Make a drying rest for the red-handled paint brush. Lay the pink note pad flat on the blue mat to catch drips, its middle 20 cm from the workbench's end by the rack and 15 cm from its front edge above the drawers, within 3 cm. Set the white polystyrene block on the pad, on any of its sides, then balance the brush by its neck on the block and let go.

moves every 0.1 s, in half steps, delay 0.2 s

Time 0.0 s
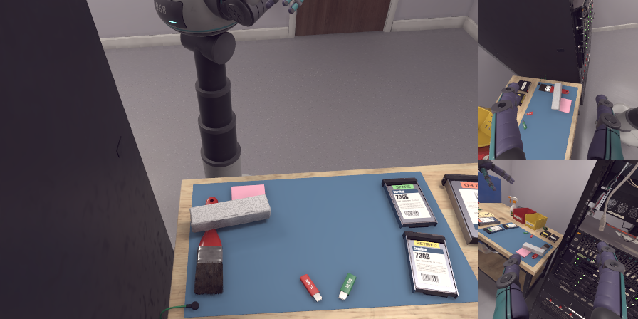C546 R428562450538515409419459459083t500450596i508549597m492549597e383551537 L514560405429556457473535590083t500550596i508451597m492451597e495525445

hold
L497510495502500498500
L493528486504500499500
L487550473507500497500
L483572462511500496500
L480584457513502495500
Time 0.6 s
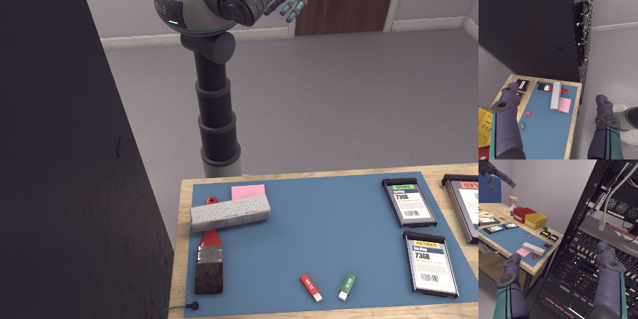C546 R428562450538515409419459459083t500450596i508549597m492549597e383551537 L513564403429557459474533591083t500550596i508451597m492451597e495525444

L479588455513502495500
L477590452513500495500
L477592452516500493500
L477590452516500493500
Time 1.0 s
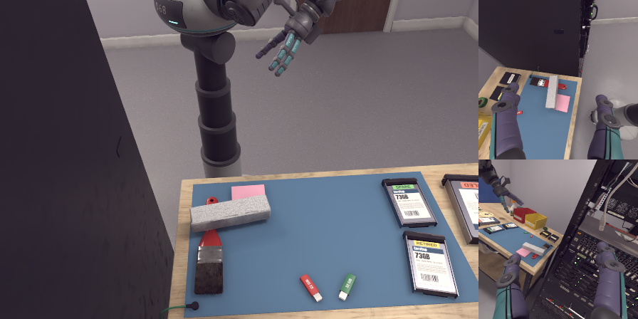C546 R428562450538515409419459459083t500450596i508549597m492549597e383551537 L508586392432565466476524594083t500550596i508451597m492451597e493533429

L477590452513500495500
L479590453513500495500
L479590455513500495500
L477590454513500495500
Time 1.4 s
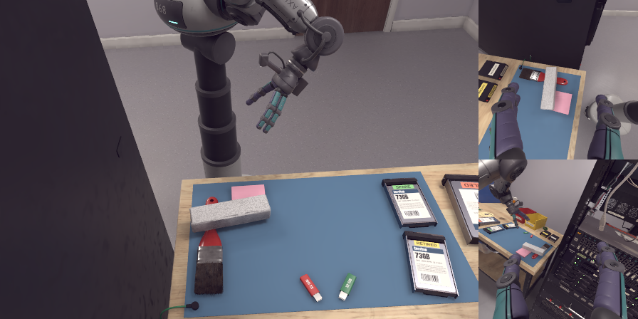C546 R428562450538515409419459459083t500450596i508549597m492549597e383551537 L503603383434571473477515596083t500550596i508451597m492451597e492541420

L477590452513502495500
L479586455513502495500
L480578459513500495500
L484562468509500496500
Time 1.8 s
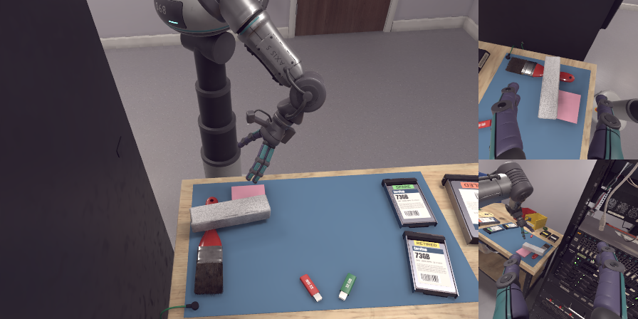C546 R428562450538515409419459459083t500450596i508549597m492549597e383551537 L498626372438576483478505598083t500550596i508451597m492451597e491559408

L490542480505500497500
L496522489
L499506496
L498500500502500500500
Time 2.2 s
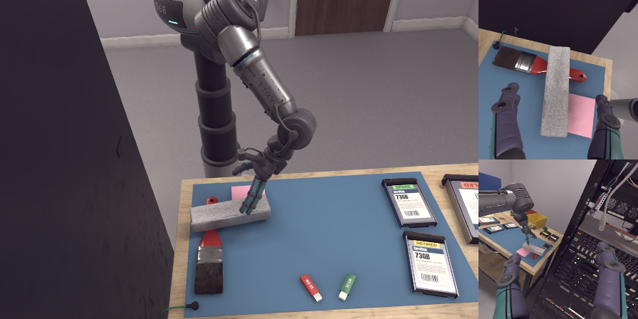C546 R428562450538515409419459459083t500450596i508549597m492549597e383551537 L495636367440579486478500598083t500550596i508451597m492451597e492568405

hold
L500498500500500500500
L502498500
hold
hold
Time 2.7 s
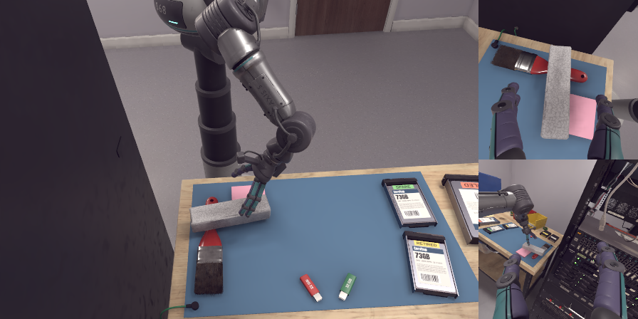C546 R428562450538515409419459459083t500450596i508549597m492549597e383551537 L495636366440579487478500598083t500550596i508451597m492451597e492568405

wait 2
L496514501t500498500i500502500m500502500
L490530500t500494500i500506500m500506500
L484544499t500491500i500509500m500509500
L480550496t500490500i500510500m500510500
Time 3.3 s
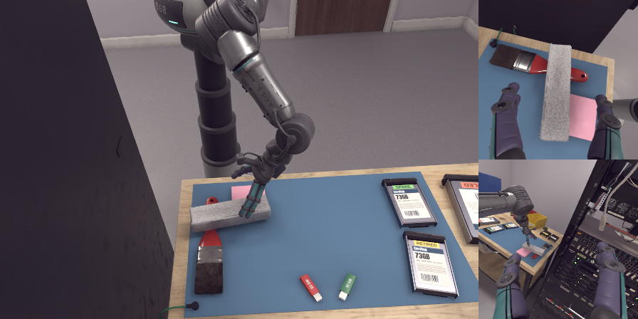C546 R428562450538515409419459459083t500450596i508549597m492549597e383551537 L494639367440579487478500598083t500548596i508453597m492453597e491570404

L482544496500498500500t500491502i500507502m500507502
L486534497t500503500i500500499m500500499
L490524500t500502499i500501499m500501499
L494518501t500500499i500502499m500502499
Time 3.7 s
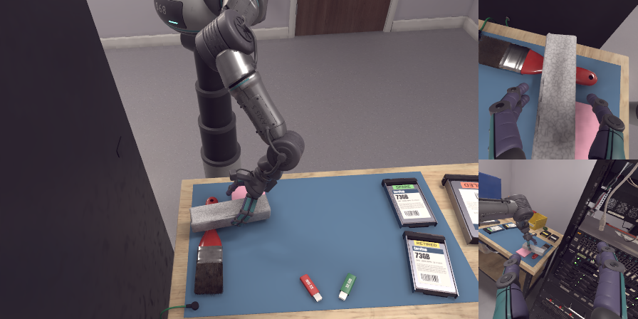C546 R428562450538515409419459459083t500450596i508549597m492549597e383551537 L491648366440579486478500597066t500538597i508462598m492462598e491576404

Lt500497499
L500502500t500490501i500508501m500508501
Lt500476499i500519500m500519500
Lt500499500i500501500m500501500
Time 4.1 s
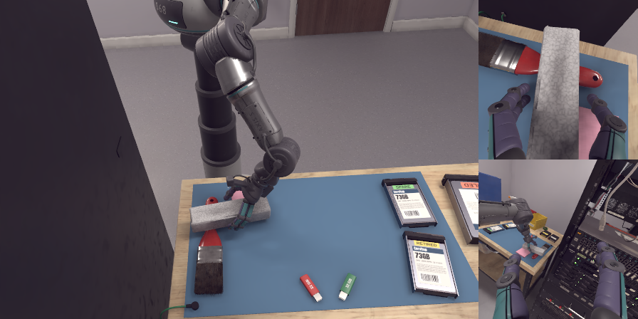C546 R428562450538515409419459459083t500450596i508549597m492549597e383551537 L489651366440579486478500597063t500538596i508464597m492464597e491579403

Lt500506499i500498499m500498499
Lt500509499i500501499m500501499
Lt500498500i500509499m500509499
Lt500489500i500513499m500514499
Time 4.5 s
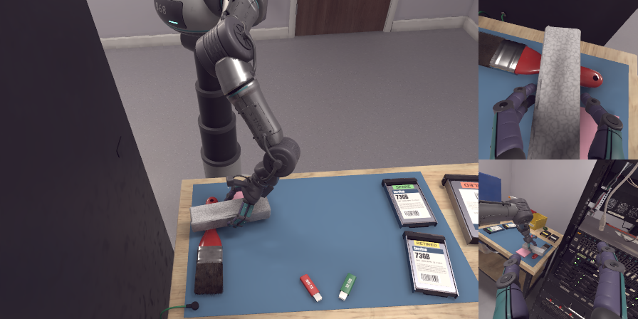C546 R428562450538515409419459459083t500450596i508549597m492549597e383551537 L489651366440579486478500597054t500534597i508469597m492469597e491579403

Lt500496500i500501500m500501500
Lt500496499i500500501m500499500
Lt500498499i500503500m500503500
Lt500492499i500508499m500508499
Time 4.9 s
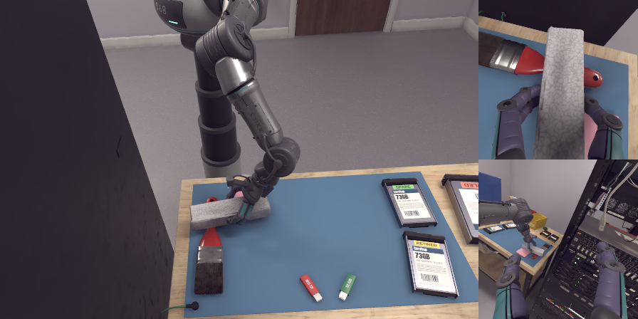C546 R428562450538515409419459459083t500450596i508549597m492549597e383551537 L489651366440579486478500597043t500531597i508476597m492476597e491579403

Lt500488499i500512498m500512498
Li500510498m500510498
Lt500485498i500510498m500510498
Li500510498m500510498
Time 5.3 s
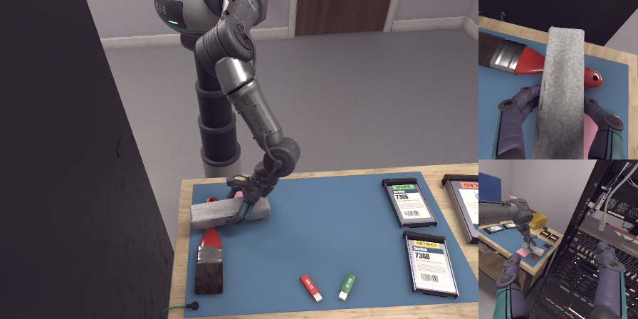C546 R428562450538515409419459459083t500450596i508549597m492549597e383551537 L489651366440579486478500597040t500529596i508478597m492478596e491579403

hold
Lm500511498
hold
L500496500
L504480499500496498500
L511466498500490498500
L521472498500482500500
L533484499500474500500
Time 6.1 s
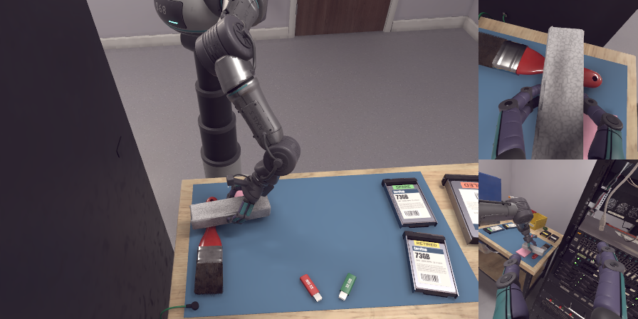C546 R428562450538515409419459459083t500450596i508549597m492549597e383551537 L490648366441579485475500597039t500529596i508478597m492478597e490575404

L546494497500466498500
L556500497500462498500
L562502498500462498500
L562502498502462498500
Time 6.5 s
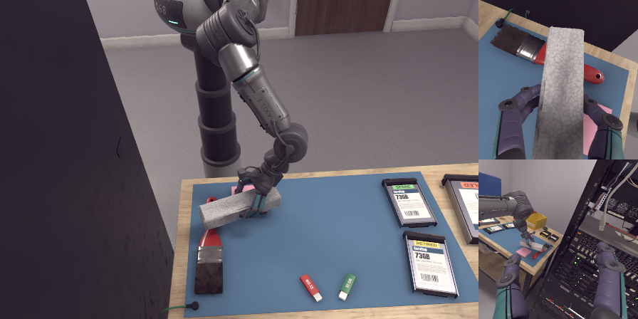C546 R428562450538515409419459459083t500450596i508549597m492549597e383551537 L497645365445580475459500591039t500529596i508478597m492478597e492572404

L560500496502460500500
L560500496500460500500
L562502498500462498500
L560502498500462498500
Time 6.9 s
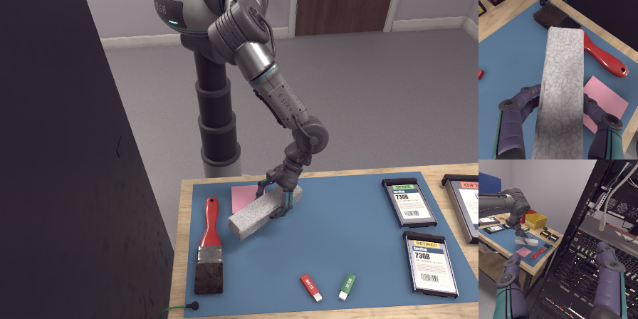C546 R428562450538515409419459459083t500450596i508549597m492549597e383551537 L512646363457580459431500572039t500529596i508478597m492478597e499572403

L560502496500462498500
L558502496502462498500
L547502498502464498500
L535506499500470500500
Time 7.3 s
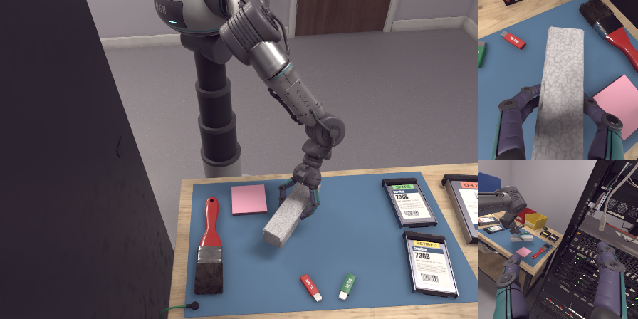C546 R428562450538515409419459459083t500450596i508549597m492549597e383551537 L525646362471581449413500549039t500529596i508478597m492478597e504572403

L525522499500480500500
L518536500500488500500
L510532500
L502522500
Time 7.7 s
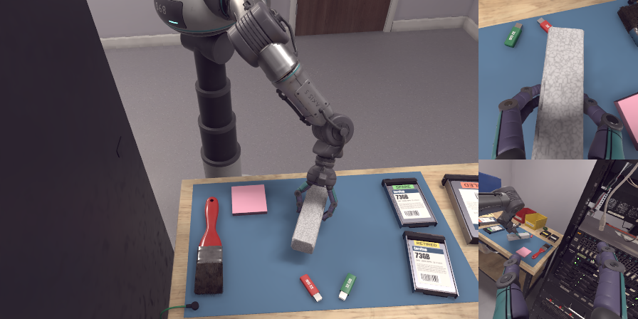C546 R428562450538515409419459459083t500450596i508549597m492549597e383551537 L533650362482581445405500532039t500529596i508478597m492478597e507575403

L500510500
L500502500
hold
hold
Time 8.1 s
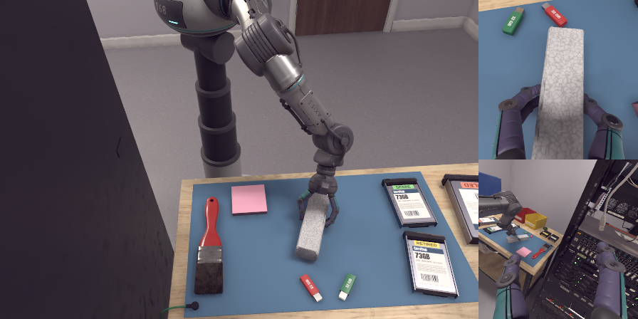C546 R428562450538515409419459459083t500450596i508549597m492549597e383551537 L534654362482581445405500530039t500529596i508478597m492478597e508578403

hold
hold
L498500500
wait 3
L500498500t500493499i500505499m500505499
L500496500t500501500i500501500m500501500
Li500499500m500499500
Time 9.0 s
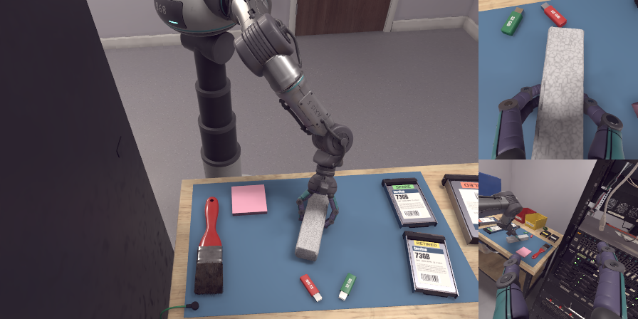C546 R428562450538515409419459459083t500450596i508549597m492549597e383551537 L533654362482581445405500531039t500529596i508478597m492478597e508578403

L500494500
L500478500500498500500t500500501i500499500m500499500
L498462502500494498500t500501500i500498500m500499500
L481450510500490498500t500504500i500495500m500495500
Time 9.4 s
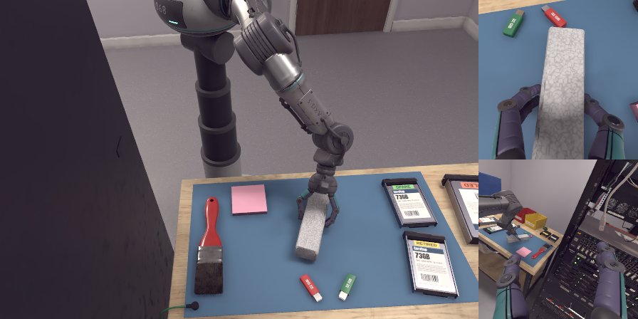C546 R428562450538515409419459459083t500450596i508549597m492549597e383551537 L533652362483581444405500530043t500531596i508477597m492477597e507576403

L463450521500486498500t500508499i500489500m500489500
L438470532498482498500t500510500i500487500m500486500
L418494542498478498500t500511500i500486500m500485500e415472515
L408506548500476498500t500511500i500487500m500487500e404486521
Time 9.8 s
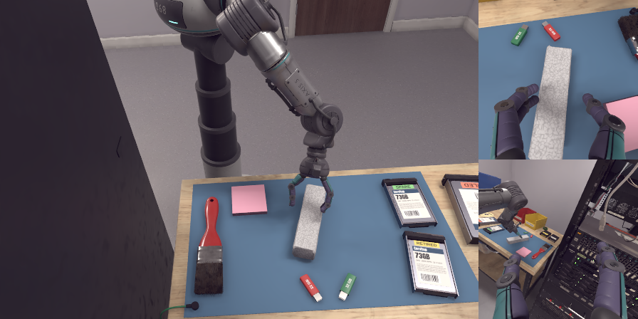C546 R428562450538515409419459459083t500450596i508549597m492549597e383551537 L528643365489581443402502522054t500536596i508470597m492471597e501568404

L408508550501476496500t500509500i500487500m500487500e400492530
L415506548501478496500e402496539
L426506542500480498500
L449504530500484498500
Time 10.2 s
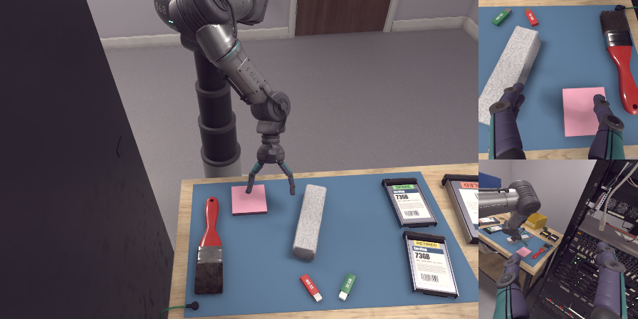C546 R428562450538515409419459459083t500450596i508549597m492549597e383551537 L508644375501581442400504504083t500549596i508454597m492454597e481563409

L470502516
L487502505500496500500
hold
L500500500
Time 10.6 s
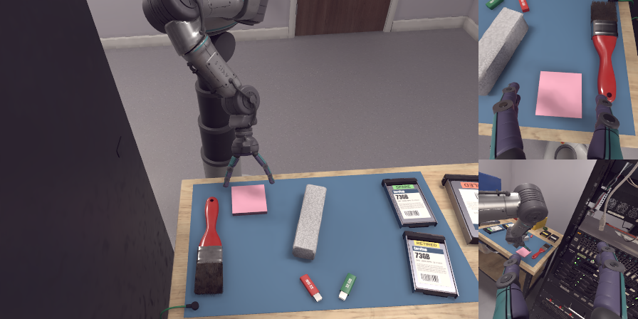C546 R428562450538515409419459459083t500450596i508549597m492549597e383551537 L499645381507581442400506495083t500550596i508451597m492451597e467563417

hold
L500500500
L501512496
L500526492
L500536488
L501538486
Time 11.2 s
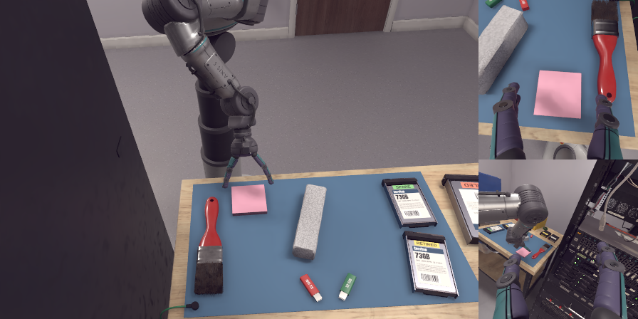C546 R428562450538515409419459459083t500450596i508549597m492549597e383551537 L499647381508581443400505494083t500550596i508451597m492451597e467566416

L502532490
L501524496e499532496
L500518498
L500514500
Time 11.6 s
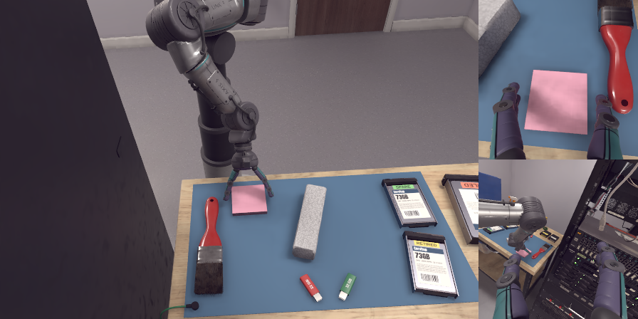C546 R428562450538515409419459459083t500450596i508549597m492549597e383551537 L499654378508581443400505494083t500550596i508451597m492451597e467573414

L500508500
L500502500
hold
hold
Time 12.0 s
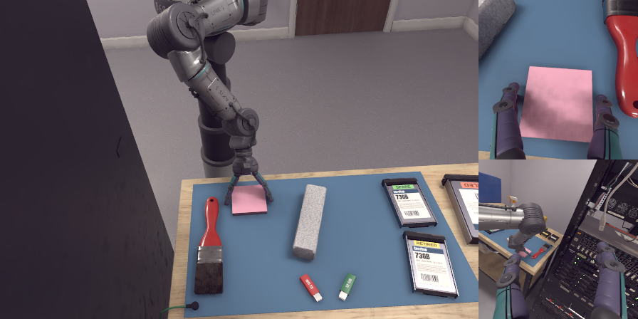C546 R428562450538515409419459459083t500450596i508549597m492549597e383551537 L499657378507581442400505494083t500550596i508451597m492451597e467575414

Lt500497500i500503500m500503500
Lt500493500i500507500m500507500
Lt500490500i500509500m500510500
Lt500493502i500503501m500504501
Lt500488502i500507501m500509502
Lt500486502i500509501m500511502
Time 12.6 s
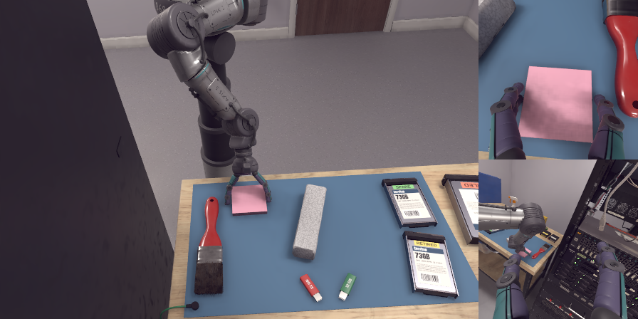C546 R428562450538515409419459459083t500450596i508549597m492549597e383551537 L499657378508581442400505494079t500546596i508457597m492455597e467575414

Lt500485502i500510501m500512502
Lt500485501i500509501m500512501
Lt500484501i500509501m500512501
hold
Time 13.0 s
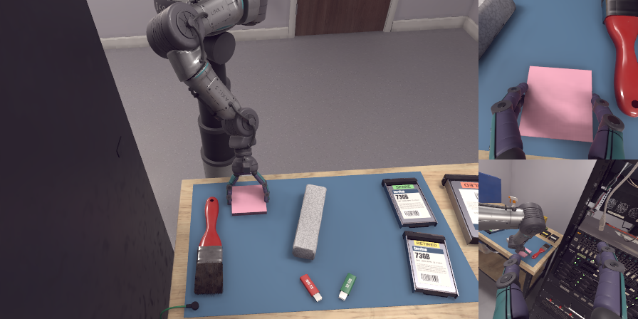C546 R428562450538515409419459459083t500450596i508549597m492549597e383551537 L498657378508581442400505495071t500542597i508461598m492459598e467575414

Li500509500m500512501
L503494496500500502500t500484500m500513501
L506478493t500483500
L515470479
L527476457
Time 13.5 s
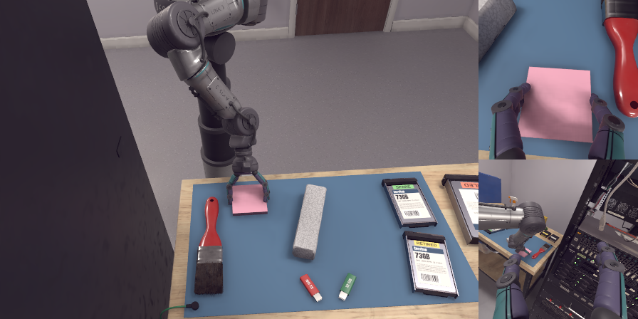C546 R428562450539515409419459459083t500450596i508549597m492549597e383551537 L499655377507581442400505494069t500540597i508463598m492458597e468573413

L535486440
L538494434e554500474
L534506444e541514480
L524522464e530528484
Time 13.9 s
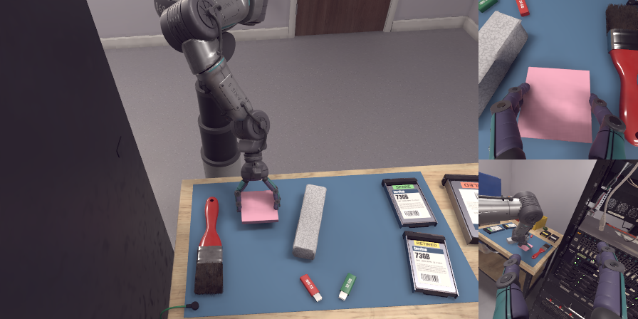C546 R428562450538515409419459459083t500450596i508549597m492549597e383551537 L505651367507581442400504494068t500540597i508463598m492457597e476569410

L512528482e517530489
L503522495e505522495
L500514500e500514498
Le498508500
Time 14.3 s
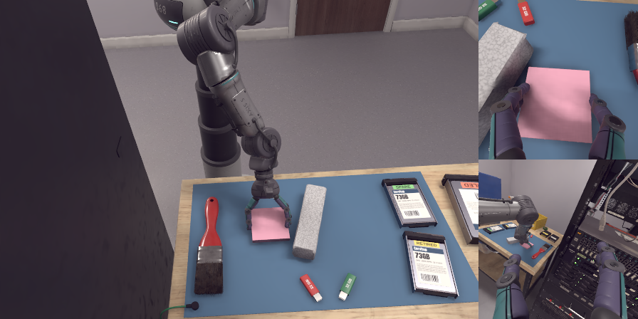C546 R428562450538515409419459459083t500450596i508549597m492549597e383551537 L509656360507581442400505494068t500540597i508463598m492457597e482574406

L500502500t500484500i500510500m500515501
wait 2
L500500500t500486501i500509501m500514502
Lt500495502i500501502m500506502
L500498500t500505500i500493500m500498501
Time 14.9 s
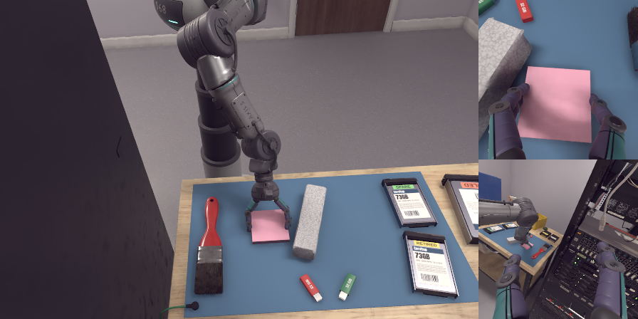C546 R428562450538515409419459459083t500450596i508549597m492549597e383551537 L509657360507581442400505495069t500540596i508462597m492457596e482576406

L500494500t500508499i500490499m500496500
L500478500t500509499i500490499m500496500
L502458500500502500500t500506499i500493499
L509442504498508500500t500502500i500498500m500499500
L525434509498512502500
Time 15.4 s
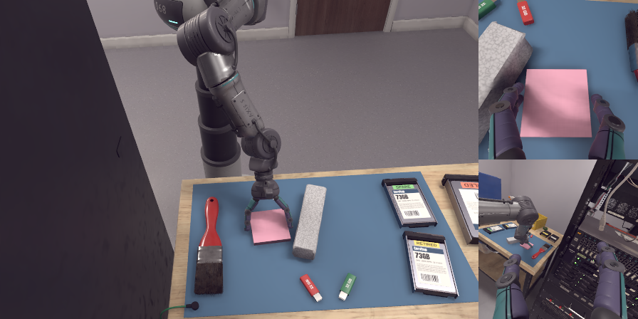C546 R428562450538515409419459459083t500450596i508549597m492549597e383551537 L509655360507581442400505494081t500546596i508454597m492454597e483573406

L553450519497522504500
L578472528497532505500i500501500
L585484532497534505500e583496495
L579490531497530505500e572506499
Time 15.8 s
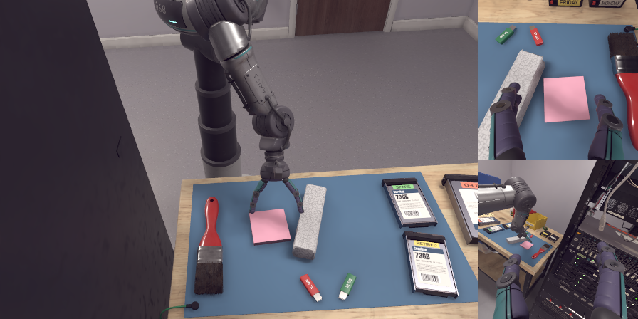C546 R428562450539515409419459459083t500450596i508549597m492549597e383551537 L517642363498580440400503508083t500548596i508452597m492452597e495561406

L557492522497522504500
L534494513500512502500
L515498505500506500500
hold
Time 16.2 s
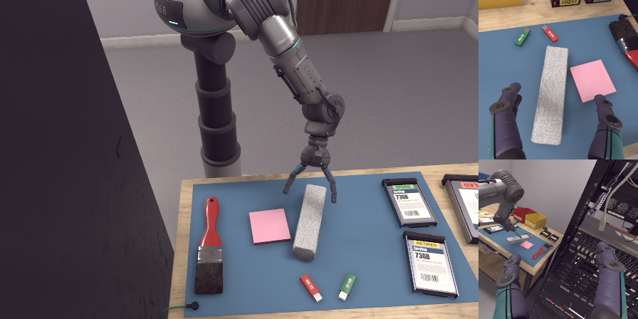C546 R428562450539515409419459459083t500450596i508549597m492549597e383551537 L531640368484579441403500526083t500548596i508453597m492453597e506562406

hold
L500498500
L500500500t500499500i500502500m500502500
L499514496t500495500i500505500m500505500
L496528489t500492500i500508500m500508500
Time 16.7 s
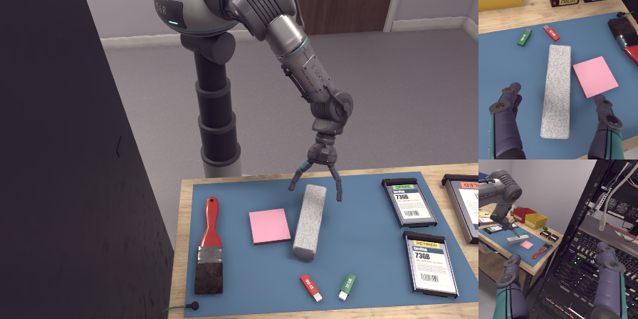C546 R428562450538515409419459459083t500450596i508549597m492549597e383551537 L533640369482579441404500529083t500548596i508453597m492453597e508562406

L495540483t500491500i500505500m500505500
L494548480t500497500i500504500m500504500
L495542483t500499500i500504500m500504500
L497532487t500500499i500503500
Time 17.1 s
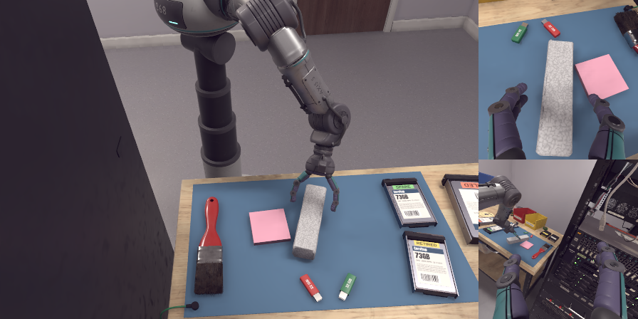C546 R428562450538515409419459459083t500450596i508549597m492549597e383551537 L532648365482579441404500529068t500539597i508460597m492460597e510569405

L498524489t500498500
L497518493t500499500i500501500
L498508498500498500500t500494501i500506500m500505500
L500502500t500499500i500501500m500501500
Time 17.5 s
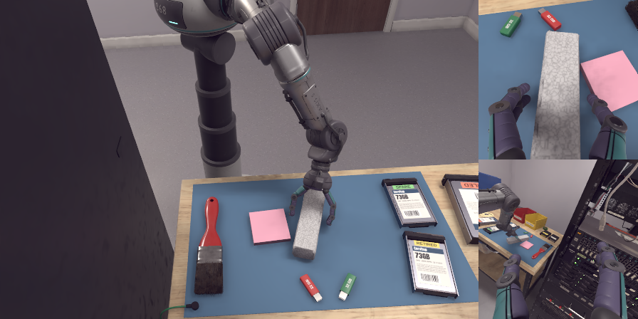C546 R428562450538515409419459459083t500450596i508549597m492549597e383551537 L531654363482579441404500529065t500539596i508463597m492463597e511574404

L500500500t500496500i500503500m500504500
Lt500501499i500497500m500498500
Li500501500m500501500
Lt500498500i500505500m500504500
Lt500494500i500509500m500508500
Lt500490500i500511500m500511500
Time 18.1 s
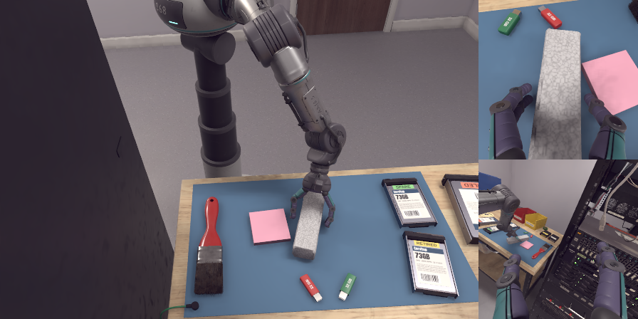C546 R428562450538515409419459459083t500450596i508549597m492549597e383551537 L531654363483579441404500528060t500536596i508465597m492465597e511574404

Lt500489500i500505500m500505500
Li500505500m500505500
Lt500502500i500502500m500502500
Lt500499500i500507499m500507499
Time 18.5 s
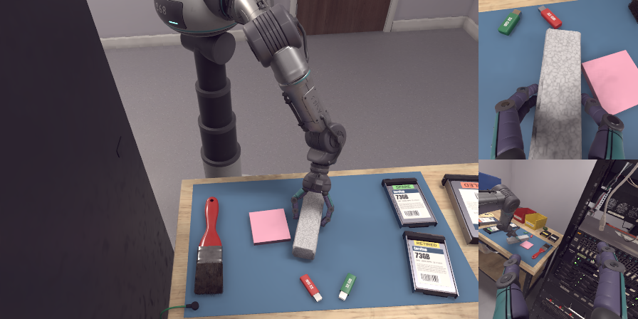C546 R428562450538515409419459459083t500450596i508549597m492549597e383551537 L531654363483579441404500528043t500529596i508474597m492474597e511574404

Lt500493499i500510498m500510498
Lt500490498
Lt500485497i500510498m500510498
Lm500509499
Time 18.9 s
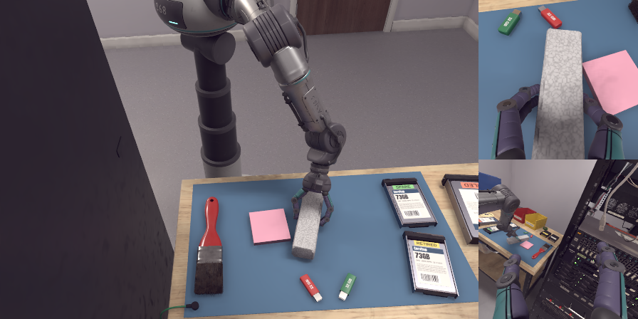C546 R428562450538515409419459459083t500450596i508549597m492549597e383551537 L531654363483579441404500528041t500529596i508477596m492477596e511574404

Li500510499m500510499
hold
Li500511498
L500496500
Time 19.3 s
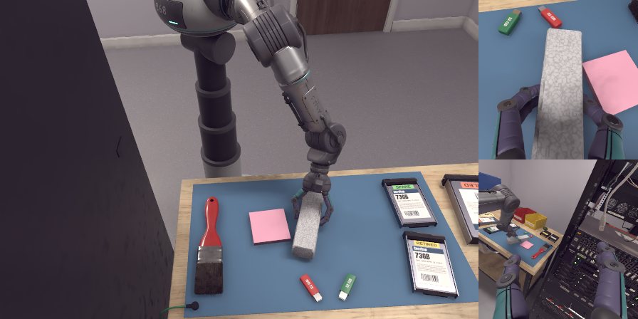C546 R428562450538515409419459459083t500450596i508549597m492549597e383551537 L531654363483579441404500528039t500528596i508477597m492477597e511574404

L496482499500502500500
L486470499500506500500
L458464495500514500500
L432466494500522500500
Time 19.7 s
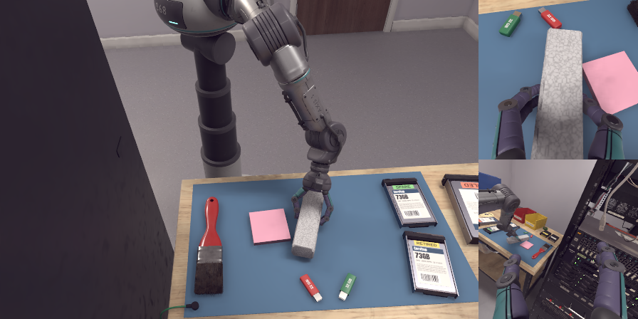C546 R428562450538515409419459459083t500450596i508549597m492549597e383551537 L530652363482579441404500529039t500528596i508477597m492477597e510571404

L418480491500526500500
L420496492500526502500
L446514495500518500500
L472524498500508500500
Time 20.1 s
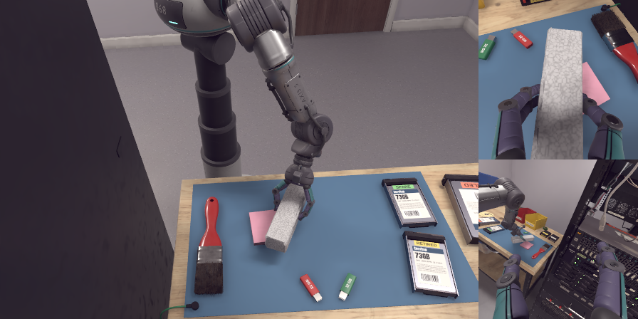C546 R428562450538515409419459459083t500450596i508549597m492549597e383551537 L515646361473579445410500544039t500528596i508477597m492477597e502566405

L490524500
L498516500
L500508500
hold
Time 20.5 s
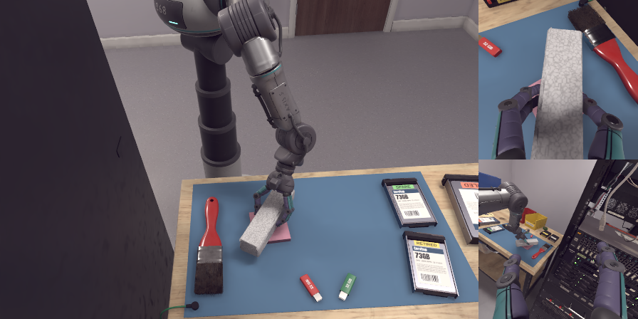C546 R428562450538515409419459459083t500450596i508549597m492549597e383551537 L509650361469579447413500550039t500528596i508477597m492477597e501569404

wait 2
Lt500493499i500506499m500505499
Lt500501500i500501500m500501500
Li500499500m500499500
Li500499500m500499500
Lt500499500i500499500m500499500
Lt500501500i500498500m500498500
Lt500505500i500495500m500495500
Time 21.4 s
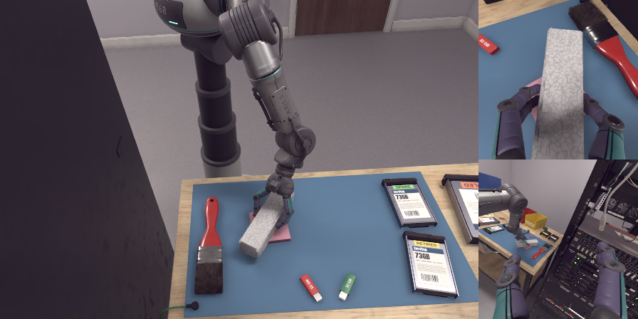C546 R428562450538515409419459459083t500450596i508549597m492549597e383551537 L509651361469579446413500549043t500530596i508476597m492476597e501570404

Lt500509500i500490500m500490500
Lt500509500i500489500m500489500
Lt500505500
Lt500501500
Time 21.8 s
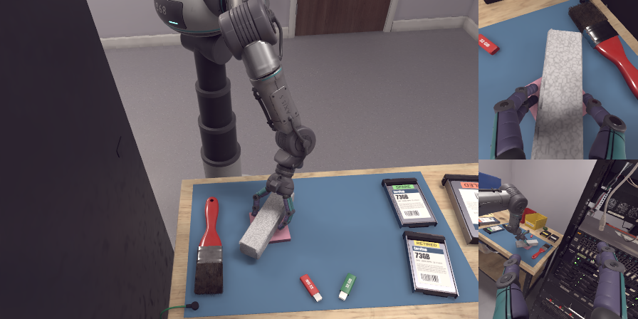C546 R428562450538515409419459459083t500450596i508549597m492549597e383551537 L509651361469579446413500549054t500535596i508470597m492470597e501570404

Lt500499500
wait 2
L502490502e494494501
L503472505500498500500e489480504
L503452505500496500500
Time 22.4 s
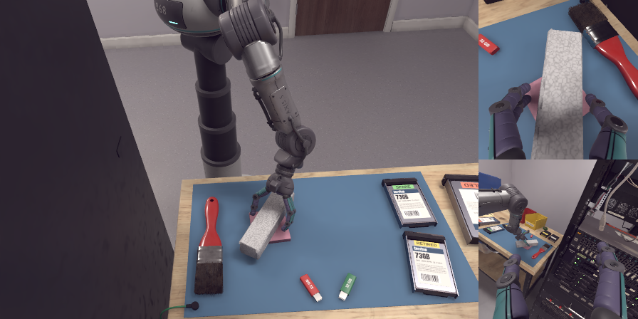C546 R428562450538515409419459459083t500450596i508549597m492549597e383551537 L509651361469579447413500549063t500538596i508464597m492464597e500570404

L501432506500494498500
L489428502500488498500
L469442492501480496500
L449464479503472495500
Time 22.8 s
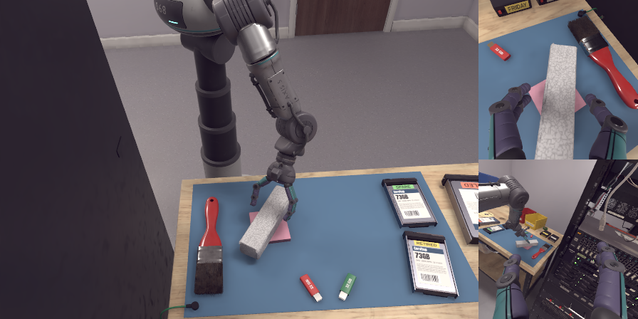C546 R428562450538515409419459459083t500450596i508549597m492549597e383551537 L510640362472579446411500546063t500538596i508464597m492464597e497558407

L433488470503468495500
L425508466501466496500
L422522463501464494500e454522503
L425532466503466495500e466532497
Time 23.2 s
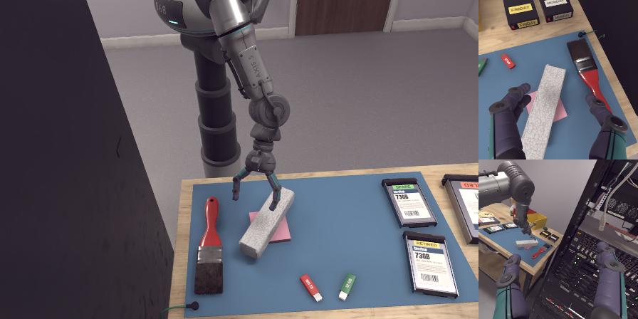C546 R428562450538515409419459459083t500450596i508549597m492549597e383551537 L498634357487581442404503526063t500538596i508464597m492464597e485555411

L433536470503470496500e466542495
L448530477501476496500
L466520487500486498500
L483510494500492500500
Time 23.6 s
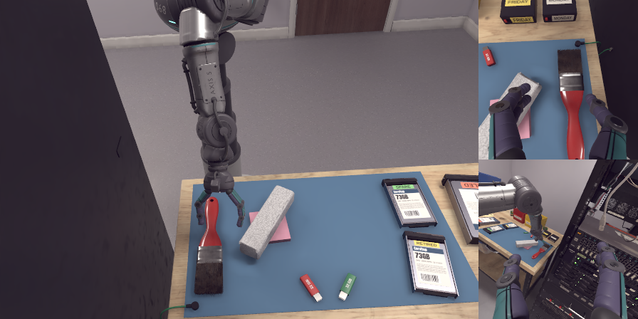C546 R428562450538515409419459459083t500450596i508549597m492549597e383551537 L482641350504582442400506502063t500538596i508464597m492464597e477564411

hold
hold
hold
hold
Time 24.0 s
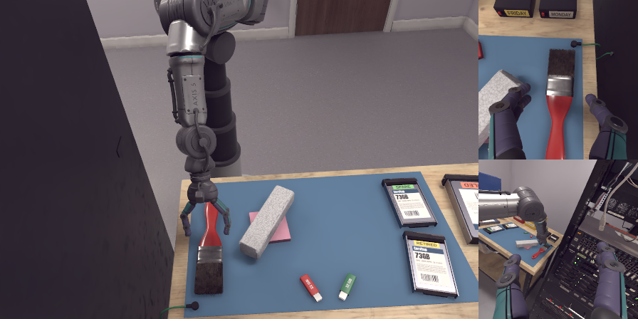C546 R428562450538515409419459459083t500450596i508549597m492549597e383551537 L479643349507582443400507497063t500538596i508464597m492464597e476566411

hold
L502500500
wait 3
L501512494
L500524488
L501528484
L499530484
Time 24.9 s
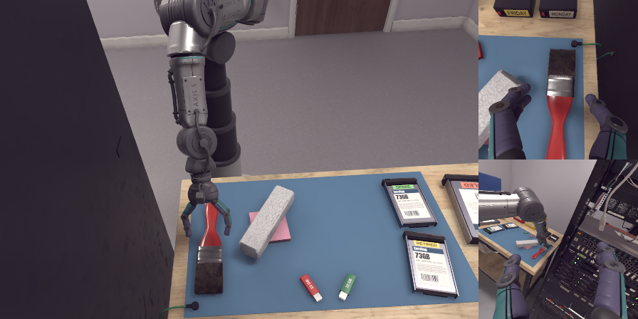C546 R428562450538515409419459459083t500450596i508549597m492549597e383551537 L479645348507582443400507497063t500538596i508464597m492464597e476569410

L499532485502500500500
L499530485
L500526488
L502520492
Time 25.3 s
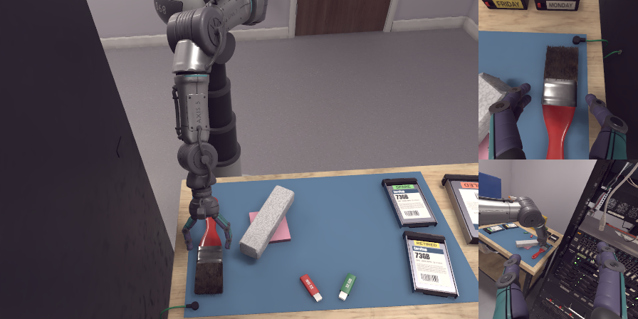C546 R428562450538515409419459459083t500450596i508549597m492549597e383551537 L479651345507582443400507497063t500538596i508464597m492464597e478575407

L500516498
L500514500
hold
hold
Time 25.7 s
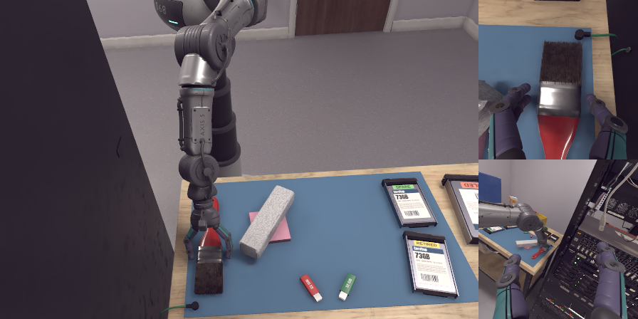C546 R428562450538515409419459459083t500450596i508549597m492549597e383551537 L479656343507582444400507497063t500538596i508464597m492464597e480581406

hold
Lt500496500i500503500m500502500
Lt500492500i500506500m500506500
Lt500489500i500510500m500509500
Lt500497500i500501500m500500499
Lt500497500i500503500m500503500
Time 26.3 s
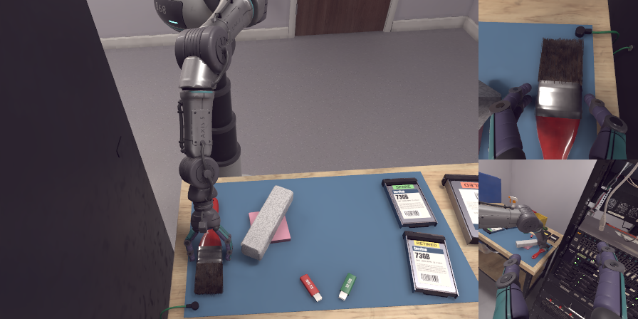C546 R428562450538515409419459459083t500450596i508549597m492549597e383551537 L479657343507582444400507497058t500535596i508466597m492465597e480581406

Lt500491500i500508500m500507500
Lt500483497i500514498m500514499
hold
Lt500483496i500515498m500514498
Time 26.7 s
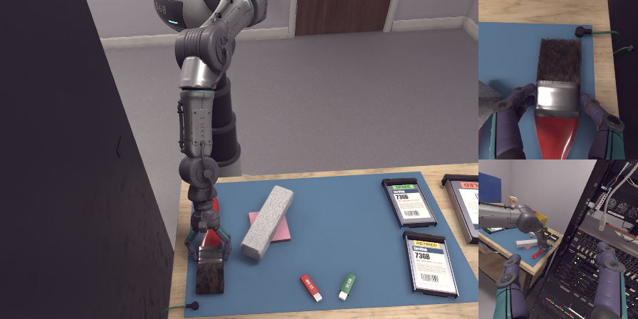C546 R428562450538515409419459459083t500450596i508549597m492549597e383551537 L479656343507582443400507497048t500529596i508470597m492470597e480581406

Lt500482496i500516498m500516498
Li500515498
hold
hold
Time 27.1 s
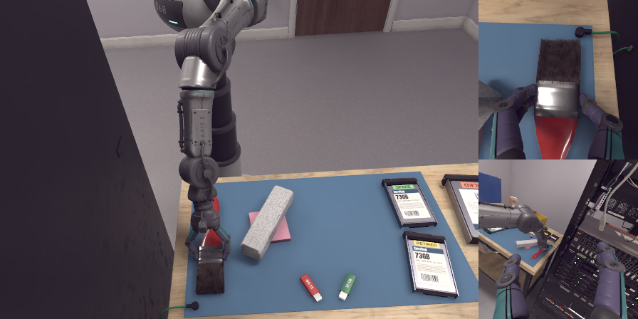C546 R428562450538515409419459459083t500450596i508549597m492549597e383551537 L479656343507582443400507497045t500528596i508472597m492471597e480581406

L502484502
L505464503498498500500
L509444504498496500500i500512498m500516497
L515430505498494500500
L530432512498490500500
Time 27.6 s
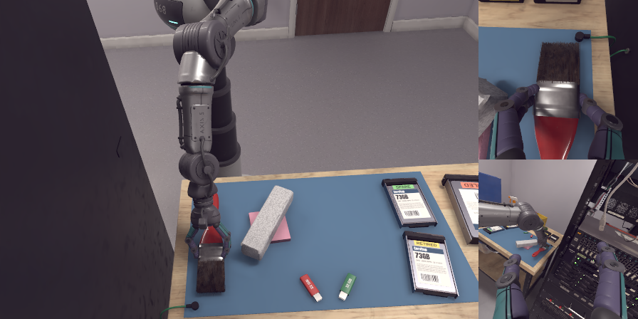C546 R428562450538515409419459459083t500450596i508549597m492549597e383551537 L480653344508582443400507497044t500528596i508473596m492471597e479578407

L545444520496486499500
L560466525494482499500
L574484530492476498500
L579496531492474498500
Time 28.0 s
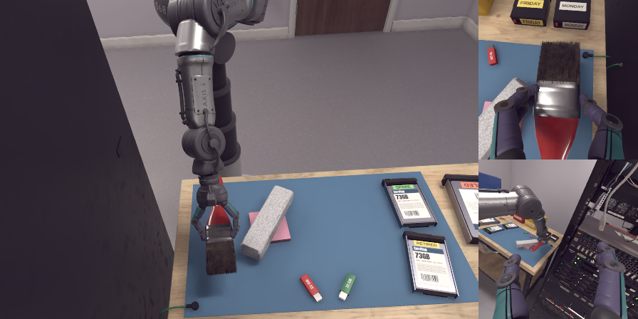C546 R428562450538515409419459459083t500450596i508549597m492549597e383551537 L488638347513580442401507487044t500528596i508474596m492471597e479563410

L576502530492476498500
L562508525495482497500
L547512518496488497500
L530516512498492500500e510512492
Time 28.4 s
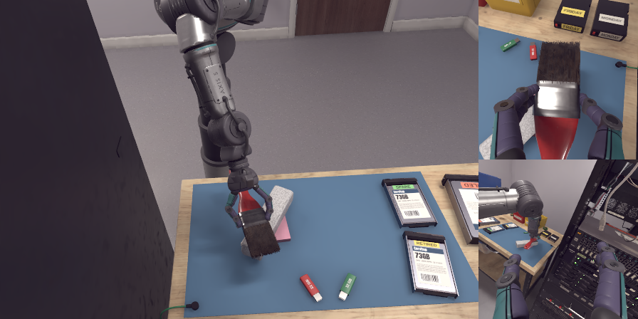C546 R428562450538515409419459459083t500450596i508549597m492549597e383551537 L504638353525576440405507470044t500528596i508474596m492471597e476564411

L517516508e510512492
L507508504
L502502500
hold
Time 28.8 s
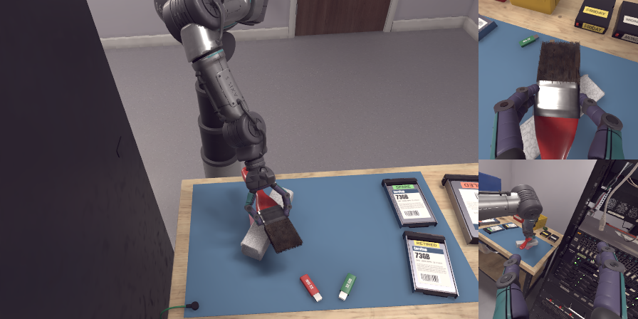C546 R428562450538515409419459459083t500450596i508549597m492549597e383551537 L510641355528576441407507465044t500528596i508474596m492471597e477566410

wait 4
L498500500
hold
hold
hold
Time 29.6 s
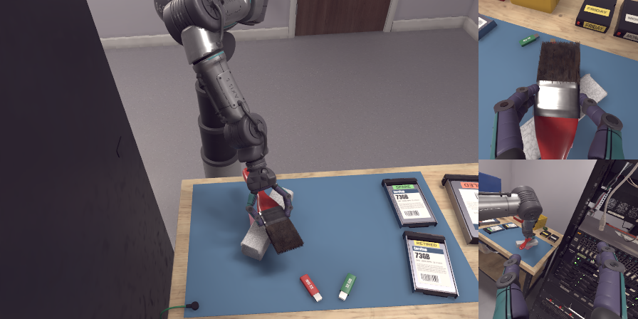C546 R428562450538515409419459459083t500450596i508549597m492549597e383551537 L510641355528576441407507465044t500528596i508474596m492471597e477566410

L502508502504500501500t500487498i500508500m500512498
L501516504506498501500t500490498i500506500m500509498
L501516504t500492499i500504500m500508499
L500512502t500494499i500503500m500507499
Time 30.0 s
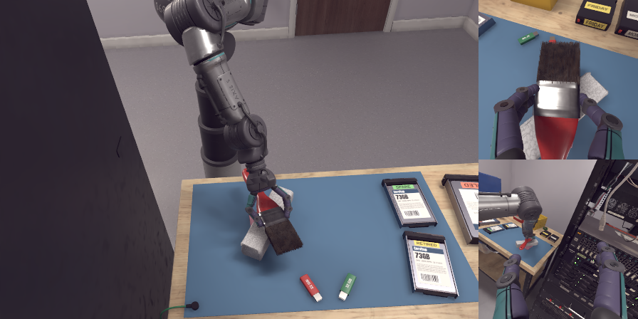C546 R428562450538515409419459459083t500450596i508549597m492549597e383551537 L510643355528577443407508465045t500528596i508473597m492470597e478567409

Lt500495500m500506500
L500502500502500500500i500502501m500505500
Lt500496500
Li500501500m500504500
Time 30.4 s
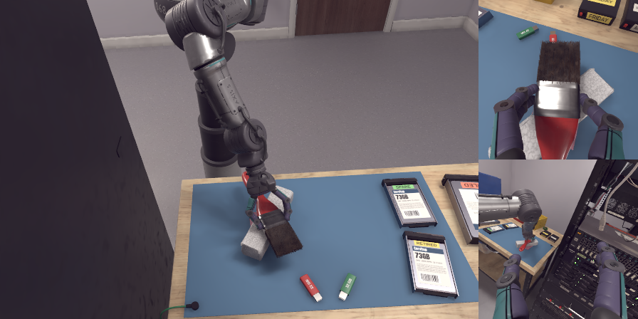C546 R428562450538515409419459459083t500450596i508549597m492549597e383551537 L510645355528578443407508464046t500529596i508473597m492470597e478568409

Lt500496500
Lt500497500i500501500m500503500
Lt500499500m500501500
Lt500501500i500500501m500499500
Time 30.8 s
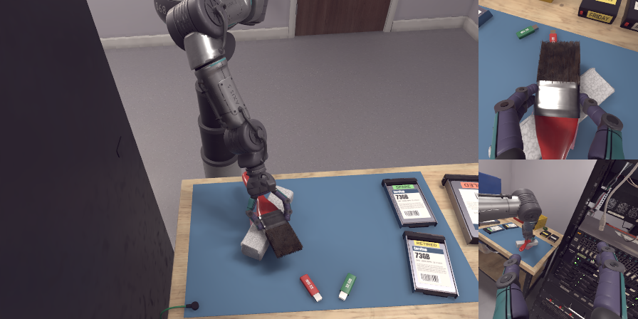C546 R428562450538515409419459459083t500450596i508549597m492549597e383551537 L510645355528578444407508464047t500529596i508472597m492470597e478568409

Li500499500
Lt500501500m500499500
Lt500501500i500498500m500499500
Lt500503500i500496500m500497500
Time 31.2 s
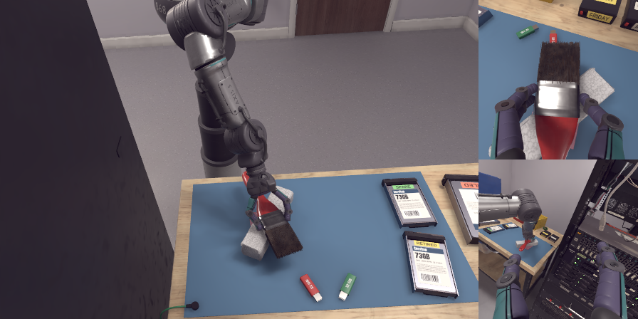C546 R428562450538515409419459459083t500450596i508549597m492549597e383551537 L510645355528578444407508464049t500530596i508472597m492469597e479568409

Lt500507500i500492500m500493500
Lt500509500i500491500m500492500
Lt500507500m500495500
hold
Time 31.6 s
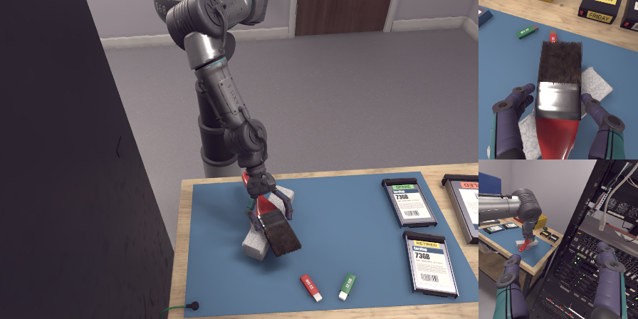C546 R428562450538515409419459459083t500450596i508549597m492549597e383551537 L510645355528578444407508464060t500536596i508465597m492463597e479568409

hold
L500496500
L500484500
L500468502
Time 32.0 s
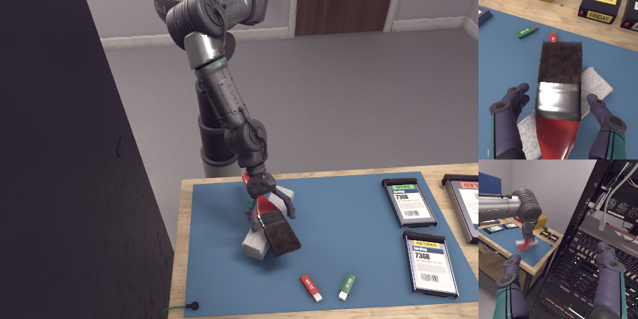C546 R428562450538515409419459459083t500450596i508549597m492549597e383551537 L510645355528578444407508464067t500539596i508462597m492461597e479568409

L502452502
L505442503500502500500
L513432507498508502500
L520428512497514504500
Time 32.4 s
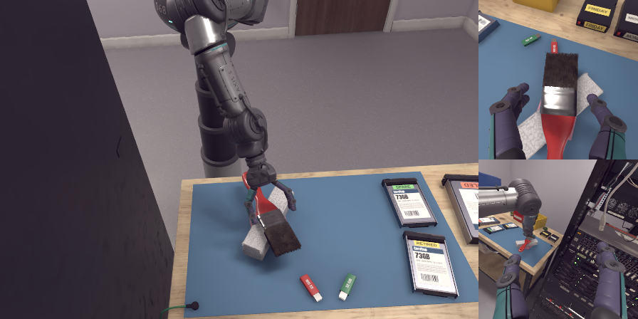C546 R428562450538515409419459459083t500450596i508549597m492549597e383551537 L510637356528578444407508465067t500539596i508462597m492461597e480562410

L523432515497516504500
L521440515497514504500
L516458510500510502500
L509476506500506500500
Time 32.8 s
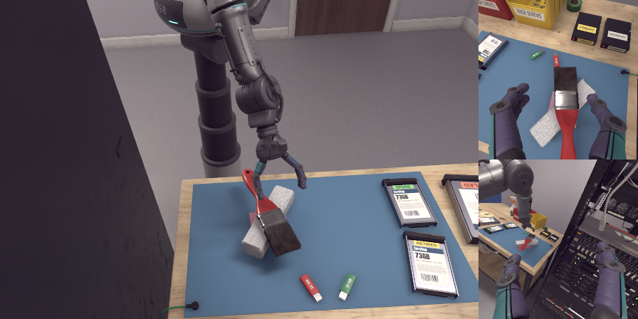C546 R428562450539515409419459459083t500450596i508549597m492549597e383551537 L515622358520577440404505474067t500539596i508462597m492461597e488547415

L504488503
hold
hold
hold
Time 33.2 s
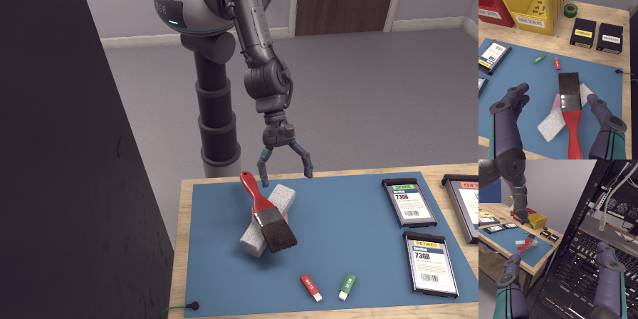C546 R428562450538515409419459459083t500450596i508549597m492549597e383551537 L516617359518577439403505478067t500539596i508462597m492461597e494542419

hold
hold
hold
hold
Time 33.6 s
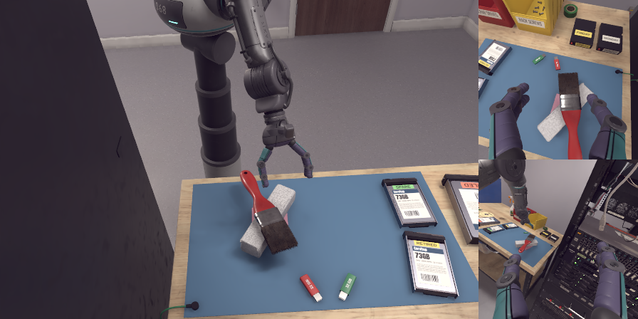C546 R428562450538515409419459459083t500450596i508549597m492549597e383551537 L516617359518577439403505477067t500539596i508462597m492461597e494542419

hold
hold
hold
hold
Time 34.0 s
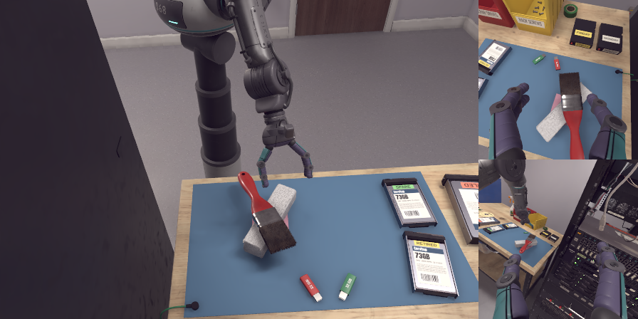C546 R428562450538515409419459459083t500450596i508549597m492549597e383551537 L516617359518577439403505477067t500539596i508462597m492461597e494542419

hold
hold
hold
hold
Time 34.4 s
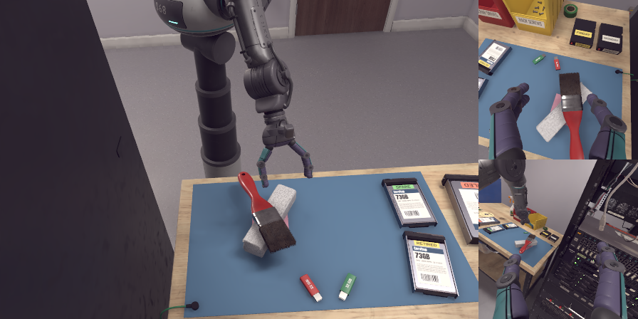C546 R428562450538515409419459459083t500450596i508549597m492549597e383551537 L516617359518577439403505477067t500539596i508462597m492461597e494542419

hold
hold
hold
hold
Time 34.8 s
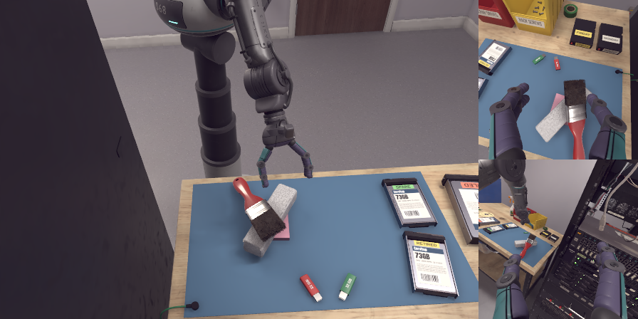C546 R428562450538515409419459459083t500450596i508549597m492549597e383551537 L516617359518577439403505477067t500539596i508462597m492461597e494542419

hold
hold
hold
hold
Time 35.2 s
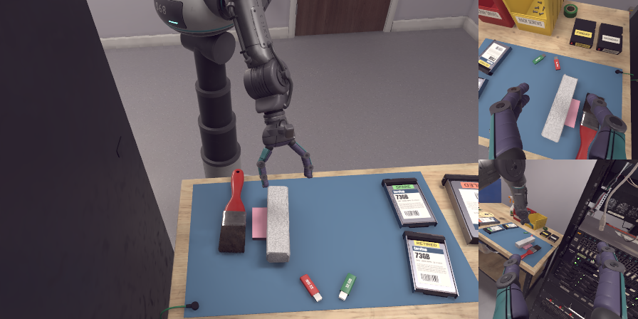C546 R428562450538515409419459459083t500450596i508549597m492549597e383551537 L516617359518577439403505477067t500539596i508462597m492461597e494542419

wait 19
L490510510502504500500t500499500
L477522524502508498500t500495500i500503500m500504500
L461534539503514496500t500492500i500506500m500507500e445516499
L447544550505518495500t500489500i500509500m500510500e428524501
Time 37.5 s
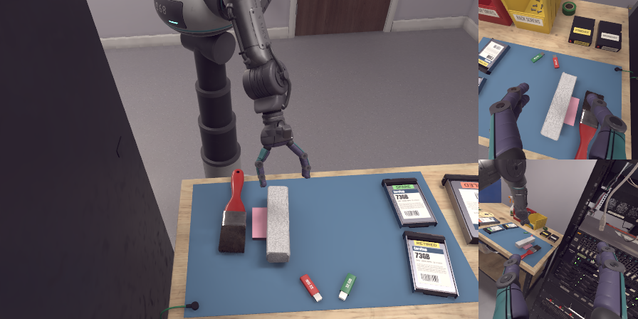C546 R428562450538515409419459459083t500450596i508549597m492549597e383551537 L514620362516578439402505480065t500538596i508462597m492462597e492542418

L442550555507518495500i500510500m500511500e424532503
L441554557507520495500t500494500i500509500m500504500e425538505
L442554555507522495500t500496500i500504500m500504500e431544508
L444556552507520495500t500497500i500504500m500503500
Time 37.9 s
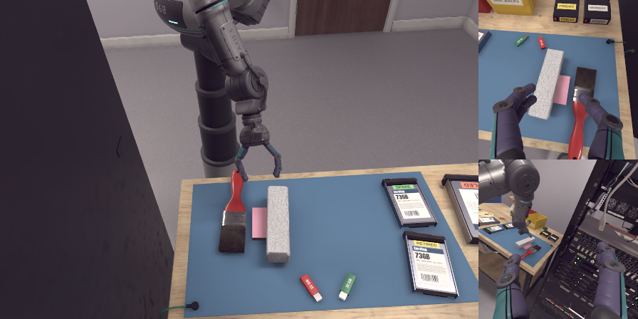C546 R428562450538515409419459459083t500450596i508549597m492549597e383551537 L502630373511580440401509495045t500528596i508472597m492472597e475549419

L457558538505514497500t500504499i500502499m500504499
L471558523502508498500t500500499m500501500
L484560507t500498500m500501500
L495560497t500495500i500502500m500501500
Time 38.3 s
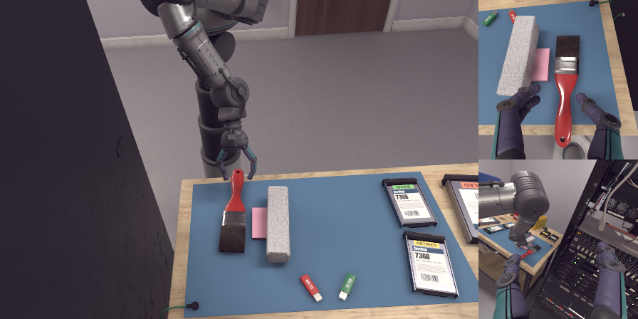C546 R428562450538515409419459459083t500450596i508549597m492549597e383551537 L492643382506581442401512506042t500528596i508475597m492475597e464560421

L499550496t500498500i500500501m500501500
L501538496
L500526498e496532497
L500518500
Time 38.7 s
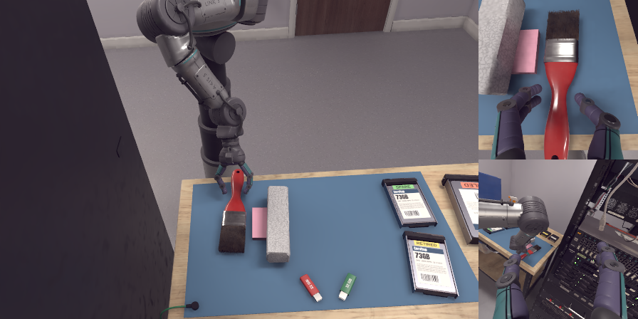C546 R428562450538515409419459459083t500450596i508549597m492549597e383551537 L491653381506582442401512506038t500525596i508476597m492476597e463569418

L500510500i500500499
hold
hold
hold
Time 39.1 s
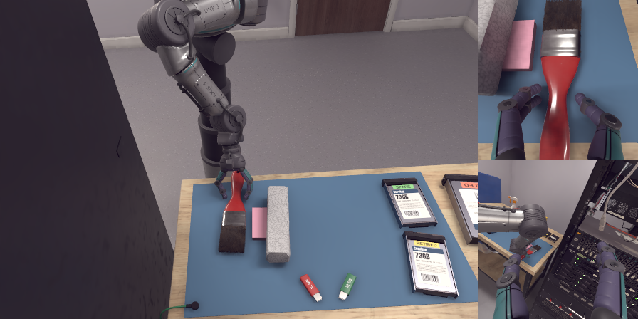C546 R428562450538515409419459459083t500450596i508549597m492549597e384551537 L491657381506582442401512506038t500525596i508476596m492476597e462574418

hold
Lt500497500i500503500m500504500
Lt500493500i500507500m500507500
Lt500490500i500510500m500510500
L502500500t500488500i500511500m500511500
Lt500494500i500505500m500505500
Lt500496500i500505500m500505500
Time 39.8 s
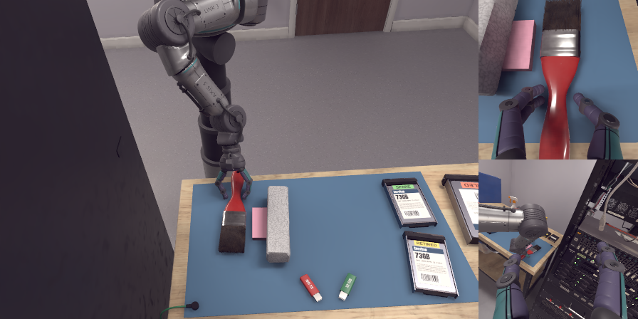C546 R428562450538515409419459459083t500450596i508549597m492549597e384551537 L491657381506582442401512506029t500521596i508481597m492481597e462574418

Lt500496499i500503499m500505499
Lt500492497i500507498m500508497
Lt500492497
Lt500491497i500508498m500509497
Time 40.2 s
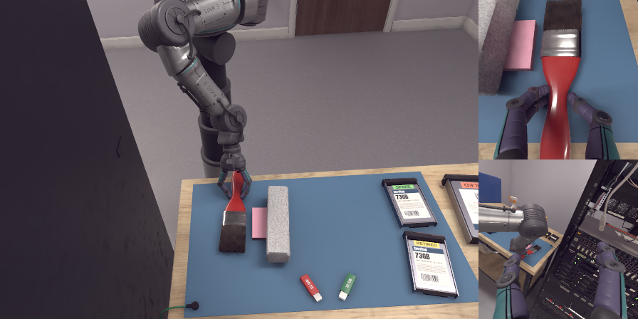C546 R428562450539515409419459459083t500450596i508549597m492549597e384551537 L492657381506581442401512506019t500515596i508485597m492484598e462574418

Lt500490497
Lt500489496i500509497m500510497
Li500510497m500511497
L493498494500502500500t500488495i500511496m500512496
L483496484500504500500t500486494i500512496
L474496476500506502500t500485493m500513495
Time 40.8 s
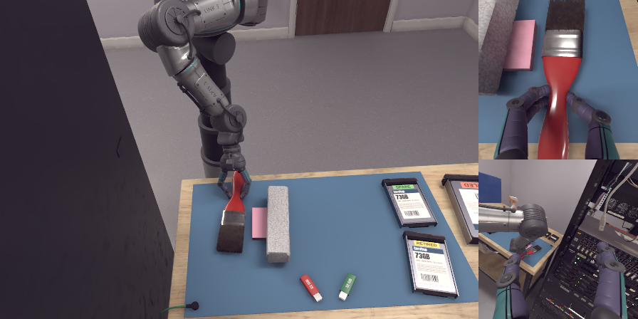C546 R428562450538515409419459459083t500450596i508549597m492549597e384551537 L491657381506581442401512506017t500514596i508486597m492486597e462574418

L471498474500508500500i500513495
L474500476498508500500t500484493m500514495
L479500481498506500500
L488500487
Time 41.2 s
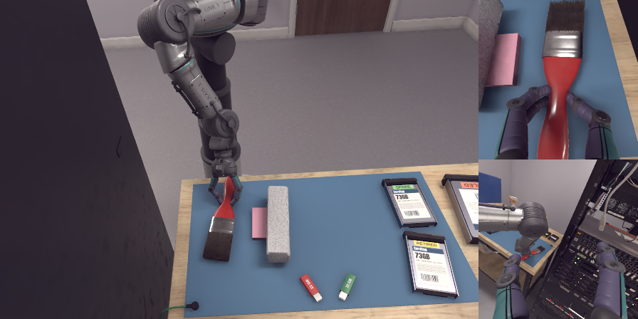C546 R428562450538515409419459459083t500450596i508549597m492549597e384551537 L486656376503581442401512511016t500513596i508486597m492486597e462573418

hold
L500500500
hold
hold
L500498500t500492497i500507498m500507498
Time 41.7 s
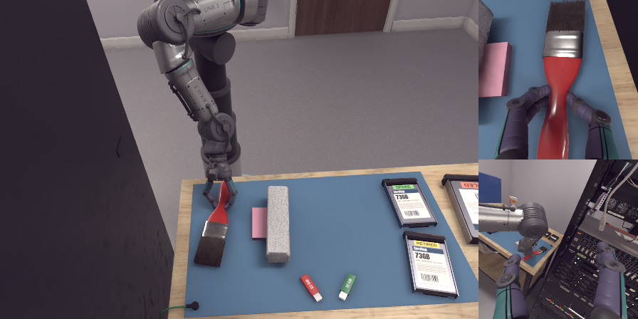C546 R428562450538515409419459459083t500450596i508549597m492549597e384551537 L483656374502581441402512513016t500513596i508486596m492486597e462573418

Lt500500499i500501500m500501500
L500496500t500501500i500499500m500499500
L500494500
L500480500t500501500i500498500m500499500
L502464500500500502500i500498500m500499500e503468505
L506446499t500505500i500495500m500495499e511448506
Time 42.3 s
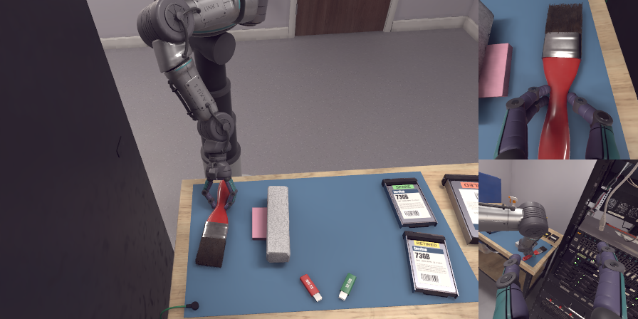C546 R428562450538515409419459459083t500450596i508549597m492549597e384551537 L483655374502581441402512513019t500515596i508485597m492485597e462571418

L517434497500500502500t500508500i500492500m500492499e524436505
L545444491499498506500t500511500i500489500m500489499e545446489
L571464484498494510500t500512500i500488500m500488500
L586478481498494510500t500513500i500487500m500488500
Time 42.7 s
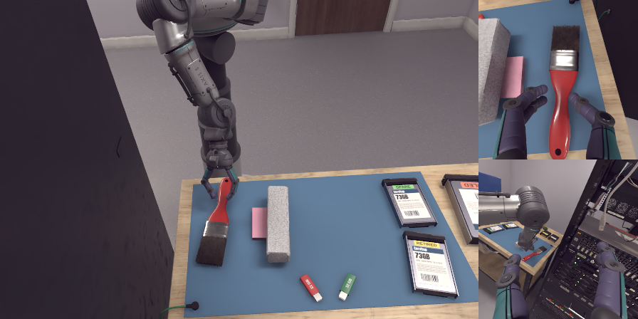C546 R428562450538515409419459459083t500450596i508549597m492549597e383551537 L485645374501581441401511513027t500519596i508481597m492481597e465562419

L590482480498496510500t500513500i500487500m500488500
L583484483496496509500m500490500
L571488484496496507500e568494486
L549492490499496504500m500497500
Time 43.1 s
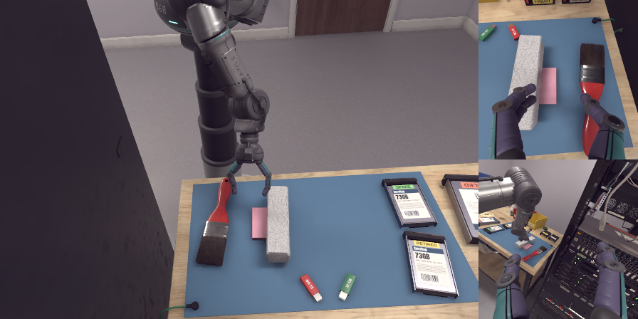C546 R428562450539515409419459459083t500450596i508549597m492549597e383551537 L504638369497580440400503509058t500535596i508466597m492466597e487555411

L529494496500498502500
L513498499
L504500499
hold
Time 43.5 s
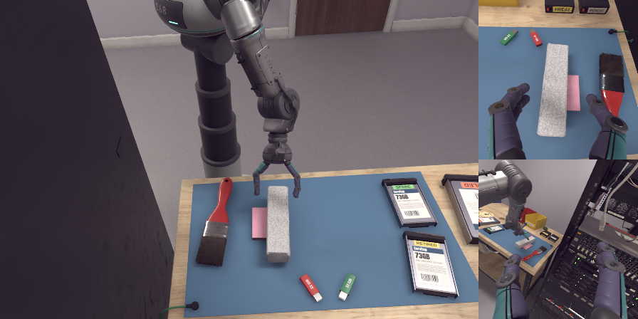C546 R428562450539515409419459459083t500450596i508549597m492549597e383551537 L514637367496579439400500507065t500538596i508462597m492462597e494554410

hold
L499512494t500499500i500501500m500501500
L499528485
L500542480
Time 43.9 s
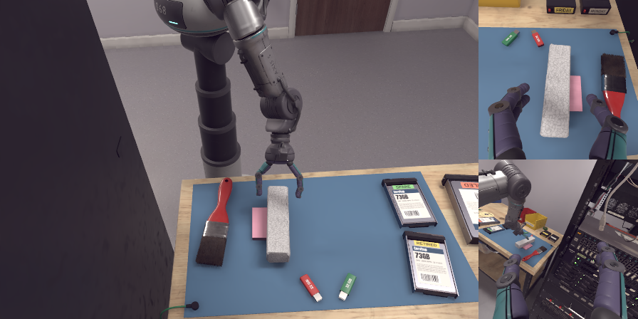C546 R428562450538515409419459459083t500450596i508549597m492549597e383551537 L514637367496579439400500507065t500539596i508462597m492462597e494554410

L499548477
L500544482500498500500
L499534485
L500524490
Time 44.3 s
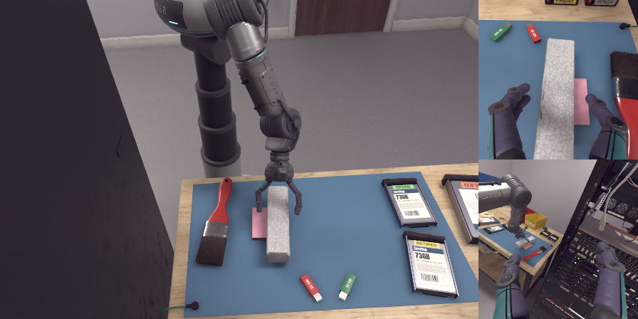C546 R428562450538515409419459459083t500450596i508549597m492549597e383551537 L514647362496579439400500506064t500538596i508463597m492463597e495564405

L499518494
hold
L500502498
hold
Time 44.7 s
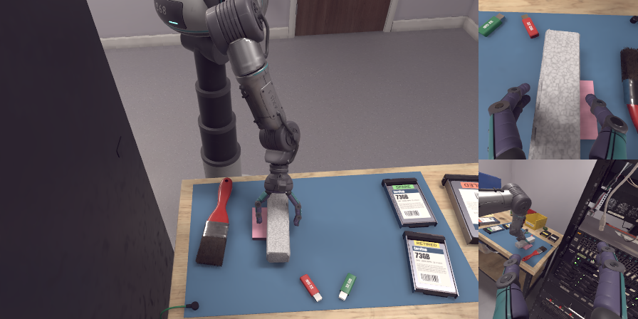C546 R428562450538515409419459459083t500450596i508549597m492549597e383551537 L514652360496579439400500506064t500538596i508463597m492463597e495569404

hold
Lt500499500i500502500m500501500
Lt500496500i500505500m500505500
Lt500492500i500508500m500508500
Lt500489500i500511500m500511500
Li500510500m500511500
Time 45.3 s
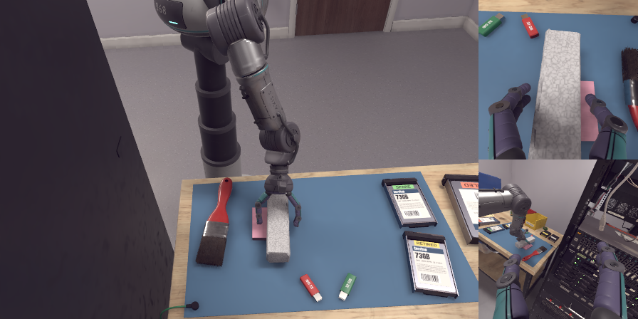C546 R428562450538515409419459459083t500450596i508549597m492549597e383551537 L514652360496579439400500506062t500537596i508464597m492464597e496569404

Lt500494500i500505500m500505500
Lt500495500i500504500m500505500
Lt500502500m500502499
Lt500497500i500507499m500506499
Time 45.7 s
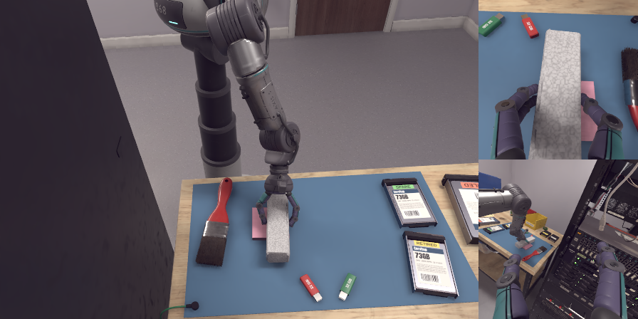C546 R428562450538515409419459459083t500450596i508549597m492549597e383551537 L514652360496579439400500506043t500528596i508474597m492474597e496569404

Lt500492499i500510498m500509498
Li500508499m500507499
Lt500486498i500511499m500510499
hold
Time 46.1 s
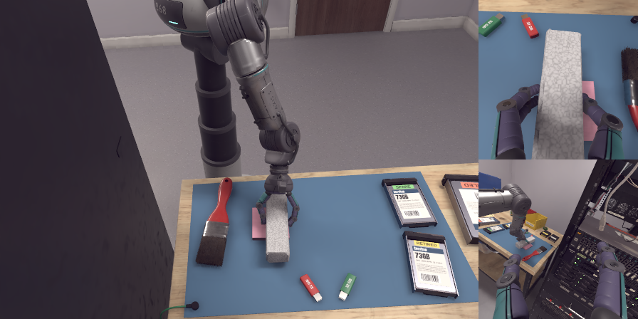C546 R428562450538515409419459459083t500450596i508549597m492549597e383551537 L514652360496579439400500506041t500528596i508477596m492477596e496569404

Lt500486497i500511498
Lm500510499
L500498502m500510498
L497492504498494500500
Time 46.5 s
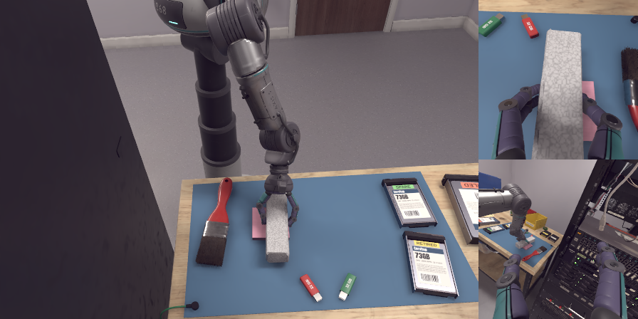C546 R428562450538515409419459459083t500450596i508549597m492549597e383551537 L514652360496579439400500506039t500527596i508477597m492477597e496569404

L497486504498486500500
L495490505500478500500
L493494507500470500500
L491498506500466500500e456504507
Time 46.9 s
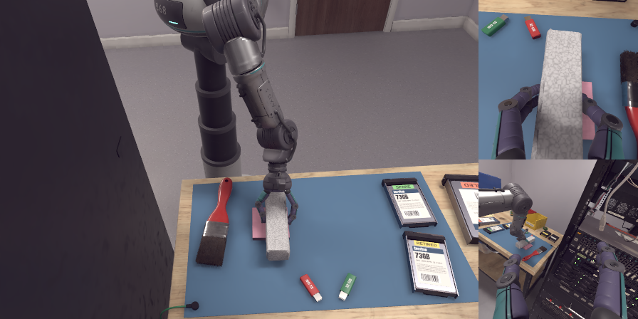C546 R428562450538515409419459459083t500450596i508549597m492549597e383551537 L513650360500579438400500501039t500527596i508477597m492477597e494567405

L489500506500464500500e453506509
L489500506500466500500e455506511
L491500506500468500500e459506512
L493502505500476500500e472506508
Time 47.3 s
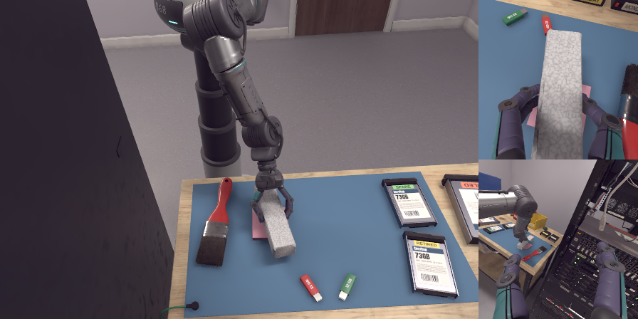C546 R428562450538515409419459459083t500450596i508549597m492549597e383551537 L512650362515579440403500476039t500527596i508477597m492477597e485567407

L495504503500484500500
L498508502500492500500
L500510502500496500500
L500506500
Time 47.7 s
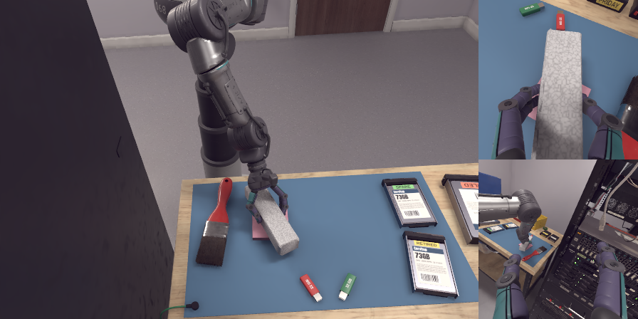C546 R428562450538515409419459459083t500450596i508549597m492549597e383551537 L510650363526579444409500459039t500527596i508477597m492477597e478569408

L500502500
hold
hold
Lt500490499i500509499m500508499
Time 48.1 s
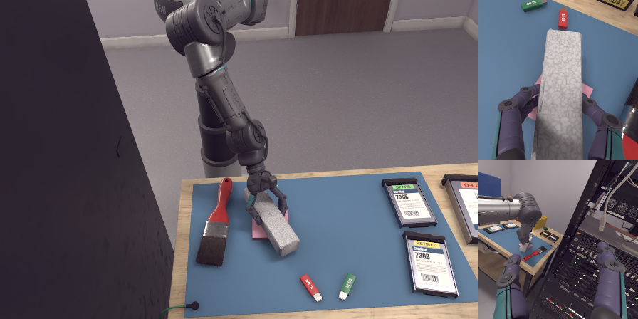C546 R428562450538515409419459459083t500450596i508549597m492549597e383551537 L510652363527579444410500457040t500528596i508477597m492477597e478571408

Lt500497500i500503500m500503500
Lt500501500i500499500m500499500
hold
Li500499500m500499500
Lt500501500i500499500m500499500
Lt500503500i500497500m500497500
Lt500507500i500492500m500492500
Lt500509500i500489500m500489500
Lt500507500
Lt500503500
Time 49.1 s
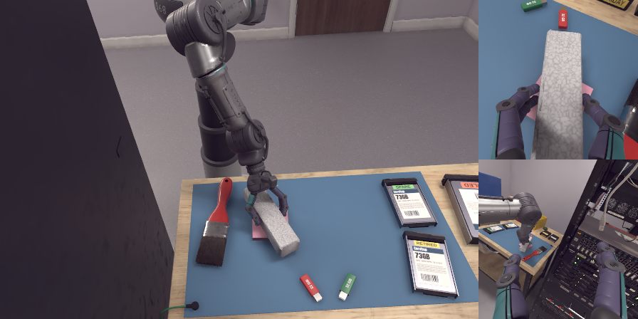C546 R428562450538515409419459459083t500450596i508549597m492549597e383551537 L510652363527579444410500457051t500533596i508471597m492471597e478571408

hold
hold
hold
L500496500
L500480502500502500500
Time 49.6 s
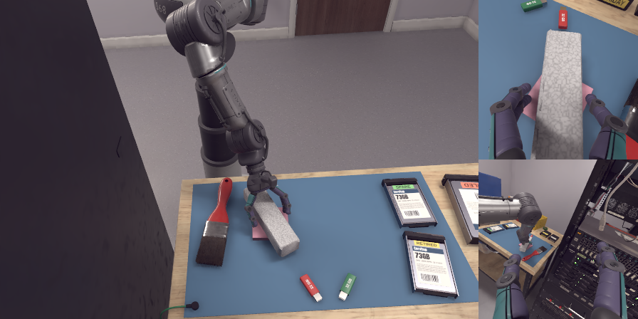C546 R428562450538515409419459459083t500450596i508549597m492549597e383551537 L510652363527579444410500457063t500538596i508464597m492464597e478571408

L497460505500504500500
L494438509500506500500
L490426508502508498500
L476436505502518498500
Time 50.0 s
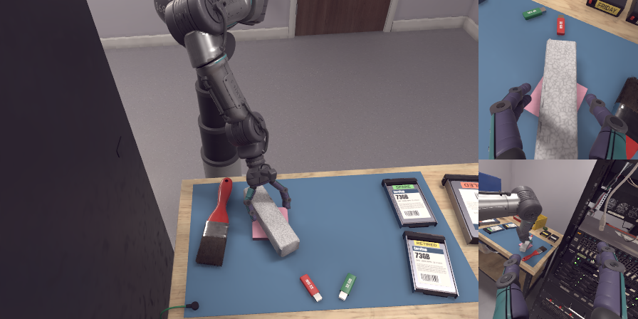C546 R428562450538515409419459459083t500450596i508549597m492549597e383551537 L509646364525579444409500459063t500538596i508464597m492464597e478566409

L461456502505526497500
L449478500505532497500
L442498496505536497500e486496509
L438516495505536497500
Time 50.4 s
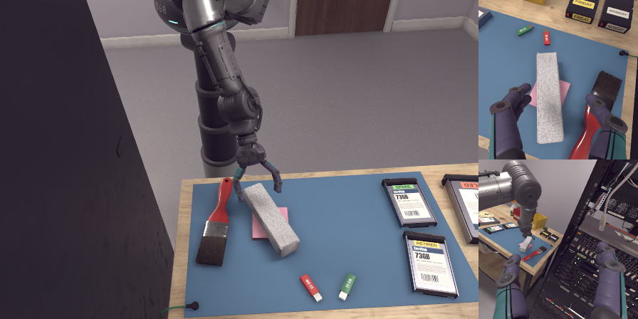C546 R428562450538515409419459459083t500450596i508549597m492549597e383551537 L503634365518580442404503473063t500538596i508464597m492464597e479553414

L436528495505536497500
L442534494505534497500
L450534496505528497500
L466526497504520499500
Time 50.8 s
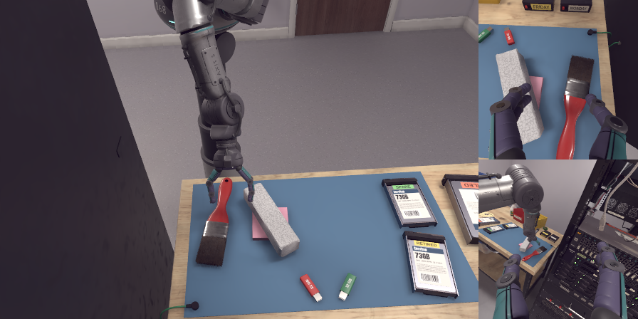C546 R428562450538515409419459459083t500450596i508549597m492549597e383551537 L489638364504581442400506501063t500538596i508464597m492464597e476554415

L480516498502512500500
L492506500
hold
L500500500500500500500
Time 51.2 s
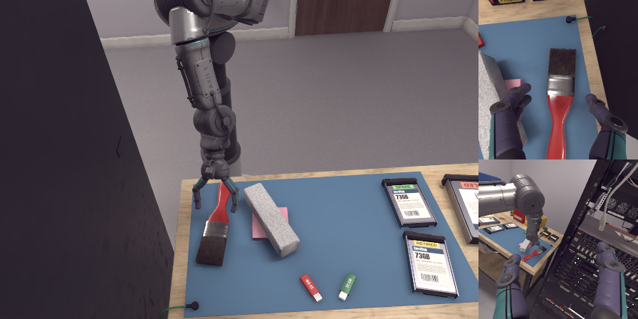C546 R428562450538515409419459459083t500450596i508549597m492549597e383551537 L482643363498583444401507514063t500538596i508464597m492464597e474559414

L500500500
L500502500
L499510494
L498522489
L499528487
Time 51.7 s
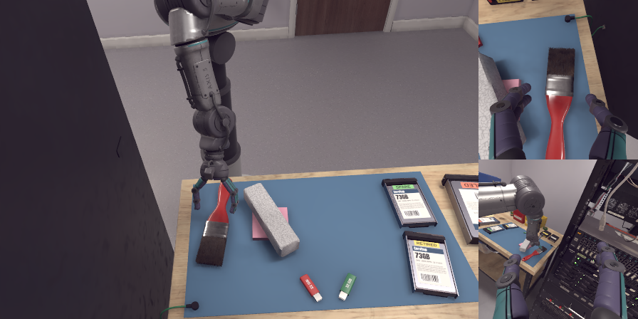C546 R428562450538515409419459459083t500450596i508549597m492549597e383551537 L482644363498583444401507514063t500538596i508464597m492464597e474560413

L497530485
L497532485
L497532485
L498526489
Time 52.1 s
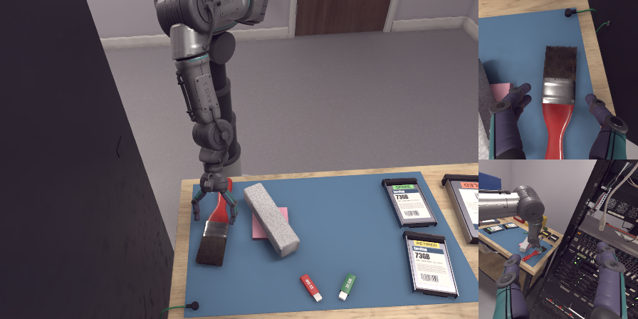C546 R428562450538515409419459459083t500450596i508549597m492549597e383551537 L481651360498583444401507514063t500538596i508464597m492464597e475567411

L499520494
L498516498
L500514500
hold
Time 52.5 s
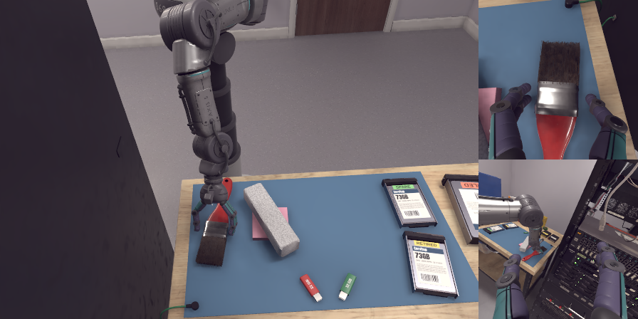C546 R428562450538515409419459459083t500450596i508549597m492549597e383551537 L481656358498583444401507514063t500538596i508464597m492464597e475572410

hold
L500500500
hold
Lt500497500m500501500
Lt500493500i500504500m500504500
Lt500490500i500507500m500508500
Lt500490500i500510500m500511500
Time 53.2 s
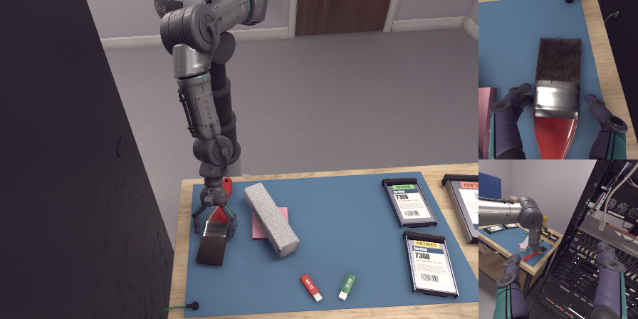C546 R428562450538515409419459459083t500450596i508549597m492549597e383551537 L481657358498583444401507514062t500537596i508464597m492464597e475573409

Lt500500501i500501500m500501500
Lt500495500i500504500m500505500
Lt500487498i500510499m500510499
Lt500482496i500513498m500513498
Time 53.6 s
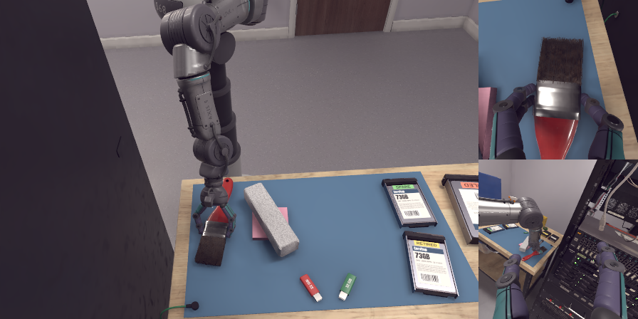C546 R428562450538515409419459459083t500450596i508549597m492549597e383551537 L481657358498583444401507514050t500531597i508469597m492470597e475573409

Lt500482496i500514498m500514498
Lt500482496i500515498m500515498
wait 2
L502482500500502500500
L506460501498504500500
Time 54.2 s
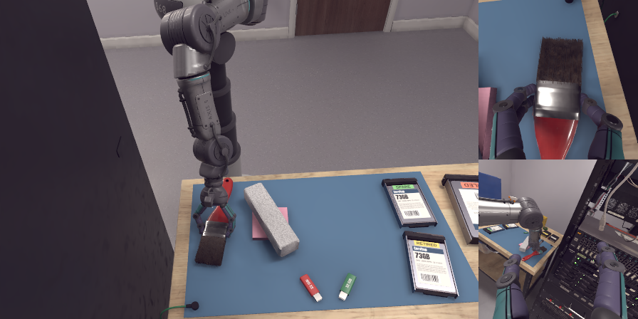C546 R428562450538515409419459459083t500450596i508549597m492549597e383551537 L481657358498583444401507514046t500528596i508471597m492471597e475573409

L510440500498504500500
L516428499498504500500
L535430501496510501500e537438508
L555444501494516501500
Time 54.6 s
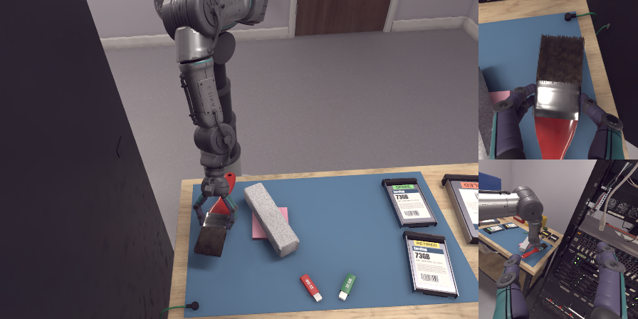C546 R428562450538515409419459459083t500450596i508549597m492549597e383551537 L482647358496582443402507516046t500528596i508471597m492471597e477566410

L575468501491520502500
L586490499491522502500
L575506501491520502500
L557514502494514501500
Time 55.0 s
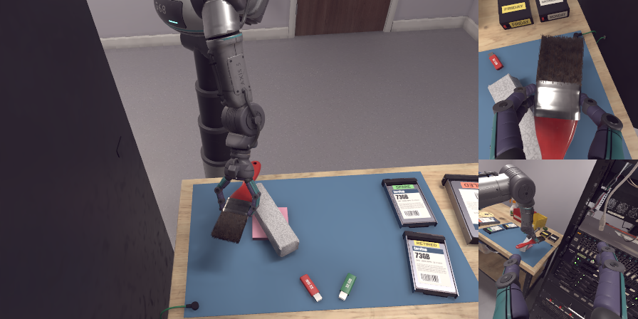C546 R428562450539515409419459459083t500450596i508549597m492549597e383551537 L495637358488579440404507528046t500528596i508471597m492471597e489555410

L536516501496508501500
L520514500
L508508500
hold
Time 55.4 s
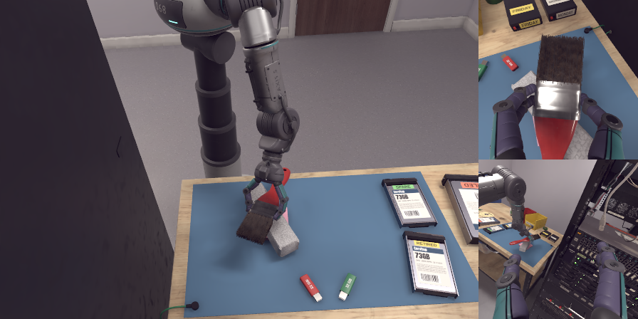C546 R428562450538515409419459459083t500450596i508549597m492549597e383551537 L506640358481576438407507537046t500528596i508471597m492471597e502558407

hold
hold
L500504500506502499500t500486498i500512499m500512499
L500508500511502498500t500490498i500509499m500510499
L500510500515504497500t500492499i500507499m500508499
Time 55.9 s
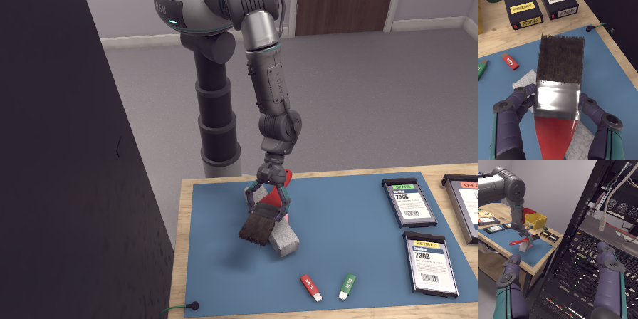C546 R428562450538515409419459459083t500450596i508549597m492549597e383551537 L507641358481577439407507537046t500528596i508471597m492471597e502559407

L500512500515504495500t500493499i500506499m500507499
L502510498511502496500t500494500i500504500m500505500
L500508500506500499500t500495500m500504500
L500506500i500503500
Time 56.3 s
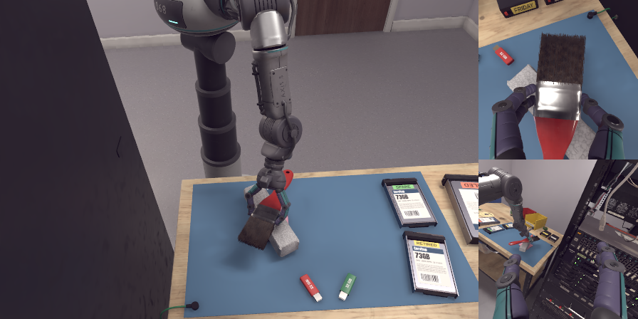C546 R428562450538515409419459459083t500450596i508549597m492549597e383551537 L507644358482583447408505540047t500529596i508471596m492471597e507559407

L500508502t500495500m500503500
Li500503500
Lt500496500
hold
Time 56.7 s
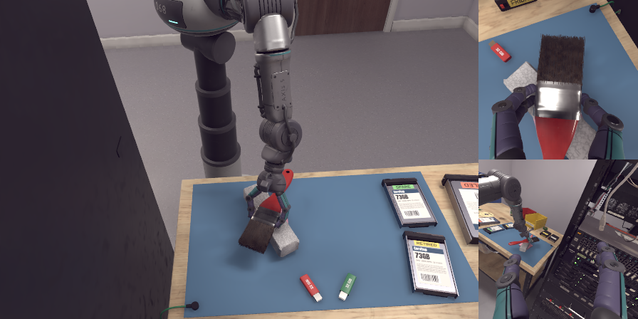C546 R428562450538515409419459459083t500450596i508549597m492549597e383551537 L507645358482584449408505540048t500530596i508470597m492470597e508561407

Li500503500
Lt500497500i500502500m500502500
Lt500499500i500501500m500501500
Lt500501500i500499500m500499500
hold
Lt500501500i500499500m500499500
Lt500501500i500498500m500498500
Lt500503500i500497500m500496500
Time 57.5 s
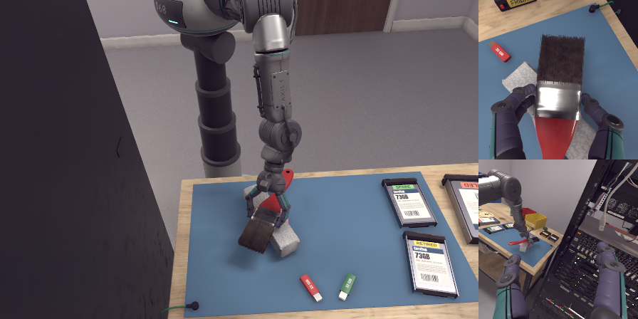C546 R428562450538515409419459459083t500450596i508549597m492549597e383551537 L507645358482584449408505540050t500531596i508469597m492470597e508561407

Lt500504500i500496500m500494500
Lt500504500m500494500
Lm500496500
hold
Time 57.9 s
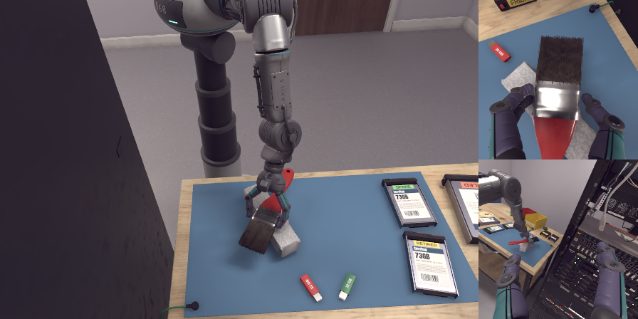C546 R428562450538515409419459459083t500450596i508549597m492549597e383551537 L507645358482584449408505540058t500534596i508466597m492465597e508561407

Li500499500
hold
hold
hold
Lm500501500
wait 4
Lm500501500
hold
hold
L500500500
hold
hold
Lm500501501
hold
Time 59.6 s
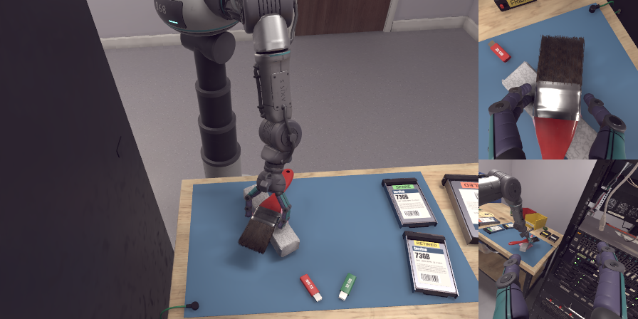C546 R428562450538515409419459459083t500450596i508549597m492549597e383551537 L507646358482584449408505540060t500536596i508465597m492464597e508561407

hold
Lm500502500
hold
hold
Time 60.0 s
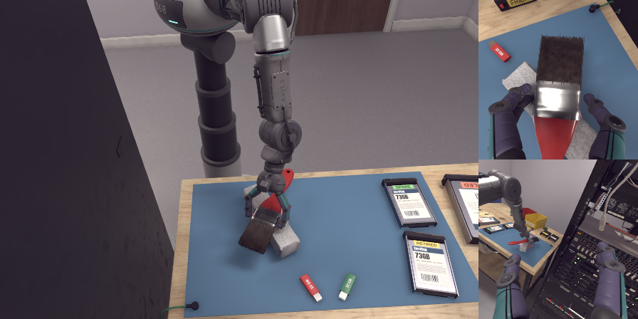C546 R428562450538515409419459459083t500450596i508549597m492549597e383551537 L507646358482584449408505540060t500536596i508465597m492464597e508561407

hold
hold
hold
Lm500501500
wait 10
Lt500504500i500497500m500497500
L500498500t500505500i500495500m500494500
Lm500493500e498498502
L500494500m500496500
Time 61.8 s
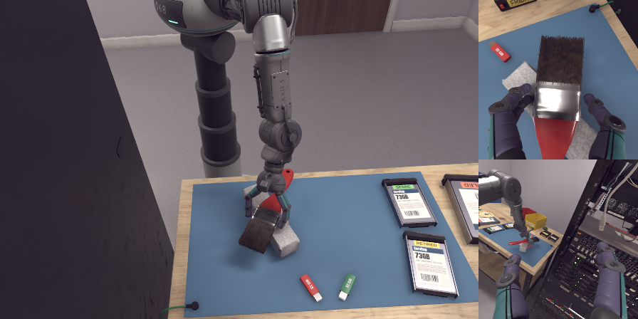C546 R428562450538515409419459459083t500450596i508549597m492549597e383551537 L507645358482584449408505540062t500537596i508464597m492464597e508561407

L502480500m500499500
L502466500
L504452503e516462520
L507440504500498500500e517454526
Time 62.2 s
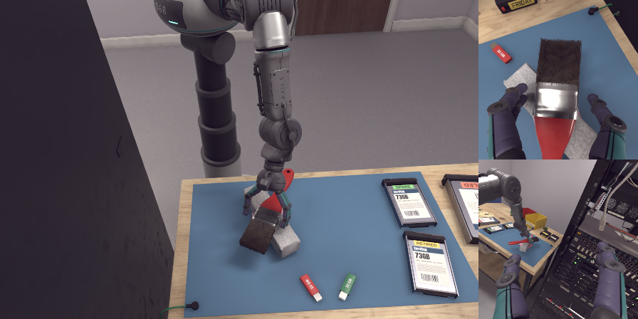C546 R428562450539515409419459459083t500450596i508549597m492549597e383551537 L507643357482584449408505540070t500540596i508460597m492459597e509559407

L517434508498488502500e514450531
L526434514495478503500
L531436517493474503500
L530442514493476503500
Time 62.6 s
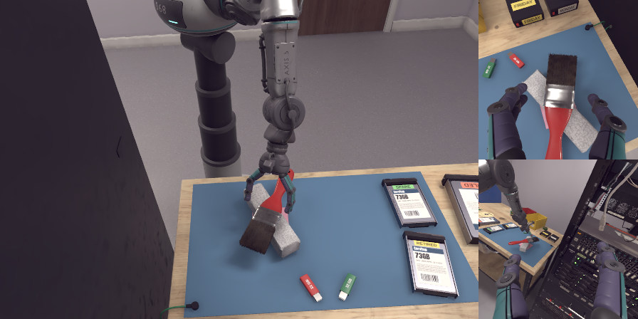C546 R428562450538515409419459459083t500450596i508549597m492549597e383551537 L510630359484583447406504534070t500541596i508460597m492459597e513547415

L520460510495482503500
L513476507498490502500
hold
L502498500
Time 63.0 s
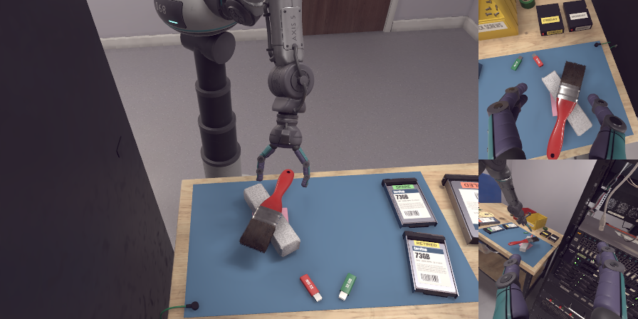C546 R428562450538515409419459459083t500450596i508549597m492549597e383551537 L515619361491581442402503520070t500541596i508460597m492459597e513541420

hold
hold
hold
hold
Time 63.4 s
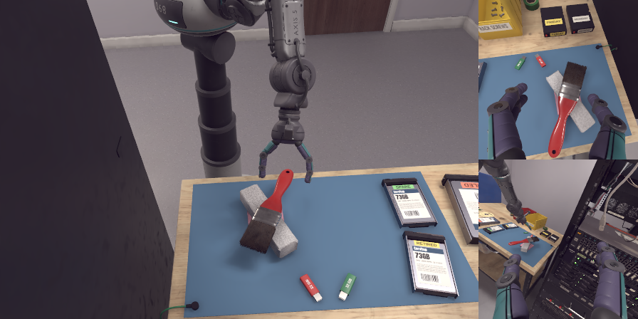C546 R428562450538515409419459459083t500450596i508549597m492549597e383551537 L516618361492581441402503518070t500541596i508460597m492459597e513540421

hold
hold
hold
hold
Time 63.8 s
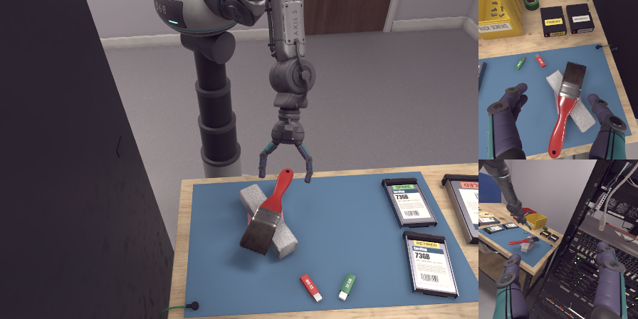C546 R428562450538515409419459459083t500450596i508549597m492549597e383551537 L515618361492581441402503519070t500541596i508460597m492459597e513540421

hold
hold
hold
hold
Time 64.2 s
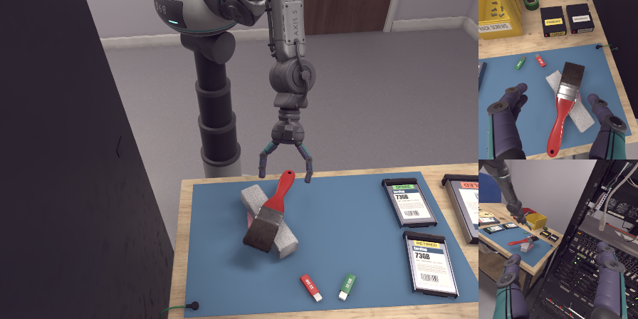C546 R428562450538515409419459459083t500450596i508549597m492549597e383551537 L515618361492581441402503519070t500541596i508460597m492459597e513540421

hold
hold
hold
hold
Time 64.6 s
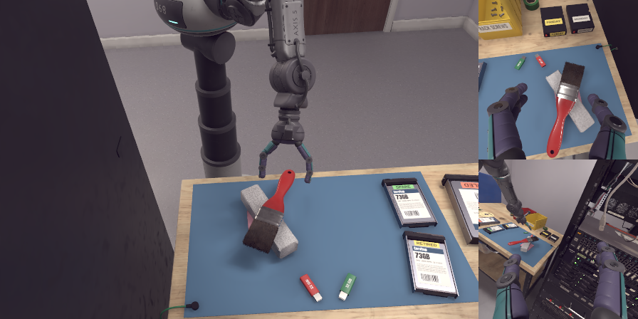C546 R428562450538515409419459459083t500450596i508549597m492549597e383551537 L515618361492581441402503519070t500541596i508460597m492459597e513540421

hold
hold
hold
hold
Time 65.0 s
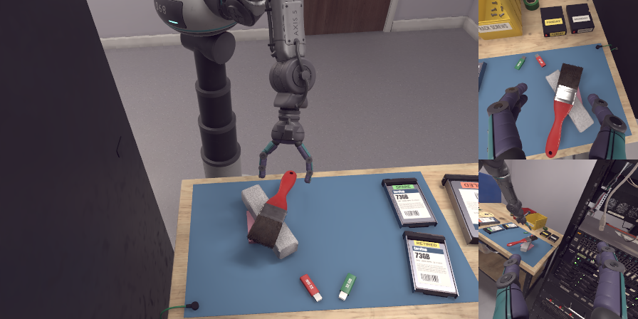C546 R428562450538515409419459459083t500450596i508549597m492549597e383551537 L515618361492581441402503519070t500541596i508460597m492459597e513540421

hold
hold
hold
hold
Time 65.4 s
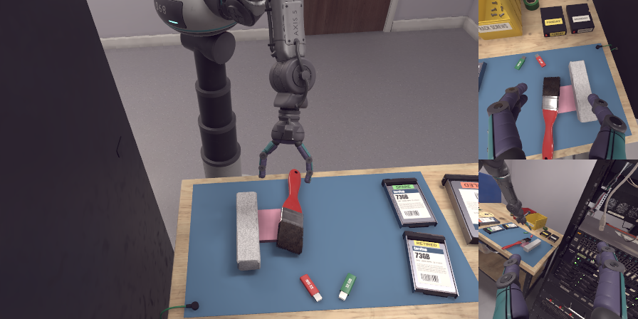C546 R428562450538515409419459459083t500450596i508549597m492549597e383551537 L515618361492581441402503519070t500541596i508460597m492459597e513540421

hold
hold
hold
hold
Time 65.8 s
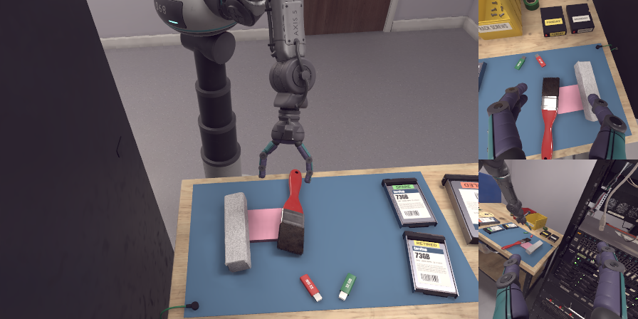C546 R428562450538515409419459459083t500450596i508549597m492549597e383551537 L515618361492581441402503519070t500541596i508460597m492459597e513540421

hold
hold
hold
hold
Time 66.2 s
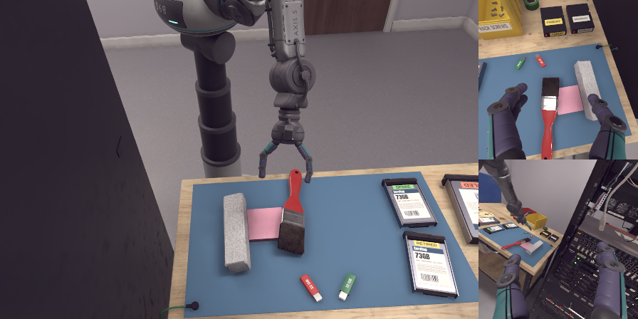C546 R428562450538515409419459459083t500450596i508549597m492549597e383551537 L515618361492581441402503519070t500541596i508460597m492459597e513540421

hold
hold
hold
hold
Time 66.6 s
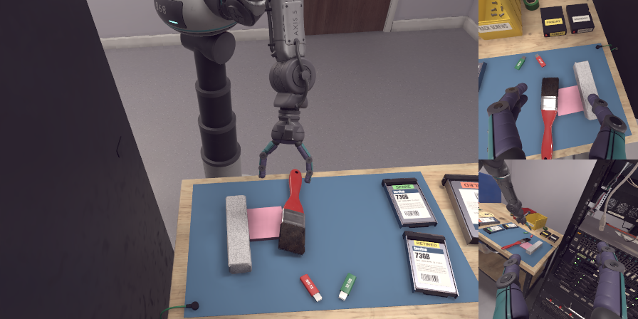C546 R428562450538515409419459459083t500450596i508549597m492549597e383551537 L515618361492581441402503519070t500541596i508460597m492459597e513540421

hold
hold
hold
hold
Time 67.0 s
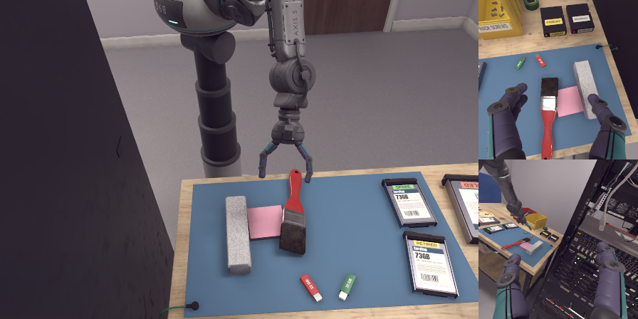C546 R428562450538515409419459459083t500450596i508549597m492549597e383551537 L515618361492581441402503519070t500541596i508460597m492459597e513540421

hold
hold
hold
hold
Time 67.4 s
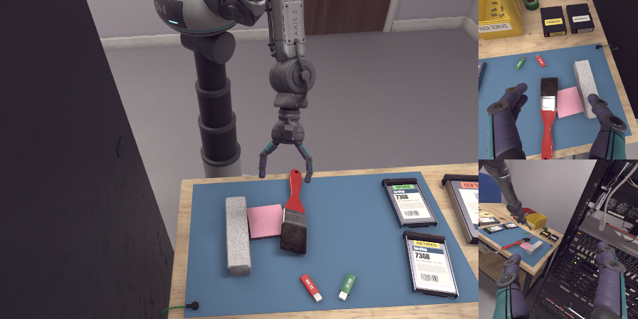C546 R428562450538515409419459459083t500450596i508549597m492549597e383551537 L515618361492581441402503519070t500541596i508460597m492459597e513540421

hold
hold
hold
hold
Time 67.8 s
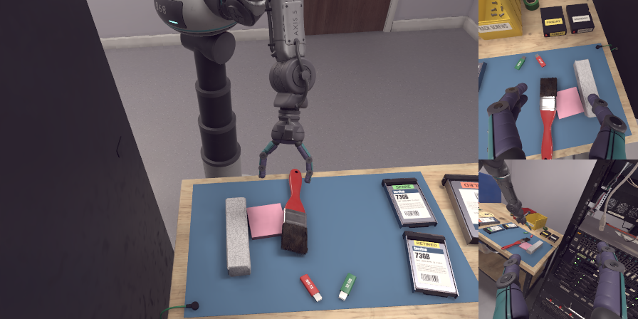C546 R428562450538515409419459459083t500450596i508549597m492549597e383551537 L515618361492581441402503519070t500541596i508460597m492459597e513540421

L505510513502498502500t500497500i500503500m500502500
L512526529502496502500t500494500i500507500m500505500
L519544545502496502500t500491500i500510500m500509500
L525556558504494501500t500490500i500511500m500511500
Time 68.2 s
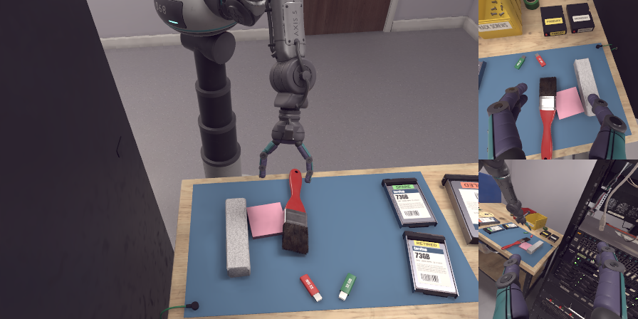C546 R428562450538515409419459459083t500450596i508549597m492549597e383551537 L516619362492581442402503518069t500540596i508460597m492459597e513540421

L529562565504492501500i500505500m500511500
L528566563504494503500t500495500i500505500m500504500
L521566547504496503500t500496500i500504500m500504500
L514566530t500504500
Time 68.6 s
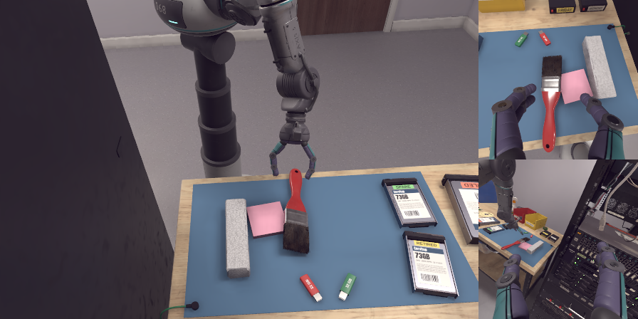C546 R428562450538515409419459459083t500450596i508549597m492549597e383551537 L522632376494582443401501513047t500530596i508471597m492471597e507548413

L508566510502498500500t500503500i500504500m500503500e510560471
L502562498t500502500i500501500e507560475
L499550496t500496500
L498538498
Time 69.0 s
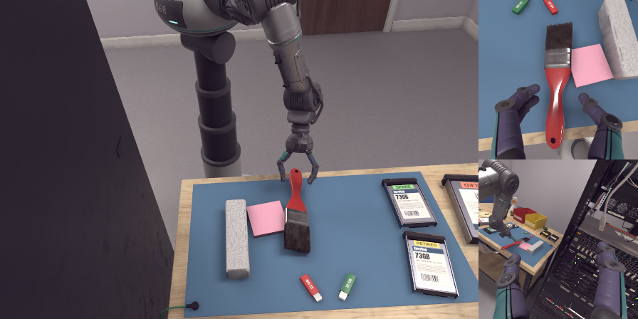C546 R428562450538515409419459459083t500450596i508549597m492549597e383551537 L525647381494583445401500511046t500531597i508475597m492474597e509560407

L498526498t500497500i500502500m500503500
L500518498t500498499m500503499
L500510500t500500499i500501500m500500499
Lt500499500i500499500m500499500
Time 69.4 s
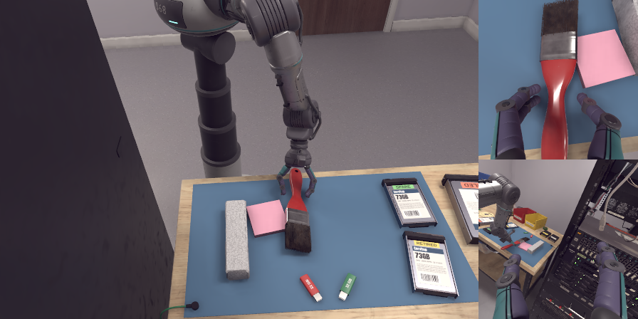C546 R428562450538515409419459459083t500450596i508549597m492549597e383551537 L525654380494583445401500511041t500527597i508475597m492475597e510565405

hold
Lt500499500
hold
hold
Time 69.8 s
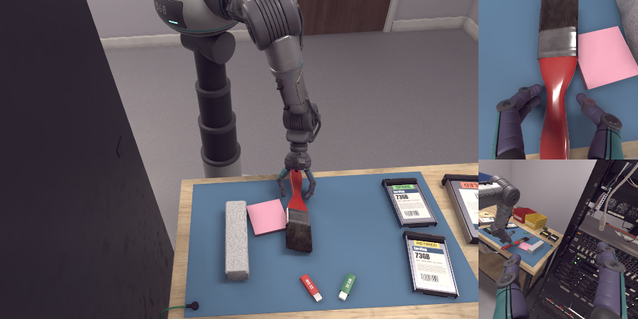C546 R428562450538515409419459459083t500450596i508549597m492549597e383551537 L525656380494583445401500511040t500526596i508475597m492475597e511567405

hold
hold
hold
hold
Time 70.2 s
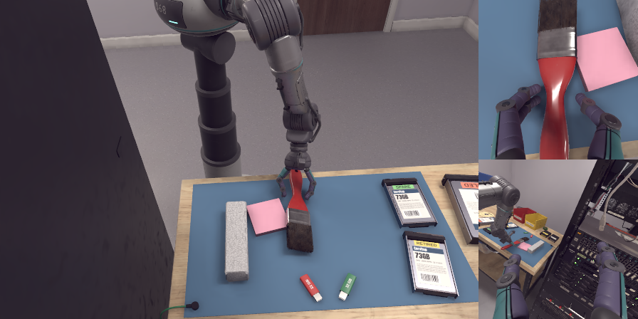C546 R428562450538515409419459459083t500450596i508549597m492549597e383551537 L525656380494583445401500511040t500526596i508475597m492475597e511567405

Lt500499500i500501500m500502500
Lt500495500i500505500m500505500
Lt500492500i500508500m500508500
Lt500489500i500511500m500511500
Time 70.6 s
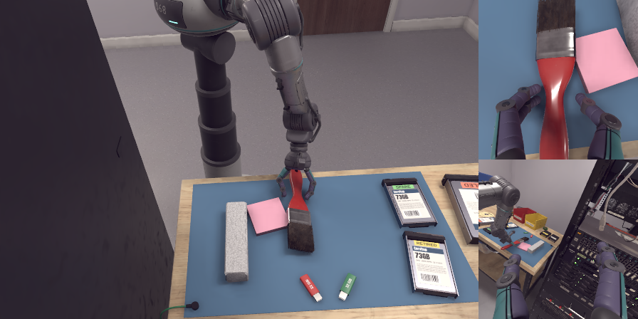C546 R428562450538515409419459459083t500450596i508549597m492549597e383551537 L525656380494583445401500511039t500526596i508475597m492475597e511567405

Lt500496500i500502500m500502500
Lt500494499i500505499m500505499
Lt500492497i500507498m500507498
Lt500491497i500508498m500508498
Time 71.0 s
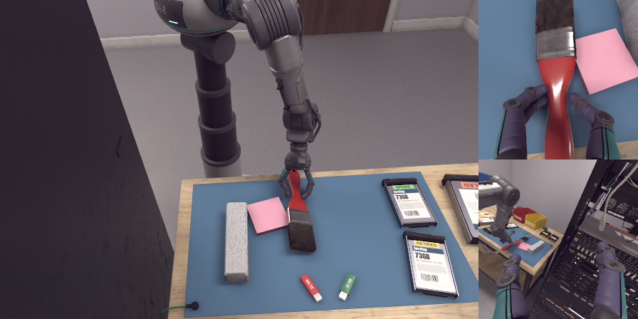C546 R428562450538515409419459459083t500450596i508549597m492549597e383551537 L525656380494583445401500511023t500517596i508483597m492483597e511567405

Lt500492497i500508498m500507498
Lt500491497i500509498m500507498
Lt500490497m500507498
Lt500489496i500510497m500508497
Lt500488495i500511496m500509497
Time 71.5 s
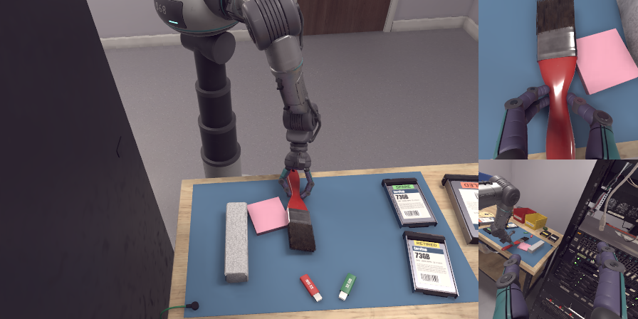C546 R428562450538515409419459459083t500450596i508549597m492549597e383551537 L525655380494583445401500511017t500514595i508485596m492487596e511567405

Lt500487495i500513496m500510497
L509498494498496498500t500486494m500511496
L523498488497490493500
L527502487499486487500t500485494m500512496
L527504487499482485500
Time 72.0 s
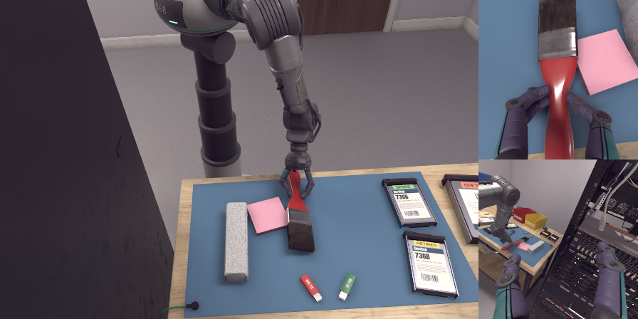C546 R428562450538515409419459459083t500450596i508549597m492549597e383551537 L526655380495583444400501510016t500513595i508486596m492487597e511567405

L520504490499484487500
L516504493498490491500m500513495
hold
L504502499500498500500
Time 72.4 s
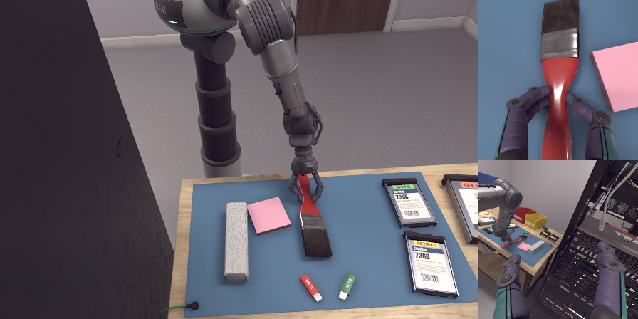C546 R428562450538515409419459459083t500450596i508549597m492549597e383551537 L531656377511581443401511497016t500513595i508487596m492487597e507569404

L502502498
hold
L500502500t500488495i500509497m500510496
Lt500495499i500503499m500504499
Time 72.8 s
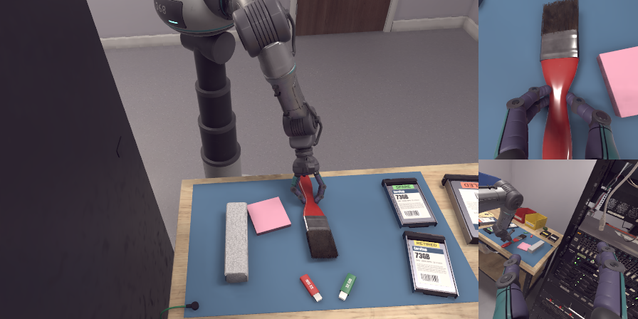C546 R428562450538515409419459459083t500450596i508549597m492549597e383551537 L532656376512581443401512496016t500513595i508487596m492487597e507569404

L500500500t500501500i500499500m500499500
hold
L500496500t500501500i500499500m500499500
L500482500i500498500
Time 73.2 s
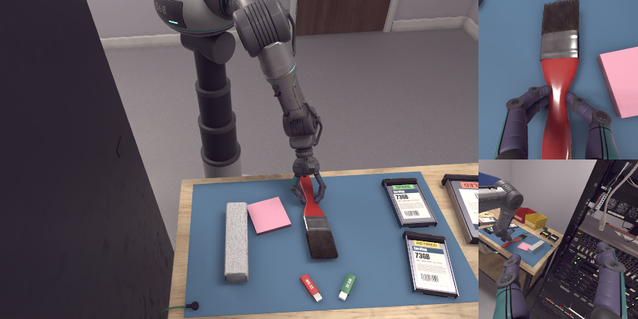C546 R428562450538515409419459459083t500450596i508549597m492549597e383551537 L532656376512581443401512496018t500515596i508486596m492485597e507569404

L500466500t500502500i500497500m500498500
L489450496500500502500t500506500i500493500m500493500
L476442487t500510500i500490500m500490499
L452452476497500504500t500512500i500488500m500488499e462458515
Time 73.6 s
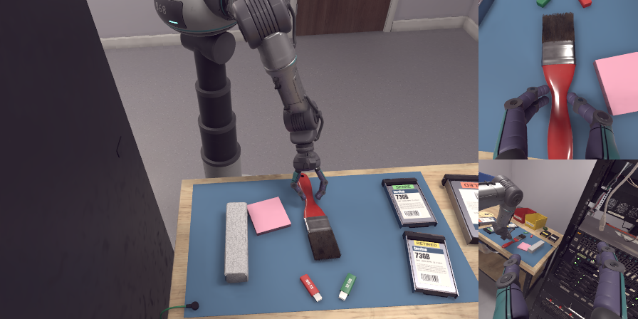C546 R428562450538515409419459459083t500450596i508549597m492549597e383551537 L531649376511581443401511496023t500517596i508483596m492483597e506563406

L430472465496498507500t500513500i500487500m500488499e451476508
L419484459496498507500t500513500i500487500m500488500e450488506
L417488456496500507500t500511500i500489500m500489500e450494506
L417488458496500507500i500493500
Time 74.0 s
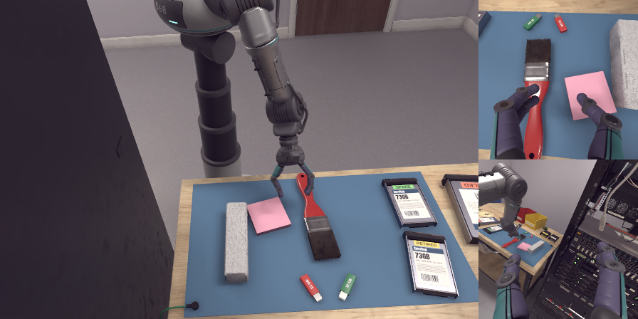C546 R428562450538515409419459459083t500450596i508549597m492549597e383551537 L518642369509580441400507495050t500531596i508470597m492470596e497556408

L417488458496500507500m500496500
L424490462499500506500
L435492468499500504500
L454494476497500504500
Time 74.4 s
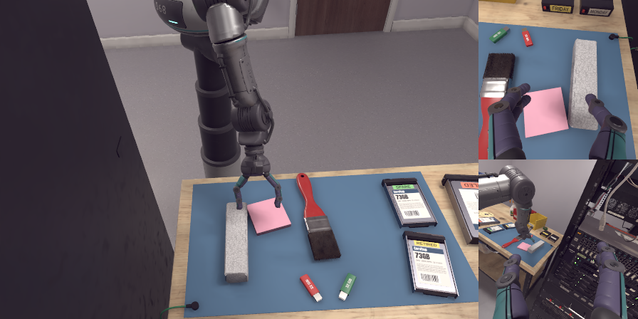C546 R428562450538515409419459459083t500450596i508549597m492549597e383551537 L500640360504580440400502495064t500538596i508463597m492463597e487556410

L472496486
L487498493
hold
hold
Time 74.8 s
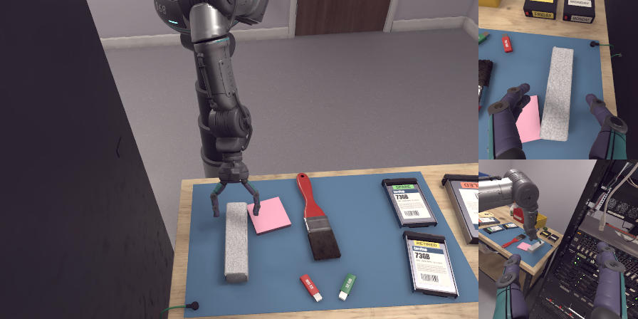C546 R428562450538515409419459459083t500450596i508549597m492549597e383551537 L492639357503579439400500495064t500538596i508463597m492463597e484557411

hold
hold
L502498500
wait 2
L505500503498506502500t500501500i500499500m500499500
L509500504496512501500t500504500i500496500m500496500
L514500509491520502500t500508500i500492500m500492500
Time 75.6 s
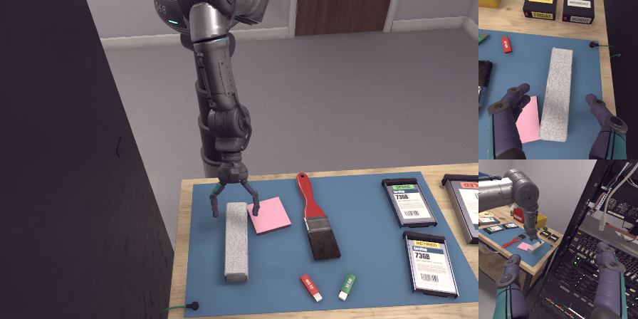C546 R428562450538515409419459459083t500450596i508549597m492549597e383551537 L493639357503579438400500496064t500538596i508463597m492463597e485557410

L518500512489528502500t500510500i500490500m500490500
L520500512487532503500t500509500i500491500m500491500e544500493
L520500512487532503500t500505500
L520502512487532503500
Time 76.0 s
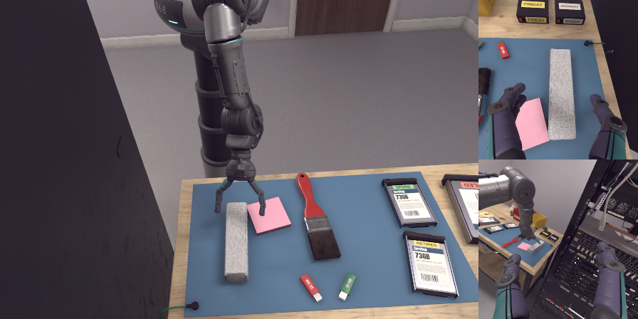C546 R428562450539515409419459459083t500450596i508549597m492549597e383551537 L496639358491575434401499513081t500547596i508454597m492454597e493556409

L522502513487534503500
L522504513487534503500
L520504512489534502500
L518504512494532499500
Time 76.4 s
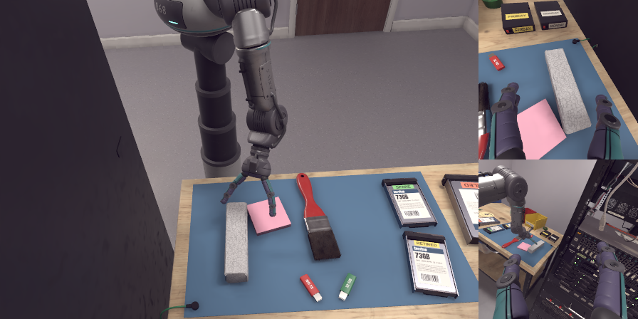C546 R428562450539515409419459459083t500450596i508549597m492549597e383551537 L500639361471567432407498537083t500550596i508450597m492450597e504558407

L518504510499532496500
L516504510502534492500
L516504510504534489500
L517504508507534487500
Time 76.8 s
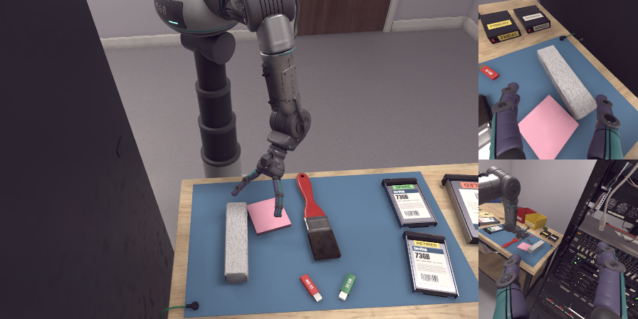C546 R428562450538515409419459459083t500450596i508549597m492549597e383551537 L503640363457565437417501556083t500550596i508450597m492450597e509560407

L515504507506532489500
L514506509506532489500
L516506510506534489500
L516506510506534489500
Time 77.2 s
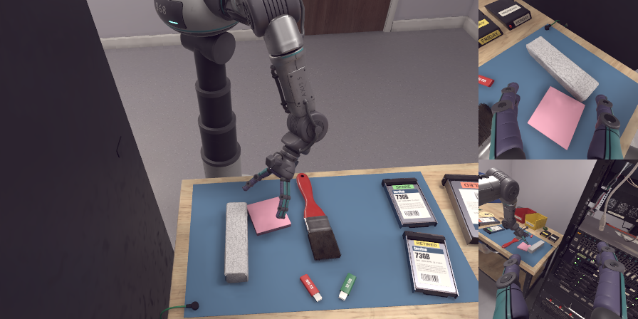C546 R428562450538515409419459459083t500450596i508549597m492549597e383551537 L507641365448572454437505578083t500550596i508450597m492450597e510562406

L514508509504532489500
L515508507504530491500
L513506507504526493500
L507504504503518495500
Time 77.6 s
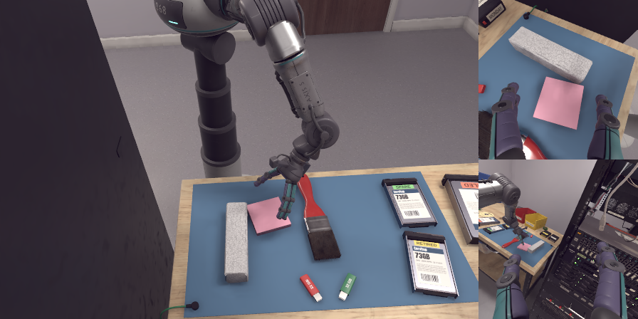C546 R428562450538515409419459459083t500450596i508549597m492549597e383551537 L510643368445578470459506591083t500550596i508450597m492450597e510566405

L504502503503510496500
L502500500500504498500
hold
hold
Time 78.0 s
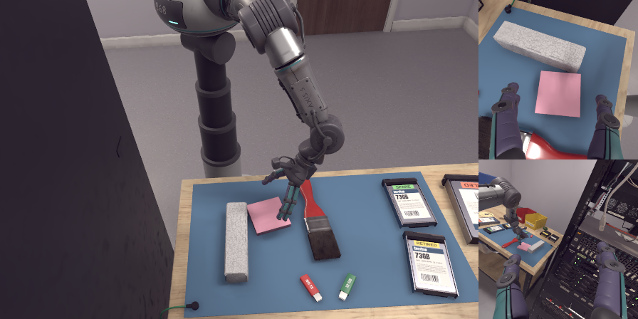C546 R428562450538515409419459459083t500450596i508549597m492549597e383551537 L512644368445581479470505595083t500550596i508450597m492450597e509568405

hold
L494514501
L490528498500502500500
L487538495
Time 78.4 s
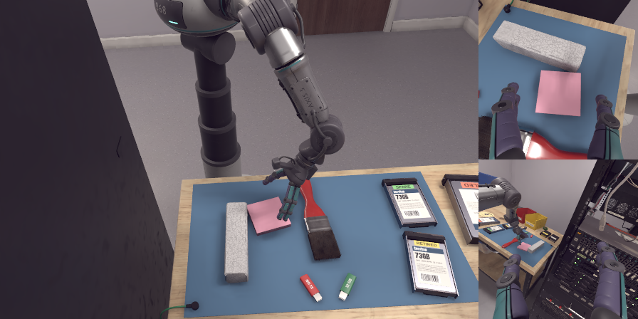C546 R428562450538515409419459459083t500450596i508549597m492549597e383551537 L512645368445581479470505595083t500550596i508450597m492450597e509569404

L485542495
L488536498
L496528501
L498520500
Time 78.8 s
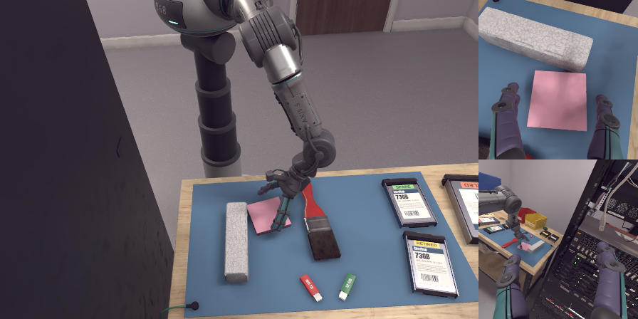C546 R428562450538515409419459459083t500450596i508549597m492549597e383551537 L509653368445581479471505596083t500550596i508450597m492450597e509575403

L500516500
L500508500500502500500
hold
hold
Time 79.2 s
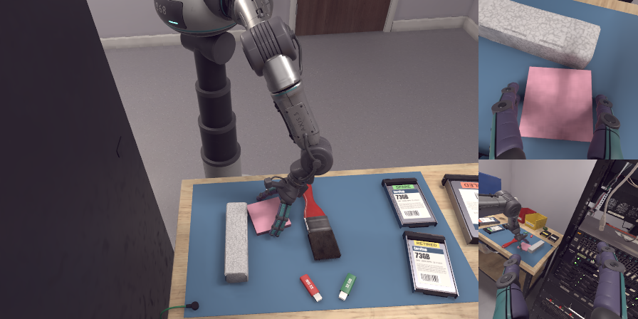C546 R428562450538515409419459459083t500450596i508549597m492549597e383551537 L509657368445581479472505596083t500550596i508450597m492450597e510579403

Lt500498500i500502500m500502500
Lt500495500i500505500m500505500
Li500505500
Lt500494500i500505500m500505500
Lt500494501i500504500m500505500
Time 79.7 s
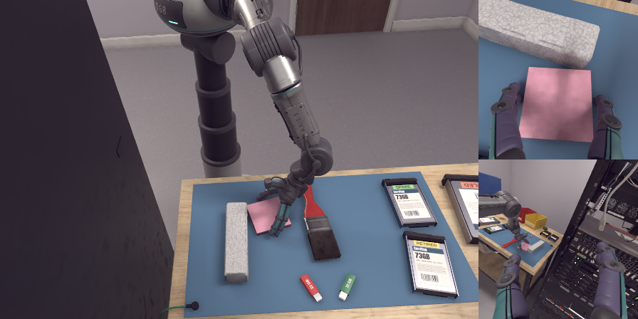C546 R428562450538515409419459459083t500450596i508549597m492549597e383551537 L508657368445581480472505596083t500549596i508454597m492453597e510579403

Lt500494501i500504500m500505500
Lm500505500
Li500501500m500501501
Lt500494501i500504500m500504501
Lt500489502i500508501m500509501
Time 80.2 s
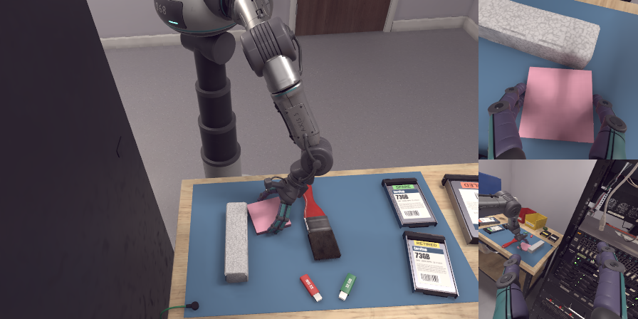C546 R428562450538515409419459459083t500450596i508549597m492549597e383551537 L509657368445581480472505596074t500544596i508459597m492458597e510579403

Lt500486502i500510501m500511501
Li500509501m500511501
Lt500486501i500508501m500511501
hold
Lt500487501i500506500m500510501
L500500498t500490501i500504500m500509501
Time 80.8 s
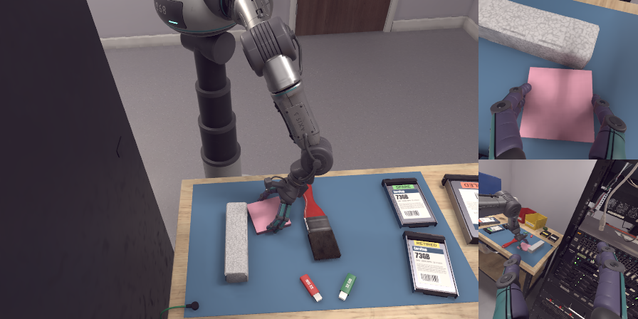C546 R428562450538515409419459459083t500450596i508549597m492549597e383551537 L509657368445581479472505596069t500542596i508464597m492459597e510579403

L502492490500498500500t500492501i500503500m500507501
L504486480500496500500t500494501i500502500m500506501
L506490473500494502500t500495501i500501500m500506501
L508500471500494502500t500496500m500505500
L506510481t500497500i500499500
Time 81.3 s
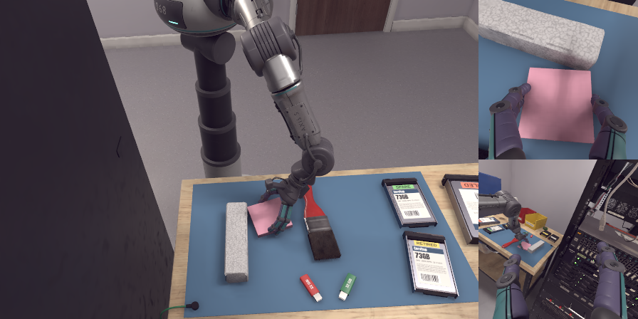C546 R428562450538515409419459459083t500450596i508549597m492549597e383551537 L509655365445581478470505595070t500542596i508464597m492459597e510579403

L504512493
L500508498t500497501m500505501
Lt500497501m500504501
hold
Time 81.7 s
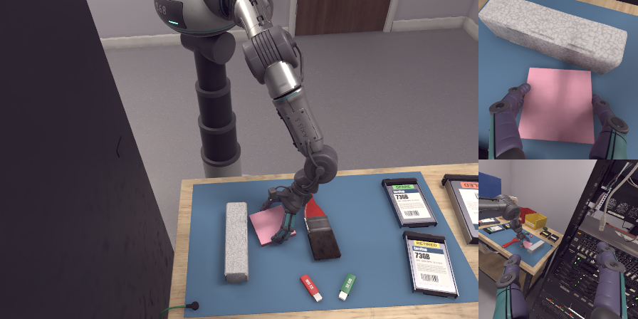C546 R428562450538515409419459459083t500450596i508549597m492549597e383551537 L510657361445580477468505595070t500542596i508463597m492458596e511583403

hold
L500500500t500498501i500499500m500504501
Lt500501501i500495500m500500501
L500498500t500504500i500492500m500496501
L498494500t500505500i500491500m500495501
L498480500500496500500i500492499m500496500
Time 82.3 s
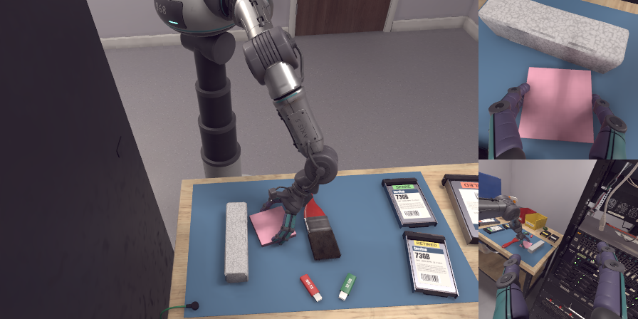C546 R428562450538515409419459459083t500450596i508549597m492549597e383551537 L510657361445580477468505595072t500543596i508462597m492457597e511583403

L500464502500492500500i500496500
L496448499500486502500i500499500
L491444496499482504500
L488458498496476507500
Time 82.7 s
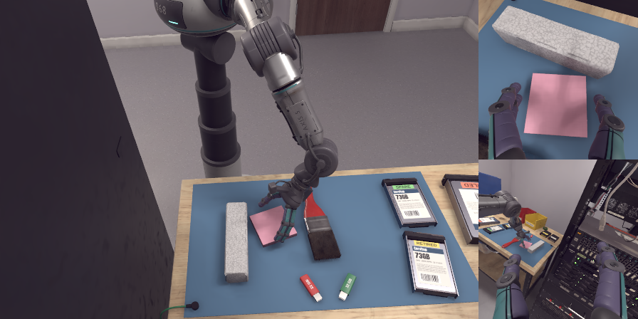C546 R428562450538515409419459459083t500450596i508549597m492549597e383551537 L510651361446580475464505593083t500548596i508453597m492453597e510579403

L488476498494470511500
L487486495493468513500
L485488495493468513500e511474508
L483488494493466513500
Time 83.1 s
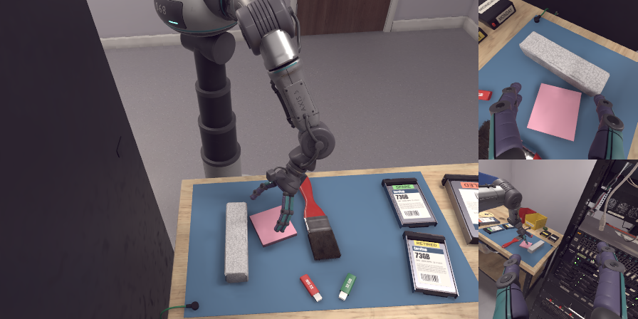C546 R428562450538515409419459459083t500450596i508549597m492549597e383551537 L507643360447575461446505584083t500548596i508453597m492453597e508568404

L483490494493466513500
L483492494494468511500
L483494494494468511500
L481494494496468507500
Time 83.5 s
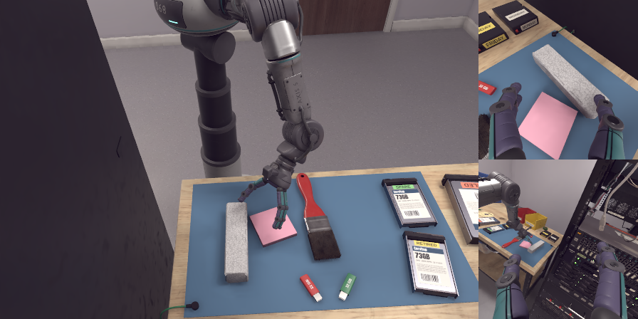C546 R428562450538515409419459459083t500450596i508549597m492549597e383551537 L504641358452568445426502567083t500548596i508453597m492453597e510564406

L481494492501466504500
L481494492506466501500
L481494492511468498500
L481496492513466497500
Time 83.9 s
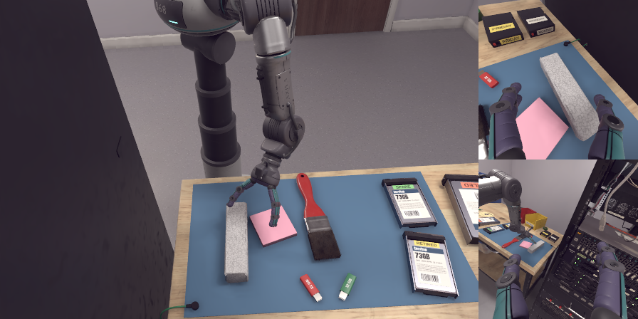C546 R428562450538515409419459459083t500450596i508549597m492549597e383551537 L499639356466566433410499544083t500548596i508453597m492453597e506560407

L481496492513466497500
L481496492513466497500
L481496492513468497500
L483498492511470496500
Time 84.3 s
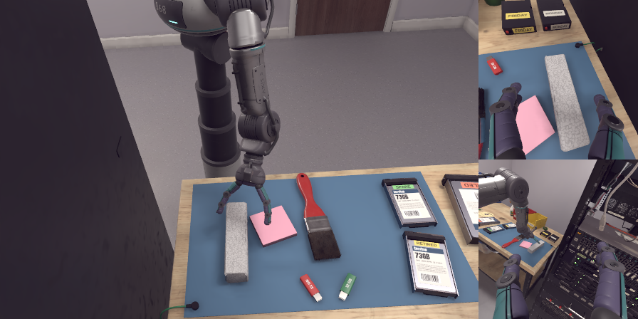C546 R428562450538515409419459459083t500450596i508549597m492549597e383551537 L496639355485574434402498520083t500548596i508453597m492453597e495558408

L485498493511474498500
L489498496506482499500
L494498499504490499500
hold
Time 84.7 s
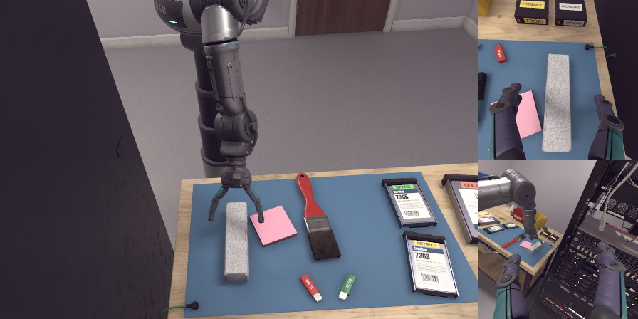C546 R428562450538515409419459459083t500450596i508549597m492549597e383551537 L493639353498578438400499502083t500548596i508453597m492453597e489558409

hold
L500500500
hold
L500502498t500498500i500501500m500502500
L501514494t500495500i500505500m500505500
L500528488t500495500i500508500m500508500
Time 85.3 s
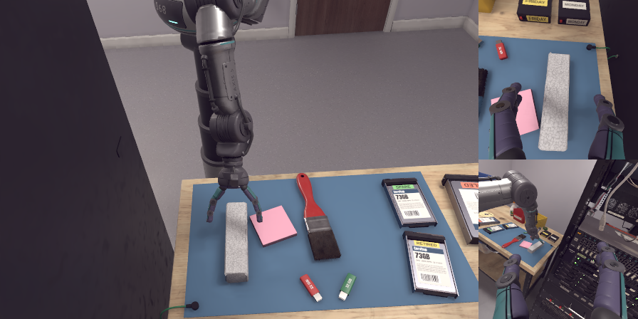C546 R428562450538515409419459459083t500450596i508549597m492549597e383551537 L492639353500579439400500499083t500548596i508453597m492453597e487558409

L502540482t500496500i500504500m500505500
L502548480498498500500t500497500i500504500m500504500
L502542482t500497500i500503500m500504500
L499534485500500500500m500503500
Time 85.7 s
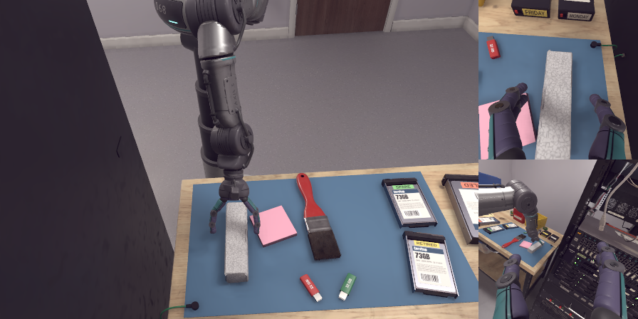C546 R428562450538515409419459459083t500450596i508549597m492549597e383551537 L492646350500579439400500499071t500542596i508460597m492460597e487563407

L500524490t500497500
L501518494t500499500m500501500
Lt500495500i500505500m500505500
L500502500t500499500i500501500m500501500
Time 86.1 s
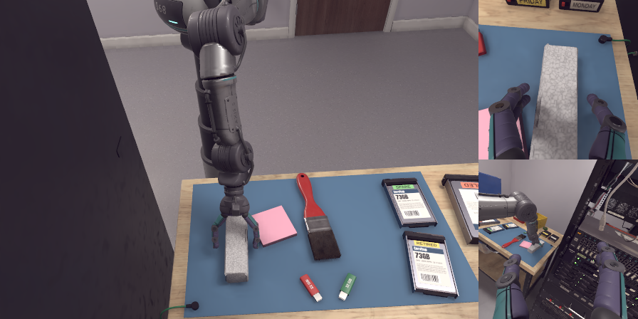C546 R428562450538515409419459459083t500450596i508549597m492549597e383551537 L492653347501579438400500499065t500539596i508462597m492463597e487573405

Lt500497500i500502500m500503500
Lt500501500i500498500m500498500
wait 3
L498500500
hold
hold
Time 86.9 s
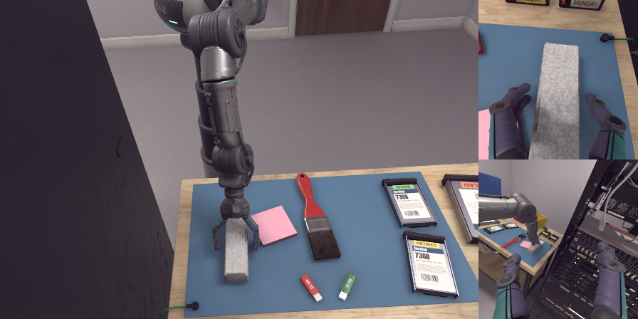C546 R428562450538515409419459459083t500450596i508549597m492549597e383551537 L492653347501579438400500499063t500538596i508463597m492464597e487573405

hold
Lt500496500i500503500m500503500
Lt500493500i500506500m500507500
Lt500489500i500509500m500510500
Lt500490500i500511500m500511500
Li500509500m500505500
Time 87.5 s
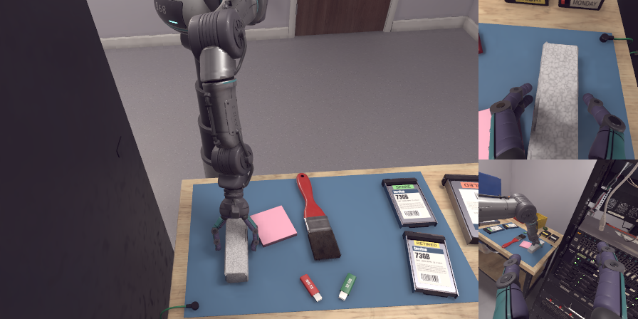C546 R428562450538515409419459459083t500450596i508549597m492549597e383551537 L492653347501579438400500499052t500532596i508468597m492469597e487574405

Lt500496500i500504500m500505500
Lt500506500i500501500m500502500
Lt500500499i500504499m500506499
Lt500494499i500508499m500508499
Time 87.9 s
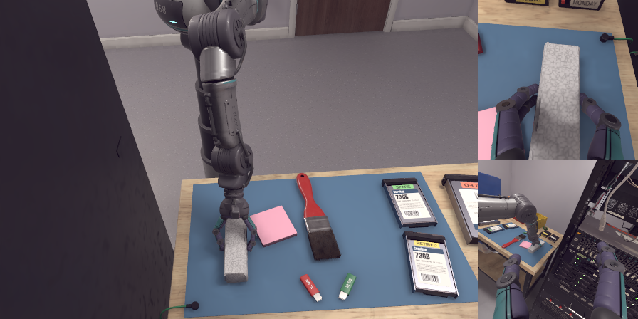C546 R428562450538515409419459459083t500450596i508549597m492549597e383551537 L492653347501579438400500499043t500528597i508474597m492474597e487574405

Lt500487498i500512498m500512498
Lt500487498i500512498m500512498
Lt500486498m500512498
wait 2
L502480500
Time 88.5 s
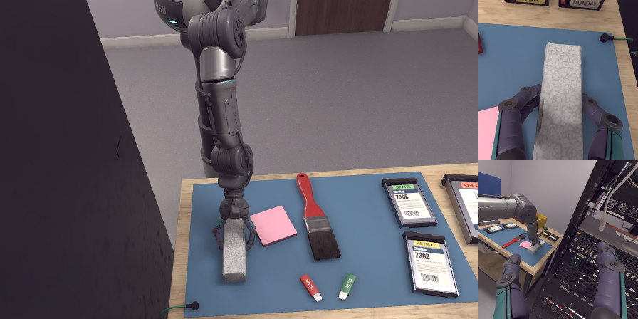C546 R428562450538515409419459459083t500450596i508549597m492549597e383551537 L492653347501579438400500499039t500528596i508478597m492478597e487574405

L507464504500502500500
L529468516500506500500
L553478529500510500500e538466502
L566488536500512500500e555472501
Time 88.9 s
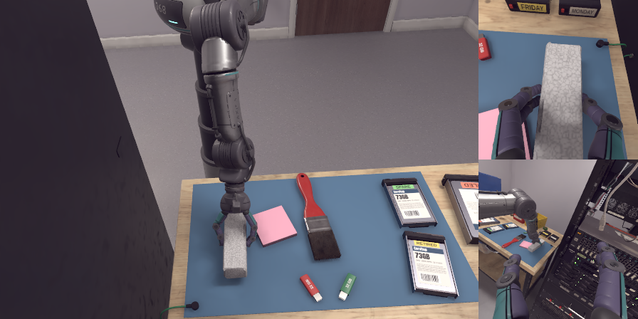C546 R428562450538515409419459459083t500450596i508549597m492549597e383551537 L493649348500579438400500500039t500528596i508478597m492478597e488570405

L570496539500512500500e567480502
L555508532500510500500e555494501
L536516522500508500500e535508499
L518516510
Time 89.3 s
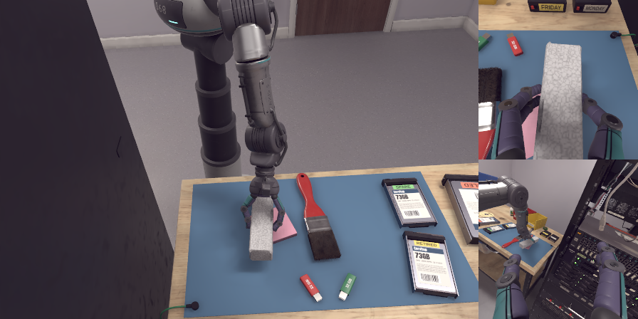C546 R428562450539515409419459459083t500450596i508549597m492549597e383551537 L508647356494579439400500509039t500528596i508478597m492478597e502564405

L505516503
hold
hold
hold
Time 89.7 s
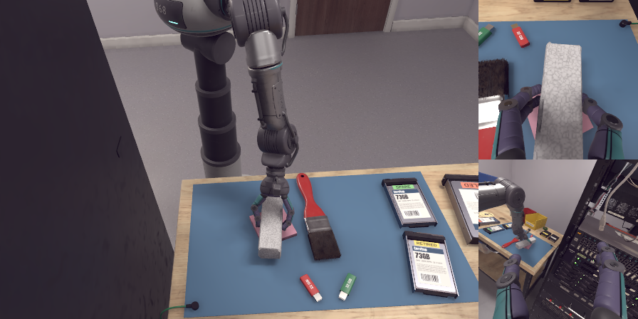C546 R428562450538515409419459459083t500450596i508549597m492549597e383551537 L511650357493579439401500511039t500528596i508478597m492478597e504566405

Lt500493499i500505499m500506499
Lt500501500i500501500m500501500
Li500499500m500499500
hold
Lt500499500i500499500m500499500
Lt500501500i500498500m500499500
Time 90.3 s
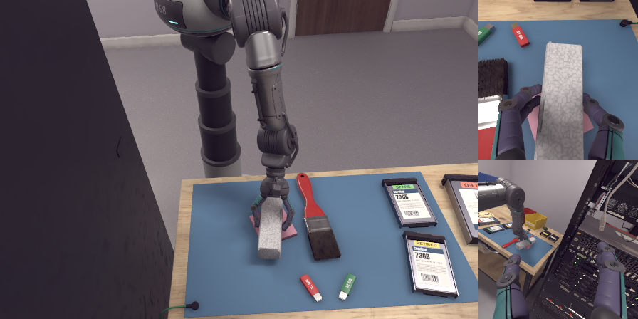C546 R428562450538515409419459459083t500450596i508549597m492549597e383551537 L511650357493579439401500511043t500531596i508476597m492476597e504566405

Lt500505500i500494500m500495500
Lt500509500i500489500m500489500
Lt500509500i500488500m500488500
Lt500505500
Lt500501500
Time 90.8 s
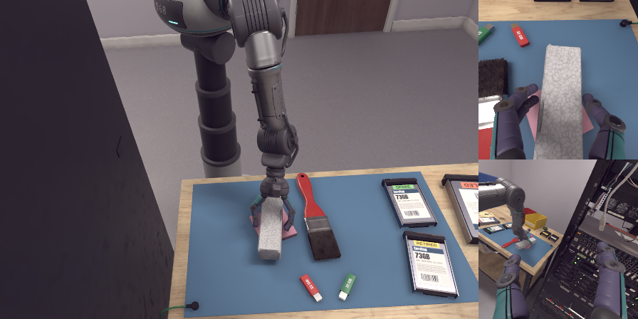C546 R428562450538515409419459459083t500450596i508549597m492549597e383551537 L511650357493579439401500511055t500536596i508470597m492470597e504566405

Lt500498500
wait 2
L502492502
L501476504
L501454506
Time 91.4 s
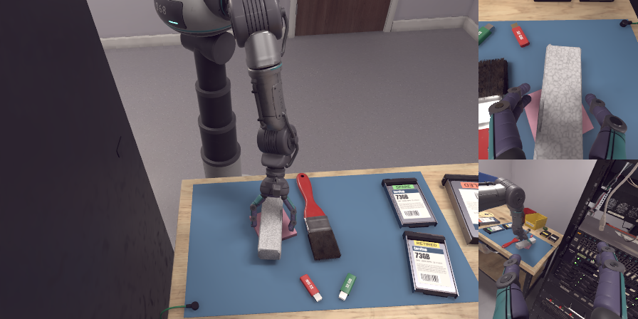C546 R428562450538515409419459459083t500450596i508549597m492549597e383551537 L511650357493579439401500511063t500537596i508463597m492464597e504565405

L502434509500498500500
L514430513502494498500
L537438518505488497500
L559466520507482497500
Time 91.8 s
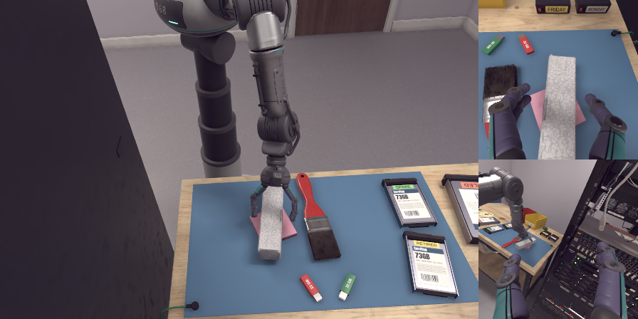C546 R428562450538515409419459459083t500450596i508549597m492549597e383551537 L511641358493579439401500511063t500537596i508463597m492464597e505557408

L573504523509478498500
L573532521509480498500
L562544517507484497500
L544538513504488499500e511532486
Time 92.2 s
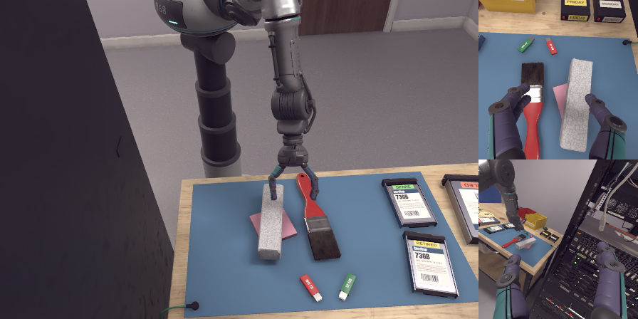C546 R428562450539515409419459459083t500450596i508549597m492549597e383551537 L525635363504582443400502496063t500537596i508463597m492464597e514552412

L527524508502492498500e504522489
L514514503502496498500e503512495
L506506501
hold
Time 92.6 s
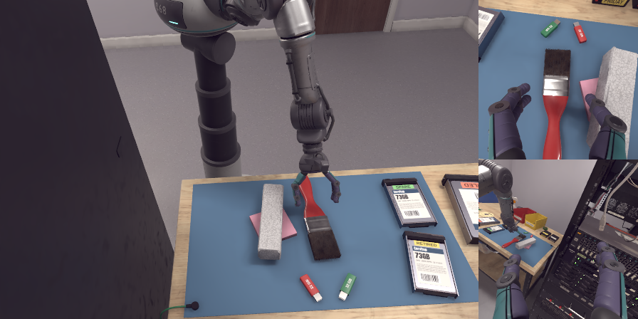C546 R428562450538515409419459459083t500450596i508549597m492549597e383551537 L533642365509584446401503489063t500537596i508463597m492464597e516556410

hold
L499510496
L500522490
L503528486
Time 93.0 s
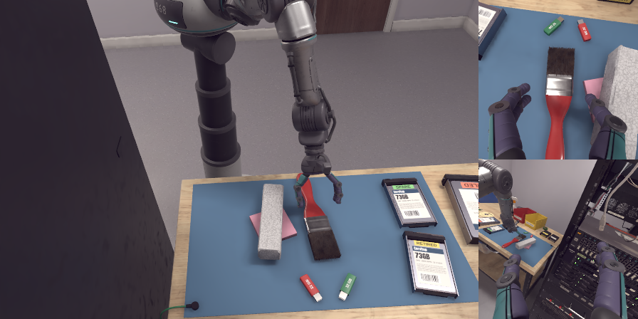C546 R428562450538515409419459459083t500450596i508549597m492549597e383551537 L534643365509584446401504488063t500537596i508463597m492464597e516558409

L503532484498498500500
L503532484
L503530486
L502526490
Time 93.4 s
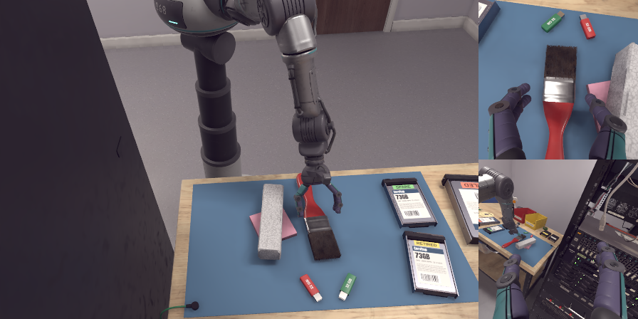C546 R428562450538515409419459459083t500450596i508549597m492549597e383551537 L534649363510584446401504488063t500537596i508463597m492464597e517563407

L501520494
L499516496
L498512500
L500506500
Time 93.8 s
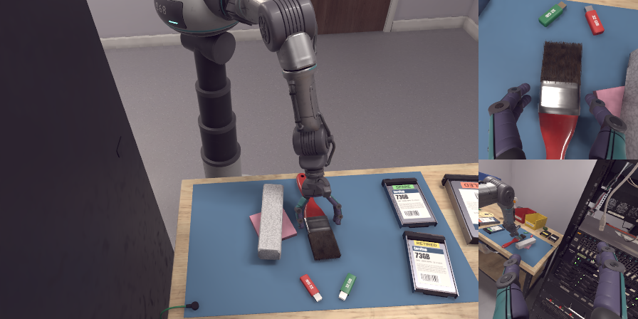C546 R428562450538515409419459459083t500450596i508549597m492549597e383551537 L535655360510584446401504487063t500537596i508463597m492464597e517570406

L500502500
hold
hold
Lt500498500i500502500m500501500
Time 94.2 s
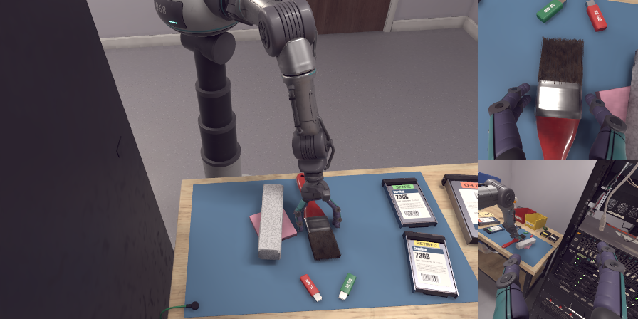C546 R428562450538515409419459459083t500450596i508549597m492549597e383551537 L535656360510583446401504487063t500537596i508463597m492464597e517571406

Lt500495500i500505500m500505500
Lt500491500i500508500m500508500
Lt500490500i500511500m500511500
Lt500498500i500503500m500502500
Lt500493500i500506500m500506500
Lt500486498i500510499m500510499
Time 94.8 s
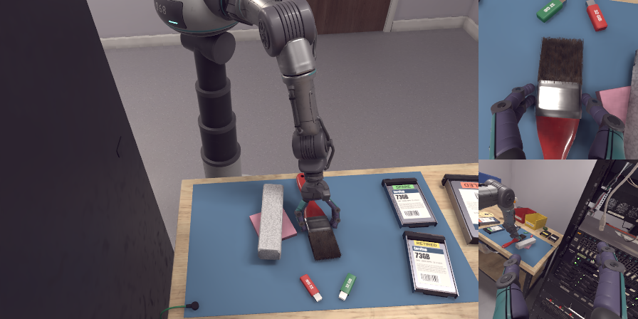C546 R428562450538515409419459459083t500450596i508549597m492549597e383551537 L535656360510583446401504488050t500530596i508470597m492470597e517571406

Lt500484497i500511499m500511499
Lt500482496i500514498m500514498
Lt500482496i500516498m500516498
hold
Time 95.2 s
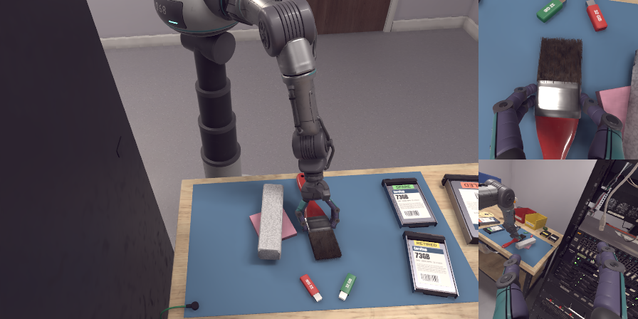C546 R428562450538515409419459459083t500450596i508549597m492549597e383551537 L535656360510583446401504488046t500528596i508471597m492471597e517571406

Lm500516497
hold
L500496500
L498480500500498500500
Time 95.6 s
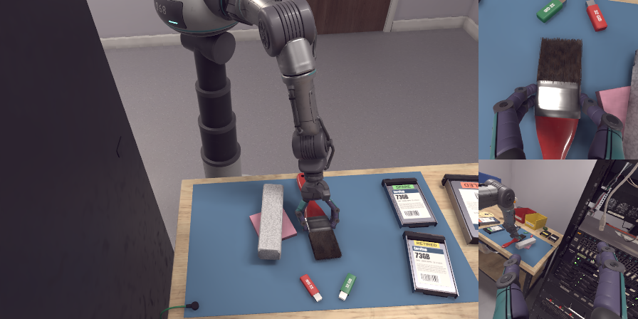C546 R428562450538515409419459459083t500450596i508549597m492549597e383551537 L535656360510583446401504488046t500528596i508471597m492471597e517571406

L494458501500494500500
L490432500498490500500
L484420499498486500500t500482496i500511498
L476434497496478499500
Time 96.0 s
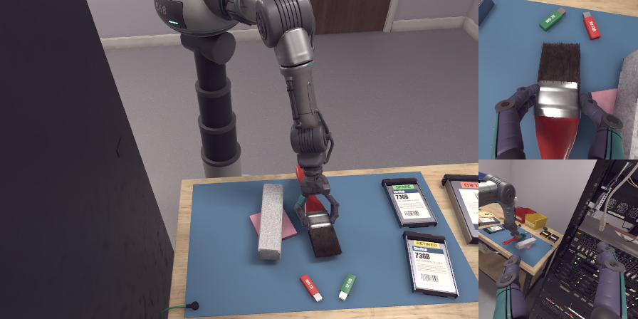C546 R428562450538515409419459459083t500450596i508549597m492549597e383551537 L533648360512583446401504484044t500528596i508474597m492472597e515563407

L468458495496472497500
L463478492495466497500
L458490493495462497500
L458496493495462497500
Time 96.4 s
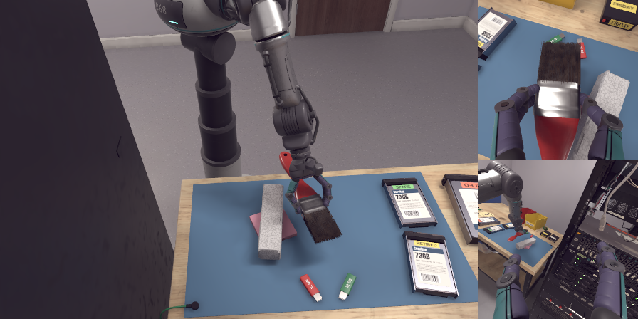C546 R428562450538515409419459459083t500450596i508549597m492549597e383551537 L527637359525581447407504464044t500528596i508474596m492471597e500556408

L460500494494464499500
L462506494494468499500
L468510495496474497500
L474514497498484500500
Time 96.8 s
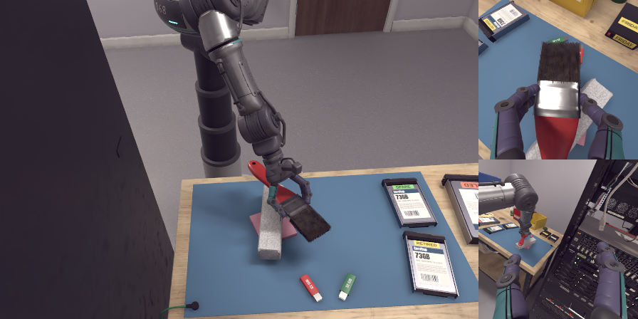C546 R428562450538515409419459459083t500450596i508549597m492549597e383551537 L519638358540578452420504440044t500528596i508474596m492471597e481562409

L482518498498492500500
L490512498
hold
hold
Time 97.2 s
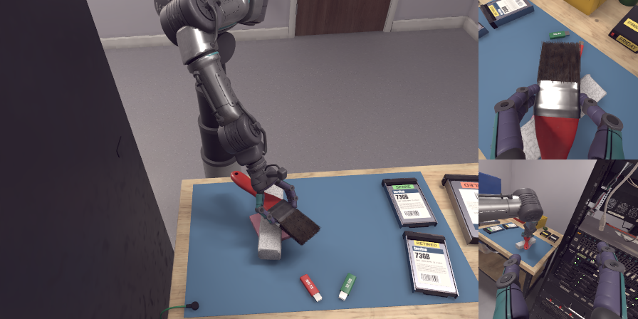C546 R428562450538515409419459459083t500450596i508549597m492549597e383551537 L515641357544577454425503434044t500528596i508474596m492471597e476567410

hold
L502506500501498496500t500487498i500508499m500512498
L500514500499496494500t500490499i500506500m500510499
L500516500499496494500t500492499i500504500m500508499
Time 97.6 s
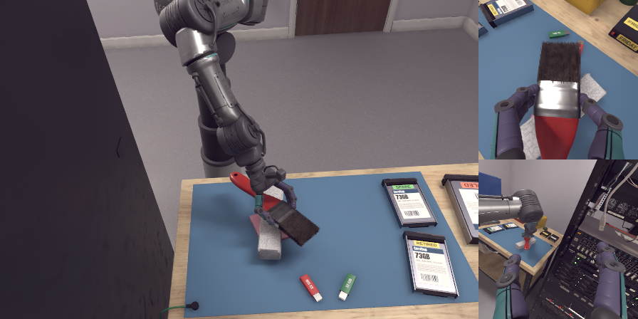C546 R428562450538515409419459459083t500450596i508549597m492549597e383551537 L515641357545577455426504433044t500528596i508474596m492471597e475569410

L500512500501496496500t500494499i500503500m500507499
L500510500500498498500t500495499i500502500m500506499
L500508500t500495500m500505500
L500506500t500495500i500501500
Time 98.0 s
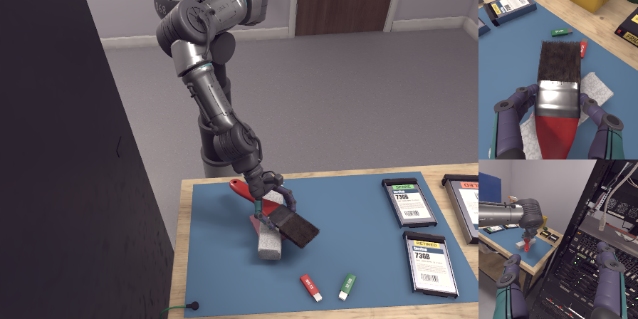C546 R428562450538515409419459459083t500450596i508549597m492549597e383551537 L514644357549575456428506431046t500529596i508473597m492471597e472573411

Lt500496500
Lm500504500
Li500501500
Lt500497500
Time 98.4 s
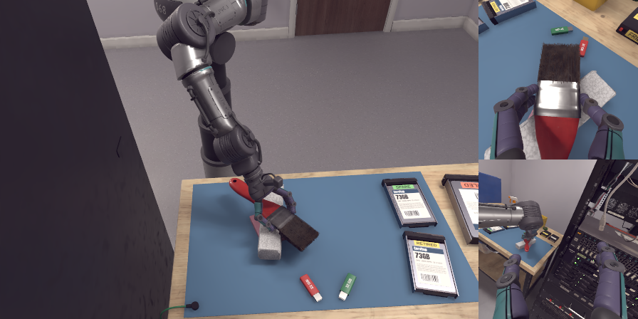C546 R428562450538515409419459459083t500450596i508549597m492549597e383551537 L514645357549575456428507431047t500529596i508473597m492471597e472575411

L502498500498500498500
L502498500497500495500
L500500502496500497500
L500500502496500497500
hold
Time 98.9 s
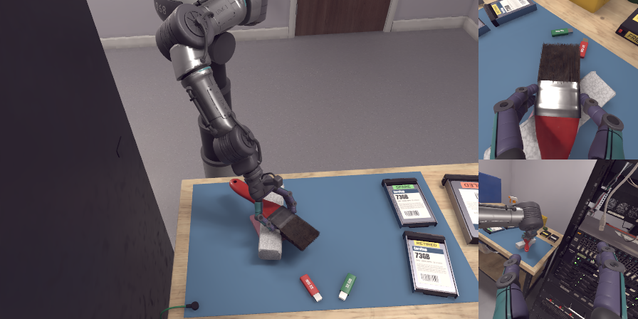C546 R428562450538515409419459459083t500450596i508549597m492549597e383551537 L515645357550574455428507431047t500530596i508473597m492471597e471576411

hold
hold
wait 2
L502500500
hold
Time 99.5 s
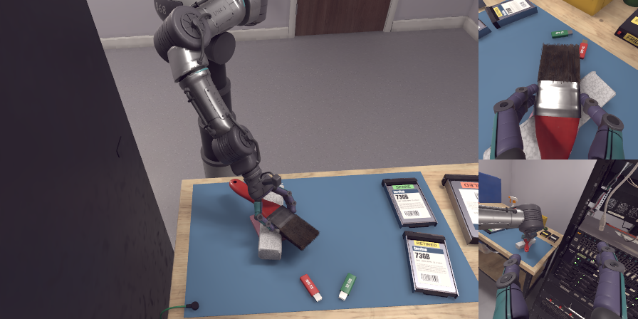C546 R428562450538515409419459459083t500450596i508549597m492549597e383551537 L515645357551572454428507431047t500530596i508473597m492471597e470576412

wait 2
Lt500498500i500501500m500502500
Lt500501500i500501500m500501500
Li500499500m500499500
Lt500501500
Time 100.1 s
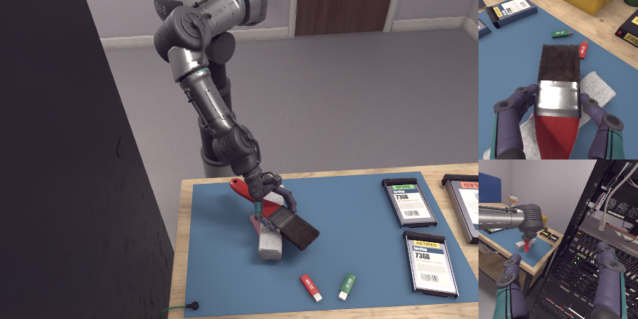C546 R428562450538515409419459459083t500450596i508549597m492549597e383551537 L515645357551572454428507431047t500530596i508473597m492471597e470576411

Lt500501500i500498500m500498500
L500500500i500498500m500498500
Lt500505500i500494500m500495500
Li500493500
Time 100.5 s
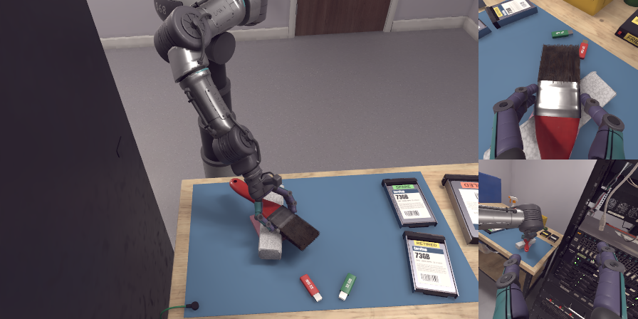C546 R428562450538515409419459459083t500450596i508549597m492549597e383551537 L515645357551572454428507431050t500531596i508472597m492469597e470576411

Lm500497500
Li500497500
hold
hold
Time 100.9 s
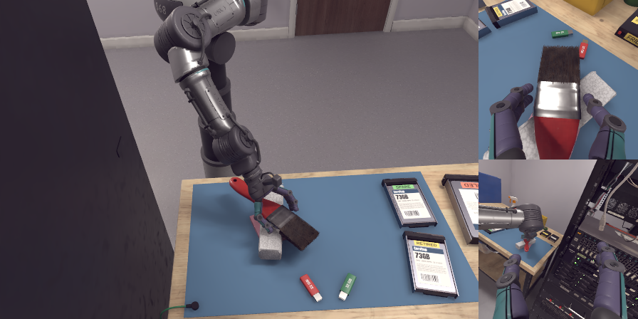C546 R428562450538515409419459459083t500450596i508549597m492549597e383551537 L515645357551572454428507431059t500536596i508465597m492465597e470576411

hold
hold
hold
hold
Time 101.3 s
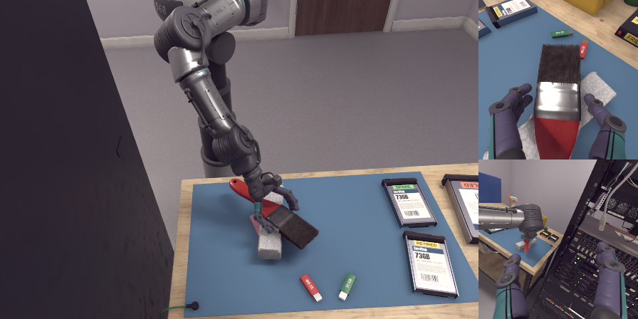C546 R428562450538515409419459459083t500450596i508549597m492549597e383551537 L515645357551572454428507431060t500536596i508465597m492465597e470576411

hold
hold
hold
hold
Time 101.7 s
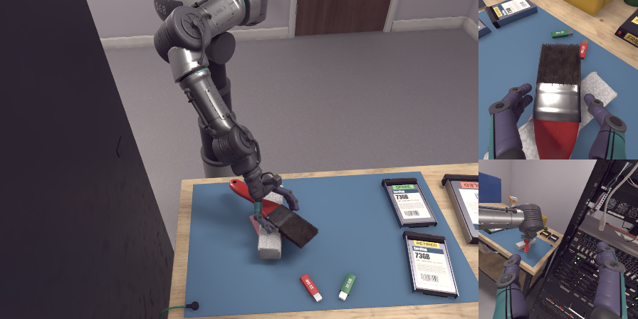C546 R428562450538515409419459459083t500450596i508549597m492549597e383551537 L515645357551572454428507431060t500536596i508465597m492465597e470576411

hold
hold
hold
hold
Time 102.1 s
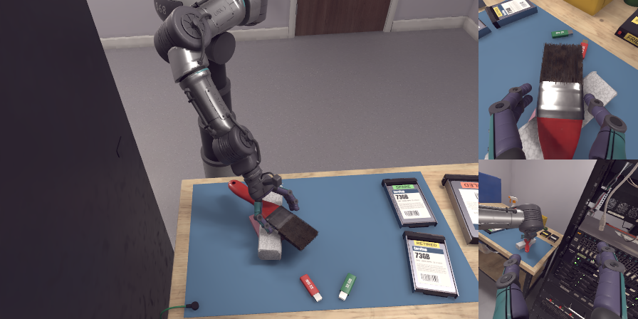C546 R428562450538515409419459459083t500450596i508549597m492549597e383551537 L515645357551572454428507431060t500536596i508465597m492465597e470576411

hold
hold
hold
hold
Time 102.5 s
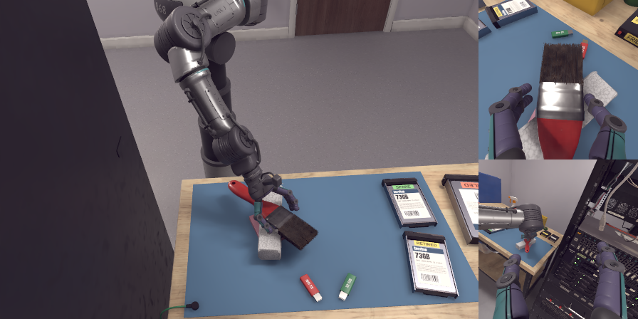C546 R428562450538515409419459459083t500450596i508549597m492549597e383551537 L515645357551572454428507431060t500536596i508465597m492465597e470576411

hold
hold
hold
hold
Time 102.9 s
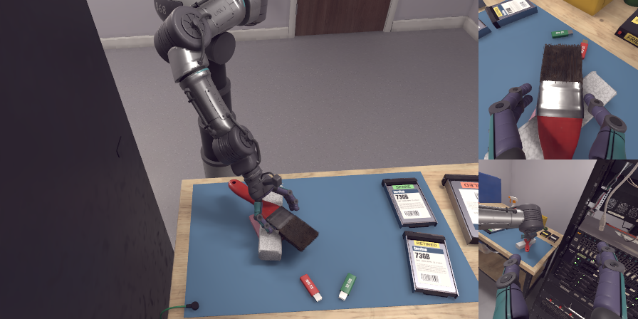C546 R428562450538515409419459459083t500450596i508549597m492549597e383551537 L515645357551572454428507431060t500536596i508465597m492465597e470576411

hold
hold
hold
hold
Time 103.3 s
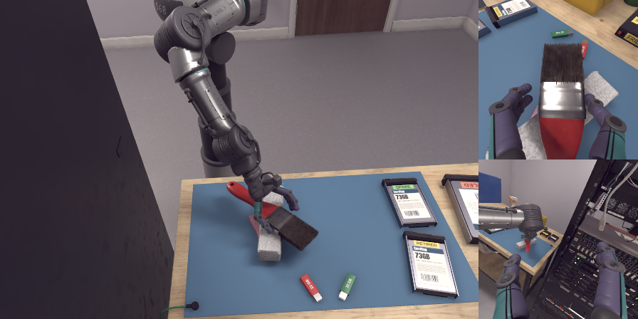C546 R428562450538515409419459459083t500450596i508549597m492549597e383551537 L515645357551572454428507431060t500536596i508465597m492465597e470576411

hold
hold
hold
hold
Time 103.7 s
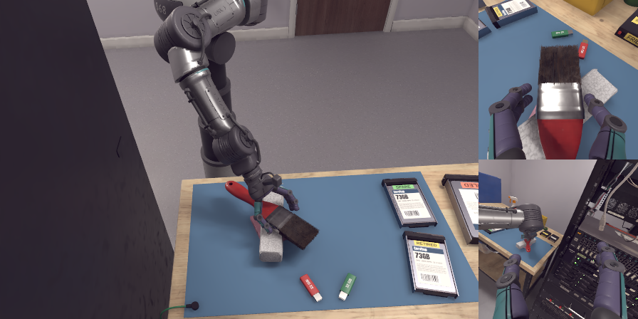C546 R428562450538515409419459459083t500450596i508549597m492549597e383551537 L515645357551572454428507431060t500536596i508465597m492465597e470576411

hold
hold
hold
hold
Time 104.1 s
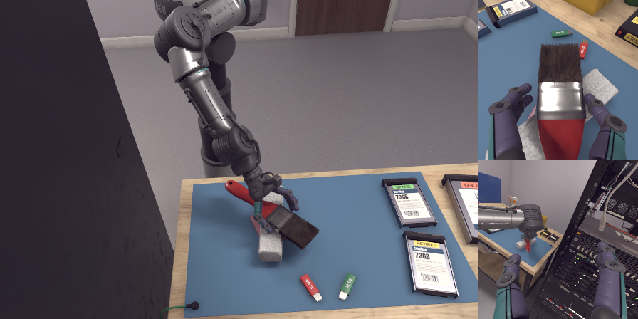C546 R428562450538515409419459459083t500450596i508549597m492549597e383551537 L515645357551572454428507431060t500536596i508465597m492465597e470576411

hold
hold
hold
Lt500496500i500502500m500502500
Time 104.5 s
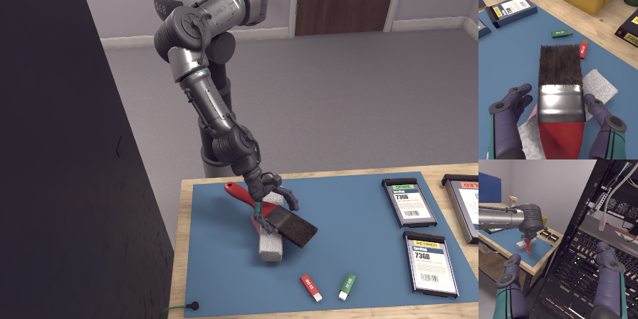C546 R428562450538515409419459459083t500450596i508549597m492549597e383551537 L515645357551572454428507431060t500536596i508465597m492465597e470576411

Lt500494500i500506500m500505500
Li500509500m500508500
Li500505500m500504500
Li500505500m500504500
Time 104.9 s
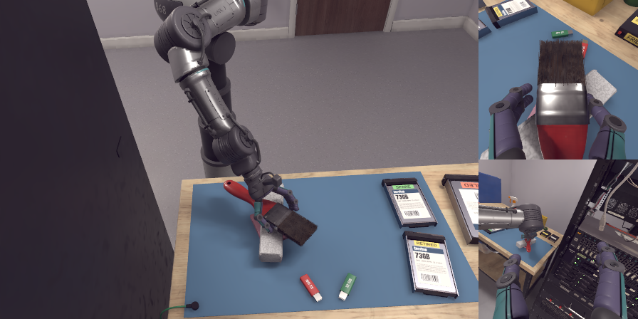C546 R428562450538515409419459459083t500450596i508549597m492549597e383551537 L515645357551572454428507431056t500534596i508466597m492467597e470576411

Lt500502500i500501500m500500499
Lt500498500i500504500m500504500
Lt500492500i500507500m500507500
Lt500489499i500510499m500509499
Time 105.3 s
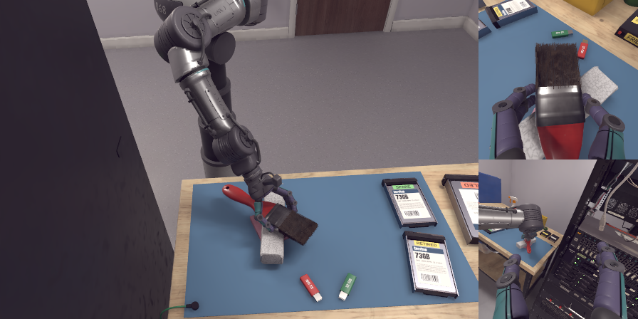C546 R428562450538515409419459459083t500450596i508549597m492549597e383551537 L515645357551572454428507431050t500533596i508470597m492472597e470576411

hold
Lt500488499i500512499m500510499
Lt500488499m500509499
hold
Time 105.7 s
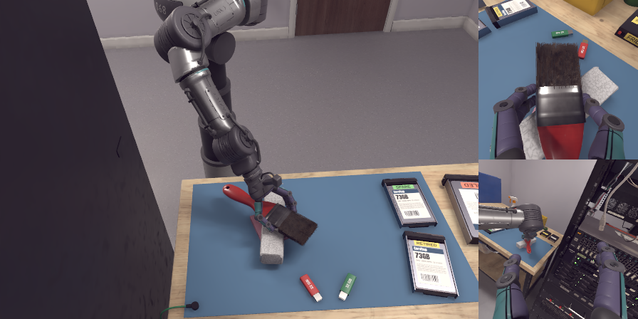C546 R428562450538515409419459459083t500450596i508549597m492549597e383551537 L515645357551572454428507431047t500531596i508472597m492474597e470576411

L502496500500502500500t500487499
L506482501500504500500
L512474502502508500500
L518480502502518500500
L522490502502526502500
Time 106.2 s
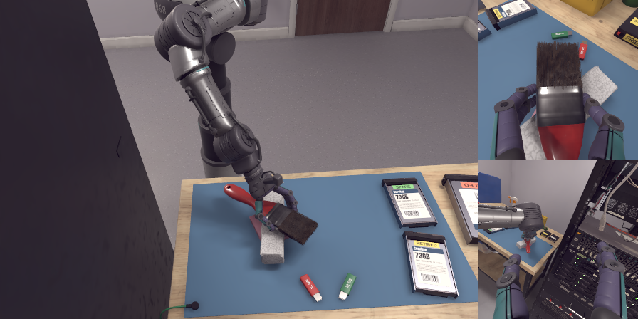C546 R428562450538515409419459459083t500450596i508549597m492549597e383551537 L516643357550573453426507433047t500531596i508472597m492474597e472573411

L530498504504532503500
L538500504504534503500
L540498504504534503500
L540498504504536503500
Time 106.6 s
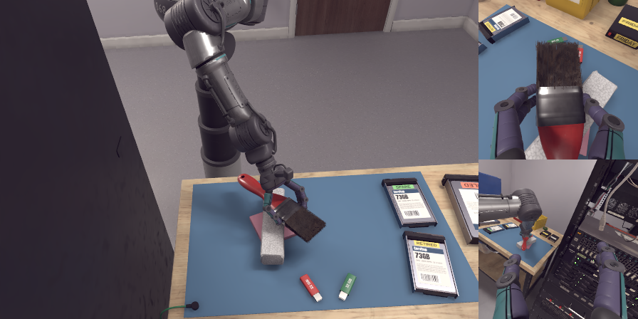C546 R428562450539515409419459459083t500450596i508549597m492549597e383551537 L521641358539574445414507449047t500531596i508472597m492474597e484565408

L540500504504536503500
L538500506504534501500e580490500
L532502505502532500500e569496504
L526510503502528502500e564504505
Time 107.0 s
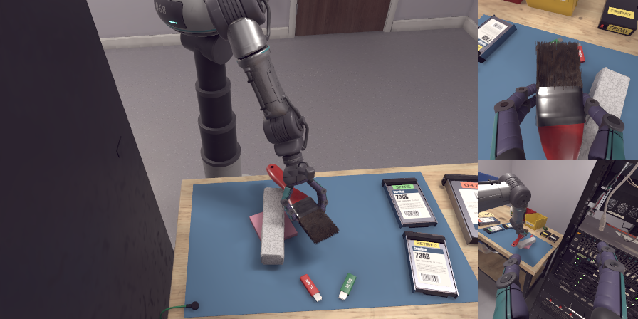C546 R428562450539515409419459459083t500450596i508549597m492549597e383551537 L529641358522576439404507474047t500531596i508472597m492474597e502561406

L524522503502518502500
L522534502502510500500
L516542501502506500500
L510544502500504500500
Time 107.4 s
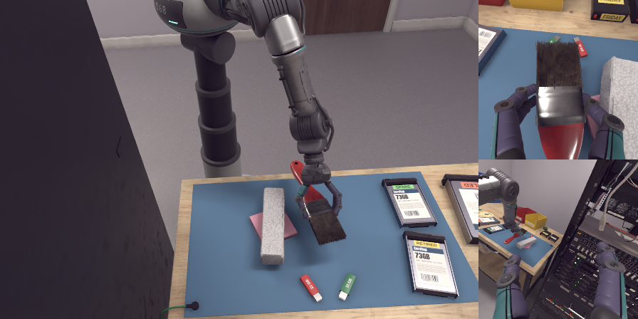C546 R428562450539515409419459459083t500450596i508549597m492549597e383551537 L534644359510577437401506491047t500531596i508472597m492474597e512562407

L506538501
L504532501500502500500
L502522502
L500514502
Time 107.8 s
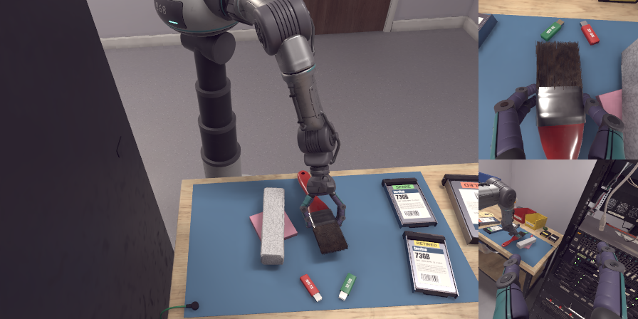C546 R428562450538515409419459459083t500450596i508549597m492549597e383551537 L537654359508578437400506494047t500531596i508472597m492474597e516572405

L500506500
hold
Lm500510498
hold
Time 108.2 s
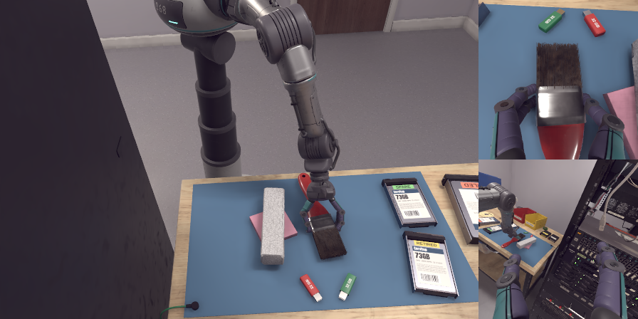C546 R428562450538515409419459459083t500450596i508549597m492549597e383551537 L537657359508578437400506495046t500531596i508472597m492474597e517574405

Lm500509499
Lt500493500i500505500m500503500
Lt500502500i500496500m500494500
Lt500507500i500491500m500489500
Lt500507500i500490500m500488500
Lt500506500
Li500497500m500496500
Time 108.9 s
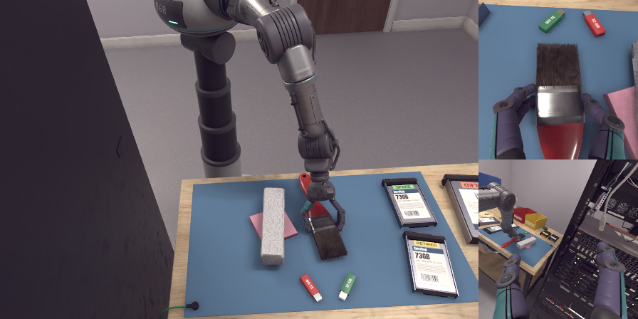C546 R428562450538515409419459459083t500450596i508549597m492549597e383551537 L537656359508578437400506495052t500533596i508469597m492470597e517574405

Lt500501500
Lm500501500
hold
hold
L500500502506498501500
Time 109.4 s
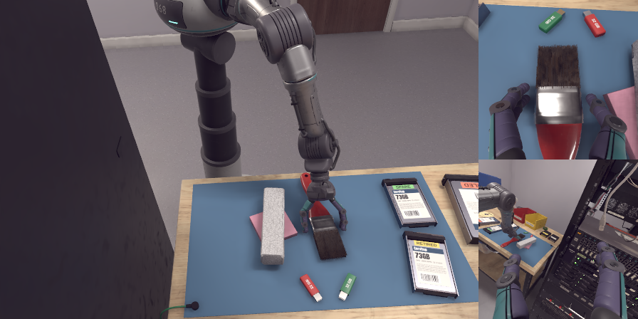C546 R428562450538515409419459459083t500450596i508549597m492549597e383551537 L537656359508578437400506495065t500538596i508462597m492462597e517574405

L500500502514498503500
L500498502522496504500
L499498504527496506500
L501498504529494506500
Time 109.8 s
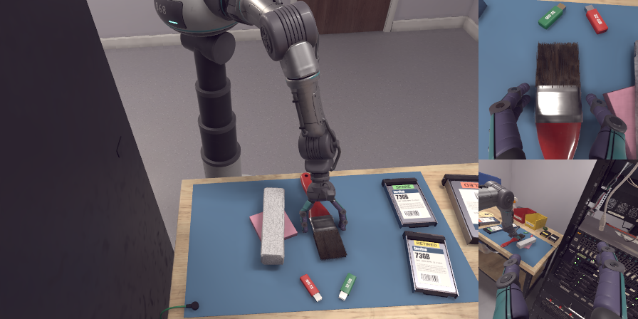C546 R428562450538515409419459459083t500450596i508549597m492549597e383551537 L537657359507583445400505494065t500538596i508462597m492463597e520572406

L502498502529494506500
L499500504531494506500e557536528
L499500504533494507500
L501498504531496506500
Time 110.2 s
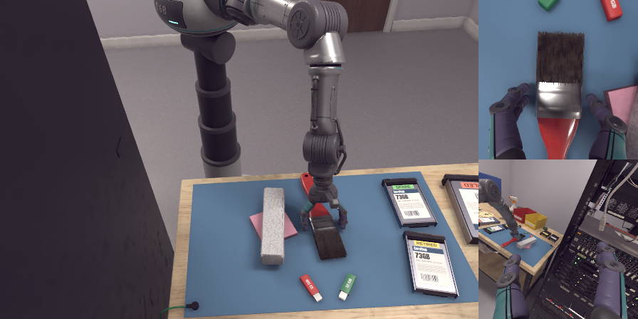C546 R428562450539515409419459459083t500450596i508549597m492549597e383551537 L537657360506593463400502491065t500538596i508462597m492463597e532573411

L501498506525496505500
L499500504518496504500
L498500502512498502500
hold
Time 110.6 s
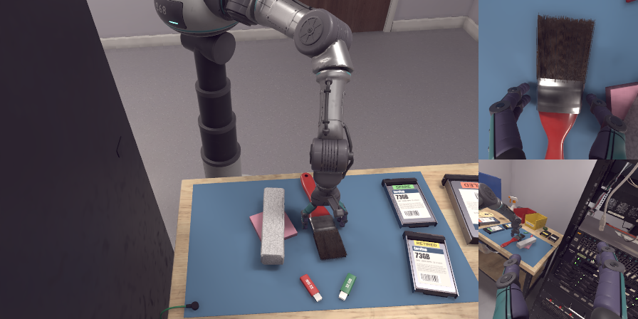C546 R428562450538515409419459459083t500450596i508549597m492549597e383551537 L537656361503598483401501487065t500538596i508462597m492463597e536580413

hold
hold
L500498502t500497500i500502500m500502500
Lt500493500i500506500m500506500
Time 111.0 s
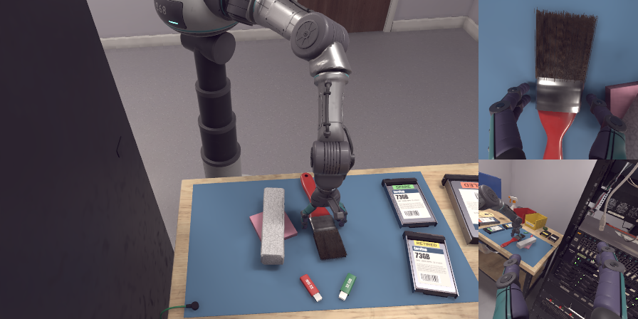C546 R428562450538515409419459459083t500450596i508549597m492549597e383551537 L537657361502599487401500487065t500538596i508462597m492463597e534581412

Lt500490500i500509500m500509500
Lt500490500i500511500m500511500
Li500505500m500504500
Lt500502500i500500499m500499500
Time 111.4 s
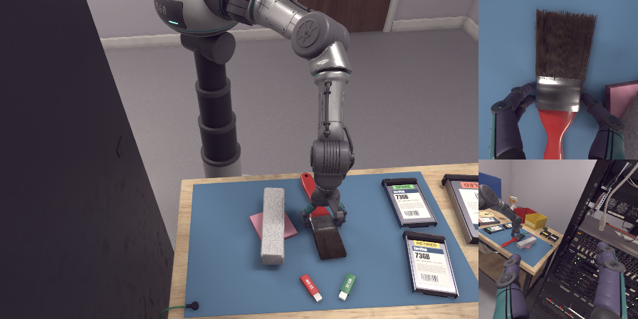C546 R428562450538515409419459459083t500450596i508549597m492549597e383551537 L537656362502599487401500487049t500530596i508470597m492470597e534581412

Lt500501500i500502500m500503500
Lt500495499i500507499m500508499
Lt500490499i500510499m500511499
hold
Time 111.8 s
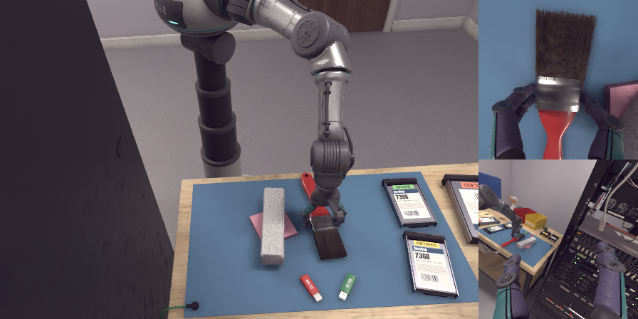C546 R428562450538515409419459459083t500450596i508549597m492549597e383551537 L537656362502599487401500487049t500531596i508471597m492471597e534581412

L498498500t500486498i500511498m500512498
Li500511499
L500496500m500512498
L500480500500498500500
L498460500500496500500
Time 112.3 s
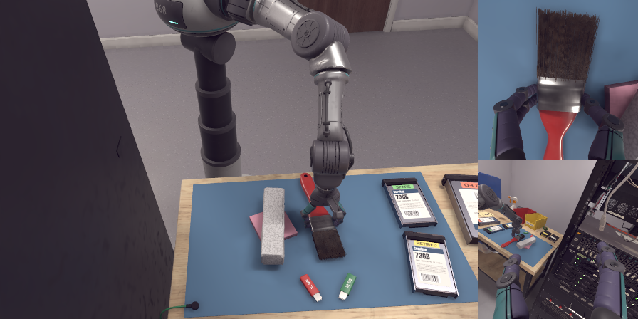C546 R428562450538515409419459459083t500450596i508549597m492549597e383551537 L537656361502599487401500487046t500531596i508473596m492473597e534581412

L496444499500494500500
L496436501500492500500e502450509
L490440500498486500500e486440499
L480454496498480500500e476450495
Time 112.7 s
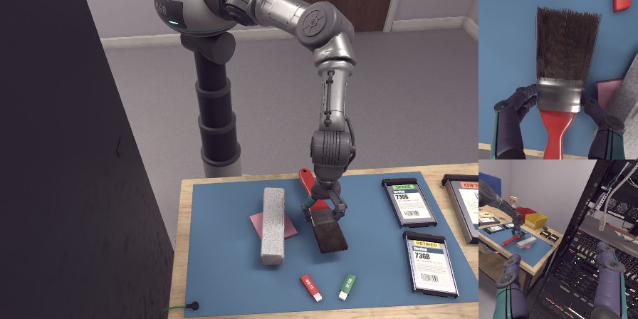C546 R428562450538515409419459459083t500450596i508549597m492549597e383551537 L536649361502599487401500484046t500531596i508473597m492473597e537577414

L469472494500472500500
L461486492500466500500
L457494491498464500500
L457498491498464500500
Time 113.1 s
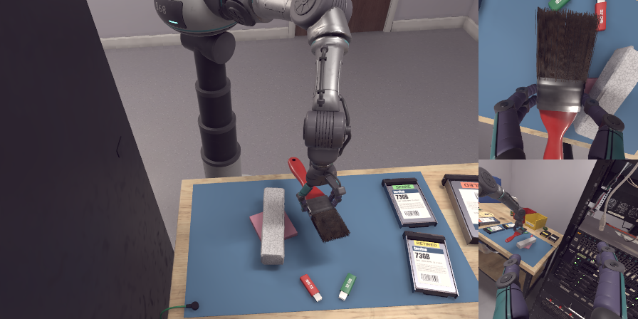C546 R428562450538515409419459459083t500450596i508549597m492549597e383551537 L531639360505599487406500466046t500531596i508473597m492473597e530566412

L458500493498464500500
L461502492498464500500
L465504493500470500500
L471508494500478500500
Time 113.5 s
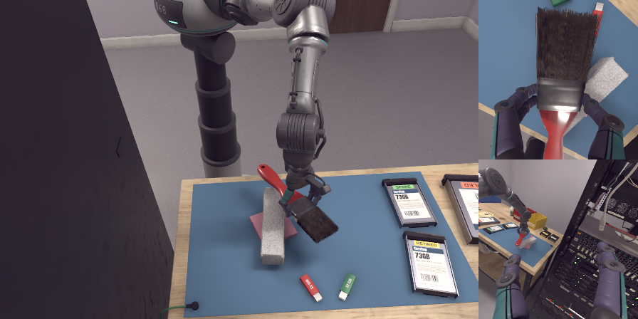C546 R428562450538515409419459459083t500450596i508549597m492549597e383551537 L522639359509599487419500442046t500531596i508473597m492473597e521564409

L476512495498484500500
L482516496500490500500
L490512498500496500500
hold
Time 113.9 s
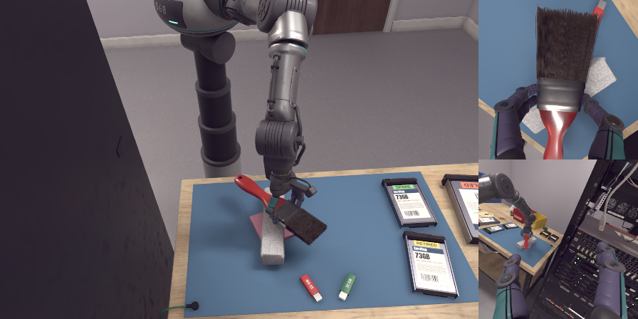C546 R428562450538515409419459459083t500450596i508549597m492549597e383551537 L516640358512599488428500430046t500531596i508473597m492473597e517565407

hold
L500506502503502505500
L502512502507502507500t500488499i500509499m500510499
L504510501507500506500t500490499i500508499m500509499
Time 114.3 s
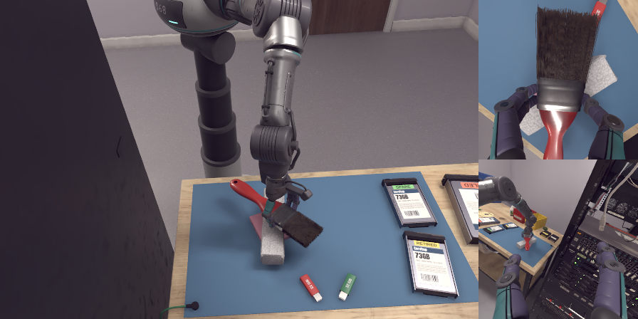C546 R428562450538515409419459459083t500450596i508549597m492549597e383551537 L515642357512599488429500429046t500531596i508473597m492473597e515566406

L502506500504500503500t500491499i500507499m500508499
L500506502t500492499m500507499
L500506500t500492500i500506500
L500502500t500493500i500505500
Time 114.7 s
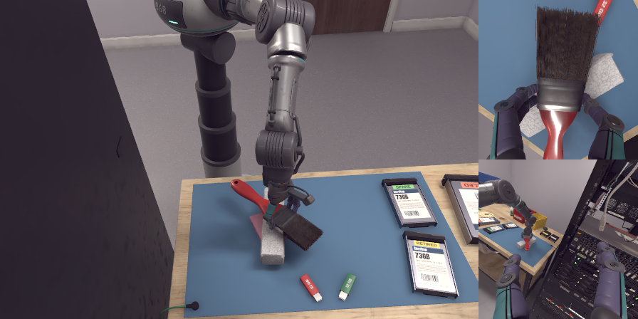C546 R428562450538515409419459459083t500450596i508549597m492549597e383551537 L515645358508599492429500430047t500531596i508473597m492473597e516569406

Lm500506500
hold
Lm500505500
Lt500494500i500504500
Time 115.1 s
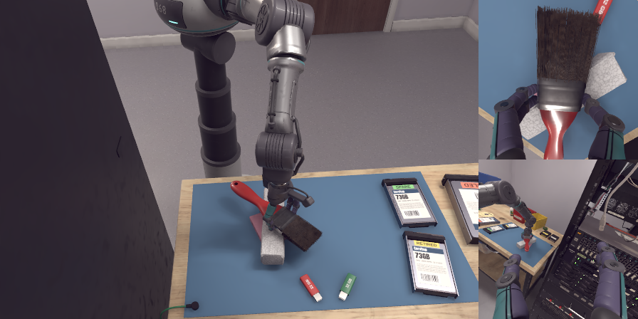C546 R428562450538515409419459459083t500450596i508549597m492549597e383551537 L515645358508599492429500430047t500532596i508473597m492473597e516569406

L500500500t500495500
Lt500496500i500503500m500504500
hold
Lt500496500
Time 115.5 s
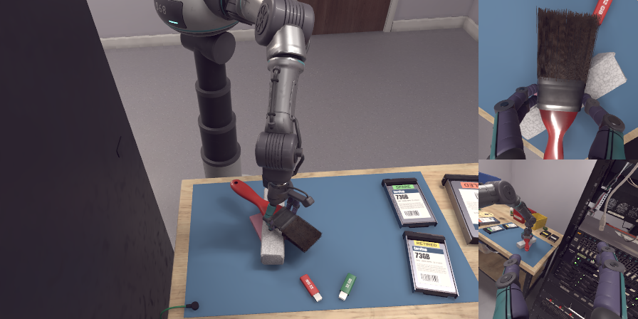C546 R428562450538515409419459459083t500450596i508549597m492549597e383551537 L515645358508599492429500430048t500532596i508473597m492473597e516570406

Lt500497500
hold
Lm500503499
hold
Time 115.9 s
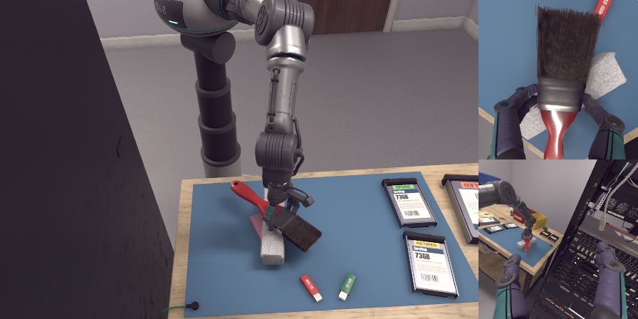C546 R428562450538515409419459459083t500450596i508549597m492549597e383551537 L515645358508599492429500430048t500532596i508473597m492473597e516570406

Li500502500
hold
hold
Lt500497500
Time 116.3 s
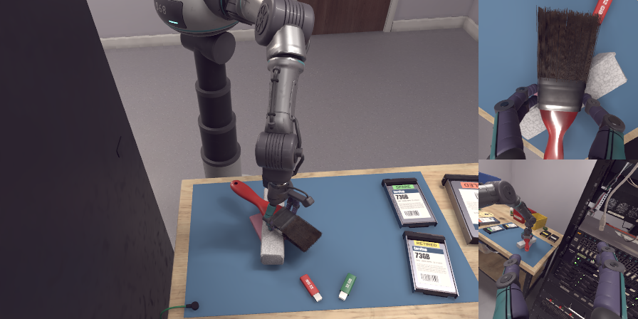C546 R428562450538515409419459459083t500450596i508549597m492549597e383551537 L515645358508599492429500430048t500532596i508473597m492473597e516570406

hold
L500500500
hold
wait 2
Lt500498500
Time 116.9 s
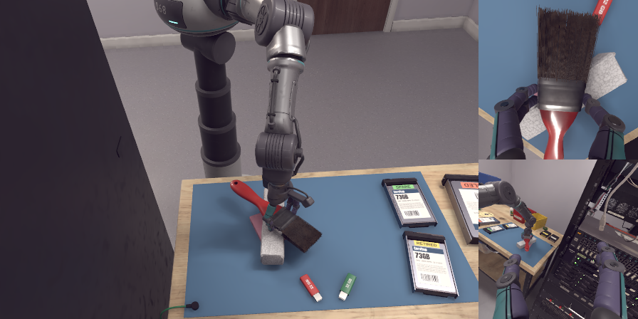C546 R428562450538515409419459459083t500450596i508549597m492549597e383551537 L515645358508599492429500430048t500532596i508473597m492473597e516570406

hold
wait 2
L500500502498500498500
hold
hold
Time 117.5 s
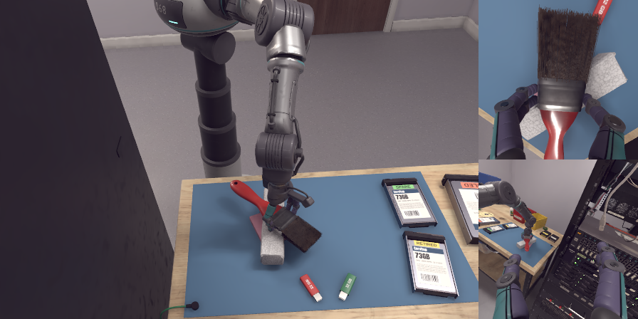C546 R428562450538515409419459459083t500450596i508549597m492549597e383551537 L515645358509599492429500430049t500533596i508473597m492473597e516569406

L500498500498500500500
hold
L500500500
hold
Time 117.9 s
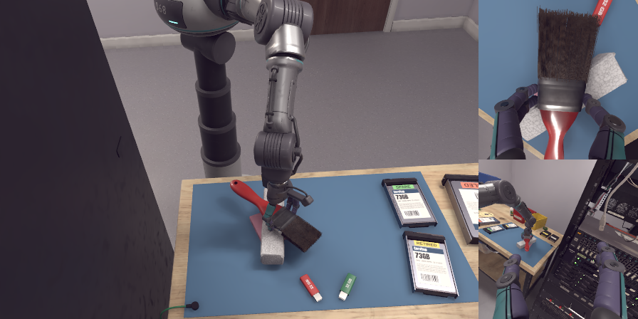C546 R428562450538515409419459459083t500450596i508549597m492549597e383551537 L515645358509599491429500430049t500533596i508473597m492473597e516569406

hold
hold
Lt500499500i500501500m500501500
Lt500501500i500501500m500500501
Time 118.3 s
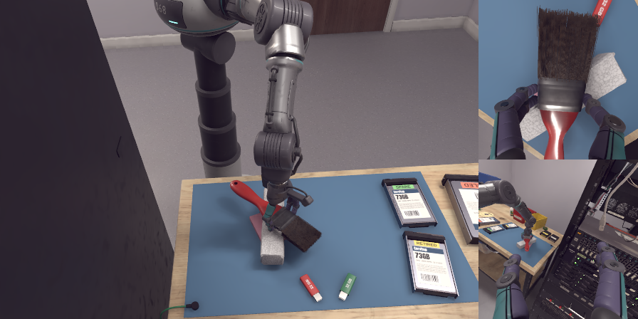C546 R428562450538515409419459459083t500450596i508549597m492549597e383551537 L515645358509599491429500430049t500533596i508473597m492473597e516569406

Li500499500m500499500
Lt500501500m500499500
Lt500501500i500498500m500499500
Lt500502500i500498500m500498500
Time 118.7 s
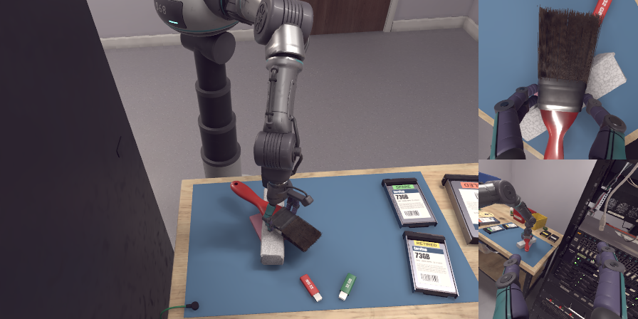C546 R428562450538515409419459459083t500450596i508549597m492549597e383551537 L515645358509599491429500430051t500534596i508472597m492472597e516569406

Lt500504500i500495500m500495500
Lt500503500
Lt500501500i500495500m500495500
Lt500499500
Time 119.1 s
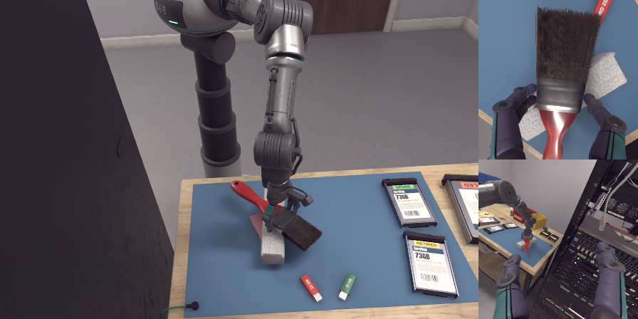C546 R428562450538515409419459459083t500450596i508549597m492549597e383551537 L515645358509599491429500430057t500537596i508469597m492469597e516569406

hold
hold
Lt500499500
hold
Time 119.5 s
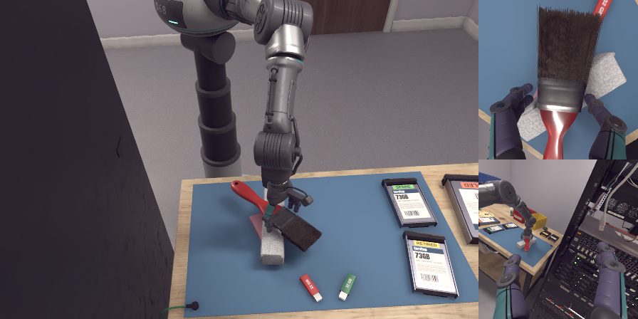C546 R428562450538515409419459459083t500450596i508549597m492549597e383551537 L515645358509599491429500430059t500536596i508466597m492466597e516569406

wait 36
L500490500t500502500i500497500m500497500e507496504
L500480500t500505500i500495500m500495500e511490506
L502474500
L502470502t500503500
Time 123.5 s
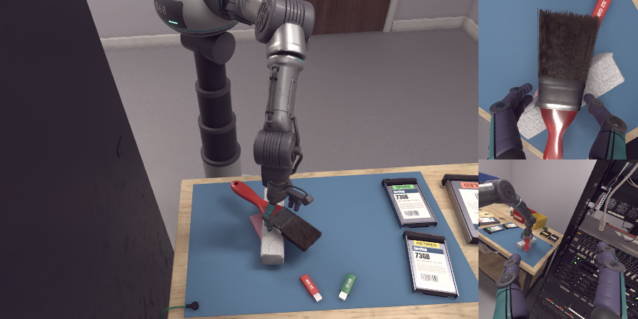C546 R428562450538515409419459459083t500450596i508549597m492549597e383551537 L515644358509599491429500430060t500536596i508465597m492465597e516569406

L500456502
L500446502498502498500
L501452504491510492500
L501462506484516489500
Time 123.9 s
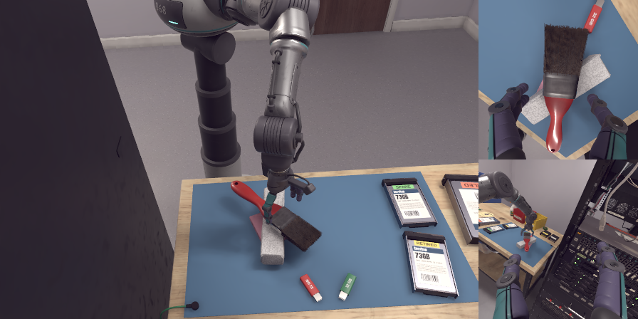C546 R428562450538515409419459459083t500450596i508549597m492549597e383551537 L515634358510599490429500430068t500540596i508461597m492461597e518562408

L500462508480520486500
L502460511479522485500e476442526
L504458511479522485500e464442527
L504456511481522484500e457448528
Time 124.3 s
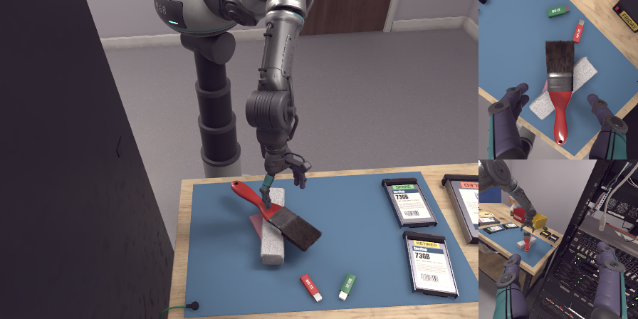C546 R428562450538515409419459459083t500450596i508549597m492549597e383551537 L516626359517595475419498441068t500540596i508461597m492461597e515550413

L504460511482520486500e458456526
L502468509484516489500e461466522
L501478504488512491500e468480516
L501486504493508494500e480490510
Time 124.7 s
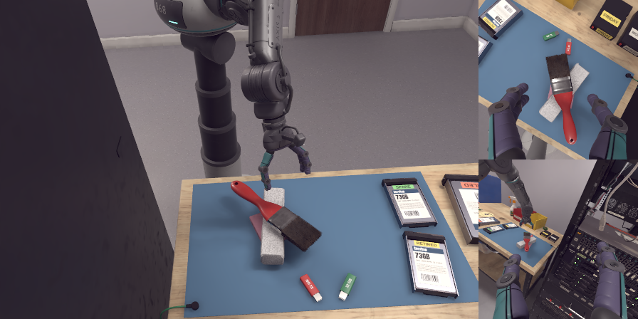C546 R428562450538515409419459459083t500450596i508549597m492549597e383551537 L516618361521589460412499453068t500540596i508461597m492461597e509542418

Le491494504
L500498500
hold
hold
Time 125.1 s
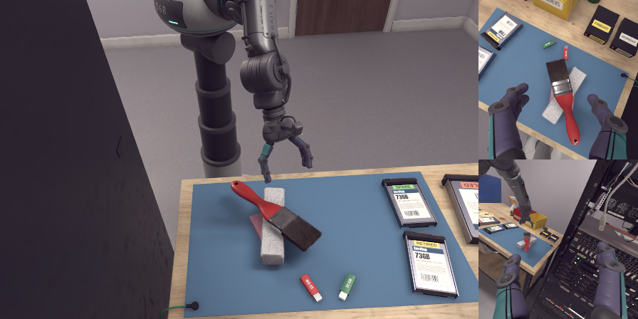C546 R428562450538515409419459459083t500450596i508549597m492549597e383551537 L517615362522587455410500457068t500540596i508461597m492461597e504539420

hold
hold
hold
hold
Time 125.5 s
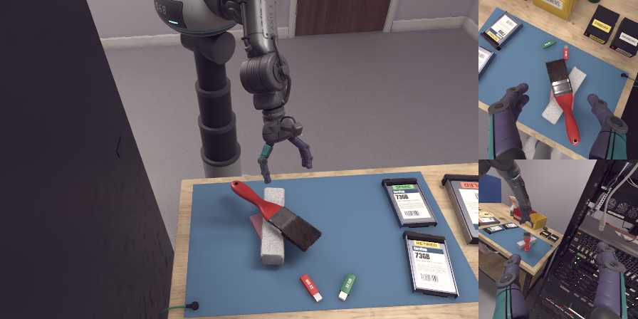C546 R428562450538515409419459459083t500450596i508549597m492549597e383551537 L516616361522587455410500457068t500540596i508461597m492461597e504539420

hold
hold
hold
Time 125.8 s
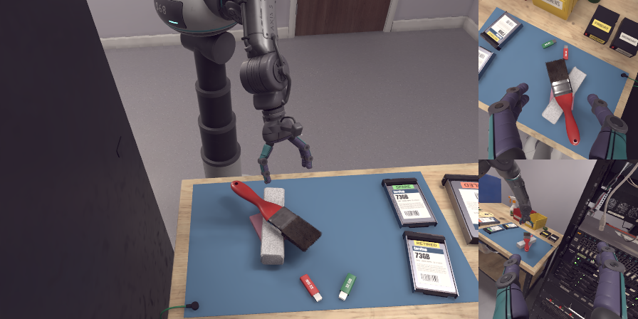C546 R428562450538515409419459459083t500450596i508549597m492549597e383551537 L516616361522587455410500457068t500540596i508461597m492461597e504539420

hold
hold
hold
hold
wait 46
done
